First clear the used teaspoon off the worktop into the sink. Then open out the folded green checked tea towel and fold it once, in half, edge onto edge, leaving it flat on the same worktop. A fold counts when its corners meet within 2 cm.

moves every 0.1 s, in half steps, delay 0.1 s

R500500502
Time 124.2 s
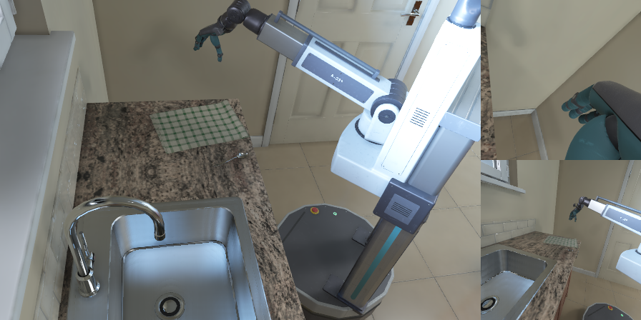C544 R491695598500600500417500556093t515490622i521603619m504605623r487605619l472601598e539651577

R506502489500502500500t500504500i500497501m500496500r500496500l500498501
R515506470500506498500t500507500i500494502m500493500r500493500l500495503
R527510444500508498500t500510500i500491503m500490500r500490500l500493504
R537512425503512496500t500510500i500490503m500489500r500490500l500493503
R541514413503514496500t500511500i500490502m500489500r500490500l501493503
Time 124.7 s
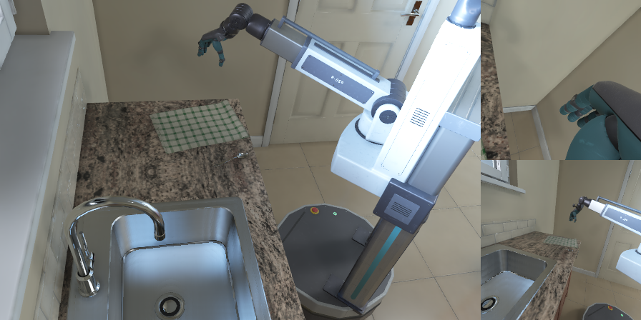C544 R496696586502600501421501561079t515501622i521594622m504594623r488595620l472594602e543653565

R541516411501514496500t500511500i500489501m500489500r500490500l501493503
R541516411501512494500t500510500i500489501m500489500r500489500l500494502
R541516409501512494500t500507500i500489500m500489500r500489500l500493502
R541516411501514494500t500505500i500496500m500495500r500496500l500492502
R543516410501514494500t500505500i500499500m500496500r500496500l500493502
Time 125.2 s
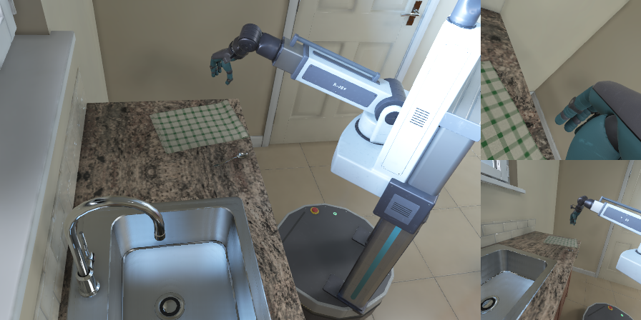C544 R506700564505600503429502570050t515514622i521579623m504579623r488580620l472584606e550656546

R541516411501514496500t500499500i500499500m500499500
R541516409501514496500t500499500i500495500m500497500
R541516409499514494500t500498500i500500499m500499500
R541518409499514494500t500503500i500499500
R541518409501514494500t500504500i500501500m500501500
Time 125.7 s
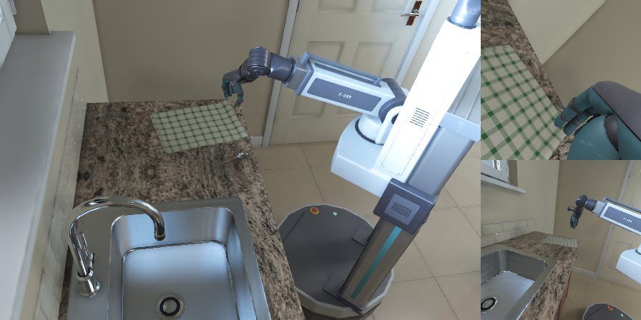C544 R518704539509600503439503579047t515515622i521577623m504576623r488577620l472579607e557660523

R541518409501514494500
R539530413499512494500
R533546422499510494500
R526564441499508496500
R516578462
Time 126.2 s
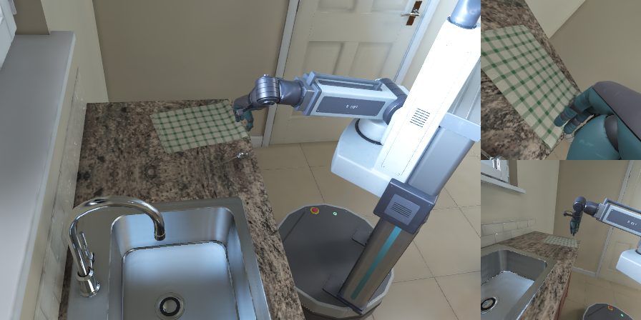C544 R529716514513599504449503586044t515518622i521577623m504577623r488577620l472579607e563669499

R507572485
R501554496
R498532502
R500512502
hold
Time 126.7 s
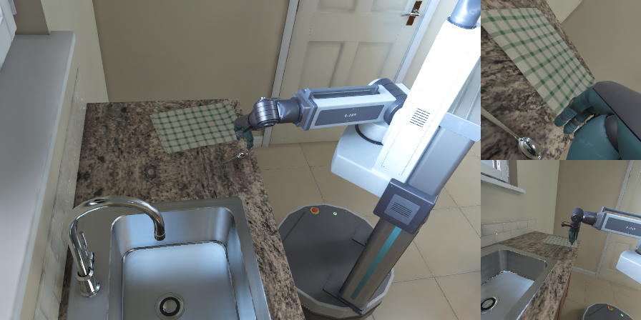C544 R530728511514599503449504586044t515518622i521577623m504577623r488577620l472579607e563678498

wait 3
R499500504
R497500506
hold
hold
R499502504
R500520502
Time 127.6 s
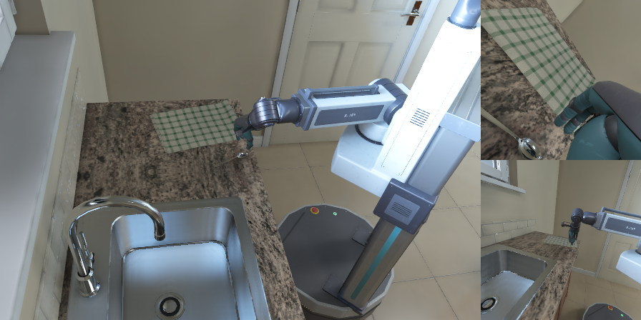C544 R530728512514599503449504586044t515518622i521577623m504577623r488577620l472579607e563679498

R498540500500502500500
R498546500
R498538500
R500522502
hold
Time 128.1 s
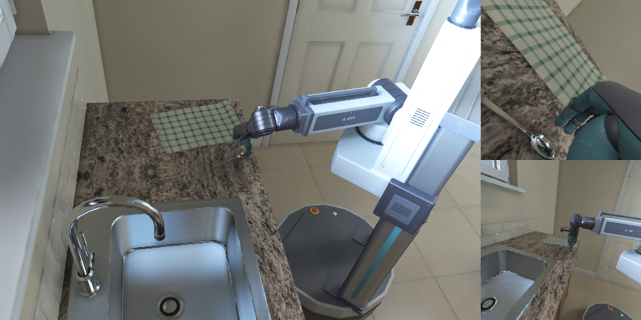C544 R529737511514599503450504587044t515518622i521577623m504577623r488577620l472579607e563686497

hold
hold
R500502502
R500506502
R500510502
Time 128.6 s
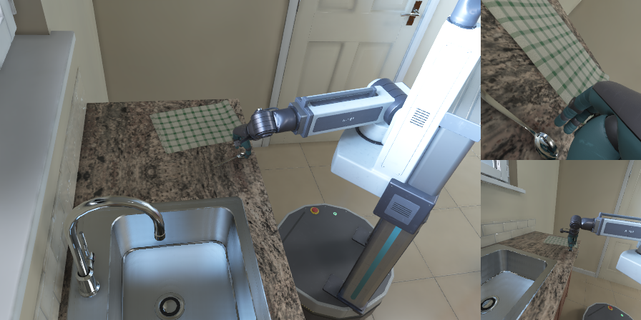C544 R529738511514599503450504587044t515518622i521577623m504577623r488577620l472579607e563686497

R500510502
R499510504
R499512504
R500512502
R500510502
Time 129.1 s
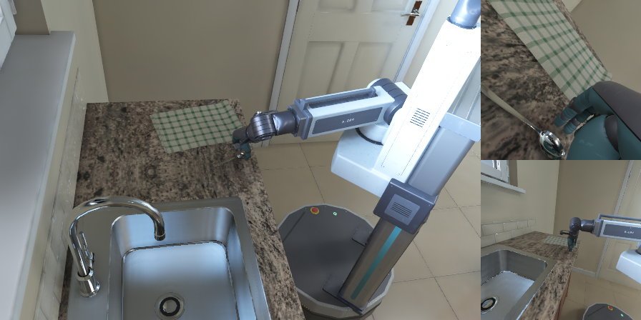C544 R529742511514599503450504587044t515518622i521577623m504577623r488577620l472579607e563689497

R500510502
R499512504
R499512504
R500510502
R500508502
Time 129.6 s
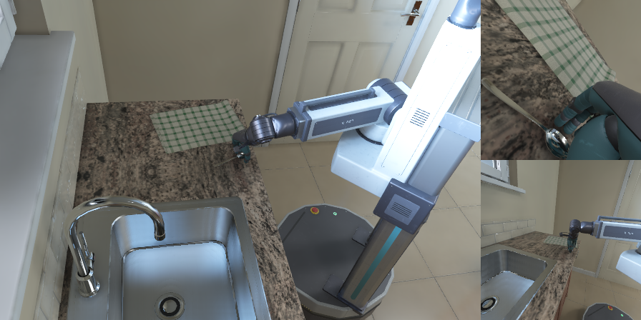C544 R529745511514599503450504587044t515518622i521577623m504577623r488577620l472579607e563692497

R500500502
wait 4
Ri500499500
R499500504t500502500i500498500m500497500r500497500l500498500
R502500511i500499500m500499500r500496500l500496501
R504500515500502498500t500506499i500497500m500498500
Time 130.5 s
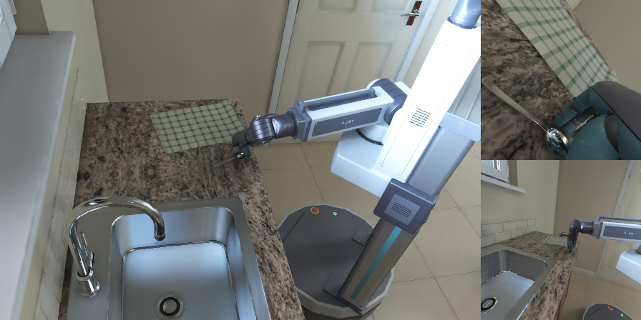C544 R529745511514599503450504587043t515519622i521576623m504576623r488576620l472578607e563692497

Rt500509498i500496499m500498499
Ri500496499m500497499
Rt500505499i500497500
Ri500498500m500498500
Rt500495502i500501501m500500501
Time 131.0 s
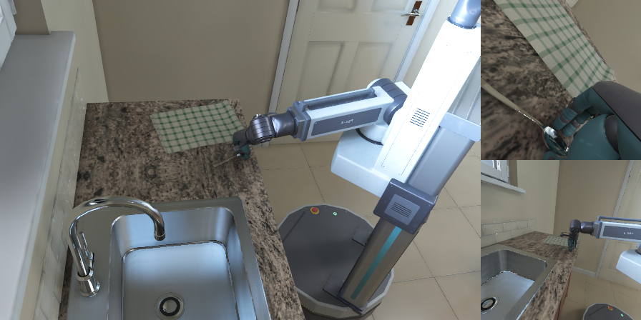C544 R530745513514599503451504587029t515528621i521571622m504572622r488573620l472575608e563692498

Rt500496502i500503501m500501501r500498500
Rt500500501i500499500m500498500r500495500l501497500
Rt500505500i500495500m500495500r500494500l501496500
Rt500505500i500493500m500495500r500494500l500496500
Rt500505500m500495500r500494500l500495500
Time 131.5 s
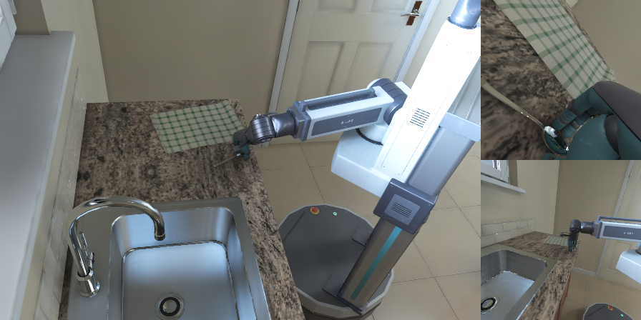C544 R530744513514599503451504587026t515528622i521569623m504569623r488568620l473571608e563692498

Rt500499500i500499500m500495500r500494500l500495500
Rt500498500m500495500r500494500l500495500
R499502504m500495500r500494500l500495500
Rm500495500r500494500l500495500
Rm500495500r500494500l500495500
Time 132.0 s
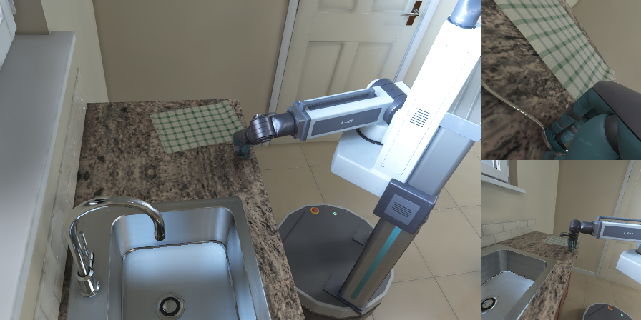C544 R530745513514599503451504587021t515528622i521566623m504561623r488558620l472564608e563692498

Rm500495500r500494499l500495500
Rm500495500l500495500
Rm500495500r500498500l500494499
Rt500504499i500497499m500499499r500502500l500498500
Rt500509498i500493499m500499499r500502500
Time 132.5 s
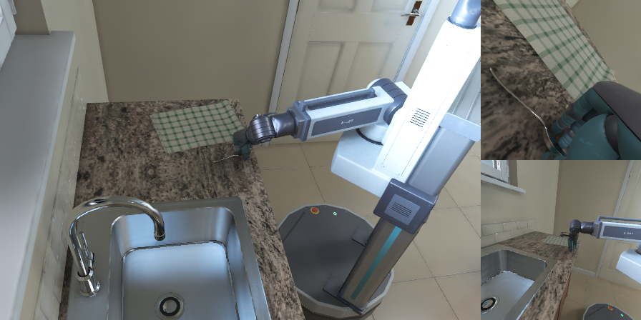C544 R530745513514599503451504587018t515528622i521566623m504554623r488552619l472555607e563692498

Rt501511498i500492499m500499499
R500500502
Ri500496499m500498499r500499500l500498500
Rt500504499i500496499m500497500r500497500l500497499
Rm500496500
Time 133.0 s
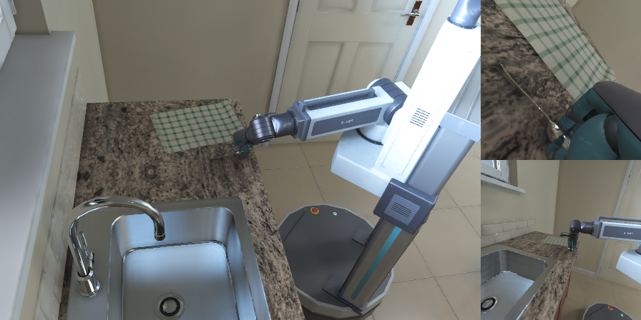C544 R530745513514599503451504587005t516537621i521559622m504554622r488553619l472555607e563692498

Ri500499500
Rt500506498i500499500r500499500l500499500
R498490502i500498500
R496476501t500505499
R498464502t500503499i500499500m500498499
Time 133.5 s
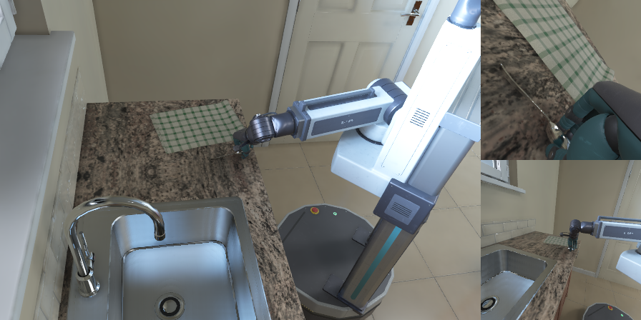C544 R530743513515599503451504587003t516537621i521558622m504552623r488550619l472552607e563690498

R500456502
R502458502
R501466504t500504499
R501480504
hold
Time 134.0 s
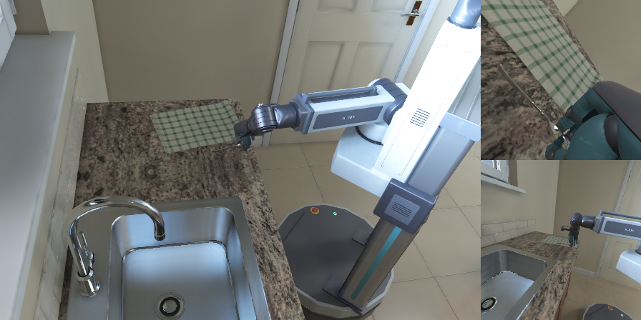C544 R530733513514599503451504587004t516536621i521558622m504552623r488550619l472552607e563682499

R500498502
hold
hold
R493498491500494502500t500506498
R482498471499484504500m500498499
R470498448497476504500t500508497i500497499m500496498r500498500l500498500
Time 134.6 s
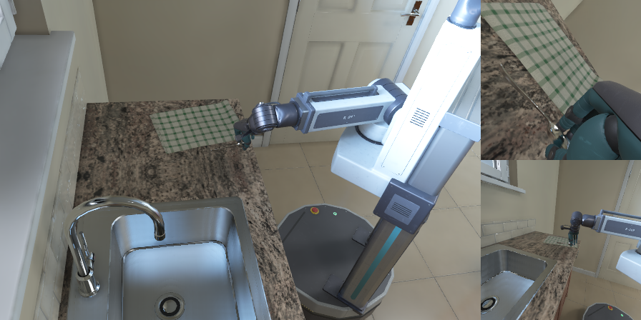C544 R528732510513599504446504584003t516537621i521558622m504552623r488550619l472552607e563682496

R459496430497468506500
R454496422497464506500
R453496417497462508500t500509497m501496499
R452496419497464508500t500510496i499497499
R453494417497462508500i499496499m501495498
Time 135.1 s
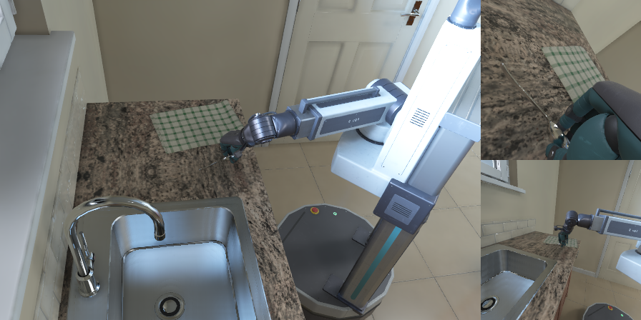C544 R517732491507600506424502565002t516537621i521557621m504551623r487549620l472550606e560682486

R453494417497462508500
R451494415497462508500
R452496419495462507500
R452496419495462507500
R452494419497462508500
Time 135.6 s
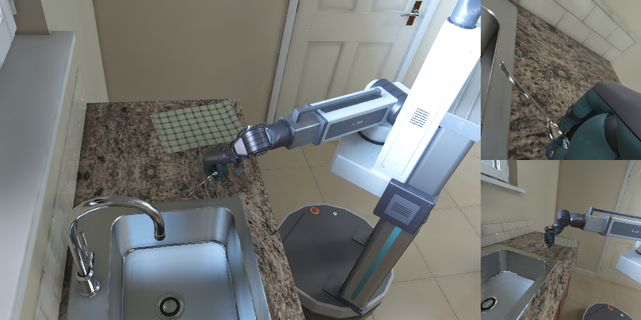C544 R503731466499600505405497532002t516537621i520557621m504551623r487549620l472550606e552682472

R451494417497462508500
R453494417495462507500
R452496419495462507500i500498499
R450498421497462508500
R450504421497462508500
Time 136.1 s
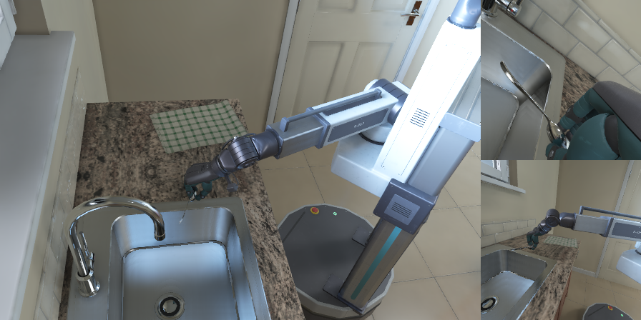C544 R489730443492600501400492498002t516538621i520557621m504551623r487549620l472550606e542682461

R450516423495468505500
R447532427495474505500
R448552435497482504500
R450574447
R455588462498498502500
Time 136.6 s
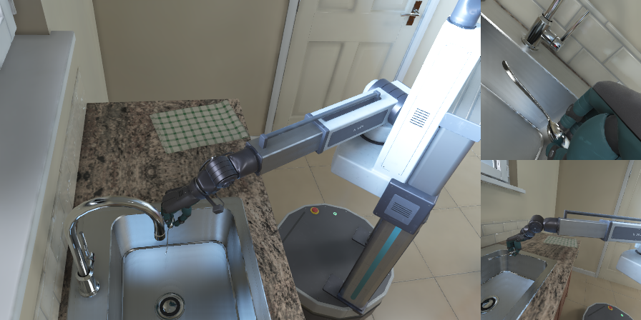C544 R475742424489599498403489478002t516538621i520557621m504551623r487549620l472550606e528693449

R458596473t499510497m500494497
R459600481
R460602487
R459600489
R459596491
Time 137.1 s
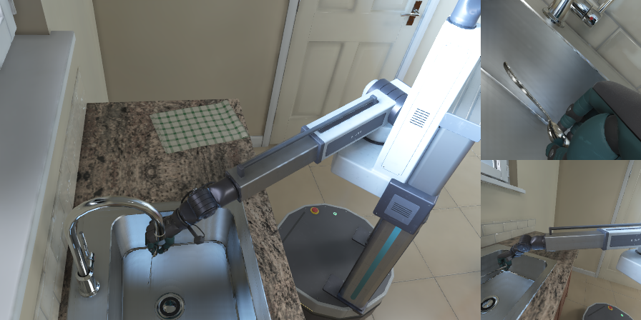C544 R466766418488599497403488477001t516538621i520557621m503551623r487549619l472550606e519712444

R464580494
R476558498
R486532500
R494512501
hold
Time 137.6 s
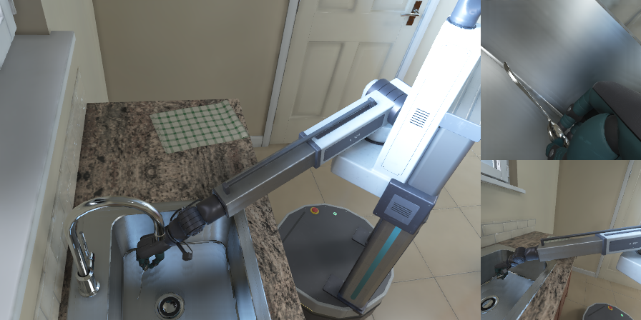C544 R459782417488599497403488478001t516538621i520557621m503551623r487549619l472550606e511729442

hold
hold
hold
Rt498510496m501493497
R500496502
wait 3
R500502502
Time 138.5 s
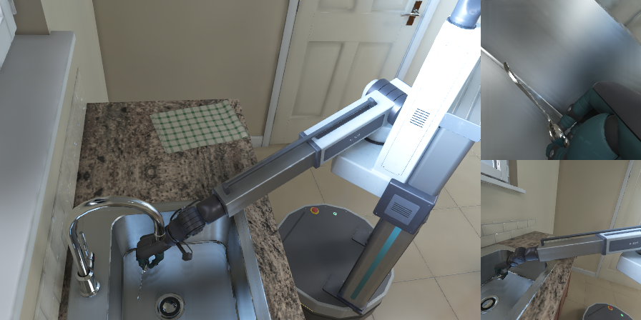C544 R459782417488599497403488478001t515538621i520557621m503551623r487549619l472550606e511728442

R500506502
R500510502
R500510502
R500510502
R500510502
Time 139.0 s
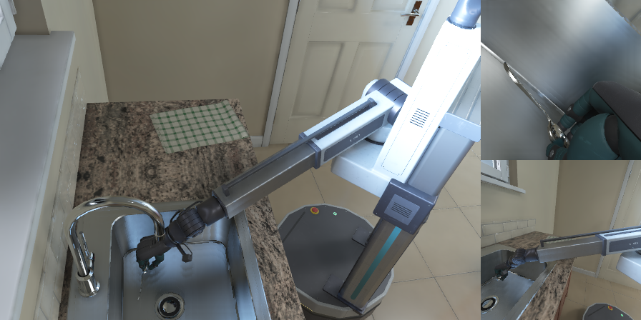C544 R459784417488599497403488478001t515538621i520557621m503551623r487549619l472550606e511731442

R499512504
R499512504
R500510502
R500510502
R500510502
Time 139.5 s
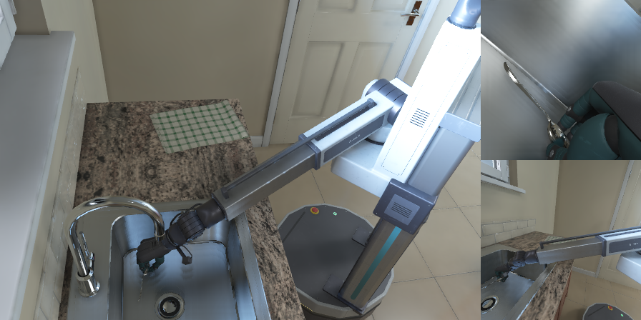C544 R459788417488599497403488478001t515538621i520557621m503551623r487549619l472550606e511733442

R500498502
hold
hold
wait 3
R502498502t499508497m501495498
Rt499503499i500499500m501498499
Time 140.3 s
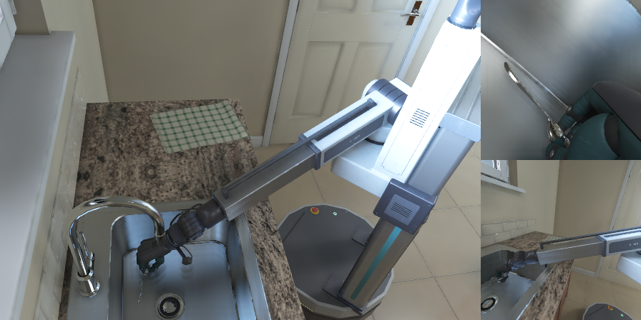C544 R459787417488599497403488478001t515538621i520558621m503551623r487549619l472550606e511733442

R503498505t500499500i500501500m500501500r500501500
R503498505l500501500
R504498503i500501500m500501500r500501500l500502500
R504498503t500499500i500501500m500501500r500501500
R504496503t500498500i500503500m500503500r500503500l500503501
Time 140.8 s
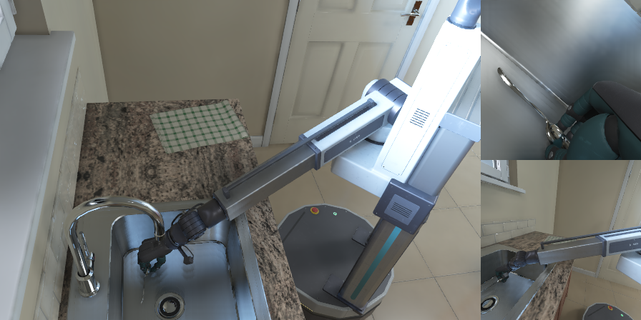C544 R460787417488599497403488478005t515536622i520559622m503552623r487550620l472552607e512733442

R504496503t500494500i500508501m499511501r501504499l500507501
R502494502t500491500i500513501m500516501r500513500l500516501
R500492502t500489500i500516501m501515499r500520500l501513501
R500484502t500489500i500515501m501513499r500521500l501517499
R500476502t500491500i500512500m501510499r500513500l501510499
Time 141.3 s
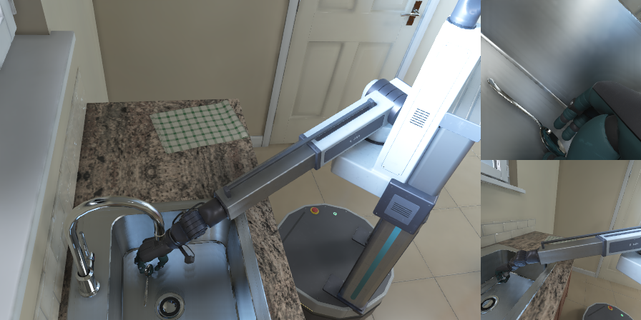C544 R460785417488599497403488478036t515523622i521578623m503571623r488571620l472569608e513731442

R499468504i500506500r500507500l500510499
R499464504i500501500l500504500
R500474502l500503500
Ri500498500
Ri500497500l500501500
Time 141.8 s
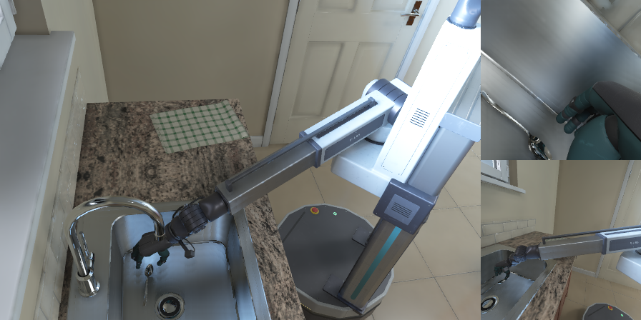C544 R460779417488599497403488478047t515518622i521581623m504577623r488578619l473579607e513726442

hold
Ri500497500
Ri501497500
R501486504500500498500t500495500i501503500m500505500r500505500l500505499
R503464509501498496500t500491500i500507500m500509500r500509500l500508498
R502436512501496496500t500489500i500510499m500511500r500511500l500508498
R502412514501496494500t500489500i500511499m500511500r500511500l500508497
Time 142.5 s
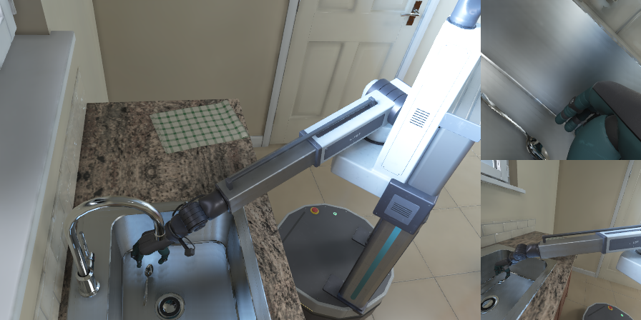C544 R461776418489599497403489477054t515513622i521582623m504582623r488583620l472584606e513723443

R503400517501496492500t500489500i500511498m500511500r500510500l500508497
R505396519503494492500t500489500i500510498m500511500r500507500l500508497
R504394523503494492500t500489500i500509497m500511500r500510500l500508497
R506396527501494492500t500491500i500507498m500509500l499507496
R507404542501494492500m500505500
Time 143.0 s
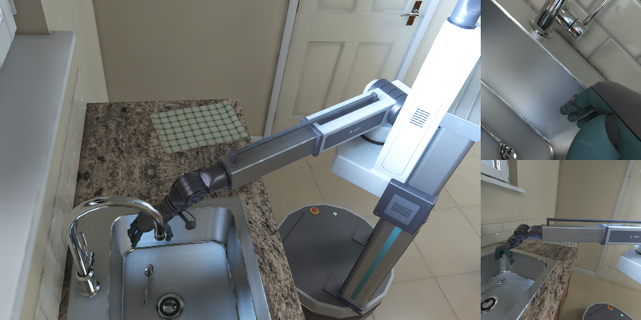C544 R462750422496600499404495472089t515496622i521599620m504600623r487598620l472596601e512698447

R511416558501494494500r500502500l500503498
R514430575501494496500i500501500r500502500
R515450592500494498500r500502500
R516470600500494498500
R517484604500494500500
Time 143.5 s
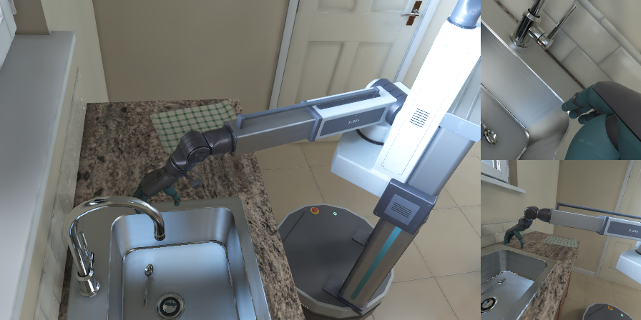C544 R466729439500600499406500467093t515490622i521603619m504605623r487605620l472602598e514679463

R517492606500494500500
R517494606502492498500
R519494608502492498500
R519494606500494500500
R517494608500494500500
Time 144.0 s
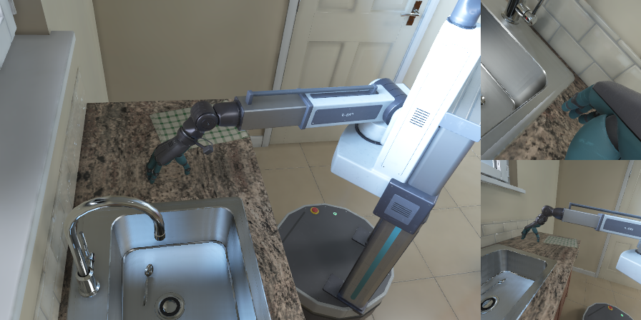C544 R471726466500600500408500461093t515490622i521604619m504605623r487605620l472602598e519677489

R517494606500494498500
R517494606500492498500
R517496608500492500500
R517496608500494500500
R519494606502494500500
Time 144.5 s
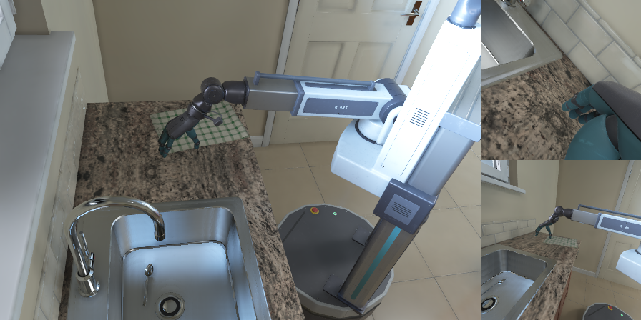C544 R476725495500600499411500454093t515490622i521604619m504605623r487605620l472602598e524676515

R519494606502494498500
R517496606500494498500
R517496608500492498500
R519496608500492500500
R519500606500494500500
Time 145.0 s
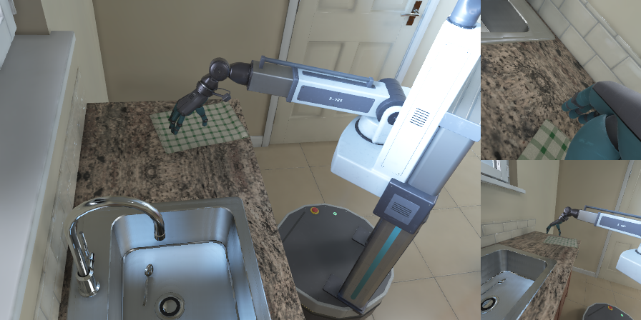C544 R482723526500600499414500448093t515490622i521604619m504605623r487605620l472602598e530675545

R519510606500494500500
R515530594502494498500
R512554575
R506562548
R502554523
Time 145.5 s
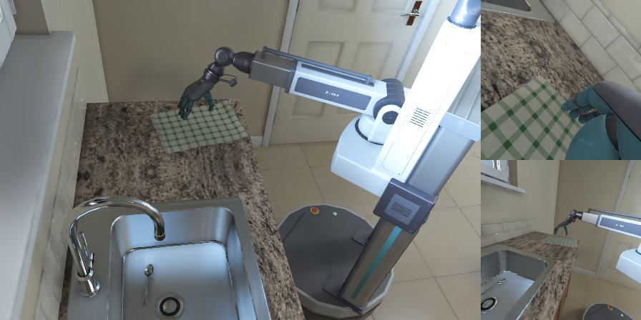C544 R487730548500600500417500444093t515490622i521604619m504605623r487605620l472602598e532680561

R501534508
R502516502
hold
hold
hold
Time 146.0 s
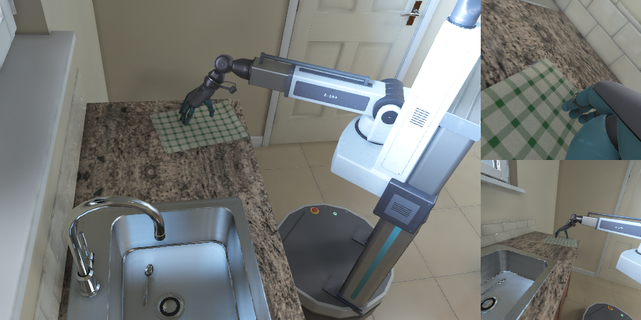C544 R487738551500600500417501445093t515490622i521604619m504605623r487605620l472602598e532687563

R500502502
R500506502
R500510502
R500510502
R499510504
R501512504
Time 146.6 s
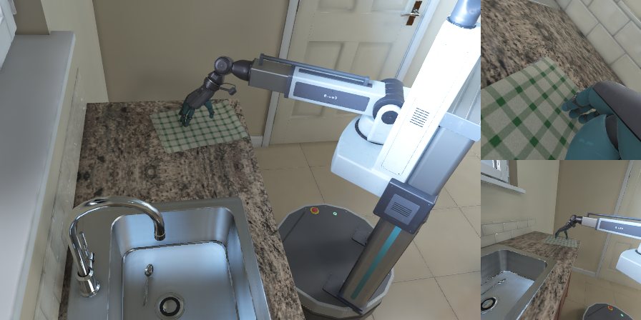C544 R487740551501600500417501445093t515490622i521604619m504605623r487605620l472602598e532689563

R502512502
R500510502
R500510502
R500510502
R500510502
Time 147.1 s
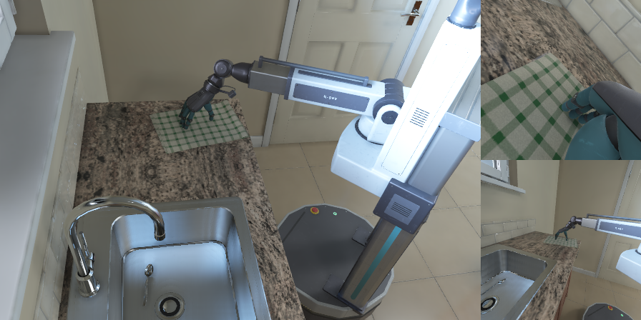C544 R487743551500600500417501445093t515490622i521604619m504605623r487605620l472602598e532692563

R500512502
R501512504
R501512504
R500500502
hold
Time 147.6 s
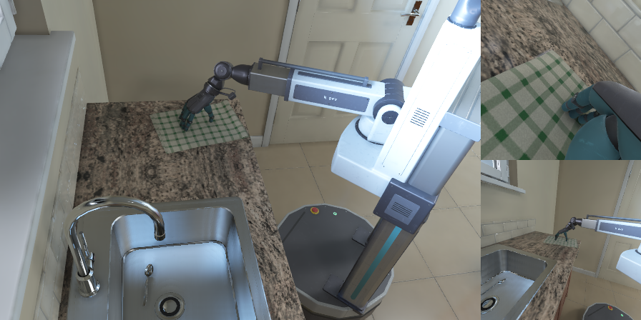C544 R487745551500600500417500445093t515490622i521604619m504606623r487605620l472602598e532693563

hold
hold
hold
hold
R501502504500506500500m501500500
R502502502500518500500
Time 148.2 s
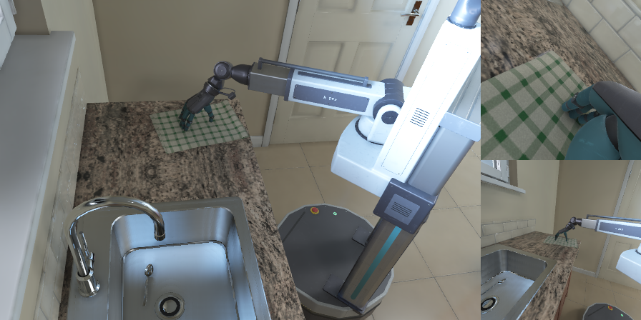C544 R487745551500600500416500445093t515490622i521604619m504605623r487605620l472602598e532693563

R500502502498528500500
R502502502498534500500
R502504502500538500500m499499500
R502504500500538500500
R504502501500538500500t503500500m498499500
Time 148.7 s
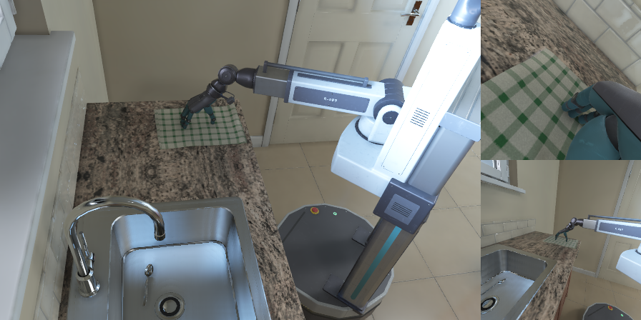C544 R487745550500600500404500473093t513490622i521604619m505605623r487605620l472602598e537693557

R504502501500538500500
R504504501500538500500t504500500
R504504503500538500500
R506502503500538500500m498499501
R506502501500538500500t504499500
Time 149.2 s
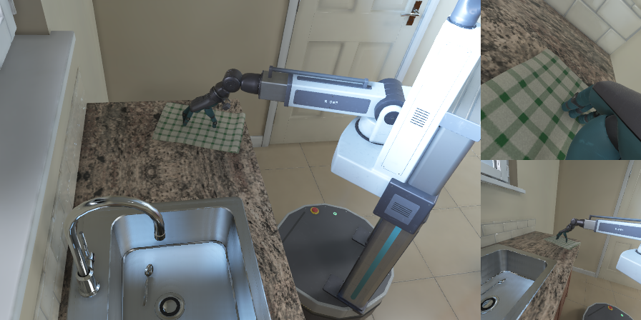C544 R488745550501600499400501504093t514490622i521604619m504605622r487605620l472602598e541693551

R506504503500538500500
R508504503500538500500
R508504503500538500500
R508504501500538500500
R510504502500538500500
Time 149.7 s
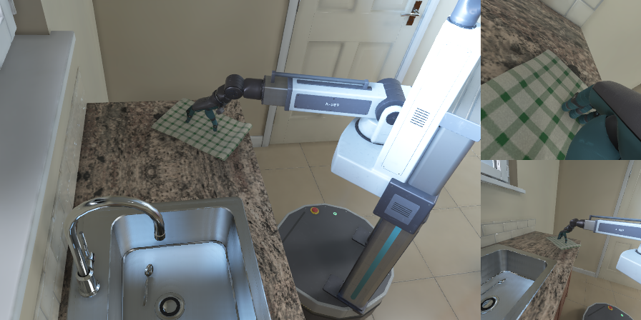C544 R491745550500600499408500540093t515490622i521604619m504606623r487605620l472602598e542693541

R510504504500538500500t504499501
R510504504500538500500m500498500
R510504504500540500500
R510504502500538500500m500499500
R512504502500538500500
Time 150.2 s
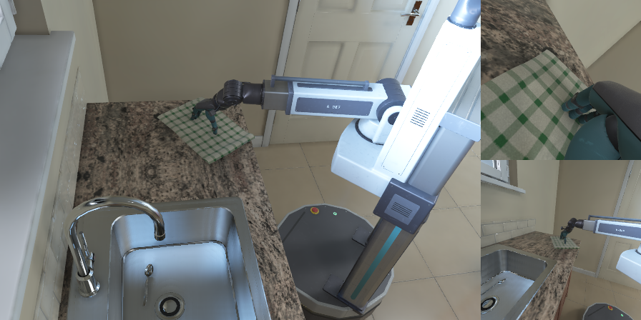C544 R493745551500600499427500569093t515490623i521604619m504604623r487605620l472602598e541693534

R512504502500538500500m499500500
R512504502500538500500t503500499
R513504504500538500500m499501500
R513502504500538500500
R517502505500534500500t502500500
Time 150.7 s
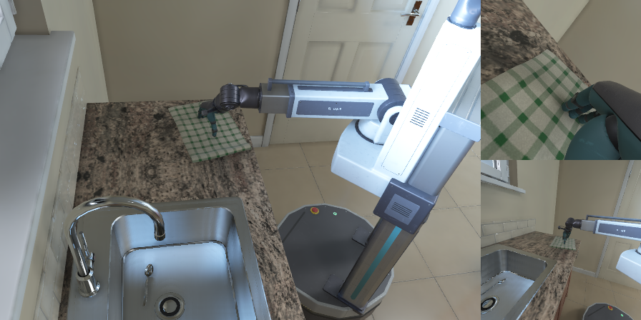C544 R497745551499600499454500589093t517490622i521604619m504605623r487605620l472602598e538693529

R524504504500524500500t501499500
R522504504500514498500t500499500
hold
Rt498499500
R502504502500500500500t497499500
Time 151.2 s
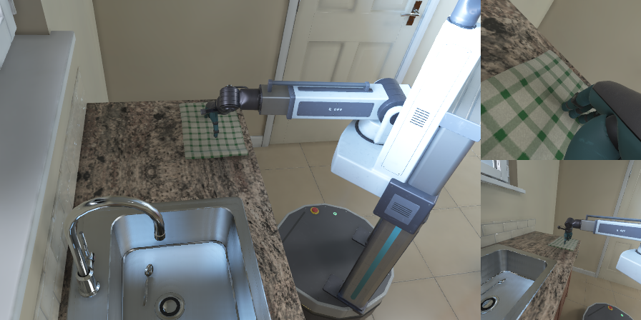C544 R500745551500600500465500594093t518490622i521604619m504605623r487605620l472602598e539693528

Rt496499500
hold
Rt496499499
R499498504t496499499
R499486504
R497472506500502500500
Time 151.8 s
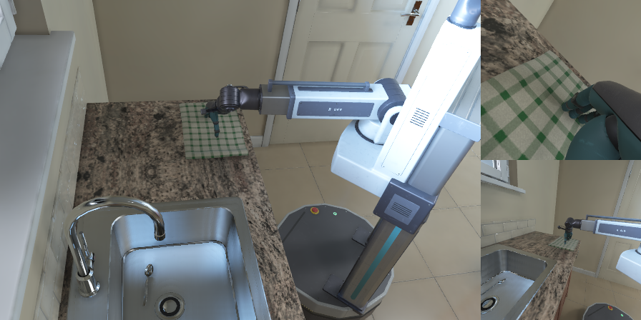C544 R500744551500600500465500594093t514489621i521604619m503605623r487605620l472602598e539692528

R490462513500504500500t501500501
R488468514500504500500m501500500
R492482509
R497496504t501501500
hold
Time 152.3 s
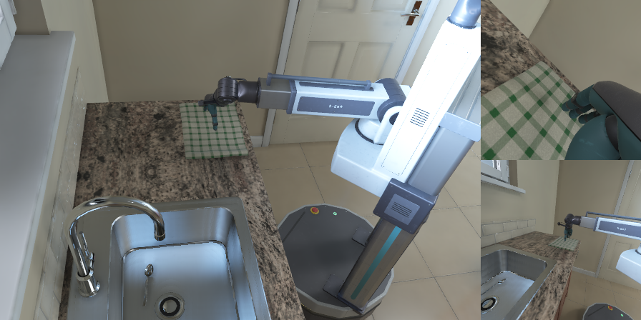C544 R499737553500600500467500594093t515490622i521604619m504605623r487605620l472602598e537687529

hold
hold
hold
R500502502
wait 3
R469500531500506500500t500504500i500497501m500496500r500497500l500498501
R438498559500512500500t500507500i500494502m500493500r500493500l500495503
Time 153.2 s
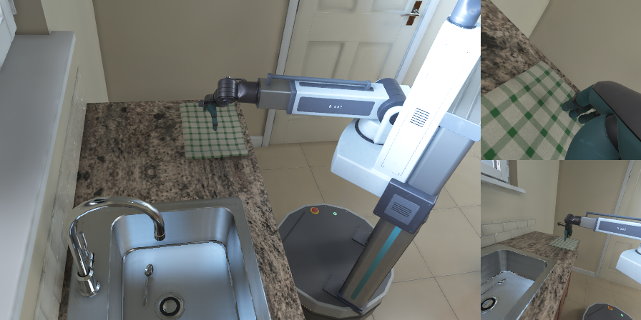C544 R499738553500600500467500594093t515490622i521604619m504605623r487605620l472602598e537687529

R422500570500514500500t500510500i500491503m500490500r500491500l500493504
R424500571500512500500t500510500i500490502m500490500r500490499l500494503
R426502571500512500500t500511500i500490502m500489500r500490500l500493503
R430502566500512500500t500511500i500491501m500489500r500490500l500492503
R445502552502510500500t500510500i500490501m500489500r500489500l500491503
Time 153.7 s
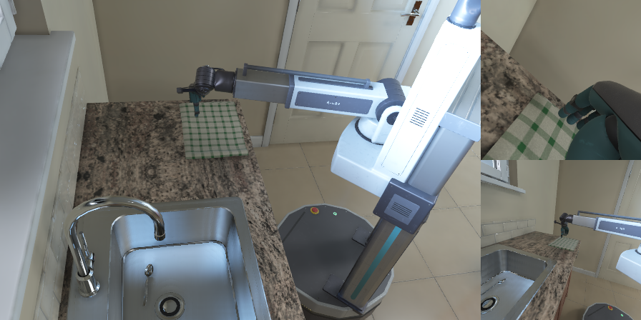C544 R480738570500600500478501597073t515504622i521591622m504591623r488592619l472593603e515687542

R464502535502506502500t500507500i500490500m500489500r500489500l501491503
R483500519t500506500i500489500m500489500r500489500l501492502
Rt500505500i500491500m500495500r500495500l500492502
Rt500506500i500496500m500495500r500495500l500496501
Rt500507500i500497500l500496501
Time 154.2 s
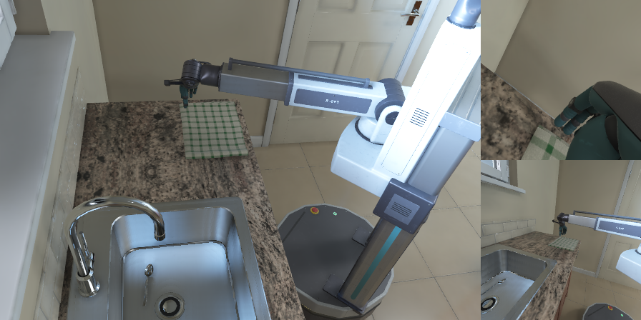C544 R472738578500600500483500598043t515517622i521574623m504575623r488576620l472578607e505687549

Rt500499500i500497500l500497500
Rt500505498i500494499m500497499
R500506502t500501500i499500500m499500500l500499500
R500520502498502500500t500503500i500499500m500499500
R500526502t500508499i500497500m500498500
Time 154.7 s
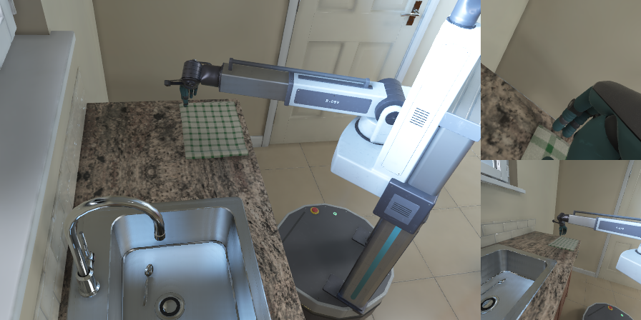C544 R472739578500600500483500598034t515522622i521570623m504571623r488573620l472574607e505689549

R500524502t500501500i500501500m500501500
R500518502i500503500
R500514502
R500510502
R502508502
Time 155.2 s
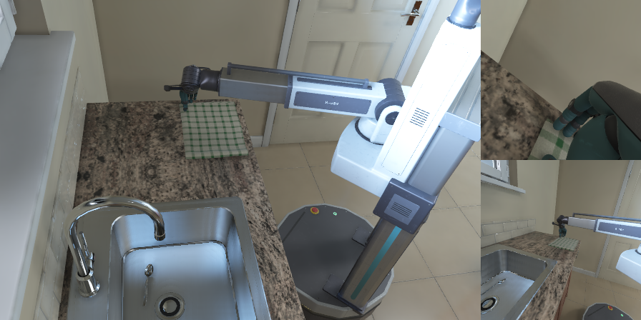C544 R471744578500600500483500599033t515524622i521571623m504572623r488573620l472574608e505692549

hold
R500506502m500501501
R500504502t499499500i500502500
hold
Rt499498501i500502501
Rm500502501
hold
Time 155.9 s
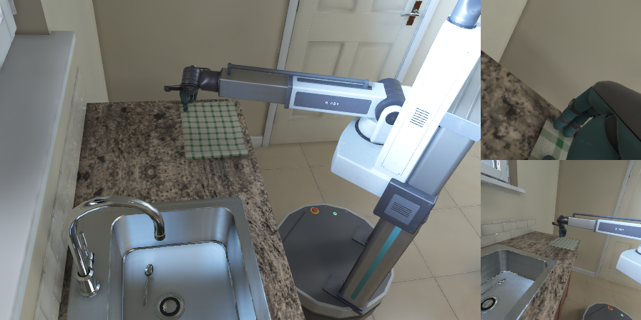C544 R472744578500600500483500599033t515524622i521572623m504571623r488573620l472574608e505693549

Rt500502500i500497500m500497500r500496500l500494500
Rt500505500i500493499m500495500r500494500l500492500
Rt500505500i500490499r500494500
Rt500505500m500495500r500494500l500494500
Rt500505499m500496500r500494500l500495500
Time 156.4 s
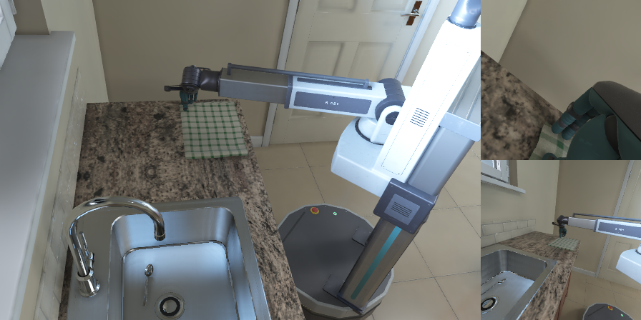C544 R472744578500600500483500599023t515527622i521563623m504567623r488566620l472566608e505693549

R500504502t500506499i500495499m500496500r500494500
Rm500496500r500494500l500497500
Rt500505500i500496499m500495500r500494500l500497500
Rt500505500i500499500r500494500l500496500
Rt500506500m500495500r500494500
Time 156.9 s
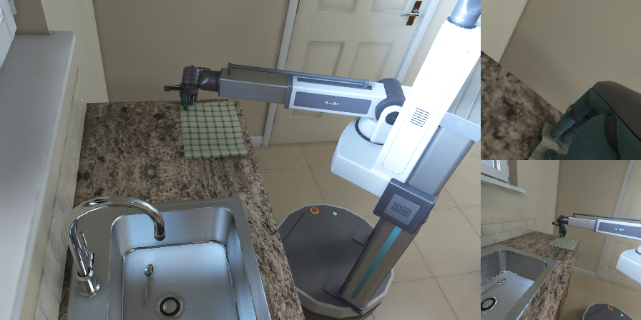C544 R471744578500600500483500599014t515531622i521558622m504562623r488557620l472560608e505693549

Rt500507499m500495500r500494500l500496500
Rt500507500i500498500m500499500r500494500l500496500
Rt500507500i500496499r500495499l501496499
Rt500506500i500496499l501495499
Rt500507499i500496499l500496499
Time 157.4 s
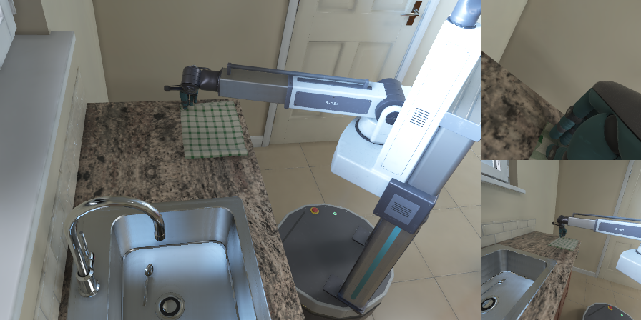C544 R471744578500600500483500599005t515538623i521556621m504561623r487548619l473553607e505692549

Rt500508499i500497499l500497499
Rt501508499i500496499
Rt501503499l500499500
hold
R499504504i500496499
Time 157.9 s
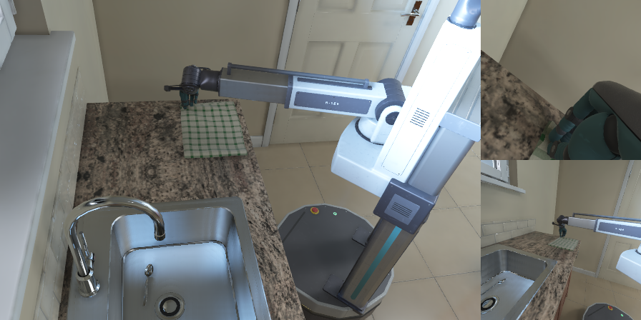C544 R472744578500600500483500599001t514541623i521552620m504561623r487547619l472550606e505692549

Rt501508497i500499500m500498499r500503500l500503501
Rt502516494i500496499m500496499
Rt503522490i499493497m500494498
R502504502i499492497
hold
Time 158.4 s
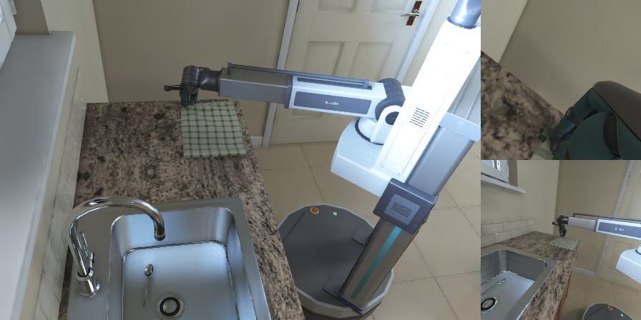C544 R471744578500600500483500599000t513546621i521553620m504559622r487550619l472553607e505692549

hold
R500504502
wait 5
R517488497
R536468492
R556446483
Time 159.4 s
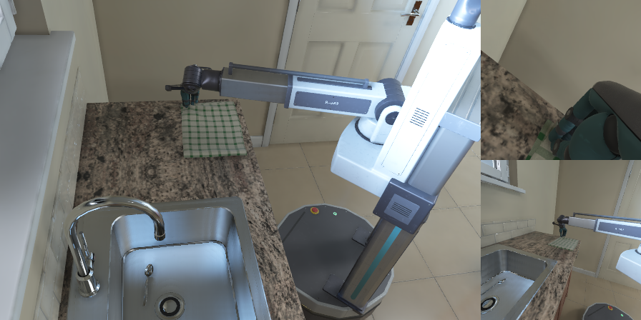C544 R474743577500600500483500599000t513546621i521552620m503558622r487550619l472553607e506692548

R561438475
R541460482
R515486496
R499500504
hold
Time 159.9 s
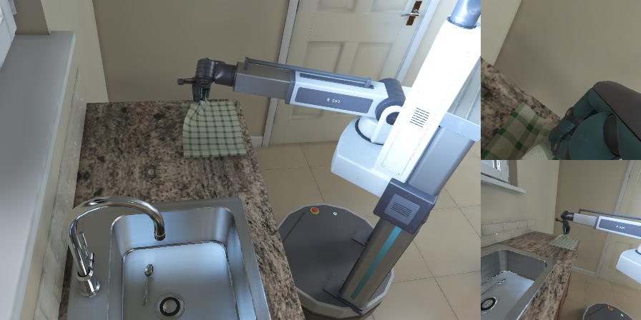C544 R483733573500600500483500599000t513546621i521552620m503558622r487550619l472553607e517683545

hold
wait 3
R504496499
R530472481
R555448458
R566438444500498500500
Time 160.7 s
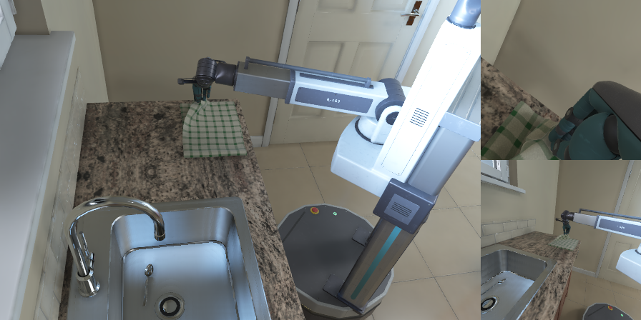C544 R487729570500600500483500599000t513546621i521552620m503558622r487550619l472553607e523678540

R563444437
R558448428
R555452422498500498500
R552458415
R549464411
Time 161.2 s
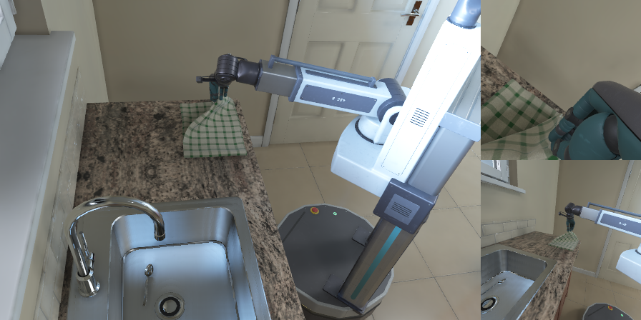C544 R503714551500600500483500598000t513546621i521552620m503558622r487550619l472553607e538667524

R543468408498498498500
R538474405
R533480400
R529486397
R523490394498498500500
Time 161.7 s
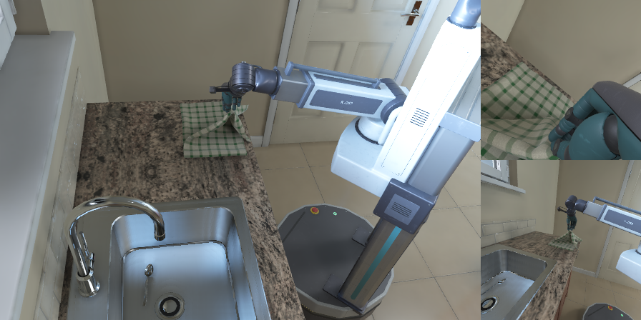C544 R514707525500600500482500598000t513546621i521552620m503558622r487550619l472553607e547662502

R517496393
R511504394
R507510396
R501514393
R495520394
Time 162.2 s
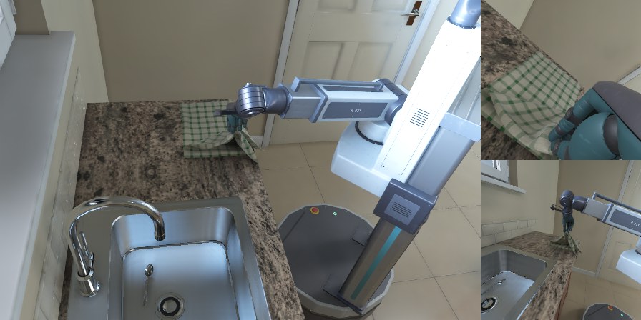C544 R517708496500600500481500598000t513546621i521552620m503558622r487550619l472553607e548663478

R491526395498498498500
R486532400
R479538405
R472542408
R468548412498498500500
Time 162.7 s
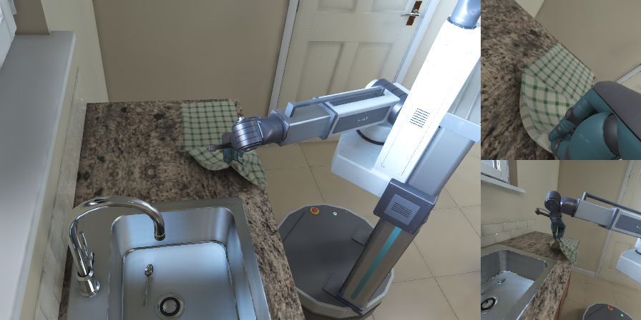C544 R513716468501600500480500598000t513546621i521552620m503558622r487550619l472553607e542670454

R463552415
R456558424
R452562431
R449564441
R447562451
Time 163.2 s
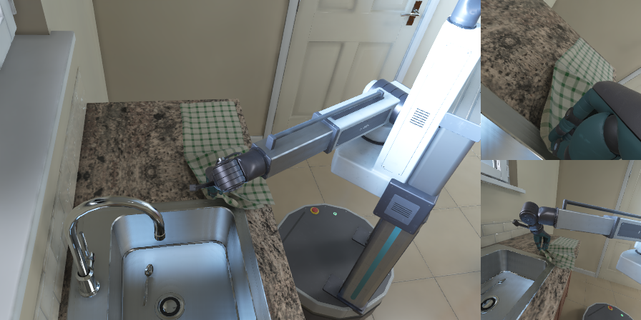C544 R502732446501600500480500598000t513546621i521552620m503558622r487550619l472553607e529683435

R455552466
R467536480
R485518493
R496504501500500502500
hold
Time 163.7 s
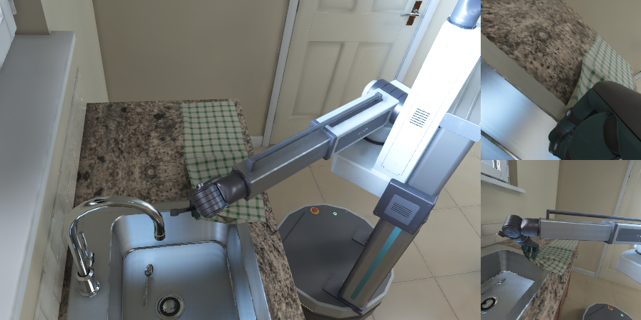C544 R494743439501600500480501598000t513546621i521552620m503558622r487550619l472553607e522691429

hold
hold
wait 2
R498496502
hold
hold
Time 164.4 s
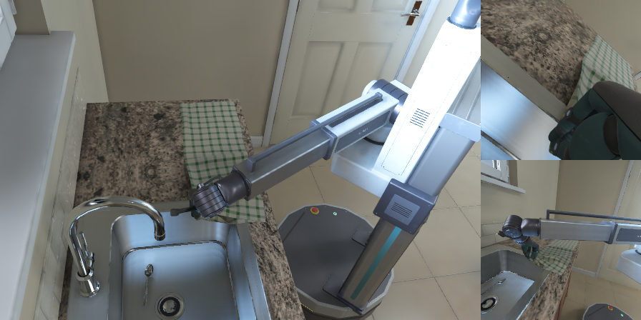C544 R493742439500600500480500598000t513546621i521552620m503558622r487550619l472553607e522691429

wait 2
R506500489
R512500474
R513502470
R510502475
R506500489
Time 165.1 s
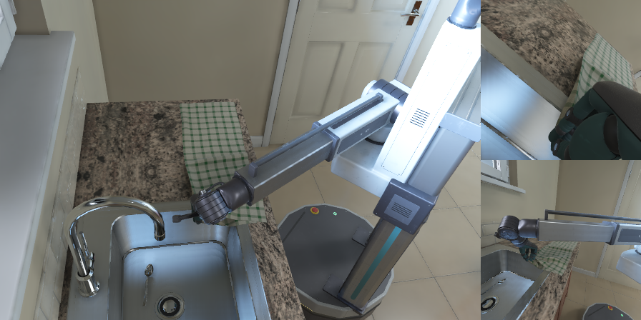C544 R496743433500600500479500598000t513546621i521552620m503558622r487550619l472553607e524691424

hold
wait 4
R500498502t504513494i499494498m501499499r500502501l500502500
Rt503498498i500506501m501506500r499511502l499510501
Rt502480501i500517503m500512501r500520501l499518501
Rt503477501i500519502m500513500r500519500l500520500
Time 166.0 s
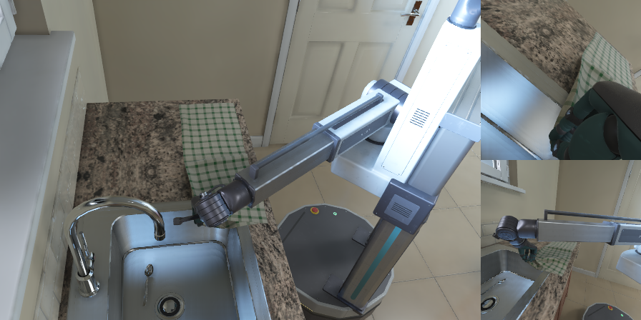C544 R496743433500600500479500598005t514541621i521559622m504564623r487561621l471563608e525691423

Rt501478501i500512501m500511500r501511499l501513499
Ri500509500r500508499l501508499
hold
hold
hold
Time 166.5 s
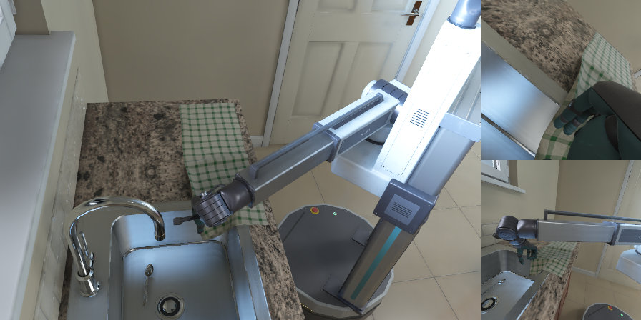C544 R496743433500600500480500598040t515520622i521575623m504575623r487576620l472578607e525691423

hold
R500498502
R500496502
hold
R500496500
R501492496
R502488490
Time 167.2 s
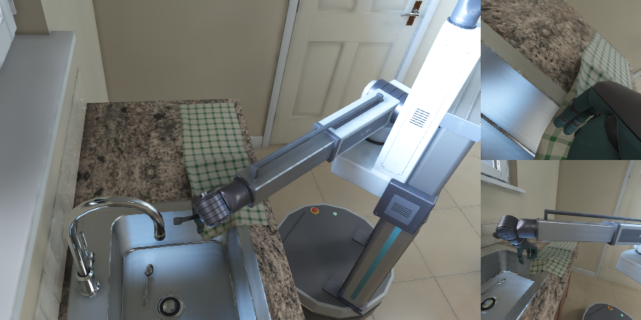C544 R496742433500600500480500598041t515519622i521575623m504575623r487576620l472578607e525691423

R502476490
R502460490
R507444507
R513432534
R516436565
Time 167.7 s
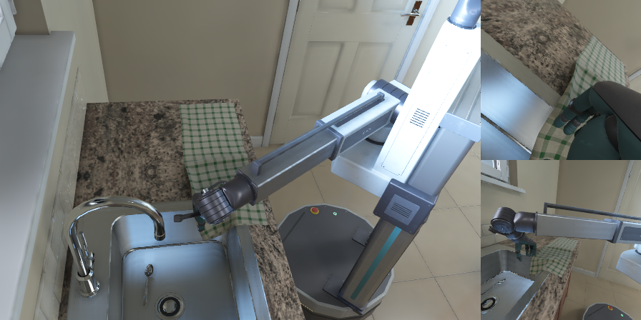C544 R497734430500600500480500598041t515519622i521575623m504575623r487576620l472578607e525683421

R520458588
R522478601500502500500
R521486605
R519488604
R519490604
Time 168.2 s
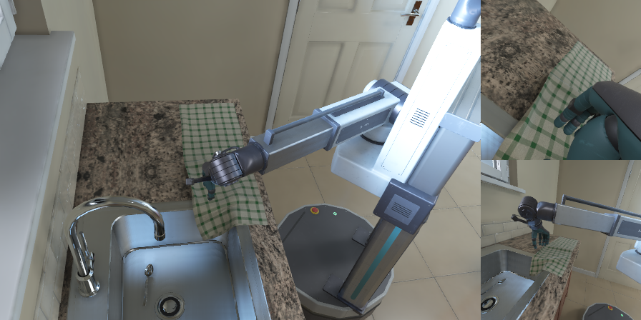C544 R503724453500600499480501598041t515519622i521575623m504575623r487576620l472578607e532674442

R519492606
R519496608
R519500606500502498500
R517502606
R515504604
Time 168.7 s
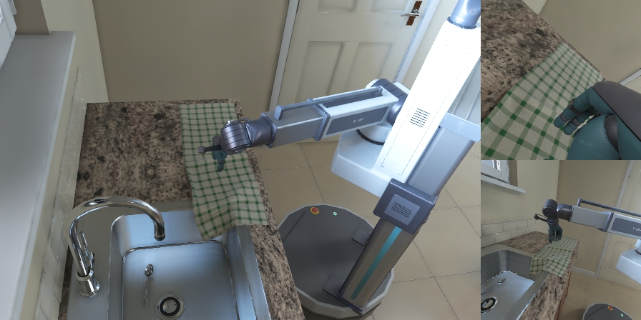C544 R508722481500600499481501598041t515519622i521575623m504575623r487576620l472578607e539674468

R517504606502502500500
R517506606
R517506606
R517506608
R515506606
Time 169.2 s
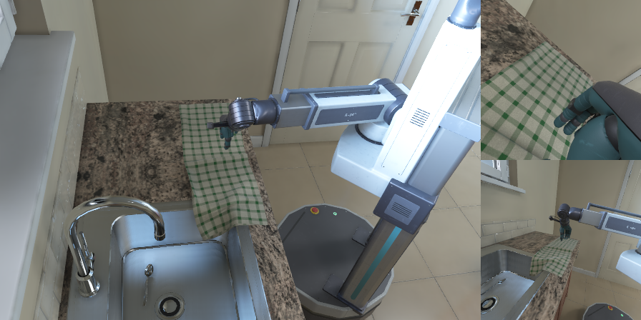C544 R514724512501600499482501598041t515519622i521575623m504575623r487576620l472578607e547675497

R517506606
R517506606502502500500
R517508606
R515514604
R514528598
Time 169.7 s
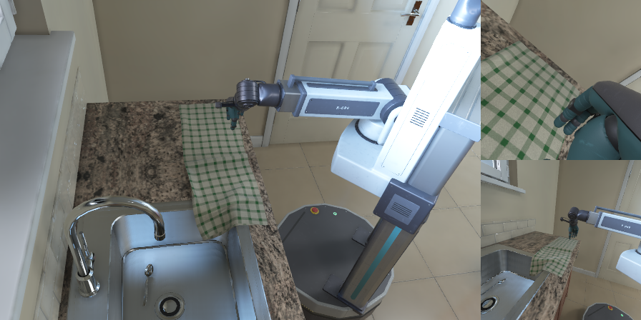C544 R519726539501600499482501598041t515519622i521575623m504575623r487576620l472578607e553678520

R510546587
R508554564
R504548537
R501532516
R499516506
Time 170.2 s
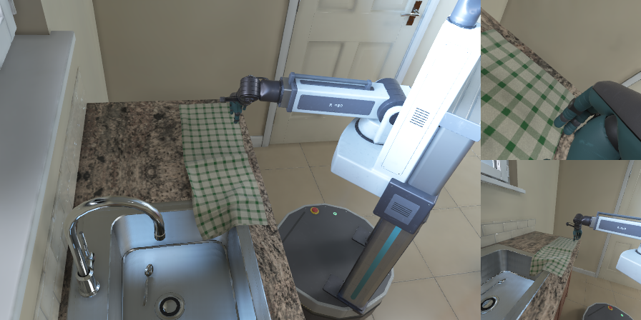C544 R522737556501600499482501598041t515519622i521576623m504575623r487576620l472578607e555687531

hold
hold
hold
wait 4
R500508502
R500518502498500500500
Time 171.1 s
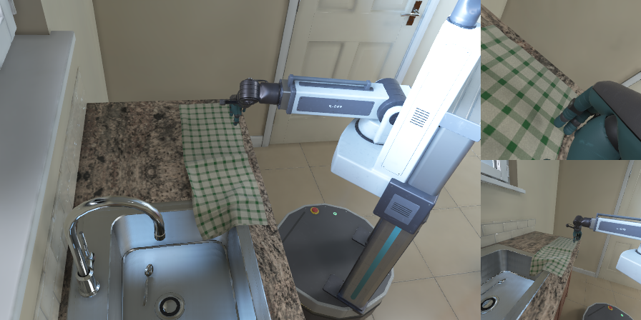C544 R521739556500600500482500598041t515519622i521576623m504575623r487576620l472578607e555688531

R500524502
R499522504
R499516504
R500512502
R500510502
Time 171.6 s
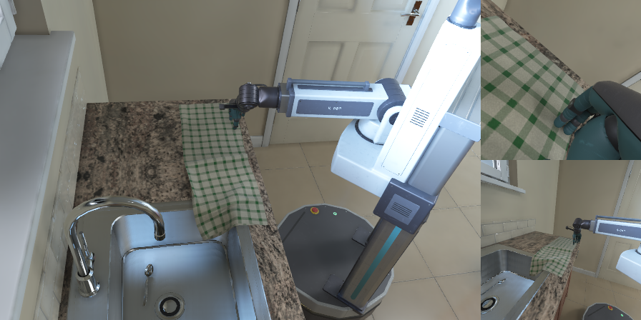C544 R521744556501600499482501598041t515519622i521576623m504575623r487576620l472578607e555692531

R500508502
R500506502
Rm500501501
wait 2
Rt500503501i500493500m500498501r500496500l500496501
R500504502t500504500i500491499m500496500r500495500l500495501
Rt500505500i500491499m500495500r500495500
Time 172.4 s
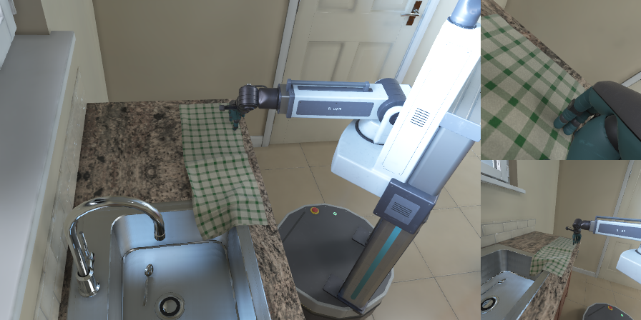C544 R522744556501600499482501598037t515520622i521570623m504574623r487573620l472575608e555692531

R500504502t500505500i500493500m500495500r500495500l500496500
R500502502t500505500i500497500m500495500r500495500
Rt500505500i500497500m500495500r500495500l500496500
Rt500505500i500495499m500495500r500495500l500495500
Rt500506500i500495499m500495500r500495500l500494500
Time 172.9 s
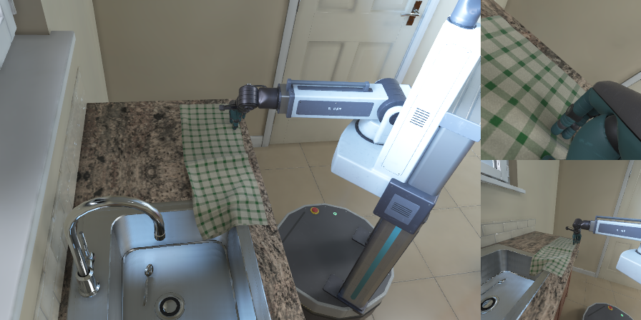C544 R521744556501600499482501598027t515524622i521563623m504568623r487566620l472569608e555692531

R499504504t500506499m500495500r500495500l501495500
Rt500507499m500495500r500495500l501495500
Rm500495500r500495500l500495500
R500502502t500505500m500495500r500495500l500494500
Rt500505500m500496500r500495500l500494499
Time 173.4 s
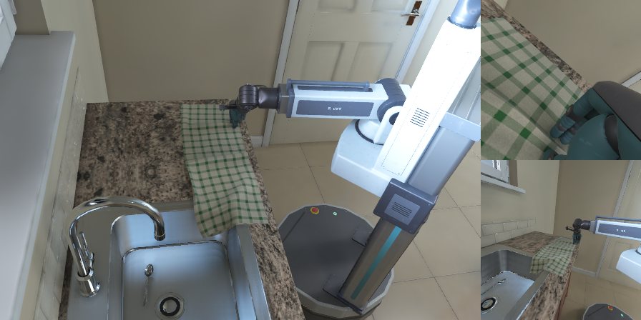C544 R521744556501600499482501598013t515531622i521559622m504559623r487557620l472560608e555692531

Rt500505500i500505501m500496500r500495500l500494499
Rt500506500m500496500r500494500
R499504504t500506500m500495500r500494500l500499500
Rt500507499m500495500
Rt500502499m500494500
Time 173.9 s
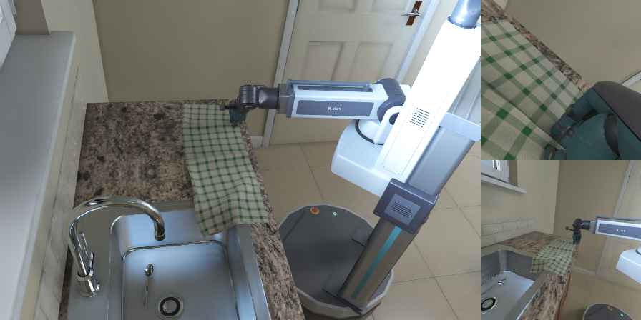C544 R521744556501600499482501598010t515535623i521563623m504555623r487549620l472554607e555692531

R500504502t500504499i500499500m500498499r500502500
Rt501511496i500495499m500497498r500504500
R500504502t501518493i500492498m500495497
R500502502t502521492i500491498m501493497
hold
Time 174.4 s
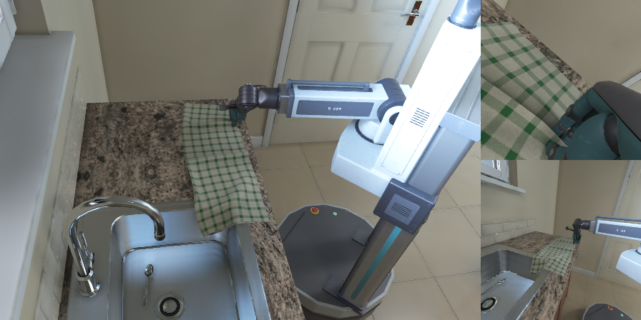C544 R521744556501600499482501598001t517541621i521559622m504554624r487552620l472555607e555692531

Rt501516493
Rt500517493i499492498m500491497r500499500l500498500
Ri499492498r500498500
hold
Rt501518492i500492498m501491496l500499500
Rr500499500
Ri499491498
R498490502l500499500
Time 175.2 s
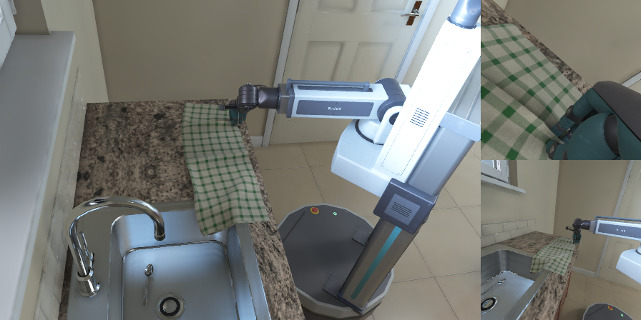C544 R521744556501600499482501598000t517541622i521558622m503554624r487550620l472552607e555692531

R494468501
R484440499
R474418498
R474428498
R486462502
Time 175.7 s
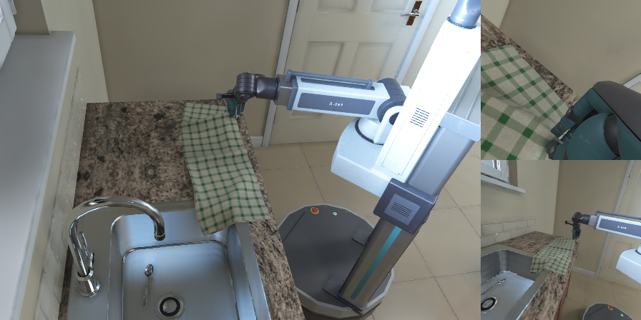C544 R517729555501600499482501598000t516541622i520558622m503554624r487550620l472551607e550680530

hold
hold
hold
hold
hold
R504520503
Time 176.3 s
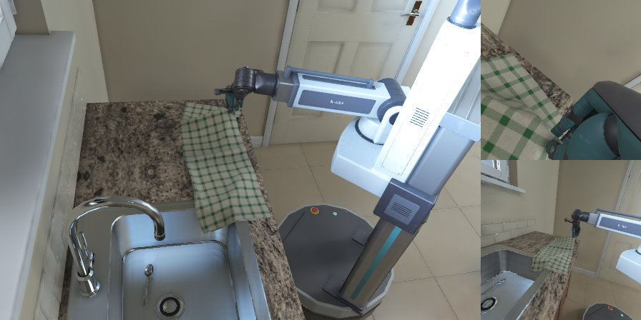C544 R516728556501600499482501598000t516541622i520558622m503554624r487550620l472551607e550679530

R508542501
R510554502
R510558502
R510552502
R508540501
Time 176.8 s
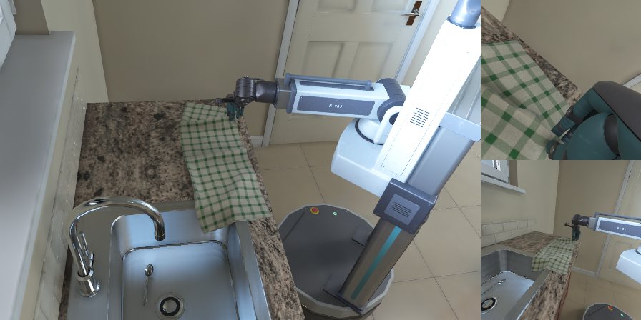C544 R518738555501600499482501598000t516541622i520558622m503554624r487550620l472551607e552687530

R504522503
hold
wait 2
Ri500492498l500501500
Rt500505497i500502500m501503499r500509502l498508501
Rt498480502i501520502m500519501r499527503l497525501
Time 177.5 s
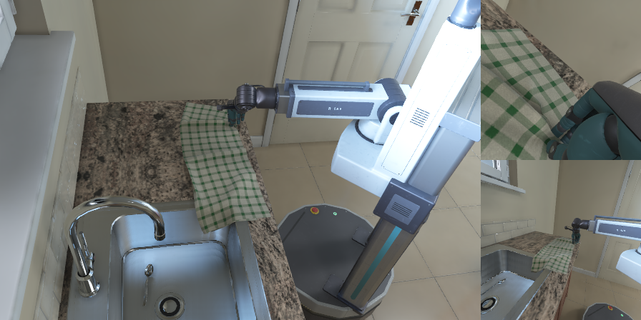C544 R519744555501600499482501598000t517541622i520558622m503554624r487550620l472552607e553692530

Rt498465501i500528501m500535500r500540500l499533498
Rt499463501i500523500m501530499r501528498l501530495
Ri500517499m501524498l503516496
Rt500490498m501519496r501507498l502508497
Rt500495498
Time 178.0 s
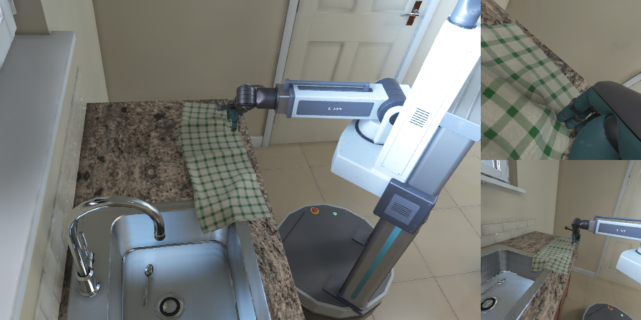C544 R519744555501600499483501598071t515504623i521590623m504591623r488589620l471590604e553692530

Rt500498499m500501500
Rt500500501m500494502
R500502502t500501501
hold
R500502502
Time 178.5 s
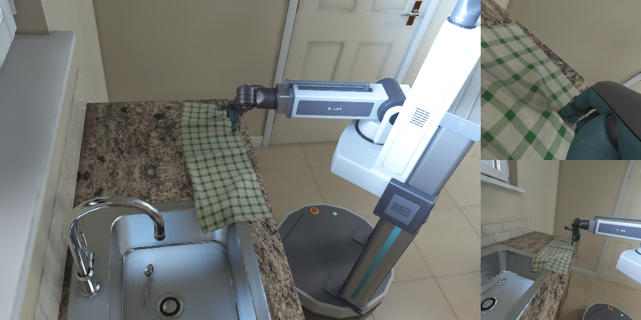C544 R519744555501600499483501598076t515502622i521593622m505594623r488593619l472592603e553692530

R500502502t500503500i500498500m499498500r500497500l500498501
Rt500507500i500495501m499497500r500494500l500495502
R499504504t500509500i500494501m500496500
Rt500506500m500496500r500494500l500496501
R500502502t500502500i500499500
R500502502l500498501
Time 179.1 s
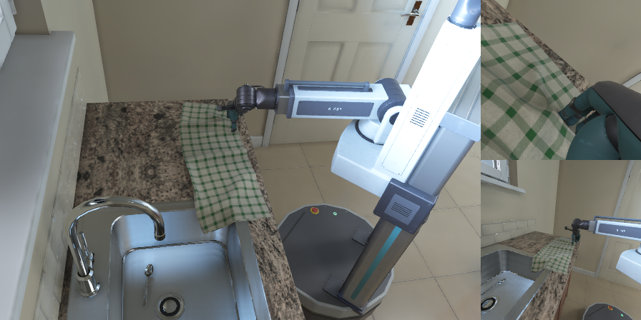C544 R520745555501600499482501598065t515508622i521587623m504590623r488586619l472587605e553692530

Rr500498500l500498501
Ri500499500m500498500r500498500
Rm500497500r500497500l501498501
hold
Ri500499500l500498500
Rm500498500
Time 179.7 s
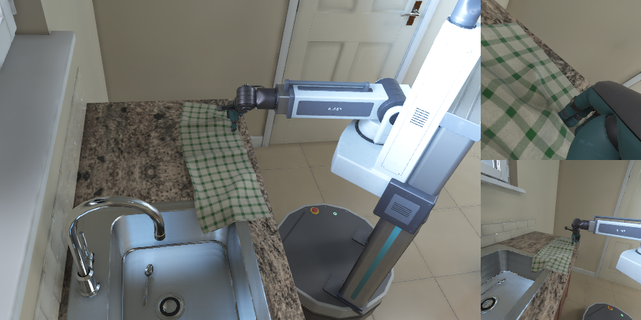C544 R520745555501600499482501598064t515508622i521586623m504588623r488582619l473583606e553692530

Rr500499500l500499500
Ri500499500m500498500
Rm500498500
Rt500501500r500499500
Rm500498500l500499500
hold
Ri500499500r499499500
Rm500498500
R500500502t500503499i500498500m500497500r500499500
R500488502t500509499i500496500m500496500
R499472504t500515498i500492500m500495500l500499501
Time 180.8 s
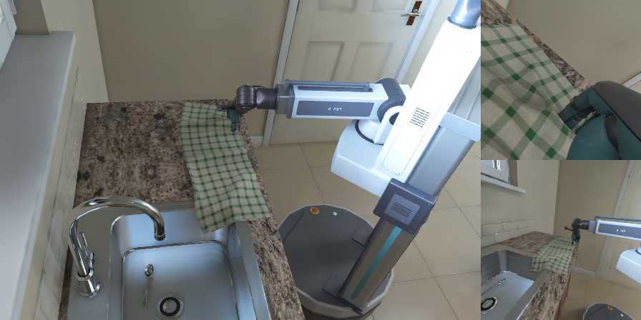C544 R520744555501600499482501598058t515511622i521583623m504585623r487579619l472581606e553692530

R501462508500504500500t501518498i500490500m500494500r500499500
R500460514500508500500t501514498i500491500m500494500r500497500l500497501
R498472538500512500500t499491501i500499500m500499500r500499500l500501500
R498490538500510500500t499489502i500499500m500498500r500496500l500499500
Rt499494502m500496500r500495500l500495501
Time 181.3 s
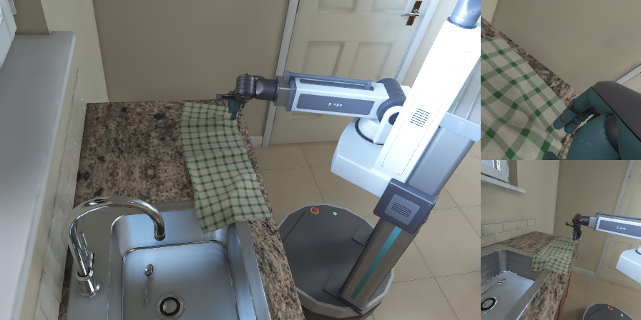C544 R519736561500600499489501599041t515520621i521574623m504578623r488577619l472580607e551685534

R499500504t500500501l500496501
Rt500503500m500496500l500497500
Rt500504499i500497500m500499500
R501502520500506500500t500501500i501500500l500499500
R503504543500514500500t500501500i500499500
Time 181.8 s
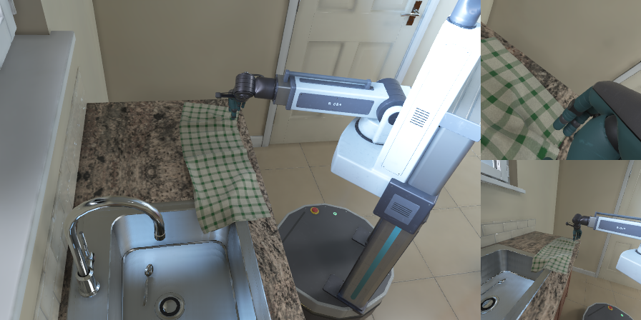C544 R519736562500600499491501600035t515522622i521571623m504573623r488573619l472575607e551686535

R505508566500520500500t500507499i500497500m500498500
R507516582500524500500t500501500i500501500m500499500
R505526568500520500500m500499500
R502536537
R500528512
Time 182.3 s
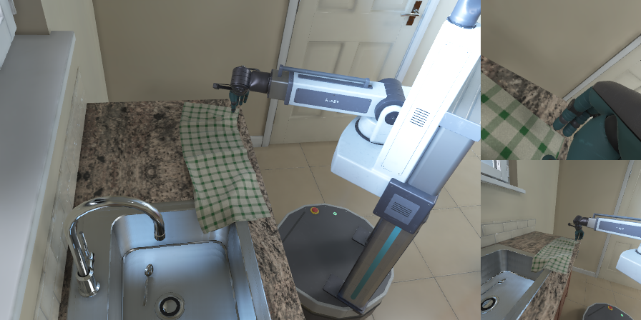C544 R521742578500600499507501600034t515523622i521572623m504572623r488573619l472574608e548690547

R499512504
hold
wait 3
R500502502
R500504502
R500504502
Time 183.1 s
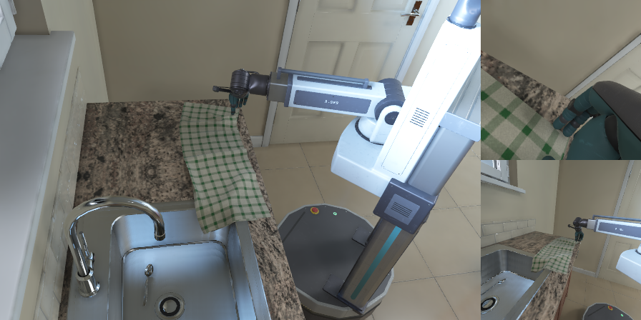C544 R521743578500600499507501600034t515523622i521572623m504572623r488573619l472574608e547691547

R500504502
hold
R499502504
R499504504
R496504512500494500500
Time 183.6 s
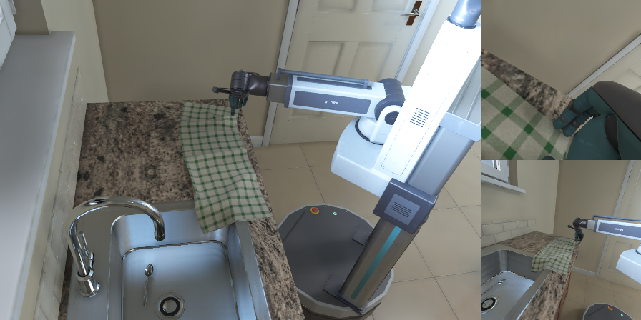C544 R521744578500600499507501600034t515523622i521572623m504572623r488573619l472574608e547692547

R490502525500484500500
R486504534500480500500
R486504536500478500500t500501500
R484502534500478500500
R484504534500480502500
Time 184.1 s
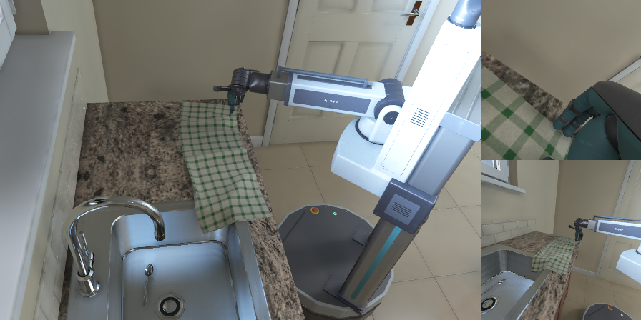C544 R518745583501600499493501600035t515522622i521572623m504572623r488573619l472574608e548693552

R490504525500486502500
R496502512502494500500t501502500
hold
hold
R501498504
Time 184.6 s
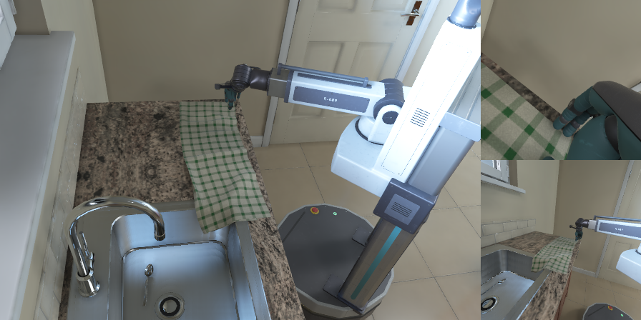C544 R516745588500600499483501599035t515523622i521572623m504572623r488573619l472574608e549693556

R502492502498500502500i499500500
R500494498
R499500492
Rt500499500i501500500
Ri501500500
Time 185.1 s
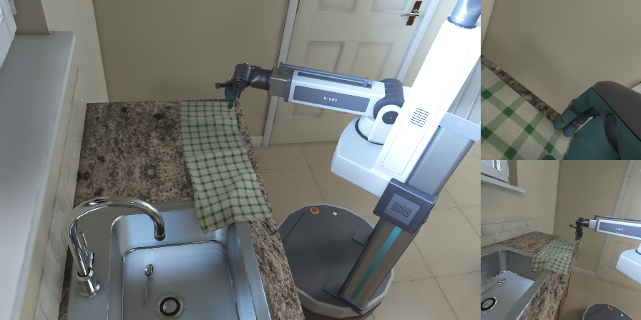C544 R516744587500600498483502599034t515524622i520572623m504572623r488573619l472574608e549692556

hold
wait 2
R500504502
hold
R500504502
R502504502
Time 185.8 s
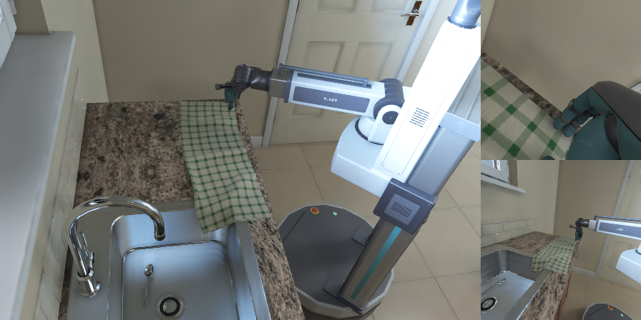C544 R516744586500600498483502599034t515523622i521572623m504572623r488573619l472574608e549692555

R502504502
R500504502
Rm500500501
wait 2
Rt500503500i500497500m500497500r500497500l500494500
Rt500504500i500495500m500495500r500495500l500492500
Rt500504500i500495500r500495500
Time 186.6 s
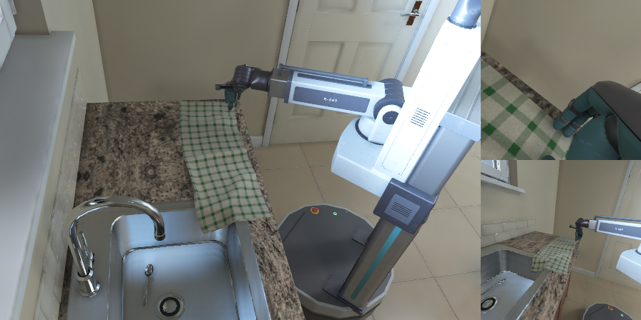C544 R516745586500600499483501599030t515525622i521570623m504570623r488570619l472569608e549692555

Rt500504500i500495500m500495500r500495500l500494500
Rt500504500i500494500m500496500r500495500l500495500
Rt500504500i500494499m500495500r500495500
Rt500505500i500494499m500495500r500495500l500497500
Rt500505500m500495500r500495500l500497500
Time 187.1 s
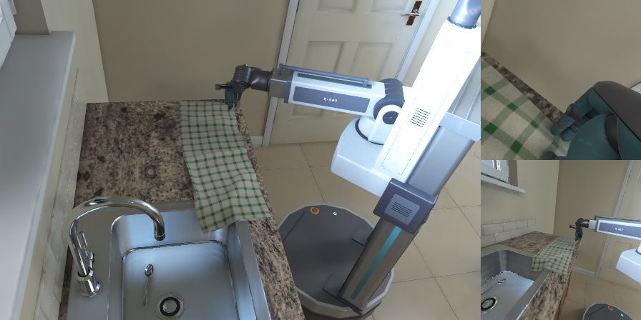C544 R516745586500600499483501599019t515529622i521561622m504563623r488562619l472562608e549692555

R500502502t500506500m500495500r500495500l500497500
Rt500506500i500498500m500495500r500495500l501497500
R499504504t500506500i500496499m500495500r500495500l501497500
Rt500506499i500496499m500495500r500495500l500496500
Rt500507499i500496499m500495500r500495500l500495499
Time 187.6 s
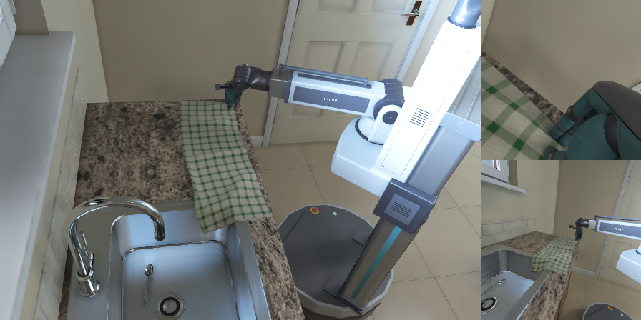C544 R516744586500600498483502599007t515535623i521556621m504557623r488554619l472557607e549692555

Rt500507499m500494499r500495500l500495499
Ri500497499m500494500r500495500l500496499
Rt500506500i500495499m500495500l500496499
Rt500501500i500496499m500495500
Rm500498499
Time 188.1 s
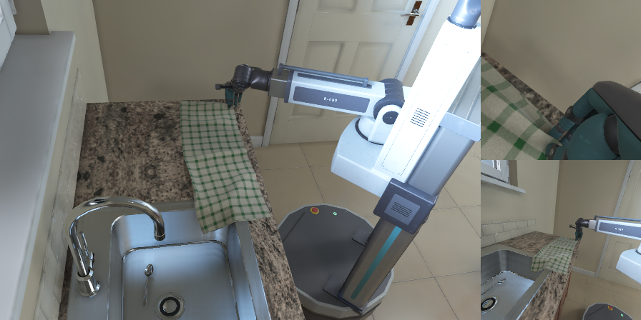C544 R516744586500600498483501599000t515538623i522554621m504551624r488547620l472550606e549692555

Ri499494498
R500504502t500508497i499497499m500496498
Rt501515495i499494498m501494498
Rt502521491i499491496m501493497
Rt502521491i499490496
hold
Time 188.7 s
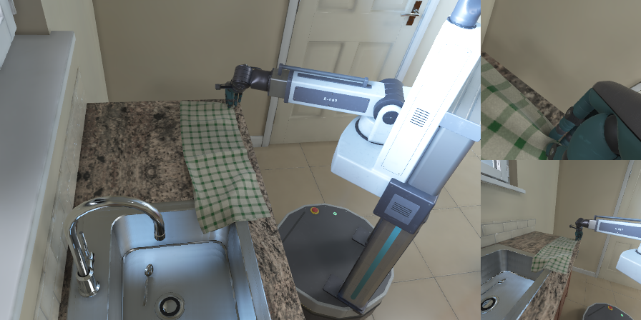C544 R516744586500600498483502599000t515539622i521553620m504550623r488547620l472550606e549692555

hold
R500492502
R500478502
R496468501
R491464503
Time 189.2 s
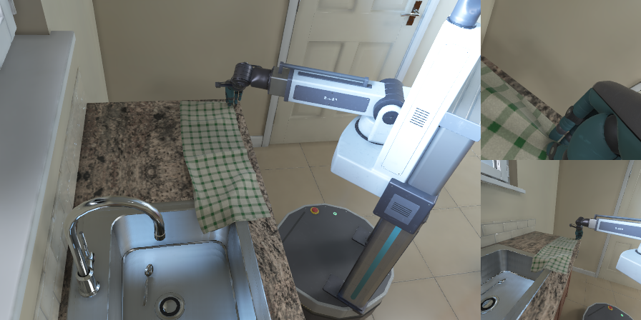C544 R516741586500600498483502599000t515540622i521553620m504550624r488547620l472550606e549690555

R493476503
R498492502
hold
hold
hold
R496478501
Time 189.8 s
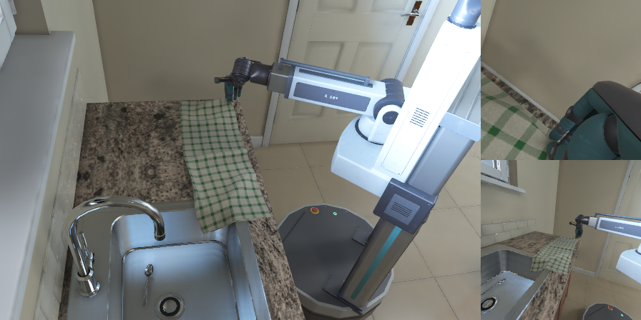C544 R515737586500600498483502599000t515540622i521553620m504550624r488547620l472550606e548686555

R488454500
R476430498
R466416496500498500500
R454412495502490500500
R444414493504482503500
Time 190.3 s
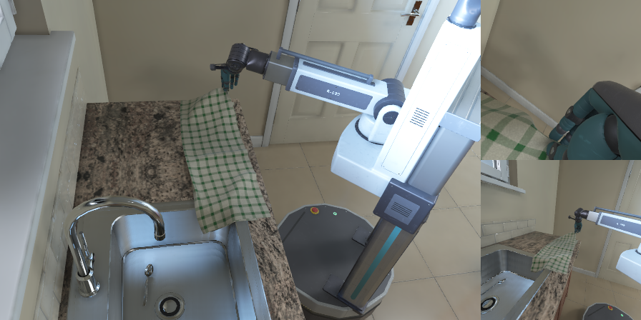C544 R509721585500600499482501598000t515540622i521553620m504550624r488547620l472550606e544675555

R437420492503476507500
R429428488503474507500
R421440487503476507500
R413448486503476507500
R407458487503474507500
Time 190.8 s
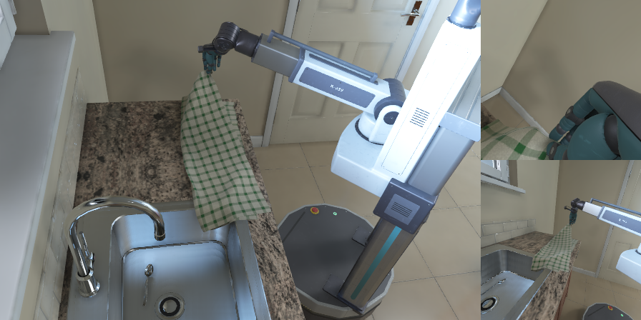C544 R488700581495600501459497591000t515540622i521553620m504550624r488547620l472550606e529657553

R405470486503474507500
R401484484503476507500
R401496484503476507500
R399508484503474507500
R399520486503474507500
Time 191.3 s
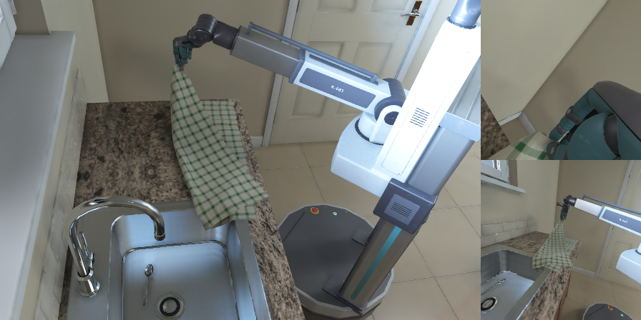C544 R464696577491600503441492580000t515540622i521553620m504550624r488547620l472550606e514653553

R403532486503476507500
R407544485503476509500
R413554486503474509500
R419564487503474507500
R427572488503476507500
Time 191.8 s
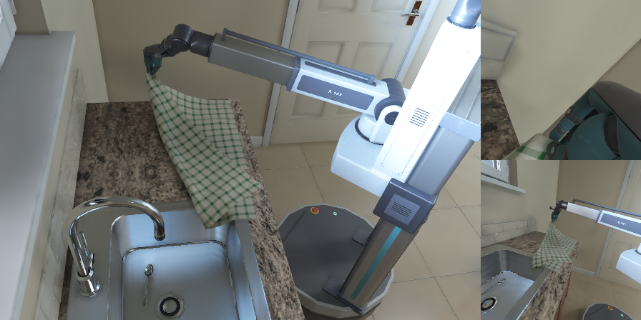C544 R438707573485599503425486564000t515540622i521553620m504550624r488547620l472550606e496662553

R433578489503476507500
R440586492501480506500
R448590494499488504500
R459592493500494502500
R468588495
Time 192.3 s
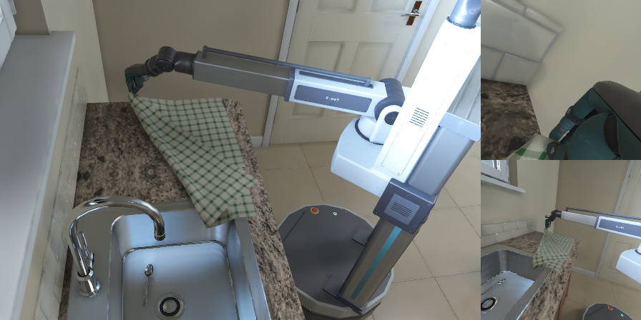C544 R420731570481598502415482550000t515540622i521553620m504550624r488547620l472550606e480686555

R480570499
R488548500500500502500
R496526501
hold
hold
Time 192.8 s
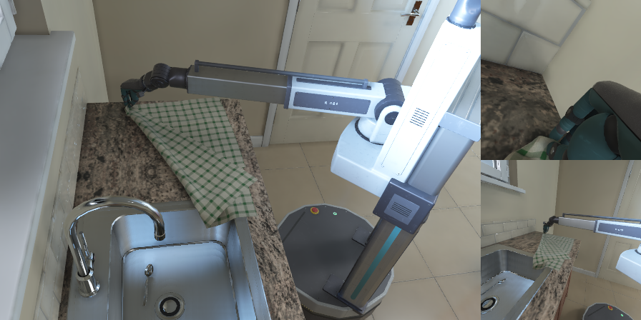C544 R417742570480598502415482550000t515540622i521553620m504550624r488547620l472550606e477696555

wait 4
R502498502
hold
hold
hold
Rt502515493i500494498m501497498r499504501l499503501
Rt500497499i501510502m500514502r498520503l497514502
Rt500475500i500525503m500532501r499531502l497530501
Rt499466501i500530502m500534499r500530499l500530499
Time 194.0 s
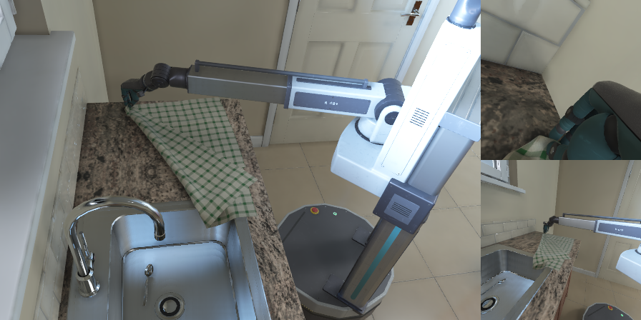C544 R417742570480598502416482550000t516541622i521555621m504553624r486554621l471554607e478696555

Ri500523500m500522498r502518498l502521497
Rt500487499i500512499m500510498l502510498
Rm500503499r501506499l502506498
hold
Rr500503499
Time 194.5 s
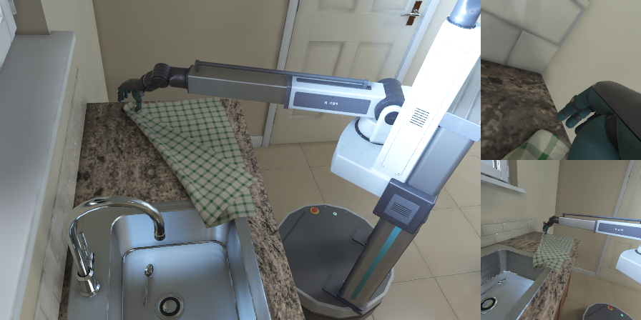C544 R417742570480598502416482550065t515508622i521587623m504587623r488585620l471587605e478696555

R502498502
R502496502
R500494502
R500492502
R500490500
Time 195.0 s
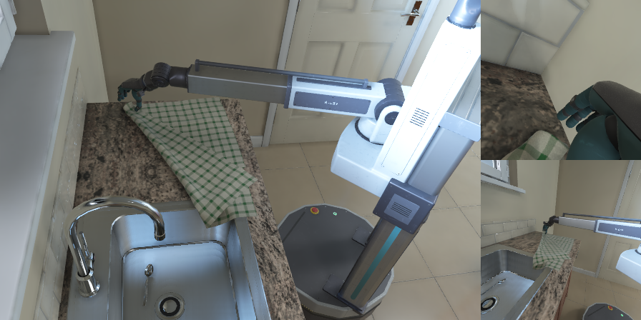C544 R417741570480598502416482550065t515508622i521588623m504587623r488588619l472588604e478696555

R502476500500502500500
R504458503498504498500
R524446504499508496500
R556442503497512493500
R586454504497514491500
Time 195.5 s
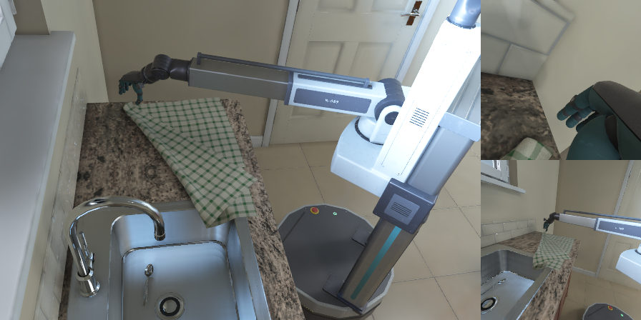C544 R423730570483599502418485555065t515508622i521588623m504587623r488588619l472588604e482685554

R603476505497516491500
R609494506497516491500
R610500506497516491500
R610500506498514489500
R613500504498514489500
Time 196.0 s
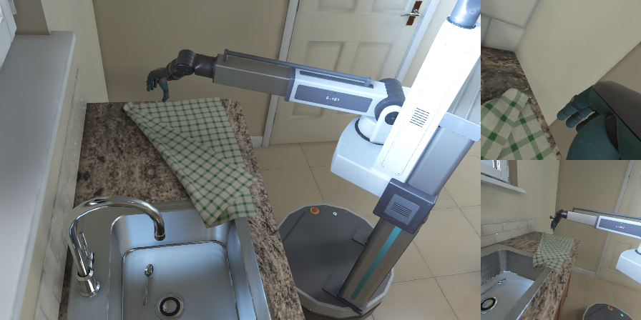C544 R449727570489599502425491566065t515508622i521588623m504587623r488588619l472588604e500681551

R610502506498516489500
R610502506498516489500
R610504506497516491500
R610508506497514491500
R605522505497512491500
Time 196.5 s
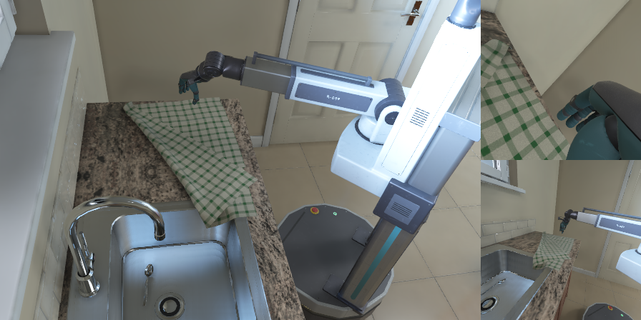C544 R478728570496600500435497576065t515508622i521588623m504587623r488588619l472588604e524679549

R592542505499508494500
R570552505499504494500
R544548503499502496500
R520534503
R506516503
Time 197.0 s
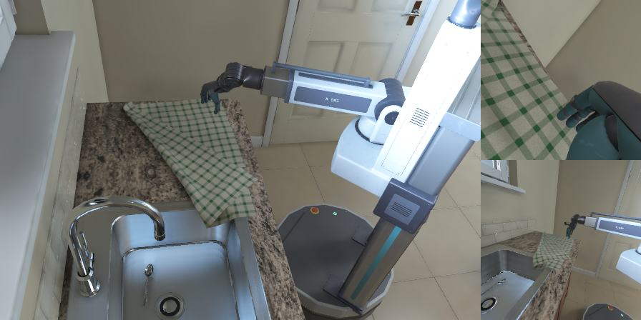C544 R498739571501600499439501579065t515508622i521588623m504587623r488588619l472588604e542688548

hold
R502500502500500500500
hold
R500504502
R500514502
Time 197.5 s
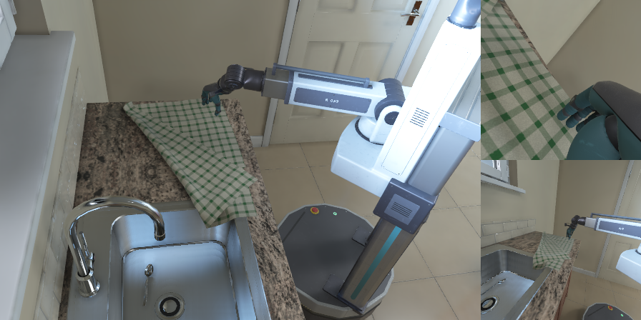C544 R498739571501600499439501579065t515508622i521588623m504587623r488588619l472588604e543688548

R500520502
R499518504
R499516504
R500514502
R500510502
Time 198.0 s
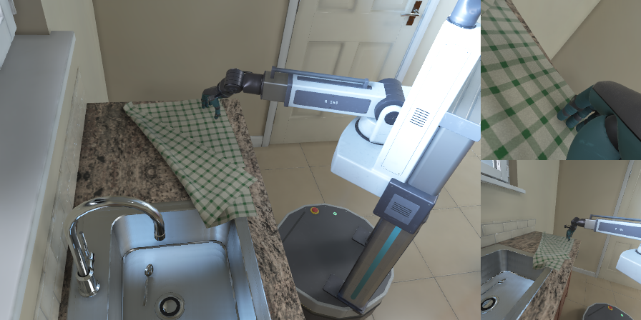C544 R498744571501600500439501579065t515508622i521588623m504587623r488588619l472588604e542692548

R500506502
R508504499500502500500
R523504494
R536504490500504500500
R540504488500506500500t499498500
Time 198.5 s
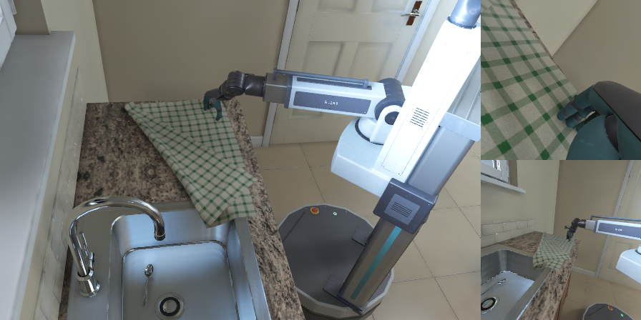C544 R502745569501600500440501580064t516509622i521588623m504588623r488588619l472588604e546693547

R540504488500506500500
R540502488500504500500t498497500
R538504490500504500500
R536504490500504500500
R526504492t497497501
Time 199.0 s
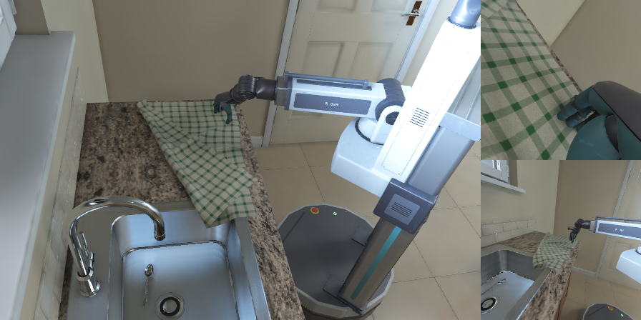C544 R512745565500600499444500583065t516508621i521588623m504588623r488588619l472588604e555693543

R512504498500502498500
hold
R500504502500500500500
hold
R502494502t499502500i500494500m500496500r500497500l500497501
R502478502t500506500i500490500m500493500r500493500l500494502
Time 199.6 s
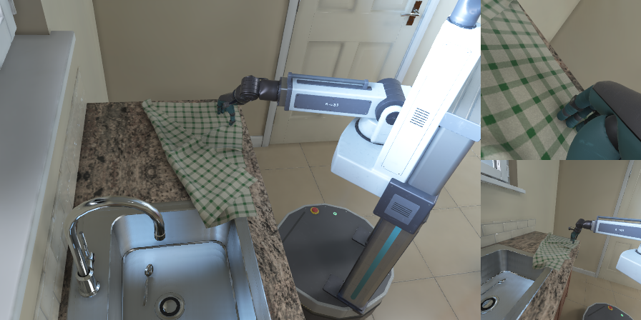C544 R513745565501600499445501583065t515508622i521587623m504587623r488588619l472588604e557692542

R502462502500502500500t501510499i500488500m500490500r500490500l500491502
R502452500500506500500t501510500i500494500m500490500r500489500l500490502
R503448482500510500500t500507500i500495500m500495500r500495500l500492501
R507450455500516500500t500505500i500496500m500495500r500495500l500499500
R514460429500518500500t500495500i500501500m500499500l500498500
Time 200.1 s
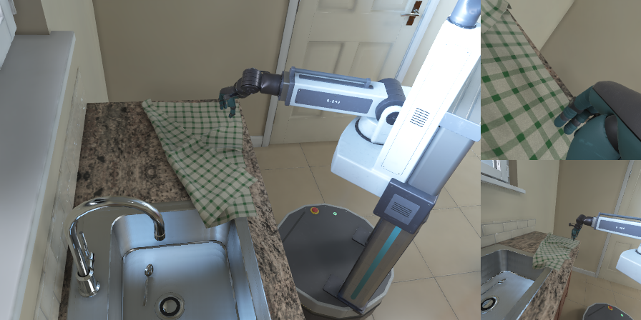C544 R514733562500600499449501586040t515520622i521574623m504575623r488576619l472576607e556682537

R518480414500520500500t500502499i500497500m500497500
R524496405500520500500t499500500i500500501m500499500
R528502403500520500500t500504500i500498500m500499500
R530502404500520500500t500503500i500498500m500499500
R528504405498518500500i500499500
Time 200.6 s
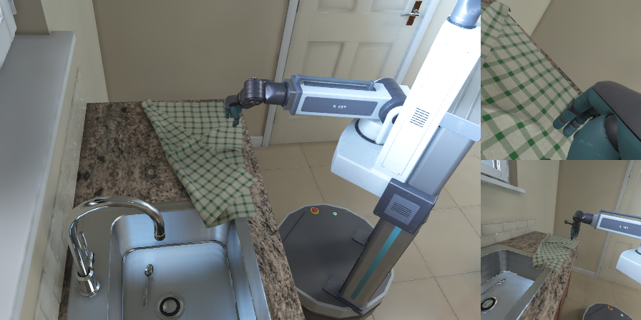C544 R520729537500600501466499594037t515521622i521572623m504572623r488573619l472575607e558681514

R524504405498518498500
R524504403498520498500
R524504401498520500500
R524504403498520500500
R524504405498520498500
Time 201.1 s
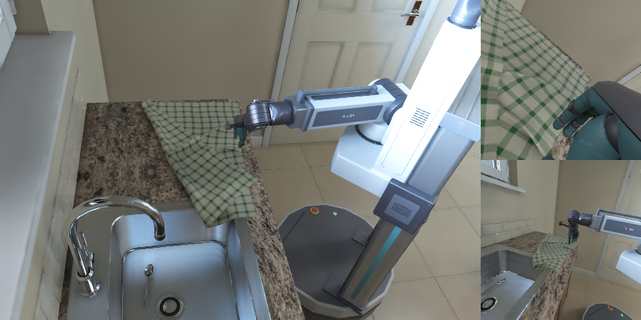C544 R526730513499600501482499598034t515523622i521572623m504572623r488573619l472574607e559681496

R524506403498520498500
R523512409498518500500
R520524416498514500500
R514534437498508498500
R507540467
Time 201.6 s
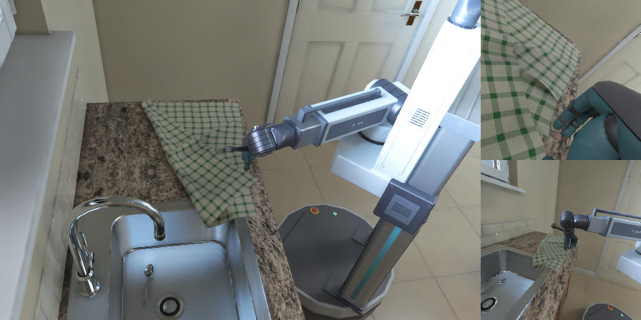C544 R532733488499600501499499600034t515523622i521572623m504572623r488573619l472574607e558683474

R502530490
R500514500
R500504502498500500500
hold
hold
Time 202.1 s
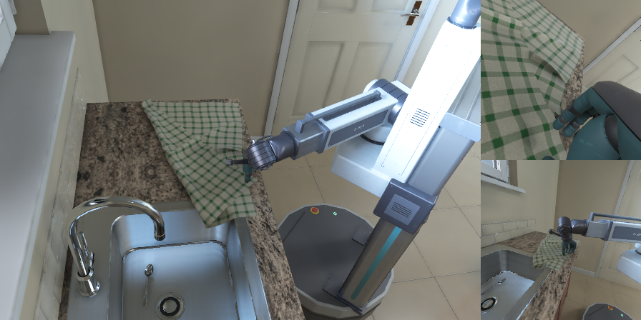C544 R533739483500600501500499600034t515523622i521572623m504572623r488573619l472574607e558688470

R503504507
R509512510498500500500
R509518510496500499500
R503518507
R499514504
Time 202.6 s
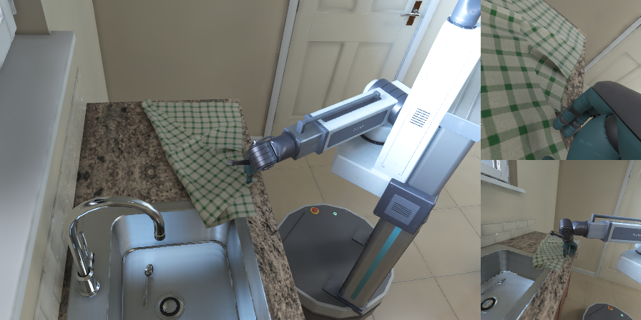C544 R535742484500600499500501600034t515523622i521572623m504572623r488573619l472574607e559690471

R500510502
R500506502
R500504502
hold
hold
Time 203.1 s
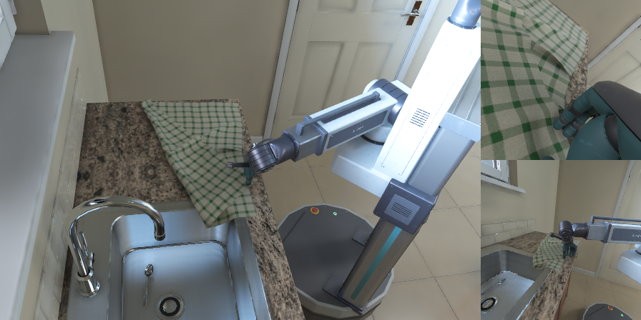C544 R535744484500600499500501600034t515523622i521572623m504572623r488573619l472574607e559692471

R500500502
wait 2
R499500504
R499502504
hold
R500504502
Ri500501499
Rm500501500
hold
Rt499501501
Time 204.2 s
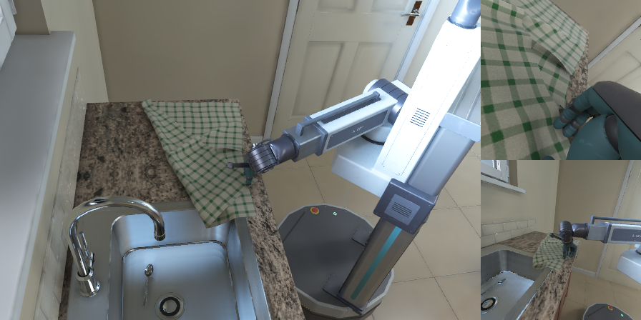C544 R535745484500600499500501600034t515523622i521573622m504572623r488573619l472574607e559692471

hold
hold
hold
R499502504
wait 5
Rt500501499
hold
hold
R500502502
hold
hold
hold
hold
R500504502
Rt500500501m500500501
R499502504
hold
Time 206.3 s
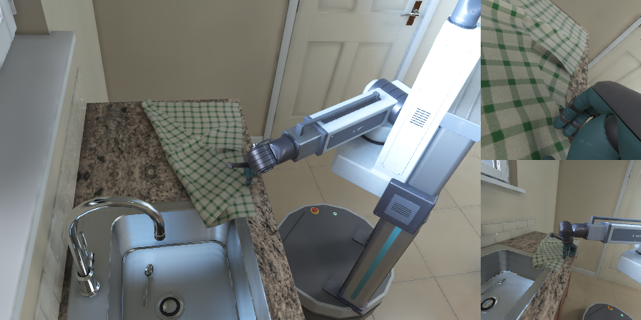C544 R535745484500600499500501600035t515523622i521573622m504572623r488573619l472574607e559692471

hold
hold
hold
R500502502
hold
hold
Rm500500499
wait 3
Rt499500499
R500504502
hold
hold
Ri500499501
Rm500500501
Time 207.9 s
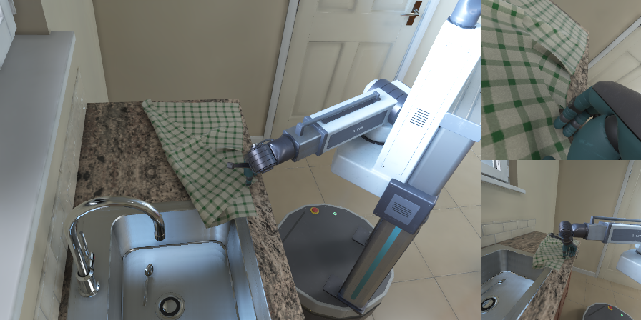C544 R535745484500600499500501600034t515523621i521573623m504572622r488573619l472574607e559692471

Rt500500501
hold
hold
R500502502
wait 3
Ri499500499
hold
Rm500501499
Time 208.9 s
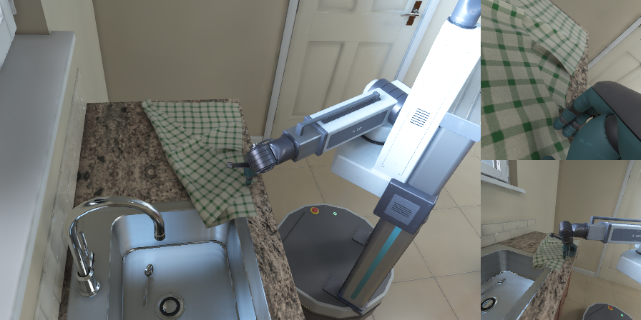C544 R535745484500600499500501600034t515523622i521572623m504572623r488573619l472574607e559692471

hold
Ri501500500
hold
Rm500499500
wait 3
R499504504498500500500
hold
hold
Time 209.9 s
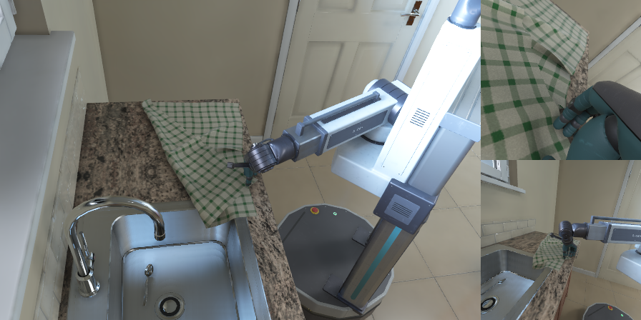C544 R535745484500600498500502600034t515523622i521572622m504572622r488573619l472574607e559692472

R500502502
Ri500500501m500501501
hold
hold
Rt499499500
hold
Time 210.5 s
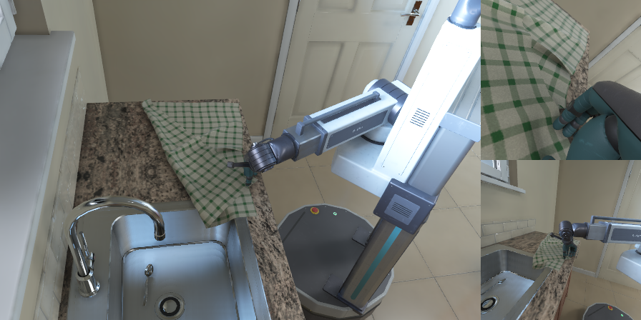C544 R535745484500600498500502600034t515523622i521571623m504572623r488573619l472574607e559692472

hold
Ri500501499
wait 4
R500500502
hold
hold
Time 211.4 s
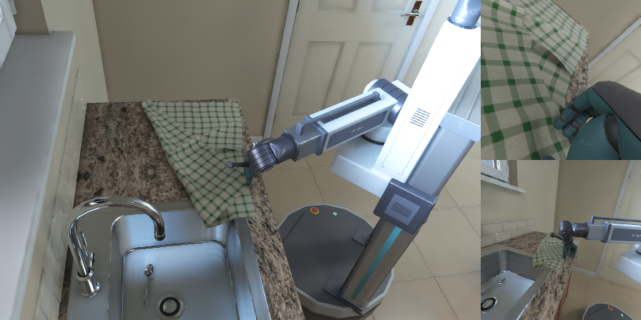C544 R535744484500600498500502600035t515523622i521572622m504573623r488573619l472574607e559692472

hold
Rm500502500
Rt500499501
hold
hold
R500500502t500498500i500501501r500501500l501499500
hold
Rt500497500
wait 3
Ri500500499
hold
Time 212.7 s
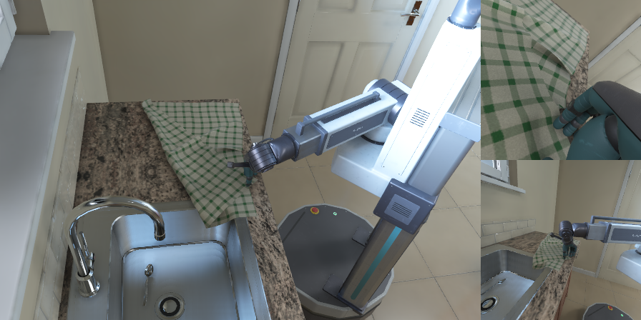C544 R535744484500600498500502600037t515522622i521573623m504573623r488574619l473574607e559692472

Ri500501499
R497500504t500499500i500501500
hold
Ri500500501m500499500
Rt501500500i500502501
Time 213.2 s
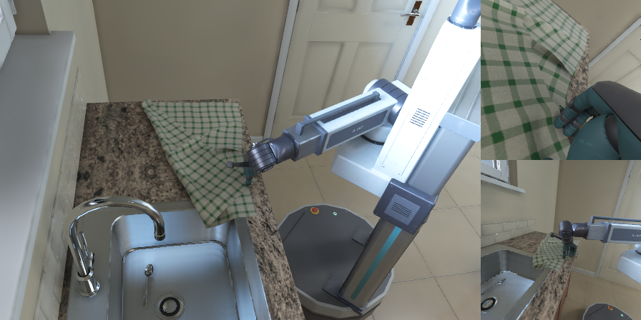C544 R534744484500600498500502600037t515521622i521574623m504573623r488574619l473574607e559692472

R500502502t500504500i500498500m500496500r500496500l500492501
Rt500506500i500495500m500495500r500495500l500491501
Ri500492500m500495500r500495500l500494500
Rt500505500m500495500r500495500l500502500
Rt500505500i500492499m500495500r500495500l500501500
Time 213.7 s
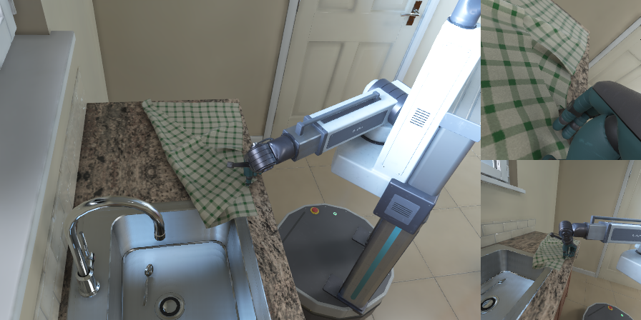C544 R534744484500600498500502600028t515525622i521568623m504568623r488568619l473566608e559692472

Rt500505500i500492499m500495500r500495500l500497500
R499504504t500506500m500495500r500495500l500501500
Rt500506500m500495500r500495500l500502500
R499502504t500506499i500497499m500495500r500495500l500499500
Rt500501499i500495499m500495500r500495500l500503500
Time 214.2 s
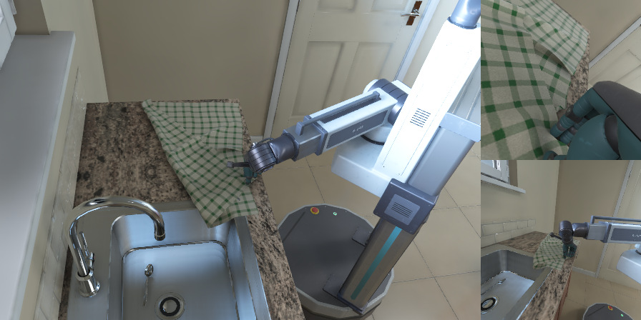C544 R534744484500600497500503600014t515531623i521559622m504560623r488560620l473568608e559692472

Ri500497500m500495500r500495500
Ri500502501m500495500r500495500l500500499
Ri500501500m500495500r500495500l500501500
R500502502i500496499m500495500r500495500l500499500
Ri500497500m500495500r500495500l500496500
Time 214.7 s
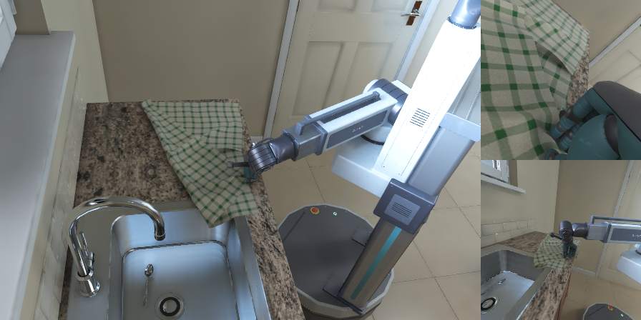C544 R534745484500600498500502600009t514531622i521558622m504553623r488553620l472568608e559692472

Ri500502501m500496500l500499500
R500504502i500501500
Ri500496499l500498500
R500502502i500497499l500493500
Rl500499500
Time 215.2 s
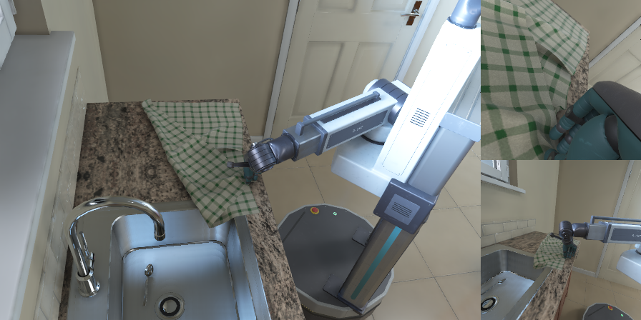C544 R534745484500600498500502600005t515531622i521554621m504547623r488548620l472566608e559692472

Ri500497499l500498500
Ri500496499l500496500
Ri500496499l500492499
Rt501507499i500499500m500498499l500490499
Rt501514497i499497499m500496498l500491498
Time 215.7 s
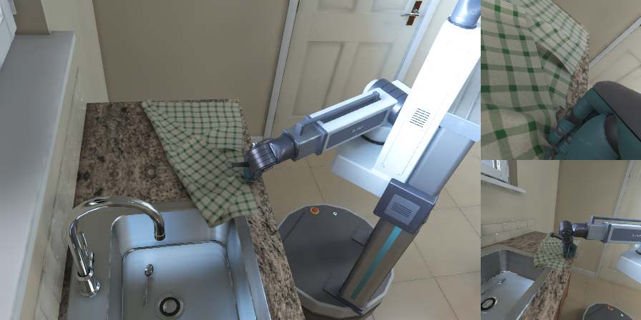C544 R534745484500600498500502600002t515531622i521549619m504548623r488548620l472557608e559692472

Rt502521493i499493497m501495497
R500504502m501494497
hold
Rt502519493
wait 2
R493490503500496502500
R485468504500490502500
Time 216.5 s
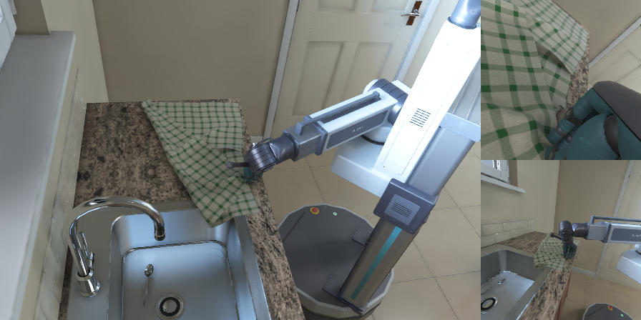C544 R534744484500600498500502600000t515535622i521550620m504548624r488548620l472550606e559691472

R469442503500482502500i499491496
R451424500502474502500
R456440499502478502500
R478472500
R495494503500498502500
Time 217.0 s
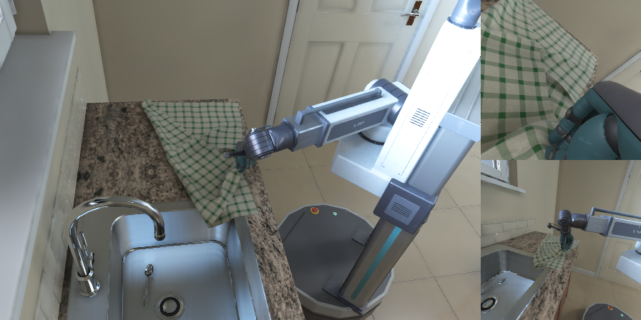C544 R526731484499600498484502599000t515535622i521551620m504549624r488548620l472550606e556681472

hold
hold
R492496501500498500500
R460478496500488502500
R425460490499476504500
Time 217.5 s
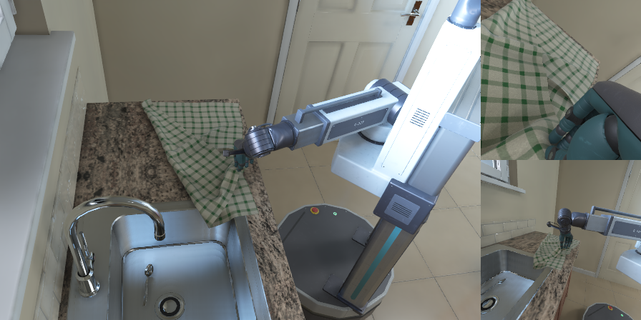C544 R525730484498600498482502598000t515535622i521551620m504549624r488548620l472550606e555680472

R401460484501470504500
R396472481501470504500
R392484480499470504500
R392492478499468504500
R392496478501468506500
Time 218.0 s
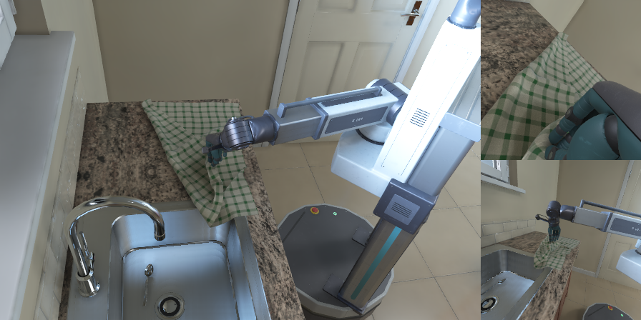C544 R497722478497600498456500590000t516535622i521551620m504549624r488548620l472550606e535674469

R392498476501470506500
R395502473499470506500
R395508471499468506500
R398514467499468504500
R403520462499470504500
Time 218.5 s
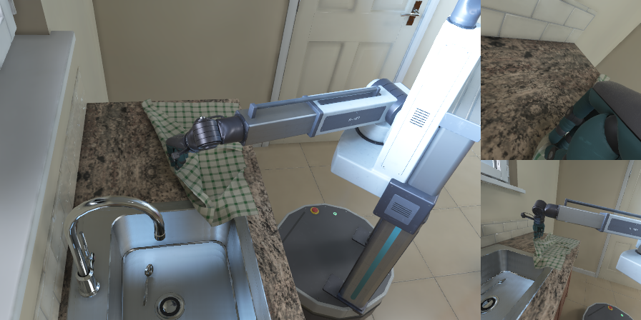C544 R469723471494600497432498573000t516535622i521551620m504549624r488548620l472550606e514675466

R406528454499470506500
R411534447499468506500
R425542439499468506500
R441546429499470506500
R465544417499470506500
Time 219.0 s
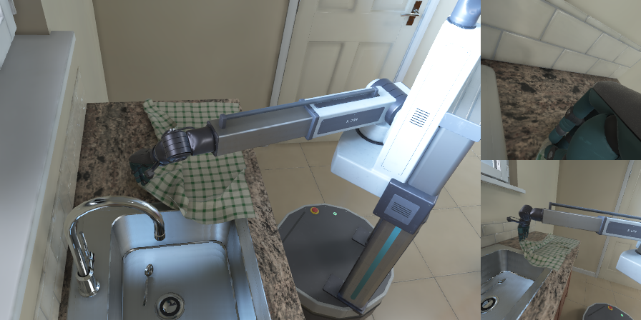C544 R446732456492600496414495551000t516535622i521551620m504549624r488548620l472550606e498685458

R491540407499470504500
R512532403499470504500
R525524411499472504500
R525514431499478504500
R518508452498484502500
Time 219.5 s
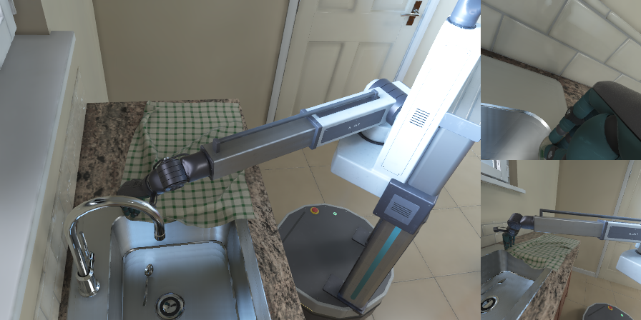C544 R446741432490599494404492527000t517535622i521551620m504549624r488548620l472550606e501692443

R508502477498492500500
R503500494
hold
hold
hold
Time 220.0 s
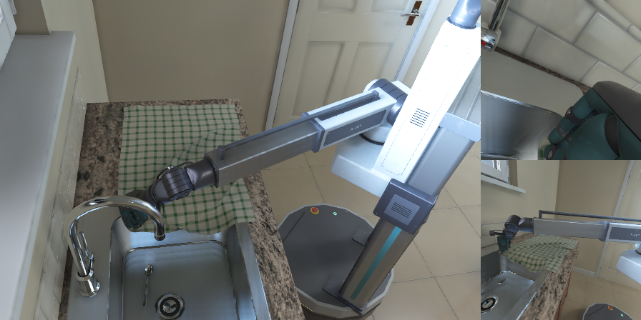C544 R448742427490599493403491522000t517535622i521551620m504548624r488548620l472550606e502693442

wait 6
R503474509
R509448518
R514422529
R515406535
R513398543500498500500
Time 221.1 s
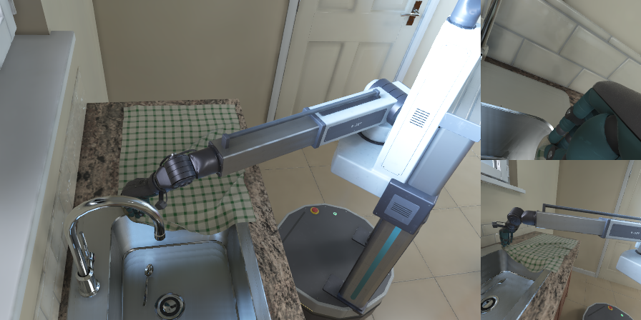C544 R450727432490599493403491522000t517535622i521551620m504548624r488548620l472550606e505680446

R512402549502496502500
R511404555504492503500
R508408560506490503500
R505412568506488503500
R504414572506488503500
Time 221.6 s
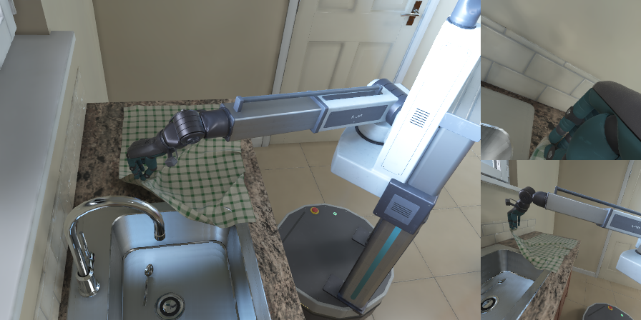C544 R453701447488599495402488514000t517535622i521551620m504548624r488548620l472550606e510658461

R501420579506488503500
R498424585505488505500
R495434590505488505500
R493440594506488503500
R488448597506490503500
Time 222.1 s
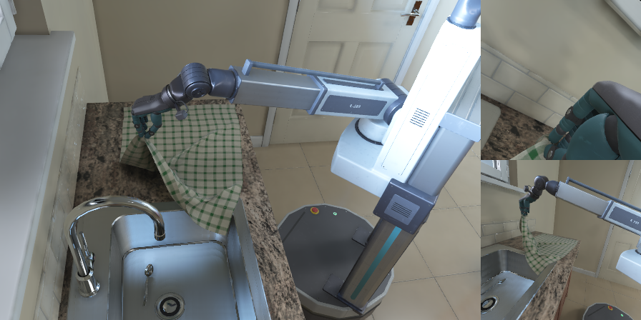C544 R453683467484599499401485504000t517535622i521551620m504548624r488548620l472550606e511645477

R485456603505490505500
R483466607505488505500
R480476610508488503500
R476488610508488503500
R474498609505488505500
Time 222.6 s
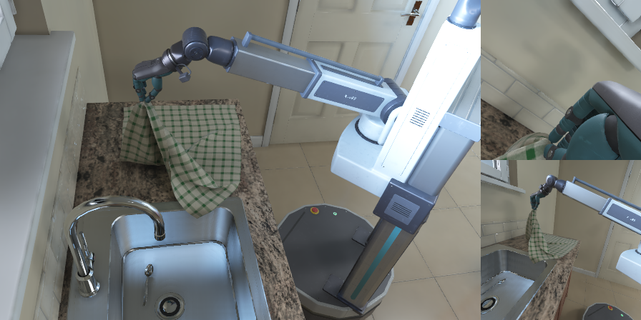C544 R449674494481598502402481492000t517536622i521551620m504548624r488548620l472550606e509637502

R472510607505490505500
R470520607506490503500
R467530604506488503500
R468540598505488505500
R466550594505490505500
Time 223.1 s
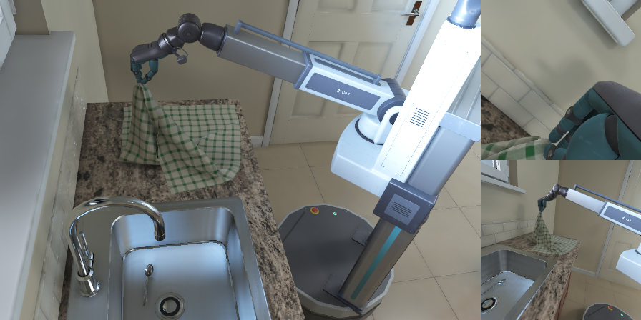C544 R441679522477597505404479480000t518536622i521552620m504548624r488548620l472550606e503641527

R465558588505490505500
R464566583507488505500
R465572577508488503500
R466576571506488503500
R465582565505490505500
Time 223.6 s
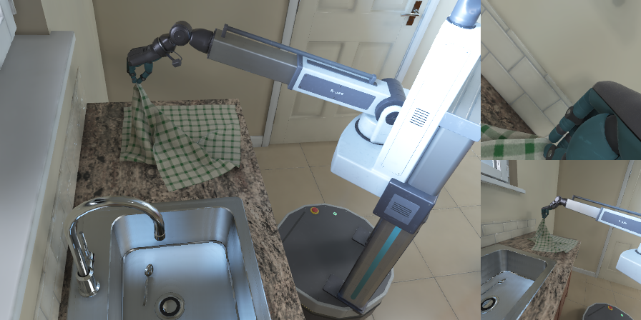C544 R431699546473596508408477467000t518536622i521552620m504548624r488548620l472550606e494660552

R466586557505490505500
R468590549504492503500
R466596545
R467598539500498500500
R469596531
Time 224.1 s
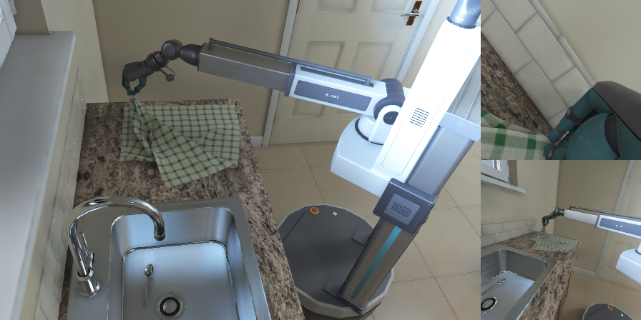C544 R422721558470595509411476462000t518536622i521552620m504548624r488548620l472550606e487677563

R471592526
R479572515
R486552510
R493528505
hold
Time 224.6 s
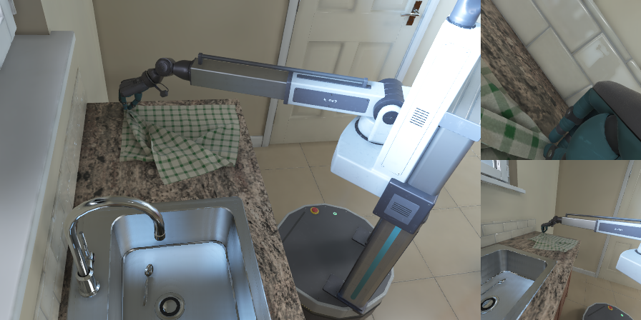C544 R416742563470595508411476461000t518536622i521552620m504548624r488548620l472550606e479697568

hold
hold
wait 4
R501476494
R502452488
R504430478
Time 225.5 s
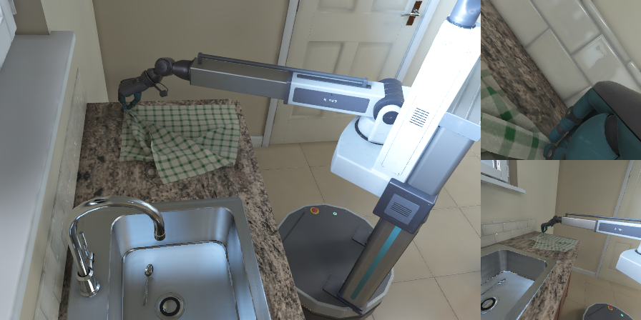C544 R416737561470595508411476461000t518536622i521552620m504548624r488548620l472550606e480693567

R503416468
R503408458
R503412454
R506416448
R507416442
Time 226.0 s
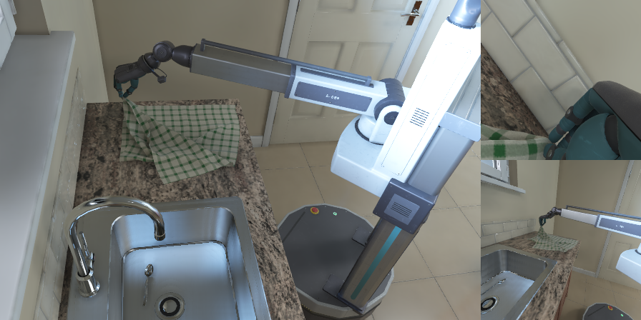C544 R417714549470595509411476461000t518536622i521552620m504548624r488548620l472550606e481673556

R506422436
R507426432
R510430429
R510432425
R509442422
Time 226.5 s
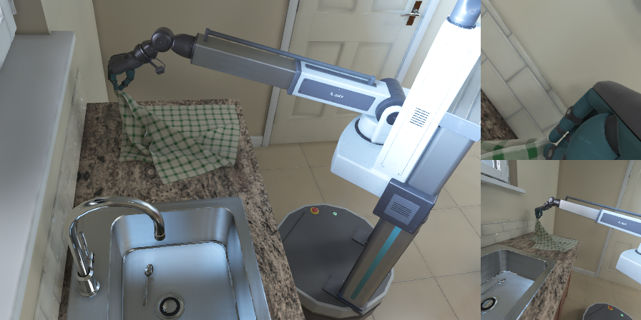C544 R419696532470595509411476461000t518536622i521552620m504548624r488548620l472550606e482659543

R508452426
R507464442
R506476461
R503490480
hold
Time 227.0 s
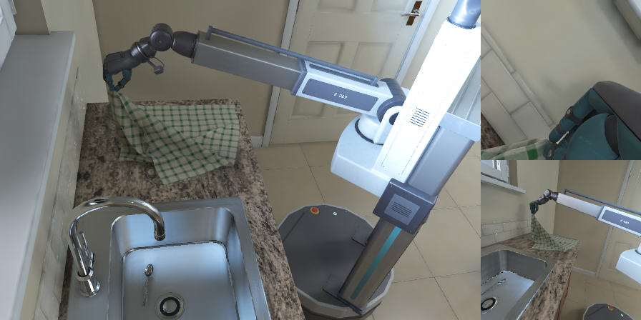C544 R421686516470595509411476461000t518536622i521552620m504548624r488548620l472550606e484649528

hold
hold
hold
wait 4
R502494486
R504490464
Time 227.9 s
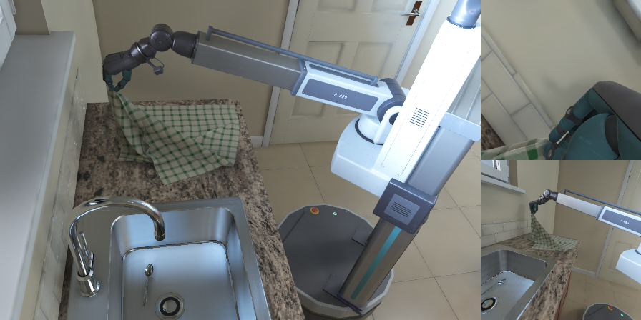C544 R420686516470595509411476461000t518536622i521552620m504548624r488548620l472550606e484649527

R507484444
R509480433
R508482438
R505490456
R497506493
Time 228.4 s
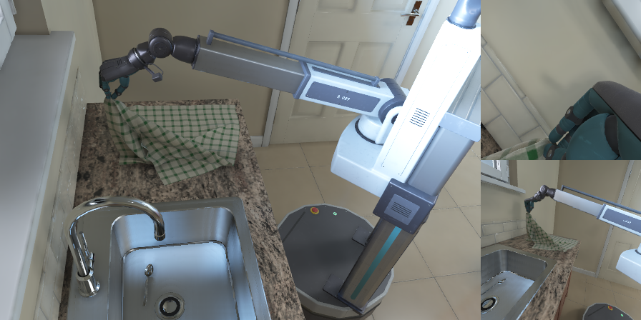C544 R422682500470595509411476461000t518536622i521552620m504548624r488548620l472550606e485645515

R491526529
R487544557
R485552568
R484556574500502502500
R484558574
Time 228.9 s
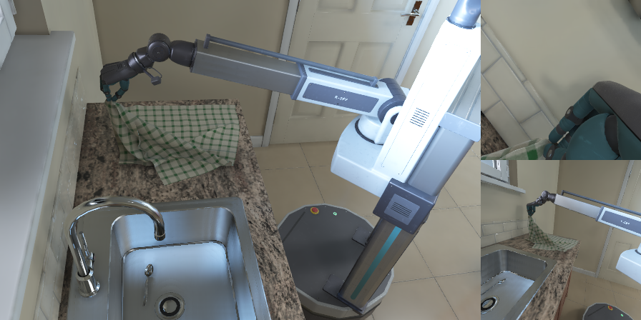C544 R419693513470595509411475462000t518536622i521552620m504548624r488548620l472550606e482655524

R484560574
R484560574
R486562573
R488560571500502500500
R489562569
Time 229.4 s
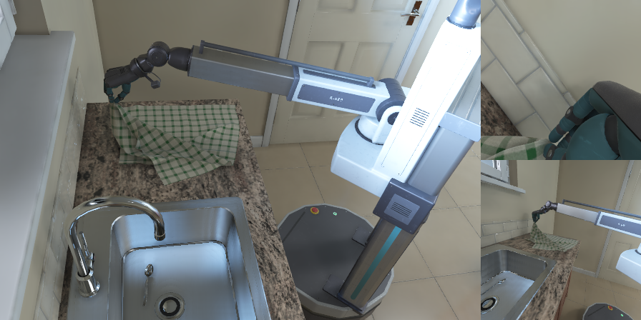C544 R415710532470595509411475462000t518536622i521552620m504548624r488548620l472550606e479670541

R491564569
R493564570
R497564568
R501564567
R505566568
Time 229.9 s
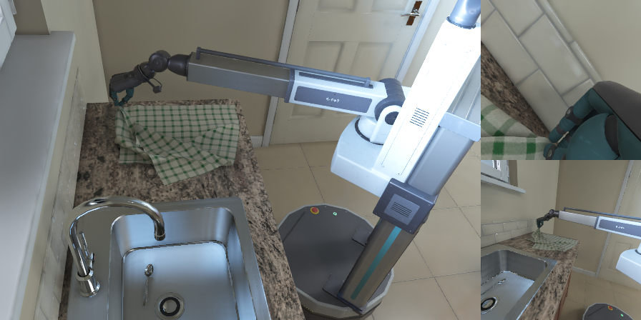C544 R414726548470595509411475463000t518536622i521552620m504548624r488548620l472550606e477682553

R507564566
R510560560
R510548548
R509534534
R503514517
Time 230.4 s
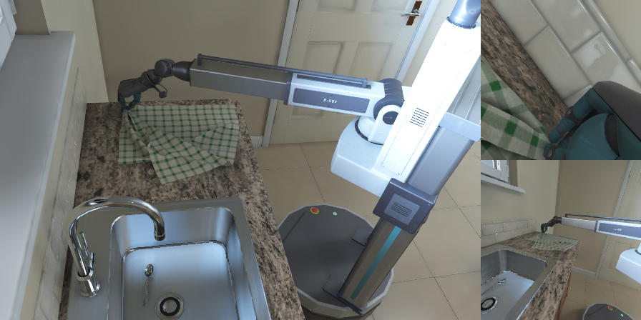C544 R416742564470595509411475463000t518536622i521552620m504548624r488548620l472550606e480698568

R501504506
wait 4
R502498500
hold
R500498500
hold
hold
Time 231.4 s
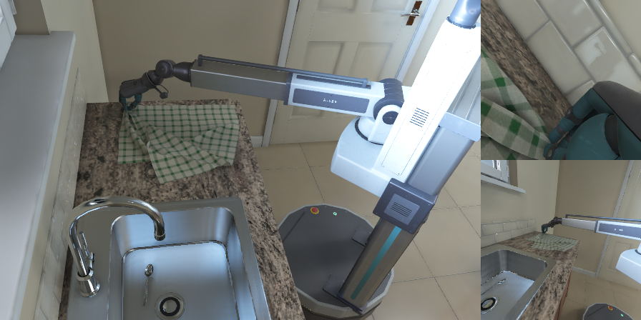C544 R416743564470595509411475463000t518536622i521552620m504548624r488548620l472550606e480699569

hold
Rt499515494i500492497m500496497r500502500l500502501
R502498502t498504497i500503501m500509501r499509501l499509502
Rt497492500i500516503m500518500r499522502l500518502
Rt497486501i499514502m501520500r500523501l500519501
Ri500515501r501513499l501511500
Rm500508499r501505498l501507499
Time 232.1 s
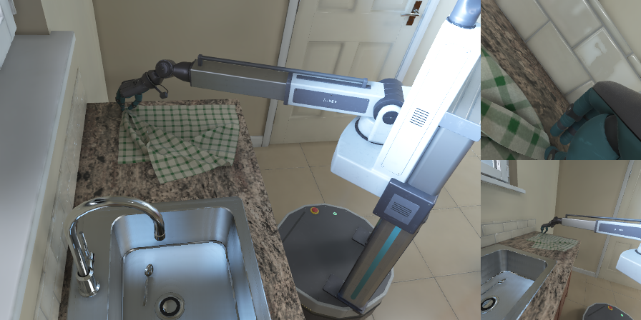C544 R416742564470595509411475463024t515527622i521565623m504567624r487570621l471569608e480698569

hold
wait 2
Rl500501500
hold
hold
R500496502
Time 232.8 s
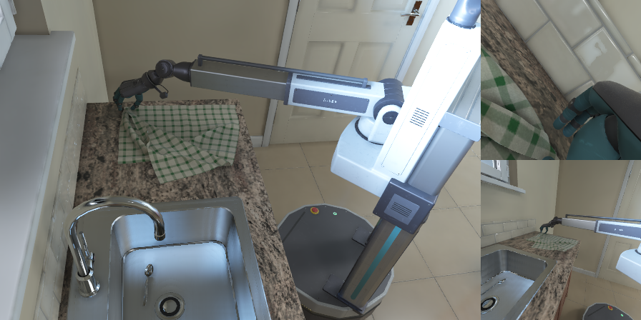C544 R416742564470595509411475463035t515523622i521572623m504573623r488573619l472575607e480698569

hold
R502492502
R502488500
R504476501500498500500
R506460499500492498500
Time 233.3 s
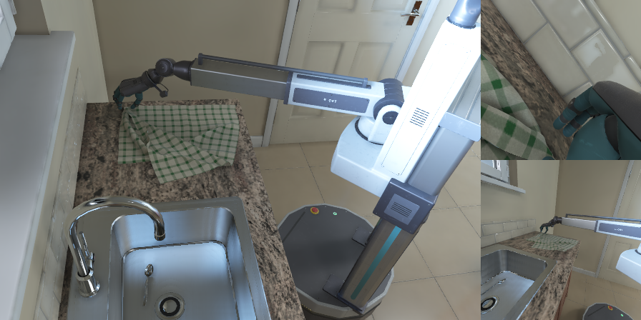C544 R416740564470595509411475463035t515523622i521572623m504573623r488573619l472575607e480697568

R514446486501486494500
R522436463501480492500
R532444440500476490500
R544470426500474488500
R552488417502474490500
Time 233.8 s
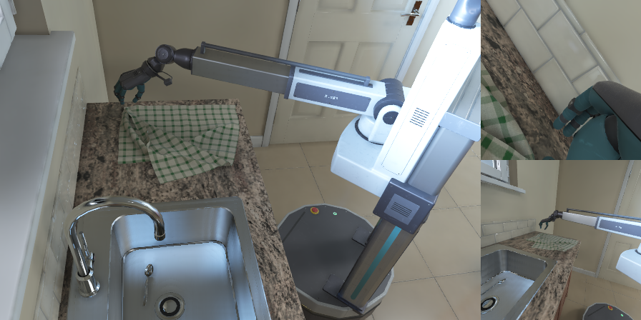C544 R424726552476597505418482446035t515523622i521572623m504573623r488573619l472575607e482682563

R555496412502474490500
R555500412500474490500
R555500414500474488500
R553500413500474488500
R553500413500474490500
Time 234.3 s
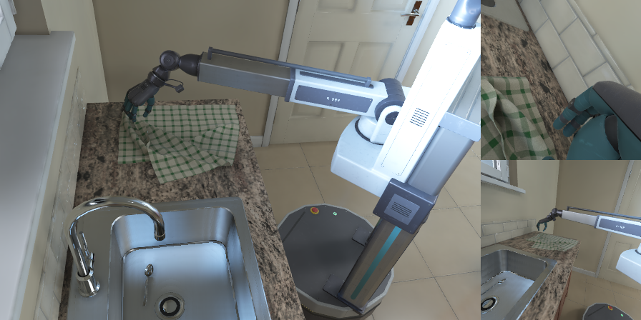C544 R437726530483599502430489429035t515523622i521572623m504573623r488573619l472575607e487680551

R555500414502474490500
R555498414502476488500
R553498413500476488500
R553500411500474490500
R553502413500474490500
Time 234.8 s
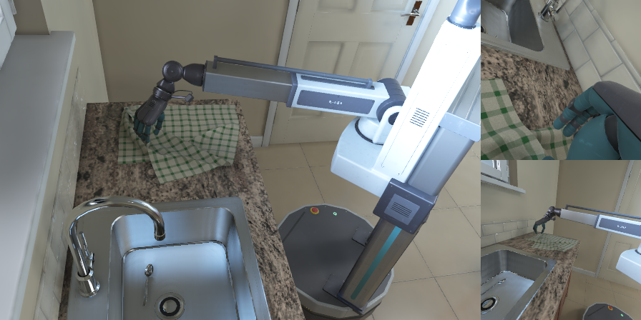C544 R451726506492600500448496415035t515523622i521572623m504573623r488573619l472575607e491678533

R555506414500474488500
R549520421500478490500
R539544435499486494500
R525554458501492496500
R511548484
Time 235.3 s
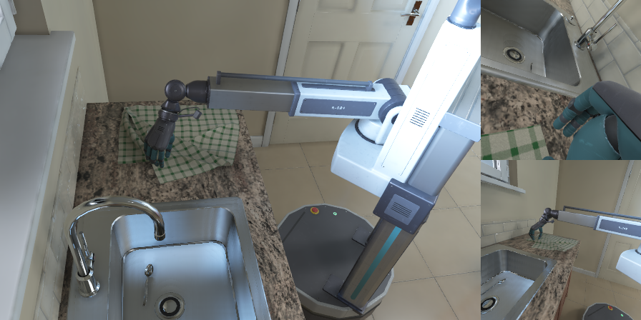C544 R464733485500600500464500407035t515523622i521572623m504573623r488573619l472575607e495681516

R502534498
R500514502
hold
hold
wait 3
R499500504
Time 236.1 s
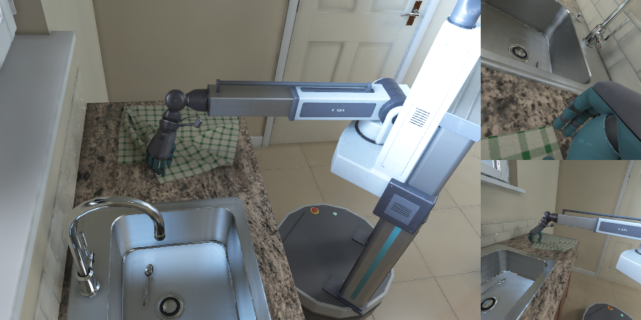C544 R465739483500600500465501406035t515523622i521572623m504573623r488573619l472575607e496687514

hold
R499500504
hold
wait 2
R502508500
R504518499500498500500
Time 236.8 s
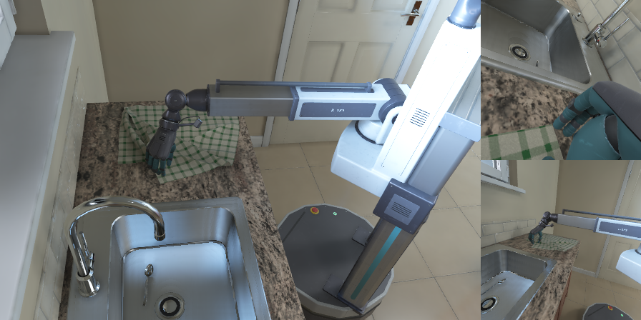C544 R465739483500600500465501406035t515523622i521572623m504573623r488573619l472575607e496688514

R504520499
R502516500
R502512502
R500510502
R500506502
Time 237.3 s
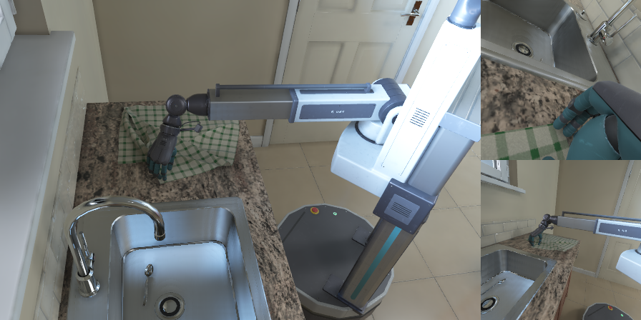C544 R465744483500600501466501406035t515523622i521572623m504573623r488573619l472575607e496692513

R500504502
hold
hold
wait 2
R500502502
R500504502
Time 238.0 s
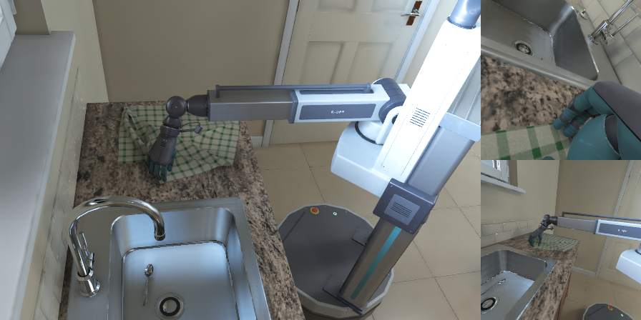C544 R465745483500600501466501406035t515523622i521572623m504572623r488573619l472575607e496693513

R500504502
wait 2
Rt500504500i500499500m500497500r500496500l500492500
R499504504t500506500i500498500m500495500r500495500l500491500
Rr500495500l501492500
Rt500505499i500498500m500495500r500495500l501494500
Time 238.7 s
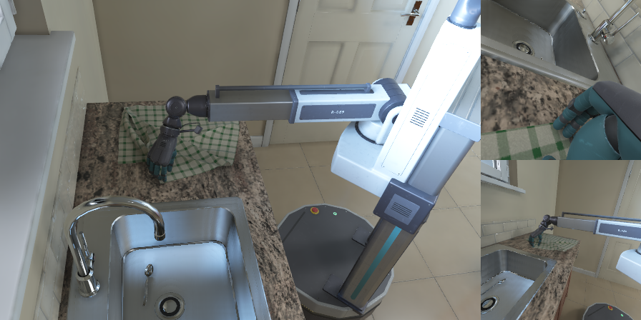C544 R465745483500600501466501406031t515525622i521571623m504570623r488569619l472568607e496693513

R500504502t500505499i500498500m500496500r500495500
Rt500505500i500498500m500496500r500495500l500497500
Ri500498500m500496500r500495500l500497500
Rt500504500i500498500m500496500r500495500
Rt501504500i500498500m500496500r500495500l500497500
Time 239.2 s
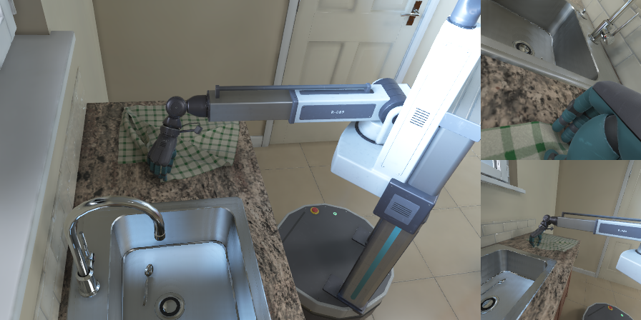C544 R465745483500600501466501406019t514531622i521568623m504563622r488561620l473561607e496693513

R500504502t501505500i500498500m500496500r500495500
Ri500498500m500496500r500495500l500497500
Rt500504500i500498500m500496500r500495500
Rt500504500i500498500m500496500r500495500l500497500
Rt500504500i500498500m500496500r500495500l500496499
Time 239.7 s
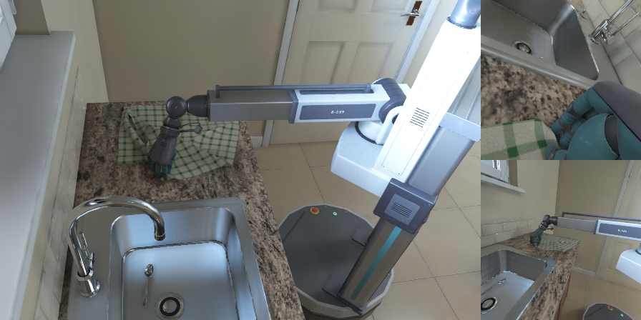C544 R465745483500600501466501406010t515536622i521565623m504557622r488554620l473557608e496693513

Rt500504500i500497500m500496500r500496500l500495499
Rt500505500m500496500
Rt500505500i500497499m500496500l500500501
Rt500505500i500497499m500495500l500498500
R500504502t500501500
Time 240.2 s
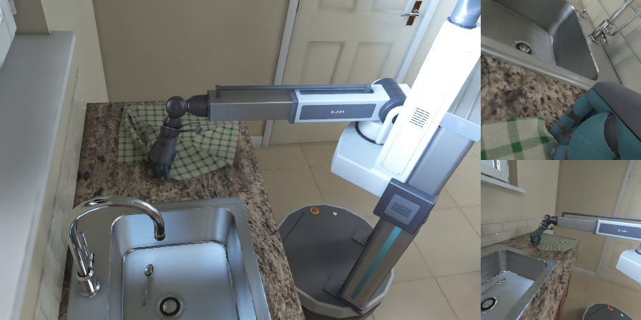C544 R466745483500600501466501406002t515540623i521561622m504552623r488548620l472552607e496693513

Ri500501500m501498499
Rt500501499
R499504504
Ri500501501
Rt500503499i500504501r500501500
Rt501510496i500501500m500497498r500505500l500504501
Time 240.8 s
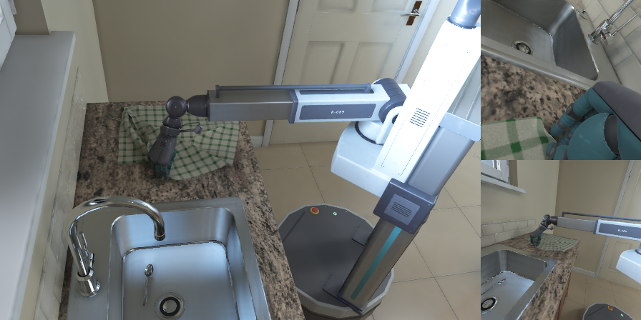C544 R465745483500600501466501406002t515539623i521561622m504552623r488548620l472550606e496693513

Rt502516494i500496499m500494498r500504500
Rt502521491i500492498m500493497
hold
hold
R500504502
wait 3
R497486516
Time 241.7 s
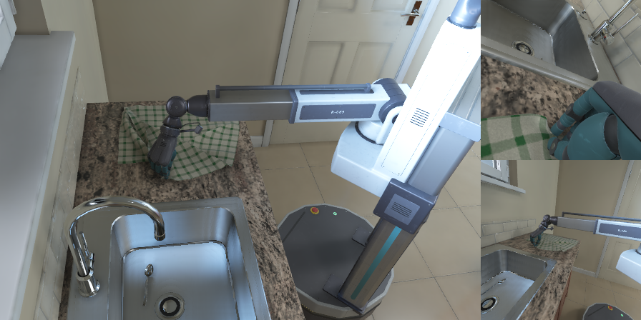C544 R466745483500600501466500406000t517545621i521560622m503552624r488552620l472554607e496693513

R495466532
R494446552496502499500m502492496
R494436562494504501500
R495456544
R497484518
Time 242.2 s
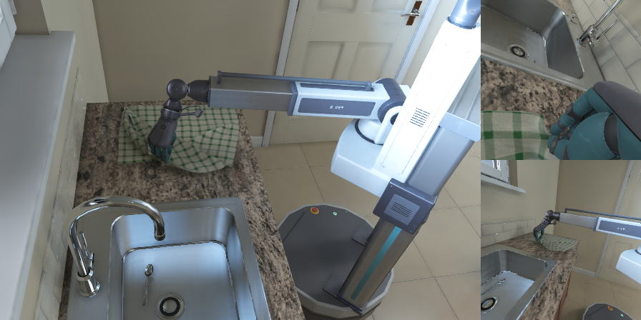C544 R464733494500600498464498407000t518546621i521561622m505552624r488552620l472554607e496683524

hold
hold
hold
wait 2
R500474538491506503500
R500450577485512504500
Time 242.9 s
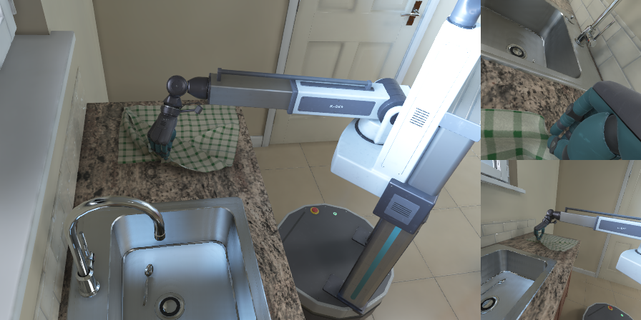C544 R464731496499600496463496407000t518546621i521561622m505553624r488552620l472554607e497682527

R505444596483514505500
R512450597481512505500
R519456596481512505500
R523460597483514505500
R529464598483514505500
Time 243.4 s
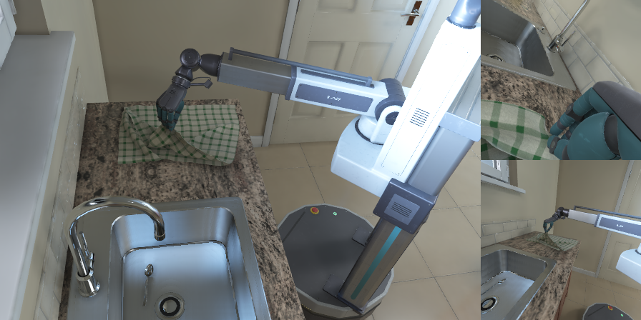C544 R468718521492598480452479415000t518546621i521561622m505553624r488552620l472554607e506676553

R535468597483514505500
R541476596483512505500
R548488593483512505500
R556500590483514505500
R563510583483512505500
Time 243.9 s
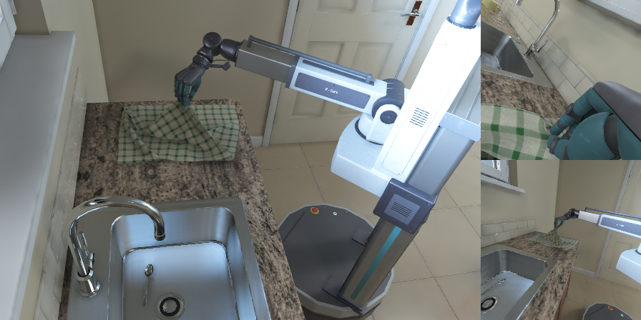C544 R478712543484593467445464425000t518546621i521561622m505553624r488552620l472554607e520677573

R568520578481512505500
R569530574481512503500
R571540572483512503500
R568550566485512504500
R561560559
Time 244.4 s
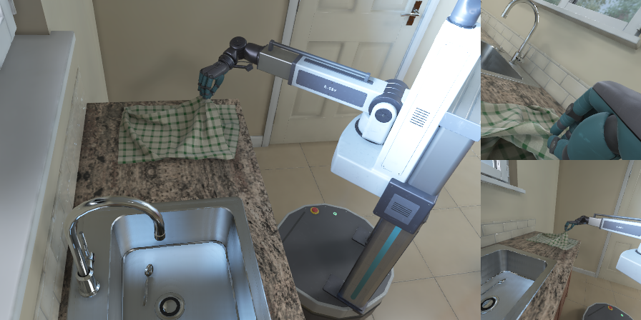C544 R496719562475585454439449439000t518546621i521561622m505553624r488552620l472554607e543689591

R558568552
R552572543
R545572536
R534558526
R521538518
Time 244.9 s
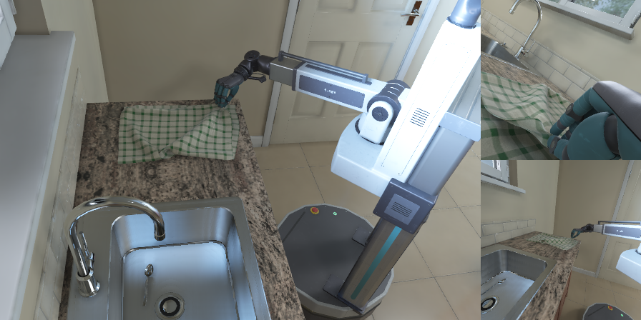C544 R512739574473584453438447442000t518546621i521561622m505553624r488552620l472554607e559707602

R511520510
hold
R500500502500500500500
R500500502
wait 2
R504502511
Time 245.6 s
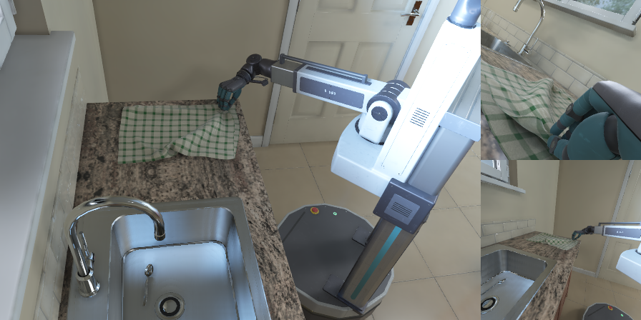C544 R513742575473584453438448442000t518546621i521561622m505553624r488552620l472554607e560709603

R507504519
R506504515
hold
hold
R500500502
hold
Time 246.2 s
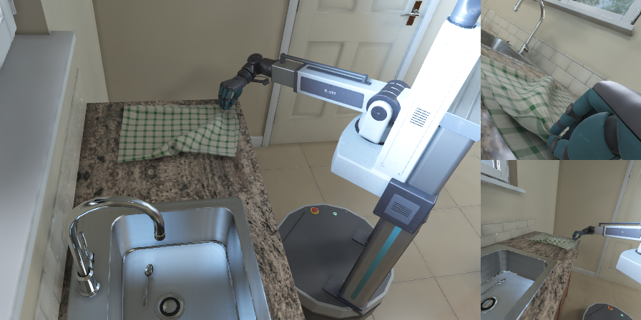C544 R514742578473584453438448442000t518546621i521561622m505553624r488552620l472554607e561710605

Rt499514493m500492496
Rt499507496i499497499m499497498r500503500l500503501
R500502502t497493500i499501500m499506499r500505499l498510501
Rt497484501i500504500m500508498r500510500l499513501
Rt497482502i500505501m500513500r500513500l501507500
Rt499488501m500509500r500508500l502505500
Rt500496500r500504500l501504500
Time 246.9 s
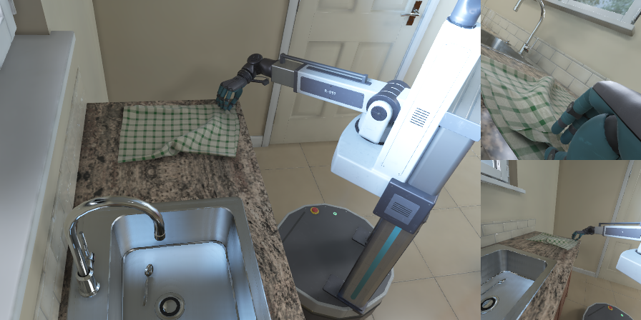C544 R514742578473584453438448442021t515530622i521566623m504565623r488566619l472566608e561710605

Rt500499500l500502500
Rl500502500
R501500504
R503500507l500501500
R506500511501504496500l499501500
R513498518501508492500
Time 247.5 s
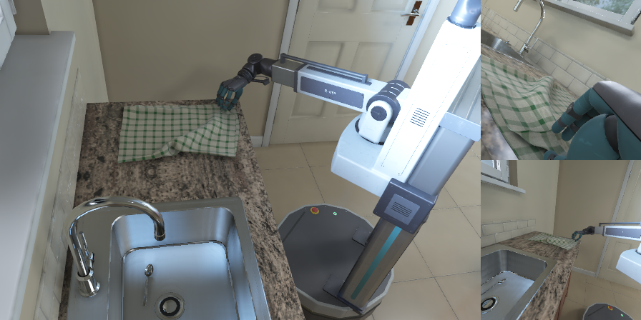C544 R515742579474584453437448442022t515529622i521566623m504566623r488566619l472570608e562710606

R521496530504514490500
R528494541504518487500
R533488548505520485500
R530478550504518487500
R519466533506510489500
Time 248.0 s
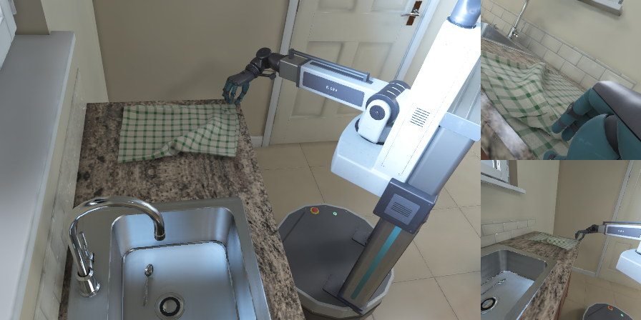C544 R523740590477589460423458452022t515529622i521566623m504566623r488566619l471570608e571703609

R501456508509500493500
R488446474513494494500
R482442446515492492500
R478458423515490492500
R476478409517490493500
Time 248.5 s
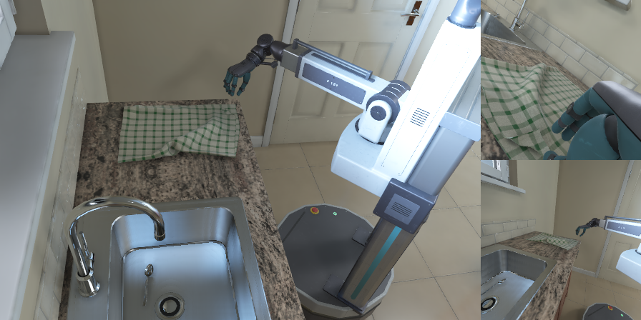C544 R520727581485594471423470444022t515529622i521566623m504566623r488566619l471570608e566688599

R477492405517492495500
R479494403515492494500
R478496401515490492500
R477498403517490493500
R477498403517490495500
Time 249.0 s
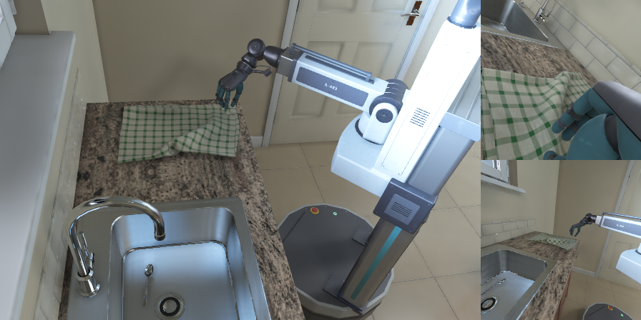C544 R515726558493599484426484435022t515529622i521566623m504566623r488566619l471570608e560683579

R477498403515492494500
R479504405515492492500
R481514406515492492500
R483530418511494496500
R486544435
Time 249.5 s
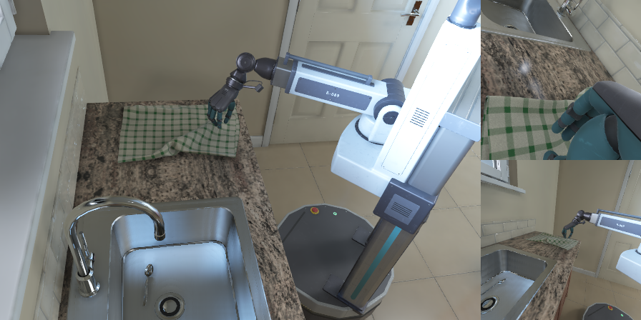C544 R509729530501600500431501428022t515529622i521566623m504566623r488566619l471570608e549680549

R492544460
R497536481
R501520496
R500508500
hold
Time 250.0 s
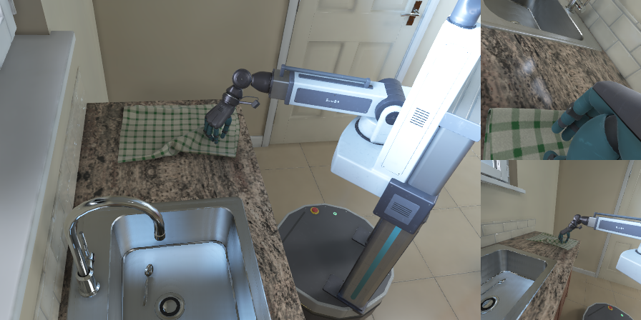C544 R508737524501600500431501427022t515529622i521566623m504566623r488566619l471570608e549686544

hold
R499500504t500498500i500501500m500501500r500502500l500501500
R501510504t500495500i500505500m500505500r500505500l501503500
R503522505502500498500t500492500i500508500m500508500r500508500l501506499
R501524504t500491500i500510500m500510500r500509500l501508499
R499522504t500493500r500507500
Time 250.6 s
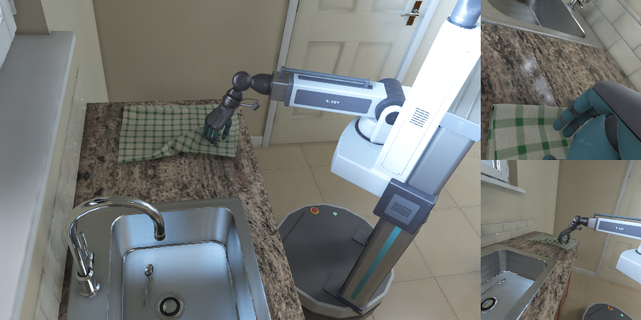C544 R508741524502600501431502427038t515521622i521574623m504574623r488574620l472576607e549689544

R499518504i500503500
R500514502
R500512502
R500508502
R500504502
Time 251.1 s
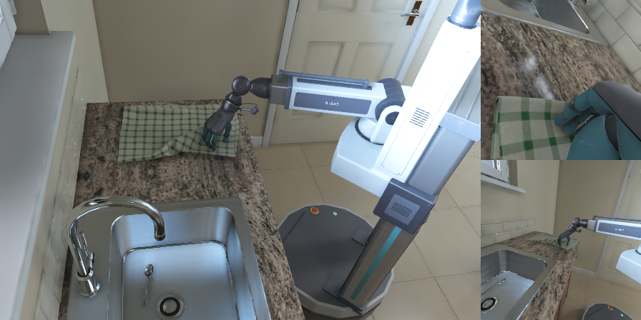C544 R508744524502600501431502427045t515518622i521577623m504578623r488578619l473579607e549692544

R502504502
hold
hold
hold
R502504500500494500500m501499501
R507504495500486500500t501500500
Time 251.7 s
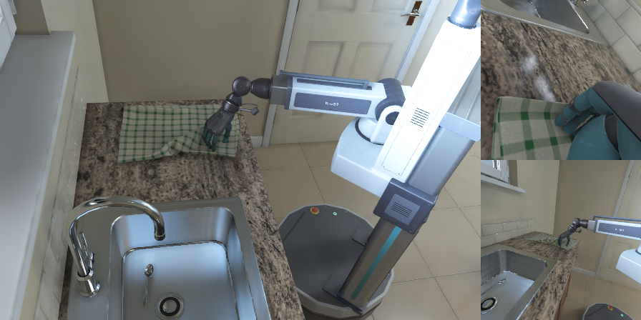C544 R508745524501600501432501426045t514518622i521577623m504577623r488578619l473579607e549692544

R520504491500480498500i500500499
R534504489500476498500
R540504492500478498500i500501500m501501501
R537504496498486498500m501502500
R526504500
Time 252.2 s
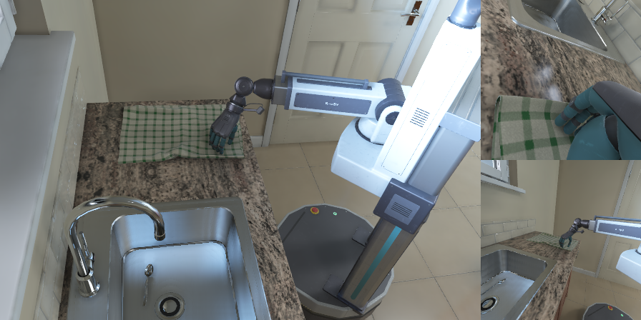C544 R515745521500600501445501416045t515517622i521578623m504577623r488578619l473579607e551692544

R512504502500498498500
Rm500501501
hold
hold
R501480506
R500456512
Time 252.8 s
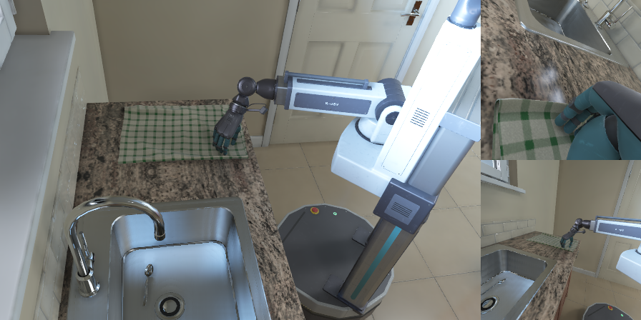C544 R517744521501600501446501416046t515518622i521578623m504578623r488578619l473579607e554691544

R497444540503504496500
R496448572503510496500m500499499
R493464594505514495500
R493482606507518493500
R492490608507518493500
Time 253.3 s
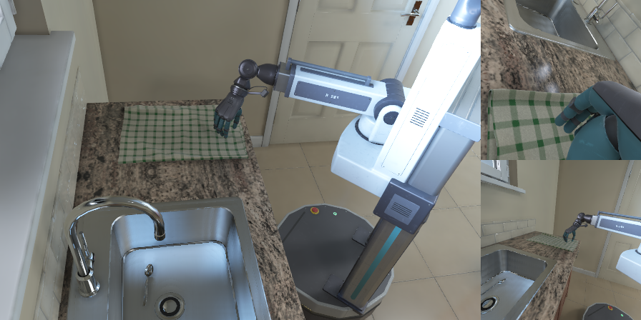C544 R517732537504600504440505420045t515518622i521578623m504578623r488578619l473579607e553681557

R492492608507518495500
R492496610507518495500
R494504610507518493500
R497512607507518493500
R500518597507518493500
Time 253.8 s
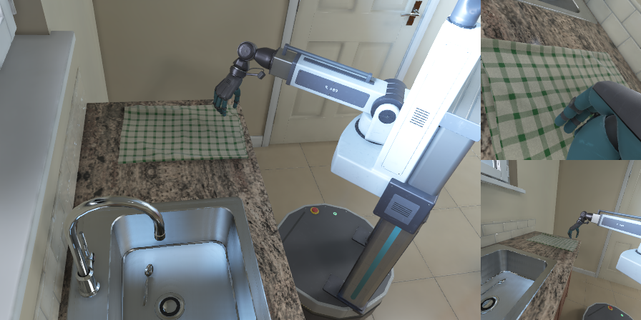C544 R516732566511599508428513432045t515518622i521578623m504578623r488578619l473579607e551680577

R500516575507514495500
R501514553505510497500
R502508527
R500502510502500500500
hold
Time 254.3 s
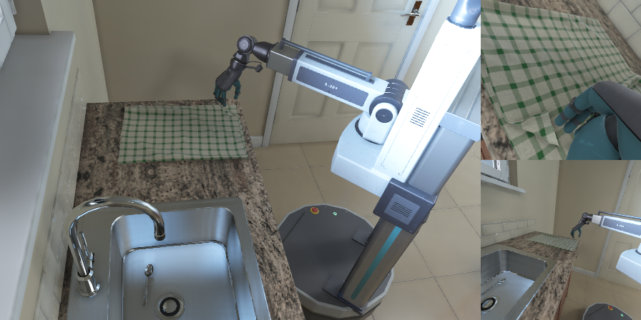C544 R516735581515598510422517439045t515518622i521578623m504578623r488578619l473579607e551681584

hold
hold
hold
R500502502
R500502500
hold
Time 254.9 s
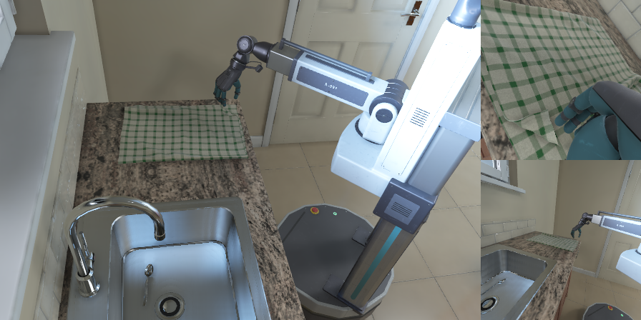C544 R516735580514598510423518439045t515518622i521578623m504578623r488578619l473579607e551681584

R500500502
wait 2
R493500481503504494500
R487502455508506491500
R486506439510508489500
R488512437508508489500
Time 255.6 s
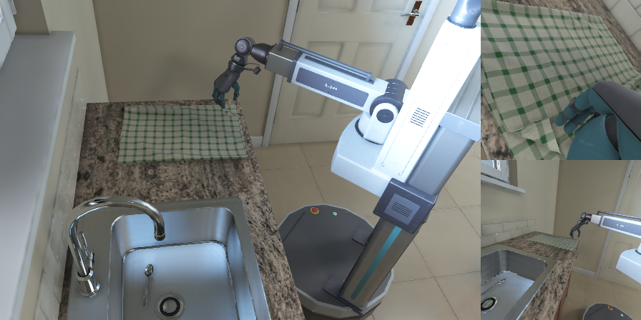C544 R515735574519597514422523442045t515518622i521578623m504578623r488578619l473579607e547681575

R494520452506506491500
R499526471503504492500
R503526492
R507520509
R514510525500500500500
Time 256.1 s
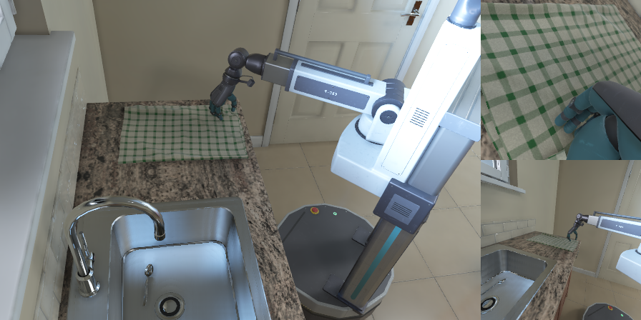C544 R514741565526595517421531447045t515518622i521578623m504578623r488578619l473579607e545685568

R522504538
R530500550
R535500558
R536500563
R536500565
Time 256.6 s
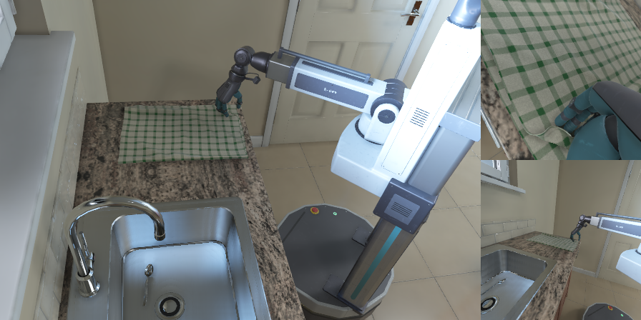C544 R522742577526595517421531447045t515518622i521578623m504578623r488578619l473579607e552686578

R536498563500502502500
R537496561499504504500
R527488555496508510500
R516476553491512515500
R492464563489516518500
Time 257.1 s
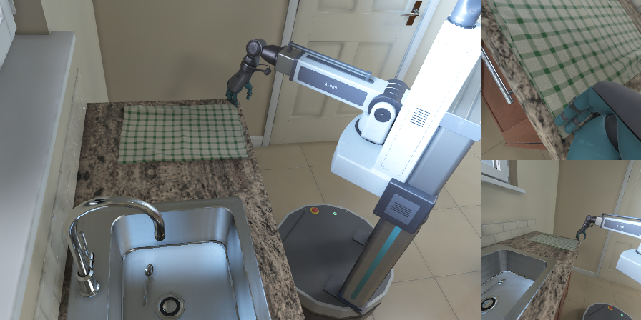C544 R530741591523596514418527449045t515518622i521578623m504578623r488578619l473579607e561685588

R470456572489520520500
R452454559488520522500
R445460538491518521500
R452474523493514515500
R464486512496508510500
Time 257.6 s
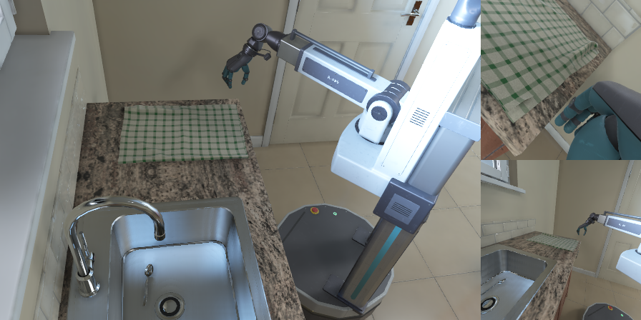C544 R520729606504600501407504463045t515518622i521578623m504578623r488578619l473579607e561679604

R479494505497504506500
R493498503
R500500502
hold
R496500499t500501500i500498500m500499500r500498500l500498500
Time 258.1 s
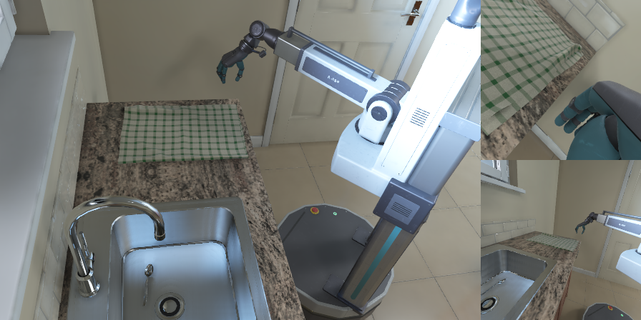C544 R516728607501600499406500466045t515518622i521578623m504578623r488578619l473579607e560679605

R479500493502502502500t500505500i500495500m500496500r500495500l500495501
R456500485501502504500i500495500r500495500l500497501
R433500477501504506500i500496500m500496500r500496500l500497501
R416500468501506506500t500503499i500497500m499500500
R408500465501506508500t500509498i500494499m500498500
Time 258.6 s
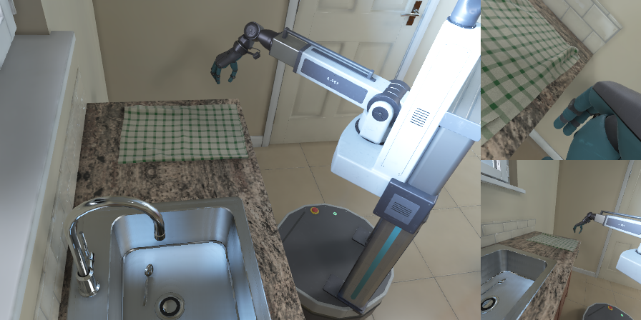C544 R507728604498600500406498467036t516522622i521573623m504574623r488573620l473575608e554679602

R405500464500506510500t499501500i500499500
R405500464500506510500t500503500i500498500
R407500464500506510500t500496501i500503500
R407500464500508510500i500502500
R407500464500508510500
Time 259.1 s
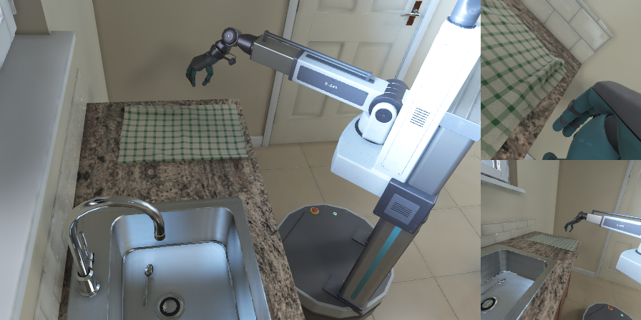C544 R479728593490600502404491473031t515525621i521570623m504572623r488572620l473574608e530681591

R405500462500506510500
R405498464502506511500
R405498464502506511500
R407500464501506508500
R407500464500506510500
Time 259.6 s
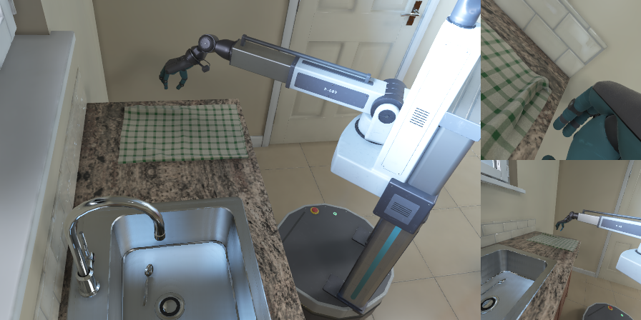C544 R456728584483599504404485478033t515523622i521572623m504572623r488572620l473574608e514682583

R407500464500508510500
R407504462500508510500
R408510465503506509500
R412520467501504506500
R422528469
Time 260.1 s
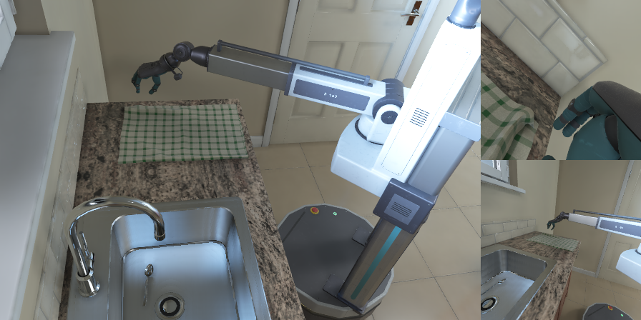C544 R428729573476597506404478484033t515523622i521572623m504572623r488572620l473574608e488687572

R443528476
R462522484
R483510493500500502500
R496502499
hold
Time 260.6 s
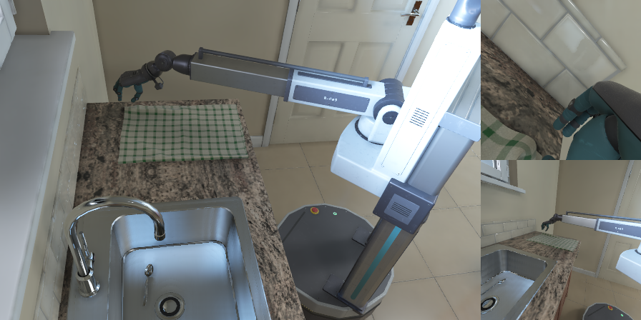C544 R416735568475597506404477485033t515523622i521572623m504572623r488572620l473574608e480691568

hold
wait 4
R502516502
R504532501
R504538499
R504534499
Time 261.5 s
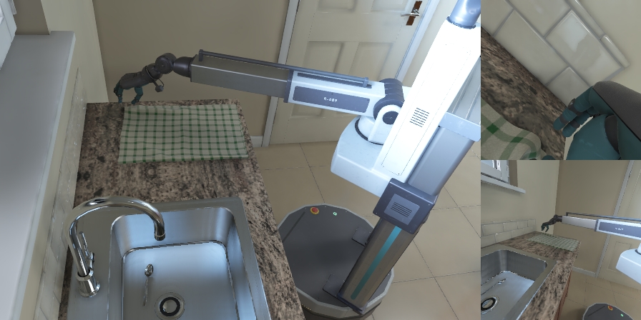C544 R417738568475597506404476485033t515523622i521572623m504572623r488572620l473574608e480694568

R502520500
R502506502
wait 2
Rt500501500i500499500m500499500r500498500
R500500502t500505500i500496500m500496500r500495500l500496500
Rr500495500
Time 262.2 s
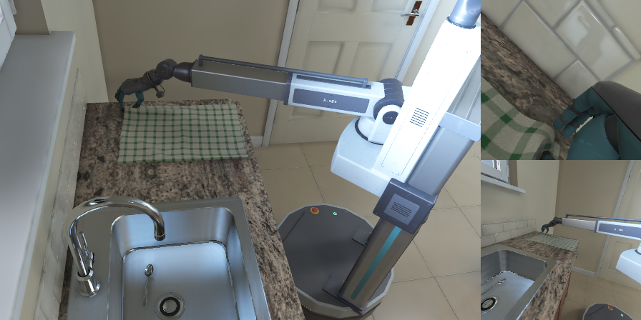C544 R417743568475597506404476485032t515524622i521571623m504571623r488571620l473574608e480698568

Rt500504500i500496500m500496500r500495500l500496500
Rt500504500i500496500m500496500r500495500l500495500
Ri500496500m500496500r500495500l500495500
Rt500504500i500495499m500496500r500495500l500495500
Rt500504500i500495499m500496500r500495500l500495500
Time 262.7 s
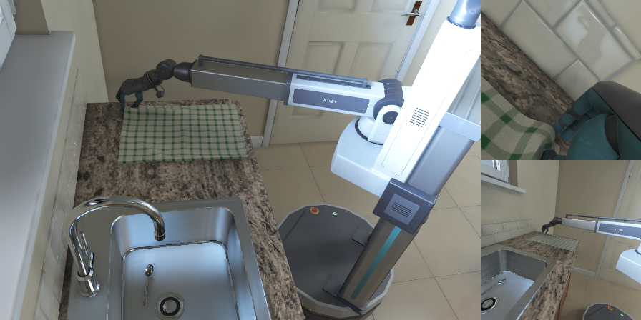C544 R417743568475597506404476485020t515530622i521565623m504565623r488563620l472566608e480699568

Rt500504500m500496500r500495500l500495500
Rt499504500i500499500m500496500r500495500l500495500
Rt499504500m500496500r500495500l500494500
Rt500504500m500496500r500495500l500494499
Rt500504500i500499500m500496500r500495500l500495499
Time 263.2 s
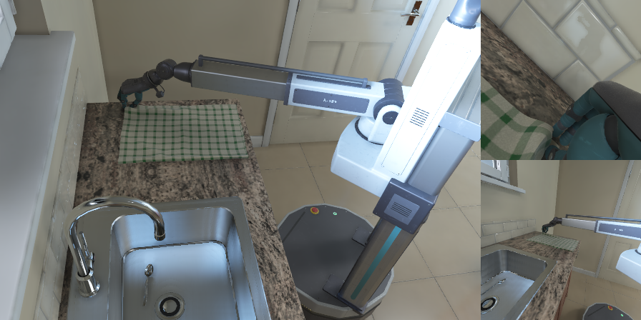C544 R417743568475597506404476485008t515537622i521561622m504558623r488555620l472557608e480699568

Rt500504500m500496500r500494500l500496499
Rt500504500m500496500l500499500
Rt500504500i500498499m500496500l500501500
Rt500504500i500496499m500496500l500499500
Rt500504500i501500500m500496500l500496499
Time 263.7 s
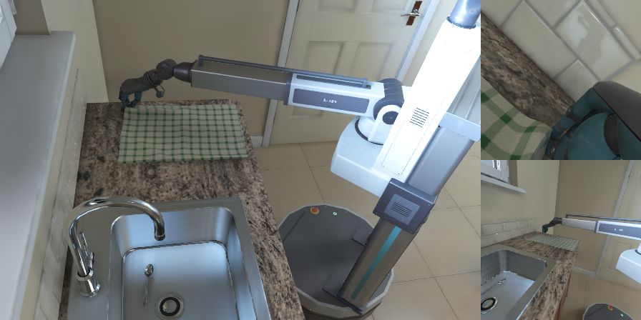C544 R417743568475597506404476485000t515542622i521558622m504552623r488548620l472554607e480699568

Rt500505500i500502501m500496500l500499500
Rl501498500
hold
Ri500497499
Ri500496499
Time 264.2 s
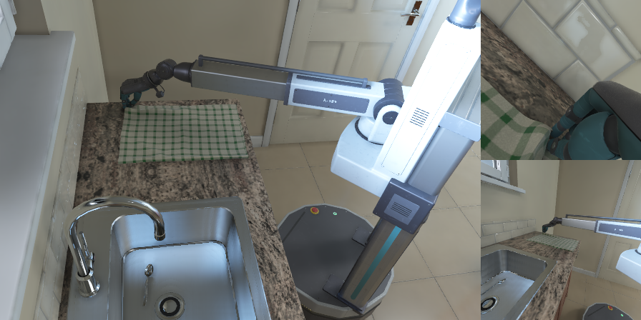C544 R417743568475597506404476485000t515544623i521557622m504550624r488548620l473550606e480699568

Ri500498500
Ri500502501
Ri500501501
Ri500497500
Ri500496499
Ri500496499
Ri500496499
Ri500496499
Ri500496499
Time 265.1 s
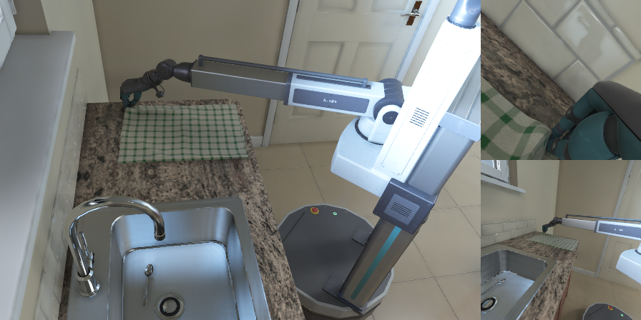C544 R417743568475597506404476485000t515544624i521554621m504550624r488548620l473550606e480699568

Ri500496499m500497499
Ri500495499
hold
Ri500495499
Rt500508496i499497499m500496498
Rt501515493i499494498m500494497
Rt502522489i499491496m501493496
Ri499490496
hold
hold
Rm500493497
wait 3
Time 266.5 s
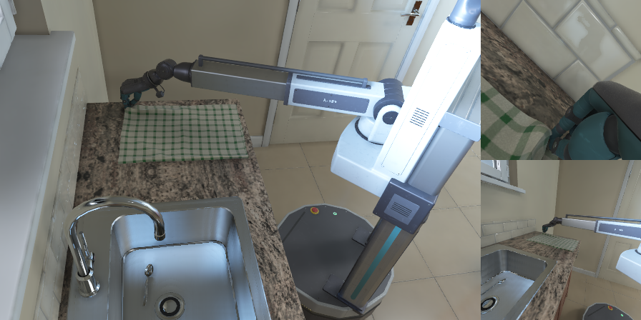C544 R417743568475597506404476485000t515546622i521554621m503548623r488548620l473550606e480699568

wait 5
R502500500
R502502500
hold
R500500502
R500500502
hold
hold
R500500502
hold
hold
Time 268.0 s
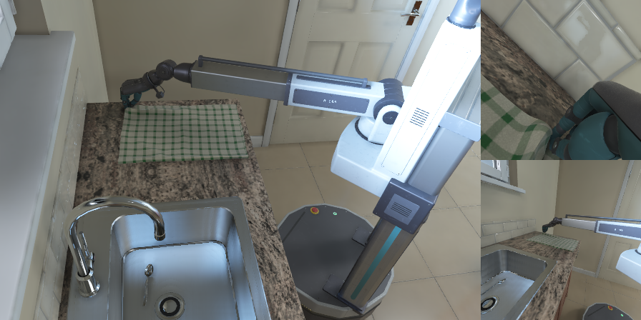C544 R417744568475597506404476485000t515546622i521554621m503548623r488548620l473550606e480699568

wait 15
R495488505501502506500
R488476510502502511500
R486472512502504511500
R488476510502504511500
R493486507
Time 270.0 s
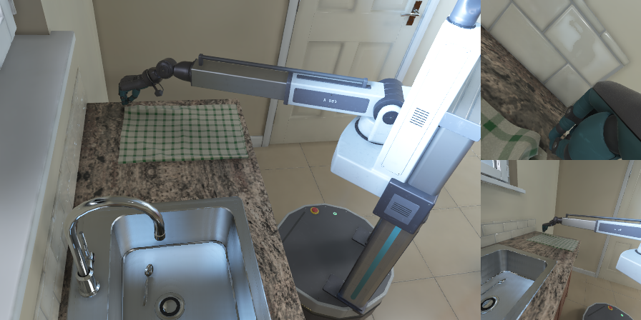C544 R414739570468594509406470486000t515546622i521554621m503548623r488548620l473550606e480697568

hold
R500498502t501503498i500496499m501502499r500504500l500504501
Rt500499499i500498499m501503499
Rt500499499i500499499m500502499
Rt500502499i500498499
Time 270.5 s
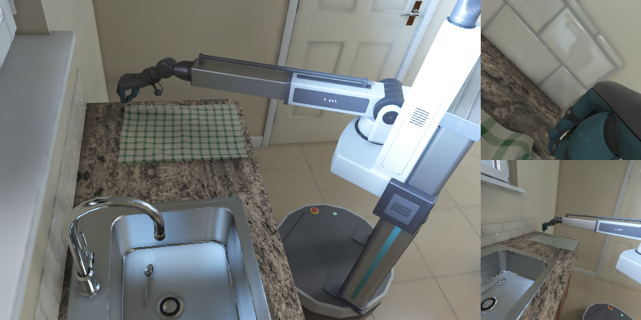C544 R413738570467594509406469487000t515544622i521554621m504550623r488551620l473554607e480697568

Rt500504498i500497499m500499500
Ri500498499
R504498501496508499500t500498500i500503501m500505501r500505500l499505501
R506494501494516501500t500487501i500512502m500512501r500512501l499510501
R508492499490524500500t500480501i500515502m499519500r500518500l499517501
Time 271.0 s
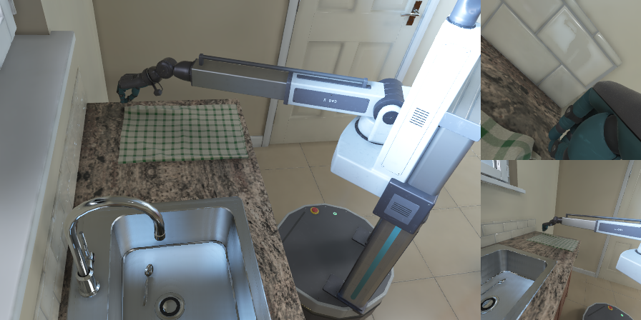C544 R414738570468594509405469491000t515542622i522555621m504553623r488555620l472557607e480697568

R510492500488528498500t500483500i500514501m500514499l500512500
R510492500486532498500m500509499r500509499l501507500
R510490500486534500500i499503500l501505500
R511490498486534500500
R511490498486534498500
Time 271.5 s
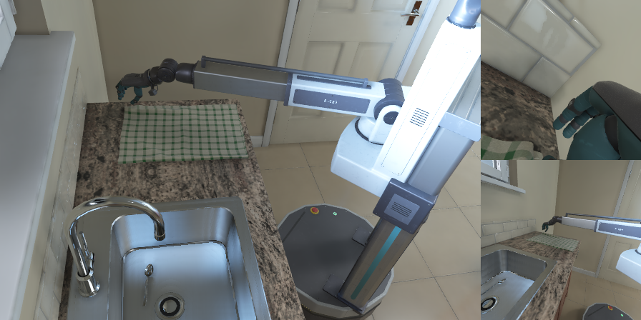C544 R416736569470595506407470521033t515524622i521571623m503571623r488572619l472573608e483695561

R510492500486532498500
R510492500486532500500
R512492498486534500500
R512494498486534498500
R511494498486534498500
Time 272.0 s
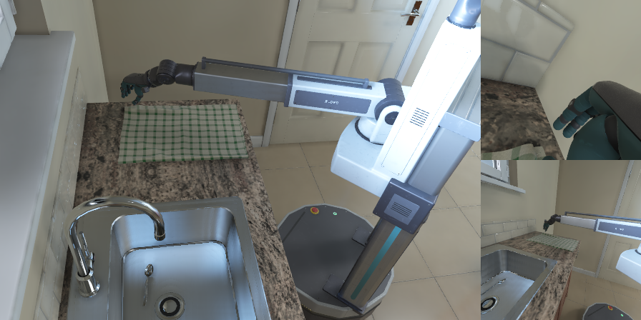C544 R420734568473596502420477555033t515523622i521571623m503571623r488572619l473574608e483691552

R511496498486532498500
R512498498486532498500
R512500498486532498500
R511502496486534500500
R511506498486534498500
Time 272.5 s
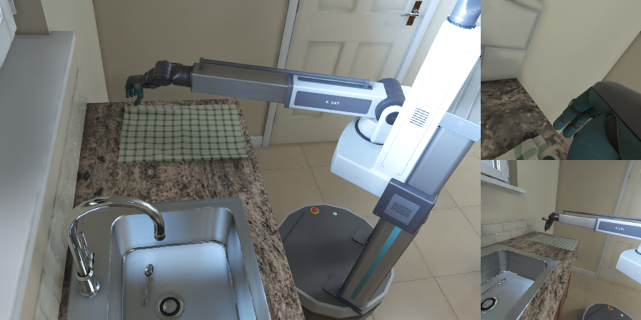C544 R423734567474597498438485577033t515523622i521571623m503571623r488572619l473574608e481689548

R509508497486532498500
R507512497486530498500
R507522495490522498500
R507530493494512499500
R506528491
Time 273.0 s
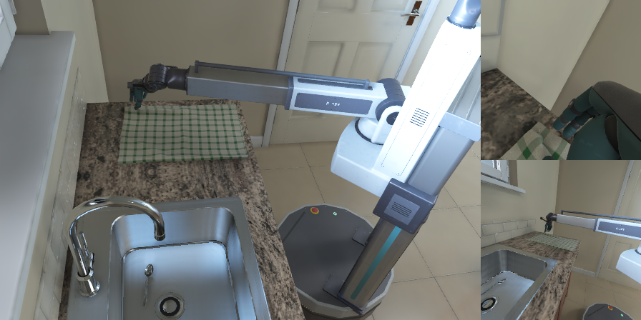C544 R425739565474596493460495592033t515523622i521571623m503571623r488572619l473574608e478691543

R504518487
R505510481
R506504479
R506504479
R503504482
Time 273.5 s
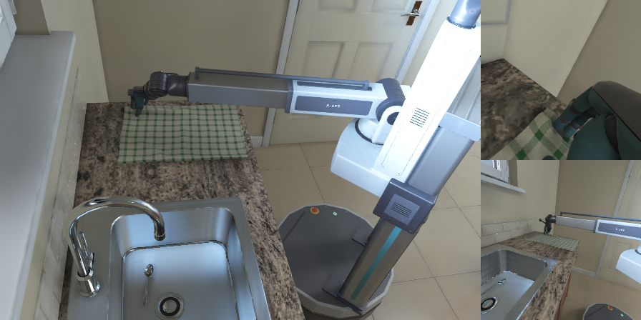C544 R426742559474596493460496592033t515523622i521571623m503571623r488572619l473574608e479694538

R502504486
R504504490
R503504496
hold
hold
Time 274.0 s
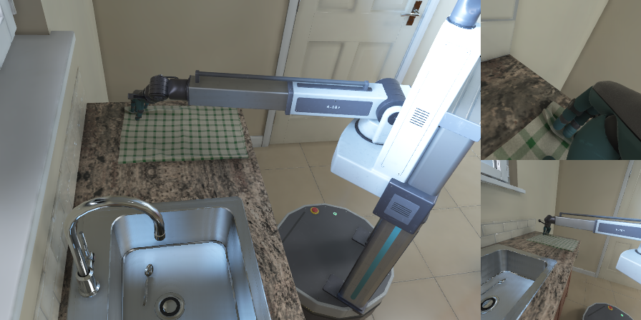C544 R426743557474596493460496592033t515523622i521571623m503571623r488572619l473574608e479695536

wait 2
R500500502
R500502502
R500504502
hold
R498502502
hold
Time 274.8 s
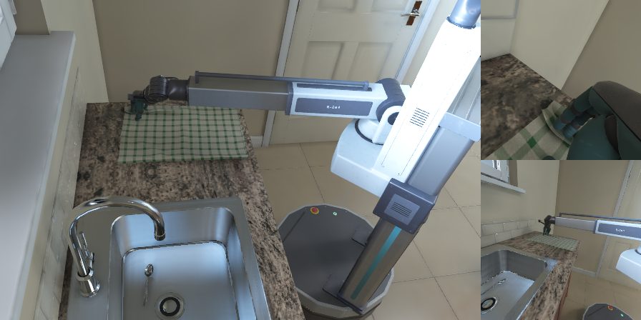C544 R426744557474596493460496592033t515523622i521571623m503571623r488572619l473574608e479696536

hold
R502500500
hold
hold
hold
R499500504502500500500t500497500i500504500m501504500r500503500l500504500
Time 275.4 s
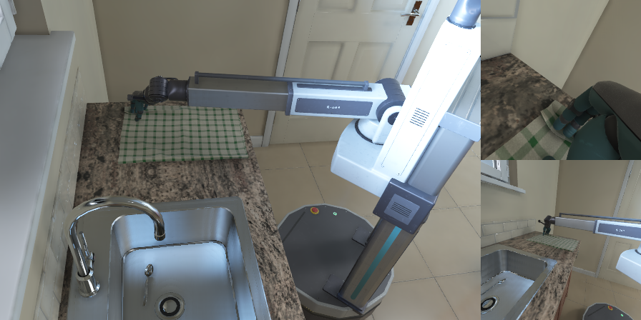C544 R426744557474596493460496592033t515523622i521571623m503571623r488572619l473574608e479696536

R499502506504502501500t500493500i500507500m501508500r500507500l500507499
R497502508t500490500i500510500m500510500r500510500l500508498
R497502508t501489500i500511500m500511500r500511500l500508498
R497502508t501487500i500510500m500510500r500510500l500508498
R497502508t500488500l500506498
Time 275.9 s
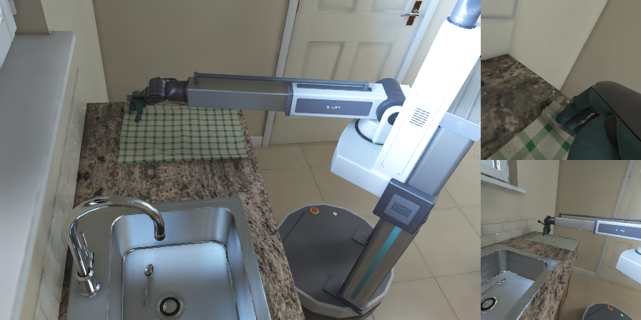C544 R425745558474596495461494592059t515512622i521586623m504585623r487586619l472585605e478697536

R497502508t500490500l500504499
R499502508498498500500
R499502508i500499500m500499500r500499500
R496502510t499505500i500496500m500498500r500496500l500496501
R496500510t499513500i500493501m500496500r500494500l500495502
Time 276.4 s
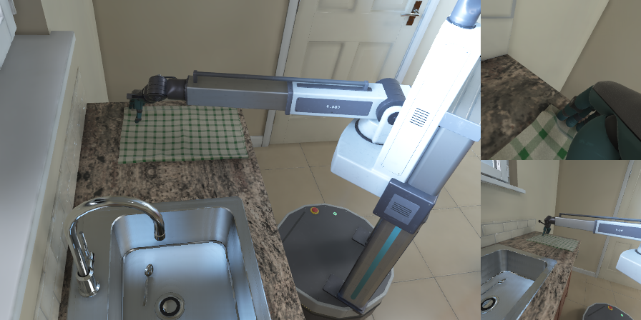C544 R425745560474596494460495592069t516504622i521587623m504587623r488587619l472588605e477696538

R497500508t500520499i500491501m500495500
R497502506498500500500t500513499r500496500l500496501
R499500504t500503500i500498500r500497500
Rt499496500i500501499r500496500l500497501
Rt499495500r500496500l500498501
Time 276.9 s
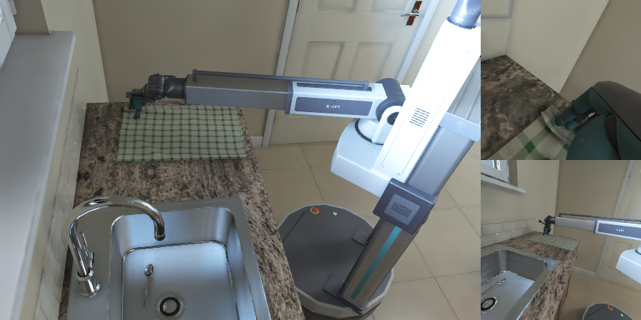C544 R424745561474596493460496592048t516518622i521579624m504583623r488581619l472582606e477696539

R500500502t499496500m500499500r500496500l500497501
Ri500499500m500497500r500495500l500496501
hold
Rr500496500l500497500
hold
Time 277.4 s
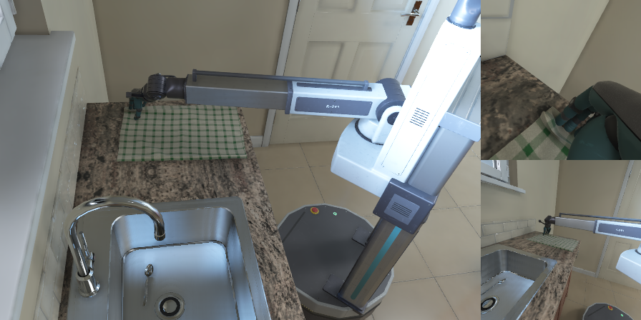C544 R424745561474596493460496592050t515515621i521578623m504580623r488576620l472577607e477696539

Rm500499500l500499500
hold
R500494502t500502500i500498500m500499500
R499472504t501508500i500495500m500497500r500498500
R499456508502496500500t501515497i500491499m500495499l500499500
R498464512509486495500t501518496i500490499m500493499r500497500l500497500
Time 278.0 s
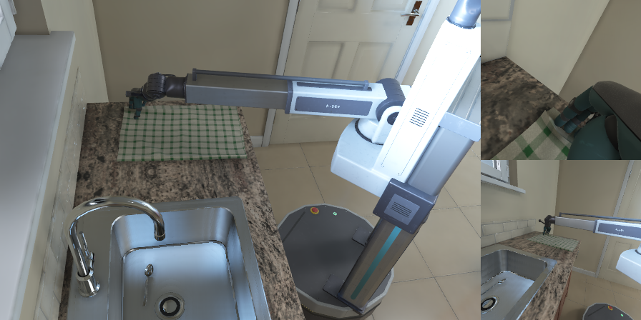C544 R424742561474596493460496592045t515517622i521576623m504578623r488574620l472576607e476694539

R496482510513478492500t499497501i500499500m500499500r500499500l500499500
R497492506t499494503m500498501
Rt500499501i500501500m500500501
Rt500499500i500501500m500500501
R500500502502496498500t500499500m500499500l501499500
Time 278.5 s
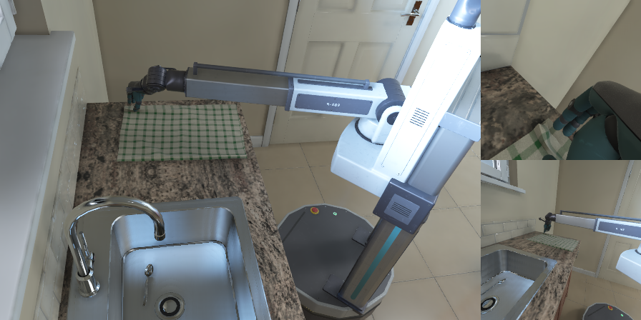C544 R424737562478598497450492586032t515526621i521571623m504573623r488573620l472574607e477690541

R498500502507490497500
R497500504509484495500
R495498505513476494500
R495498505517472493500
R495500505517470493500
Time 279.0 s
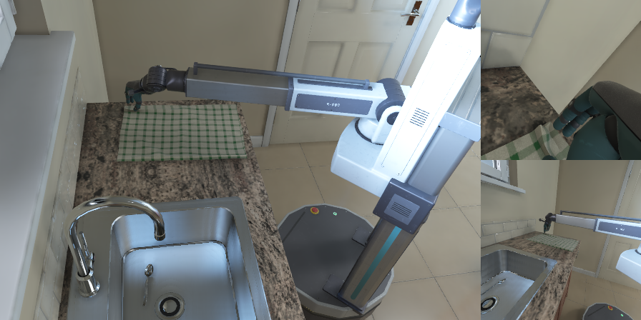C544 R423737563483599504436486575034t515523622i521572623m504572623r488573620l473573607e477691542

R495500505517470493500
R495500505519470493500
R493500505520470491500
R493500505518470491500
R495500505517470493500
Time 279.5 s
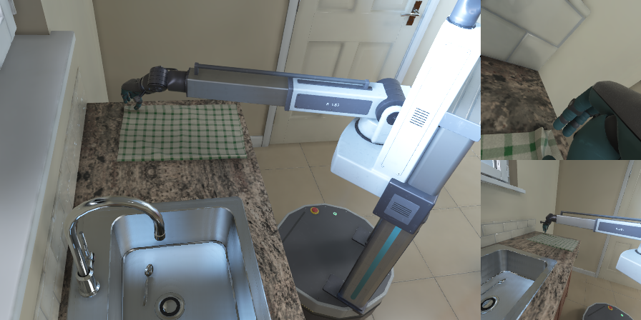C544 R421738564488598516418481554034t515523622i521572623m504572623r488573620l473573607e477692543

R495500503517470493500
R495500503517470493500
R495500505517468493500
R495500505517468493500
R495500503518470491500
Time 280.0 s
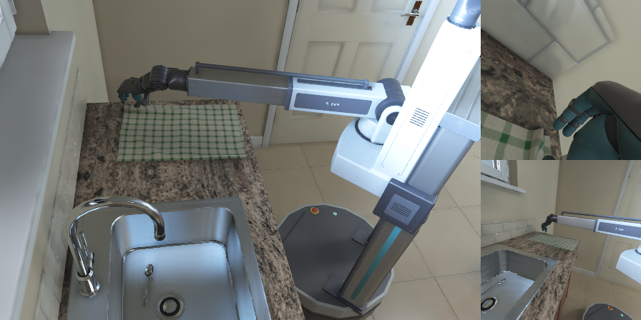C544 R420738566488595530404482521034t515523622i521572623m504572623r488573620l473573607e478693546

R497502504518470491500
R497500506517470493500
R495500505517470493500
R495500505518470491500
R495502505518470491500
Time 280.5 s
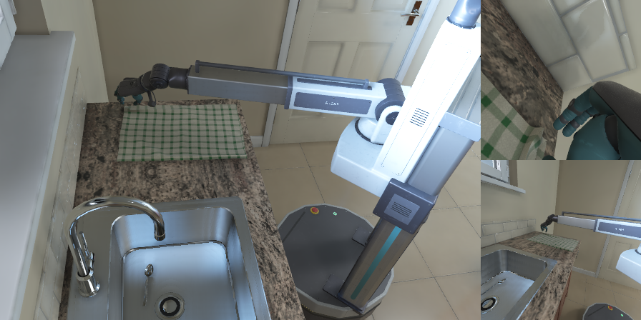C544 R418738567486590542401489491034t515523622i521572623m504572623r488573620l473573607e478693549

R497502506517470493500
R497500504515474494500
R499500504511480496500
R499500504507488497500
hold
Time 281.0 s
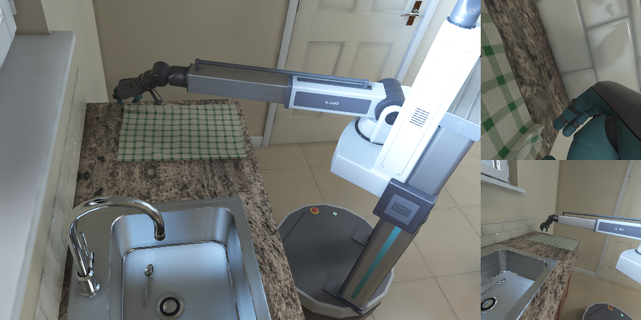C544 R417738568481585550405496470034t515523622i521572623m504572623r488573620l473573607e477693552

hold
R500512500
R498526498
R496530497
R496526499
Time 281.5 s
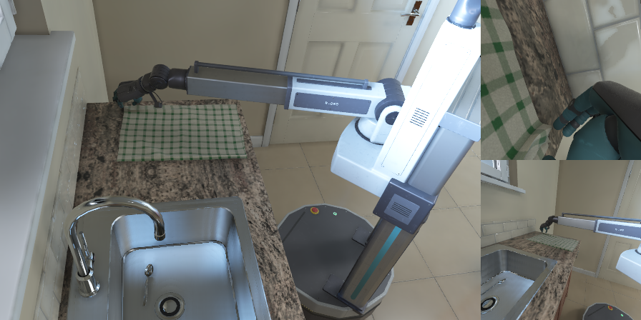C544 R417743567481585550405497470034t515523622i521572623m504572623r488573620l473573607e477697551

R498514502
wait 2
Rt500501500m500498500r500498500l499496500
R502500502t500504500i500496500m500495500r500495500l499492500
R504500503m500495500r500495500l500492500
Rt500504500i500496500m500495500r500495500l500494500
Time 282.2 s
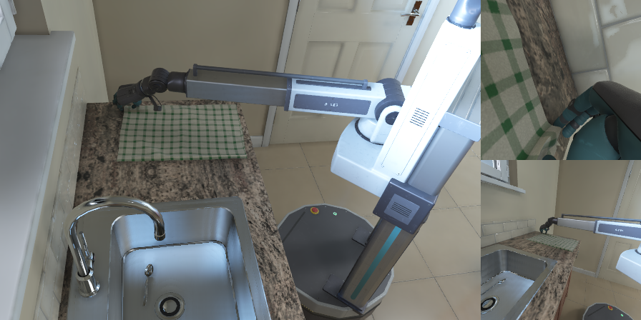C544 R417745567481585550405497470029t515526622i521570623m504569623r488569620l472567607e477698551

Rt500503500i500496500m500495500r500495500l500496500
Rt500503500i500496500m500495500r500495500l500497500
R502500502t500503501i500496500m500495500r500495500l500497500
Rt500504501i500495500m500495500r500495500
Rt500504500i500495499m500495500r500495500l500497500
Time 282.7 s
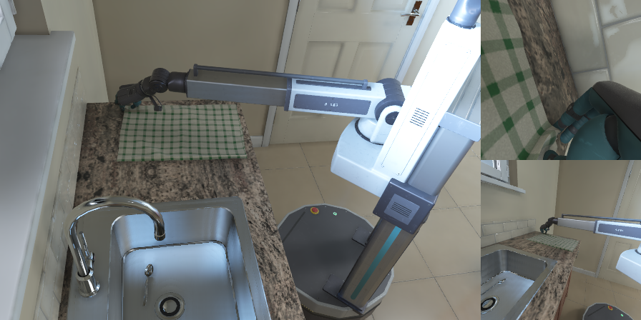C544 R417745567481585550405497470017t515530622i521563623m504561623r488561620l472561607e477699552

Rt500506500i500496499m500495500r500495500
Rt500506500m500495500r500495500l500497500
Rt500505500m500495500r500495500
Rt500506500i500501501m500495500r500495500l500497500
Rt500506500m500495500r500495500l500497500
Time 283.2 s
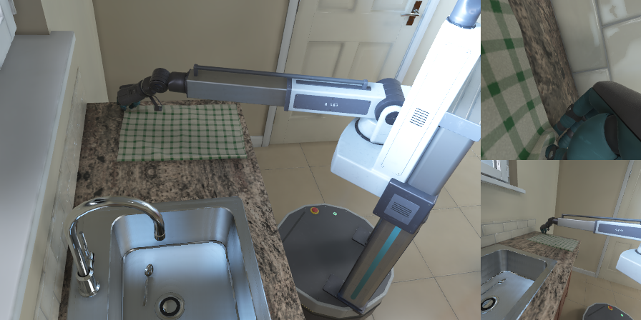C544 R417745567481585550405497470003t515538622i521559622m504553623r488553620l472557608e477699552

Rt500506500m500495500r500495500l500497499
Rt500506500i500498500l500495499
Rt500506499i500496499
Ri500495499l501500500
Rl501499500
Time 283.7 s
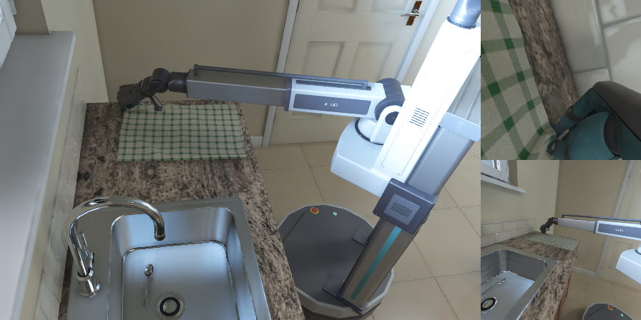C544 R417745567481585550405497470000t515543623i521558622m504550624r488548620l472552607e477699552

Rl500498500
Ri500495499
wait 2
R497488506500498502500t500509496i500497499m500496498
R492476509501498506500t501515493i499494498m500494497
R490472509501498506500t502521489i499490497m501493496
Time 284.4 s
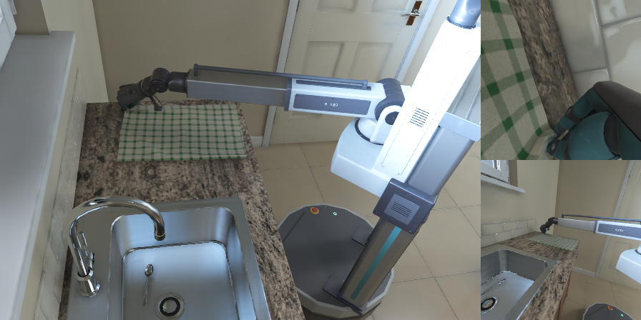C544 R416743568480584550405495469000t515543623i521557622m504549624r488548620l472550606e477697552

R492476509501498506500
R495484507
Rm500494497
hold
hold
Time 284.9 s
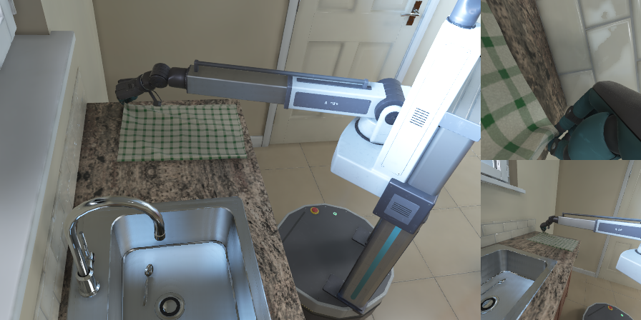C544 R415739569476583550406492468000t515544622i521557622m505547623r488548620l472550606e477695553

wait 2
R501510504
R503520507
R501524508
R499522508
hold
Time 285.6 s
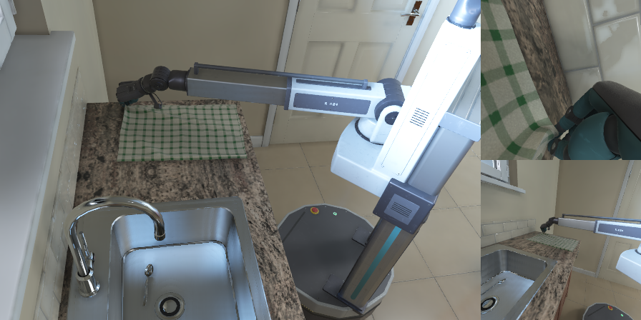C544 R415743570476583550406492468000t515544622i521557622m505547623r488548620l472550606e477698554

R502504502
R502500502
hold
Rt502519491
Rt501510494i500496498m500502499r499506501l499505501
R500496502t500494498i500506501m499514501r499514501l499515502
Rt499481500i500512501m499521500r499522501l501516502
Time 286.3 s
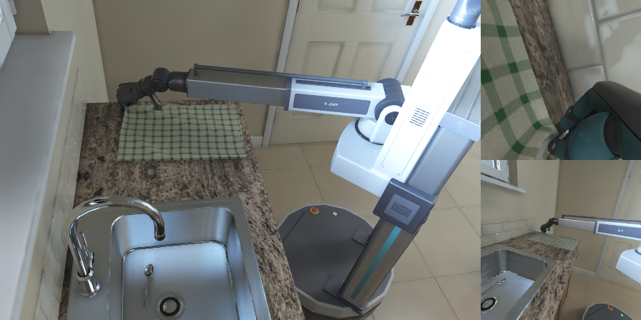C544 R415744570476583550406492468000t515544622i521557622m504549623r487551620l471553607e477700554

R502494502t500480501i500513501r501514499l501513501
R502494502t500486501i500508500m500510499l501505500
R502492502t500495500r501503499l501505500
R500488500l500505500
R502482500l500504500
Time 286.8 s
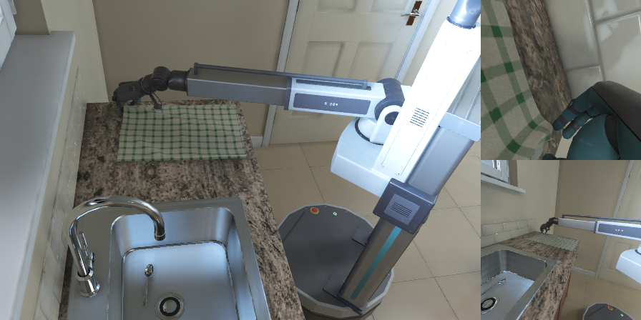C544 R415743570476583550406492468030t515525622i521570623m504570623r488569620l472568608e477699554

R506468503
R513456504
R543454507494500497500
R575464512489500494500
R595478515485500493500
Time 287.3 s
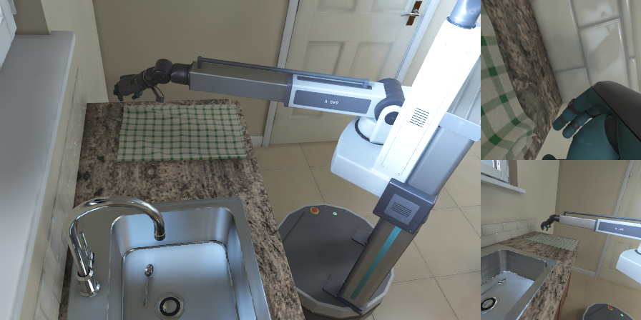C544 R421734571477585548405493468031t515525622i521570623m504570623r488570620l472572608e485689556

R601490514483500491500
R603496517481500491500
R605496515481498491500
R603496517482500489500
R601496514482500489500
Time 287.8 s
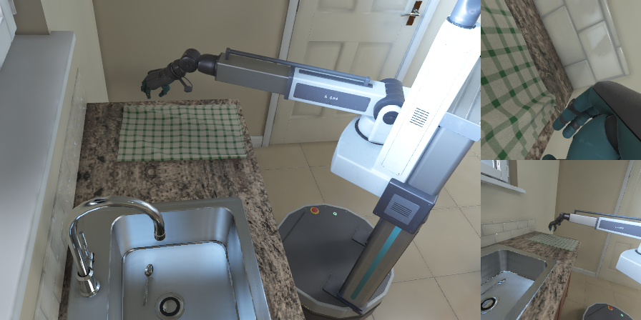C544 R446731573482592535405494468031t515525622i521570623m504570623r488570620l472572608e505685563

R603498517483500491500
R605498517483500491500
R605498517482500489500
R601498516482500489500
R603498517482500489500
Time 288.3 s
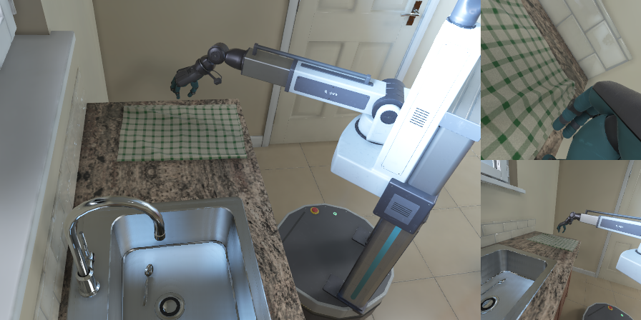C544 R476730577491598519405497469031t515525622i521570623m504570623r488570620l472572608e533682573

R603498517482500489500
R603500517482500489500
R601504516483500491500
R594520517487500492500
R581536515491498492500
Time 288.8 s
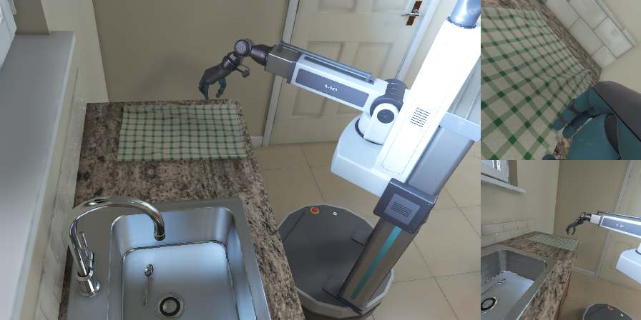C544 R501730579497600504405499469031t515525622i521570623m504570623r488570620l472572608e551681579

R557538511
R535532508498500498500
R515520505
hold
hold
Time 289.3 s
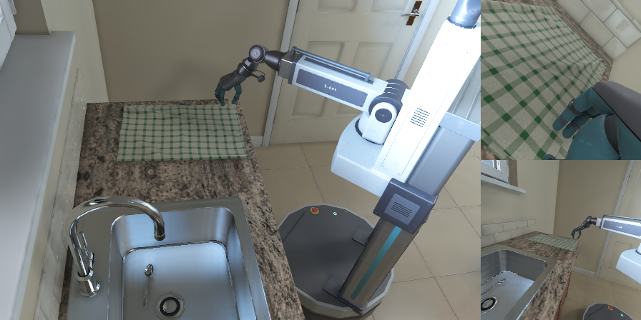C544 R515738581500600500405500469031t515525622i521570623m504570623r488570620l472572608e562688581

hold
hold
hold
R498502502
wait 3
R501506504
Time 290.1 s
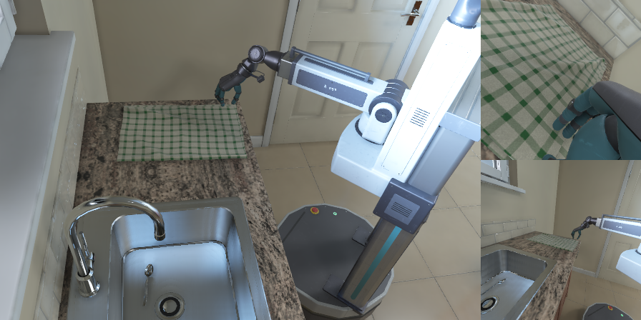C544 R515738581500600500405500469031t515525622i521570623m504570623r488570620l472572608e562688581

R505514509
R504518511
R503518507
R501516504
R500512502500500498500
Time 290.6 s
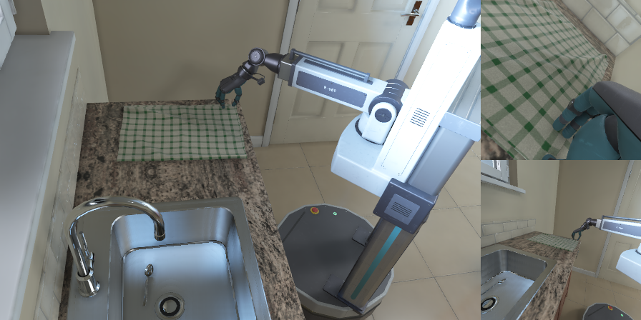C544 R516742582500600500405500469031t515525622i521570623m504570623r488570620l472572608e563690582

R500508502
hold
R500502502
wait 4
R500502502
R500504502
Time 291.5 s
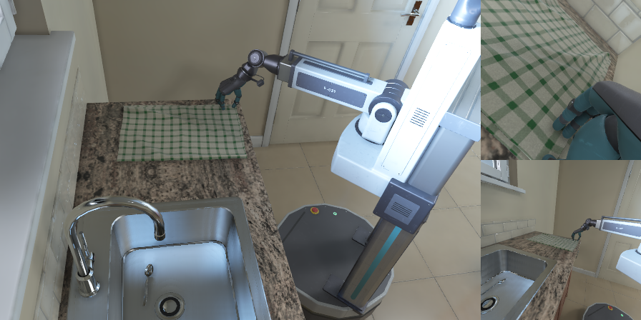C544 R516744582501600500405501469031t515525622i521570623m504570623r488570620l472572608e562692582

R500504502
hold
hold
R500502502t500501500
Rm500500501
R500504502
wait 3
Rt500504500i500499500m500496500r500496500
R500502502t500505500i500497500m500494500r500494500l500498500
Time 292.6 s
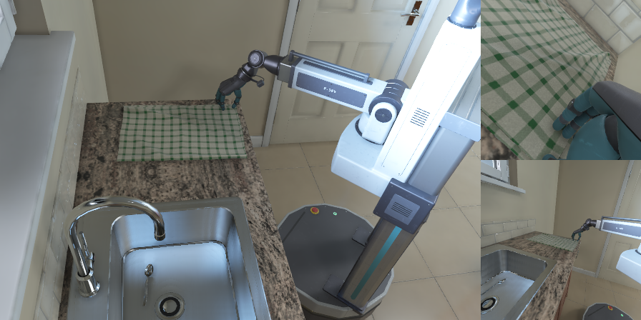C544 R516744582501600501405501469030t515525622i521570623m504570623r488570620l472572608e562692582

Rt500505500r500494500
R500504502t500505500i500497501m500494500r500494500l500498500
Rt500505500i500497501m500494500r500494500l500497500
Rt500505500i500495500m500494500r500494500
Rt500505500i500493499m500493499r500494500
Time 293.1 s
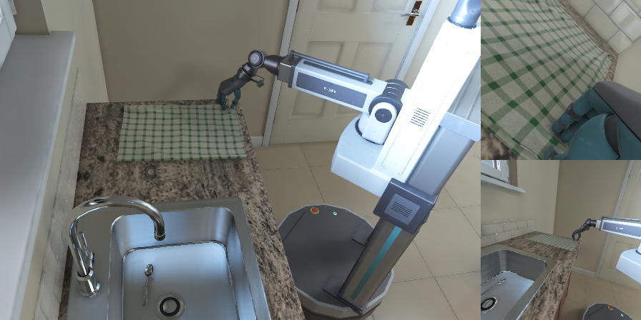C544 R515744582501600501405501469017t515532622i521565623m504562624r488559620l472568608e562692582

Rt500505500i500494499m500493499r500494500l500497500
Rt500505499i500495499m500493499r500494500l500494500
R499502504t500506500i500495499m500494500r500494500l500493500
Rt500506500i500495499m500494500r500494500l500492500
Rt500506500i500495499m501494500l500493499
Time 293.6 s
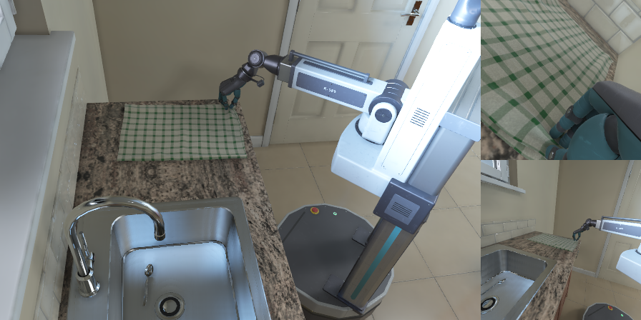C544 R516744582501600501405501469003t515537623i521556621m503554624r488550620l472560608e562692582

R500504502t500507499i500495499m501494499l501493499
Rt500503499i500495499
Rt500504498i500498499m500496498
Rt501512496i499496499m500494498l500496499
R500504502t502519493i499493498m501493497
Rt503524490i499491497m501491496
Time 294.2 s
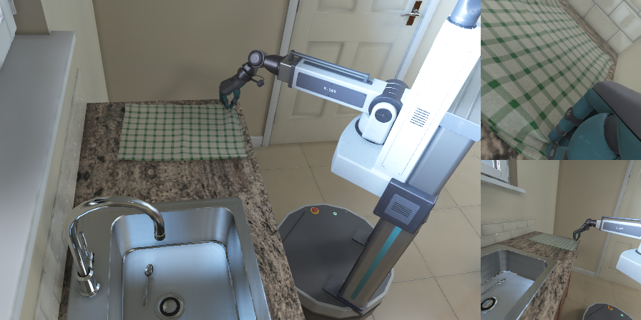C544 R516744582501600501405501469000t515538623i521552620m504551624r488548620l473551606e562692582

Rt503523490
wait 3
R498494510498502502500
R495486515
R495490519
R494502521
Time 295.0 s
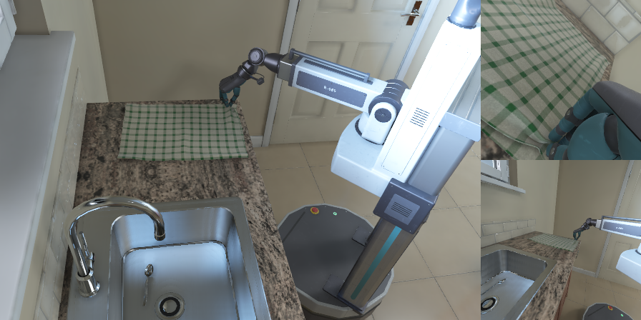C544 R515742584500600500405500470000t515539623i521552620m504551624r488548620l473550606e562691584

hold
hold
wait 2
R499500504m501492496
Rt502513494i500498499m500499498r499505500l498506501
Rt501497498i500510502m500510500r499514501l498514502
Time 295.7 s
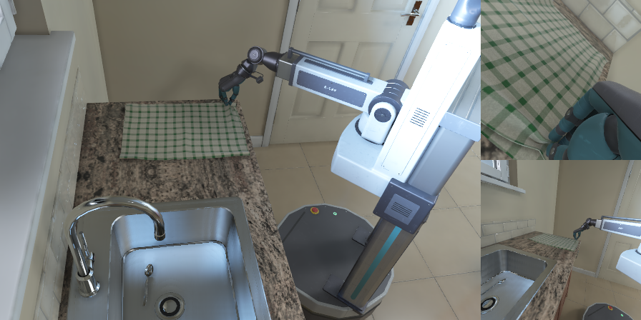C544 R514743586500600500405500470000t515539623i521552620m504552624r488549620l472551606e561691586

Rt500485499i500518503m500520501r499521500l500518502
Rt500482500i499516502m501515499r500516500l502515501
Rt500487500i500511500m501510498r501508499l501511500
Rt500495500m500504498r501506499l501507499
Ri500502500
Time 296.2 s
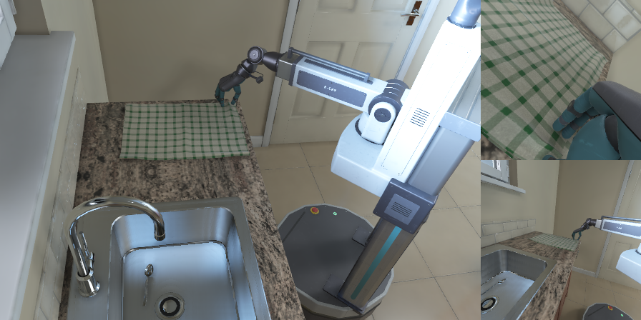C544 R514743586500600500405500470033t515523622i521572623m504571623r488570620l472573608e561691586

Rl500501500
hold
hold
R500498502
hold
R500498502
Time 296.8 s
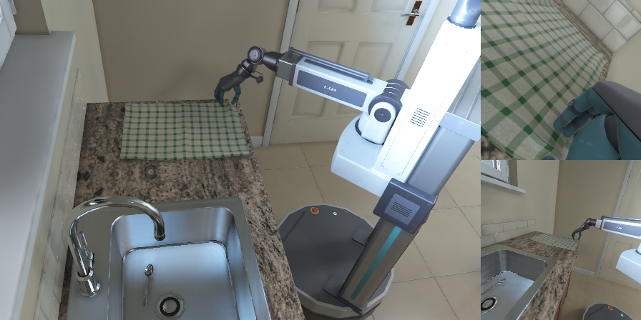C544 R514742586500600500405500470034t515523622i521572623m504572623r488573619l472574608e561691586

R500496502
R500492502
R500486502
R499472504
R500460512500498500500
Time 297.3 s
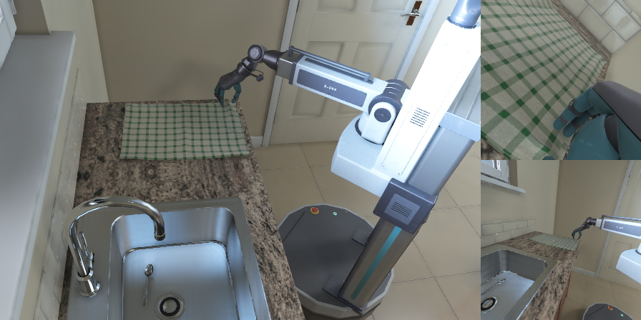C544 R514740586500600500405500470034t515523622i521572623m504572623r488573619l472574608e561690586

R502454537
R502456563500498500500
R502466575500496500500
R504476578
R504488563500498500500
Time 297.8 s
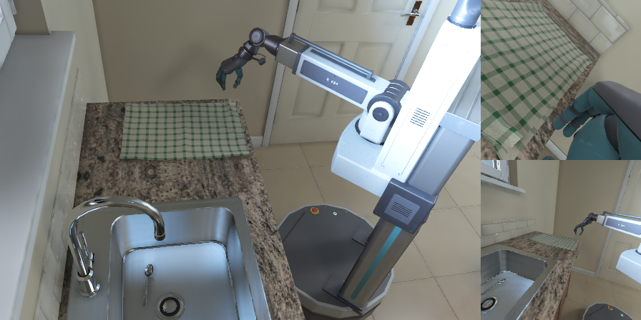C544 R515729599500600500406500467034t515523622i521572623m504572623r488573619l472574608e561681596

R503494545500498500500
R500496522
hold
hold
hold
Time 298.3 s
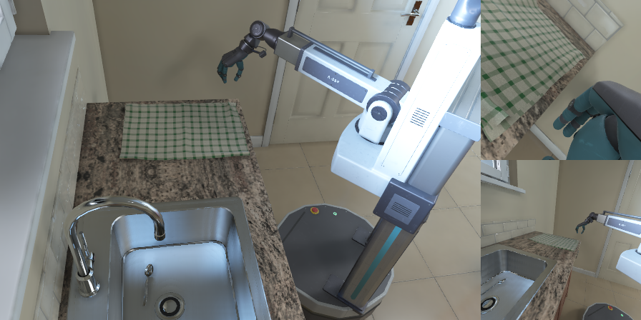C544 R516728607500600500406500466034t515523622i521572623m504572623r488573619l472574608e560679605

R499504484501500496500
R498510463501502492500
R499516443504504488500
R499522429504502487500
R502530427504502487500
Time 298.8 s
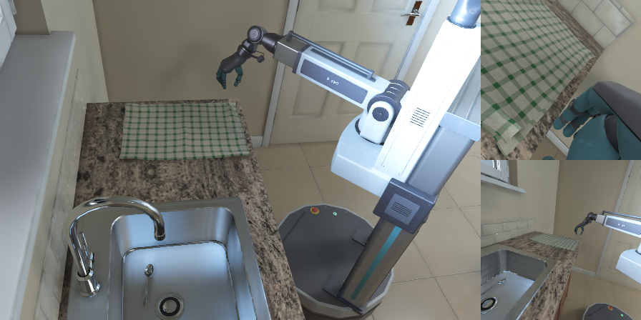C544 R516731595508600502406508468034t515523622i521572623m504572623r488573619l472574608e558680594

R506538438504504487500
R507538459504502488500
R508534477503502492500
R509526493
R510520502
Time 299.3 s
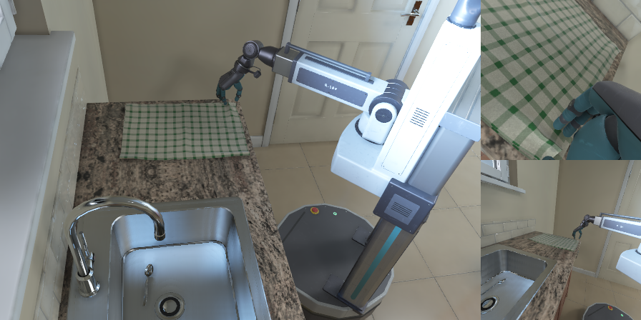C544 R518740585516599505406517471034t515523622i521572623m504572623r488573619l472574608e557686583

R509514506
R509512506
R511510506
R513508508
R513506508
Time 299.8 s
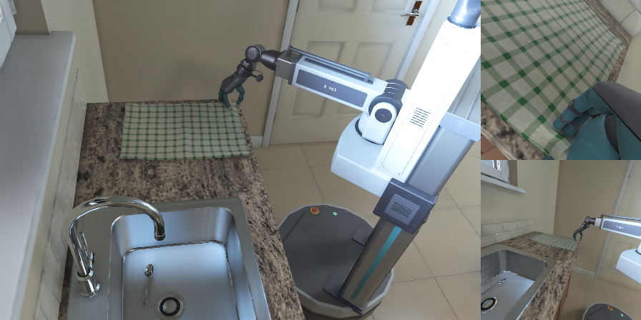C544 R521743586516599505406517470035t515523622i521572623m504572623r488573619l472574608e560688584

R513504508
R513502506
R513500506
R513496506
R511490508
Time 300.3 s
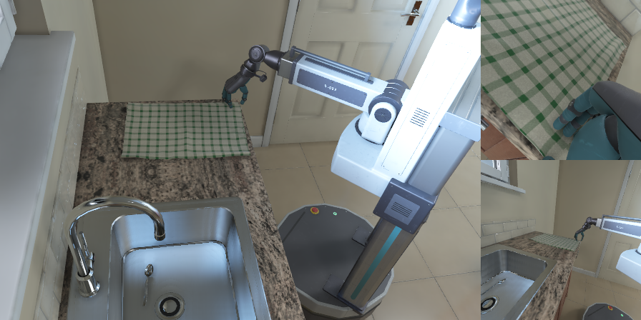C544 R524743587516599505406517470035t515523622i521572623m504572623r488573619l472574608e563688584

R511476510498500502500
R508462513497500506500
R508448524496500512500
R506438535496500513500
R505440545495500515500
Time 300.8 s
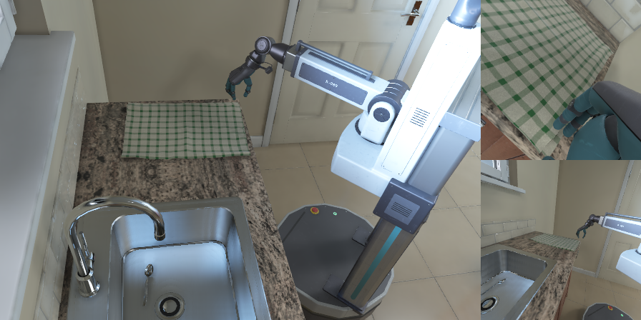C544 R527734591510599503405510470035t515523622i521572623m504572623r488573619l472574608e567683587

R500448547496500513500
R499462540496500510500
R497476528497500508500
R499488516
R499496506
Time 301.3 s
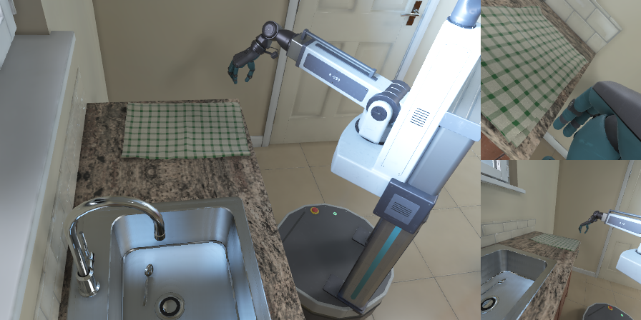C544 R526722601500600500405499470035t515523622i521572623m504572623r488573619l472574608e572675597

hold
hold
R511486506t500499500i500501500m500502500r500501500l500502500
R525468508500502500500t500495500i500505500m500505500r500505500l500505499
R535456510500504500500t500492500i500508500m500508500r500508500l500508499
R539452512500504500500t500490500i500510500m500510500r500510500l500508498
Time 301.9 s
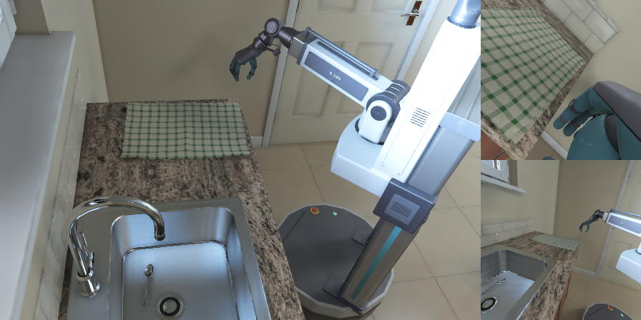C544 R530718602499600500404499471041t515520622i521575623m504576623r488576619l472578607e576670598

R539452512498504500500t500489500i500511500m500511500r500511500l500508498
R539452512498504498500t500489500i500511499m500511500r500511500l500508498
R537452510500504498500t500491500i500509499m500509500r500509500l500508497
R537452510500504500500i500505499l500506498
R533458511500504500500
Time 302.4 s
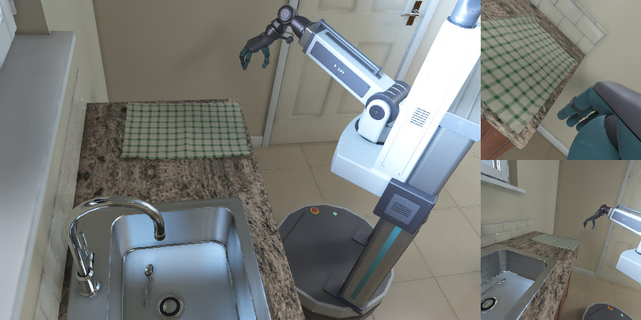C544 R540705604500600500403500475072t515504622i521591622m504592623r488592619l472591604e585660598

R525468510
R513484506
hold
hold
R498500502
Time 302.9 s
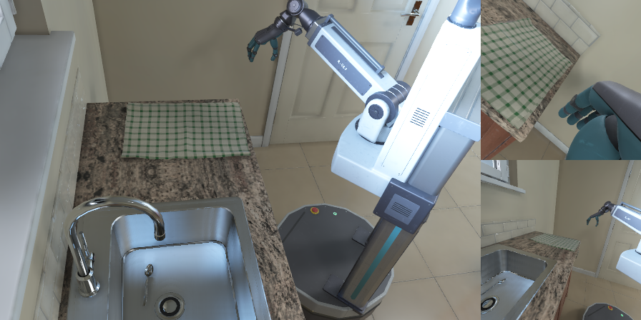C544 R545699605499600500403499476075t515503622i521593622m504593623r488593619l472592603e588657599

hold
hold
hold
hold
hold
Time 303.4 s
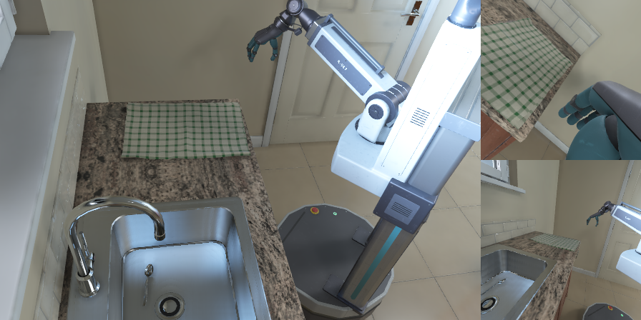C544 R545699605500600500403500476075t515503622i521593622m504593623r488593619l472592603e588656599

hold
hold
hold
hold
hold
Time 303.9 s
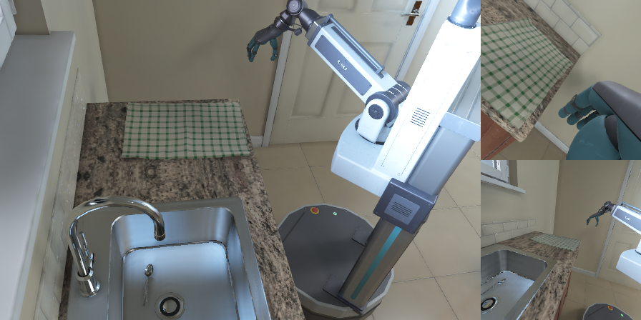C544 R545699605500600500403500476075t515503622i521593622m504593623r488593619l472592603e588656599

done
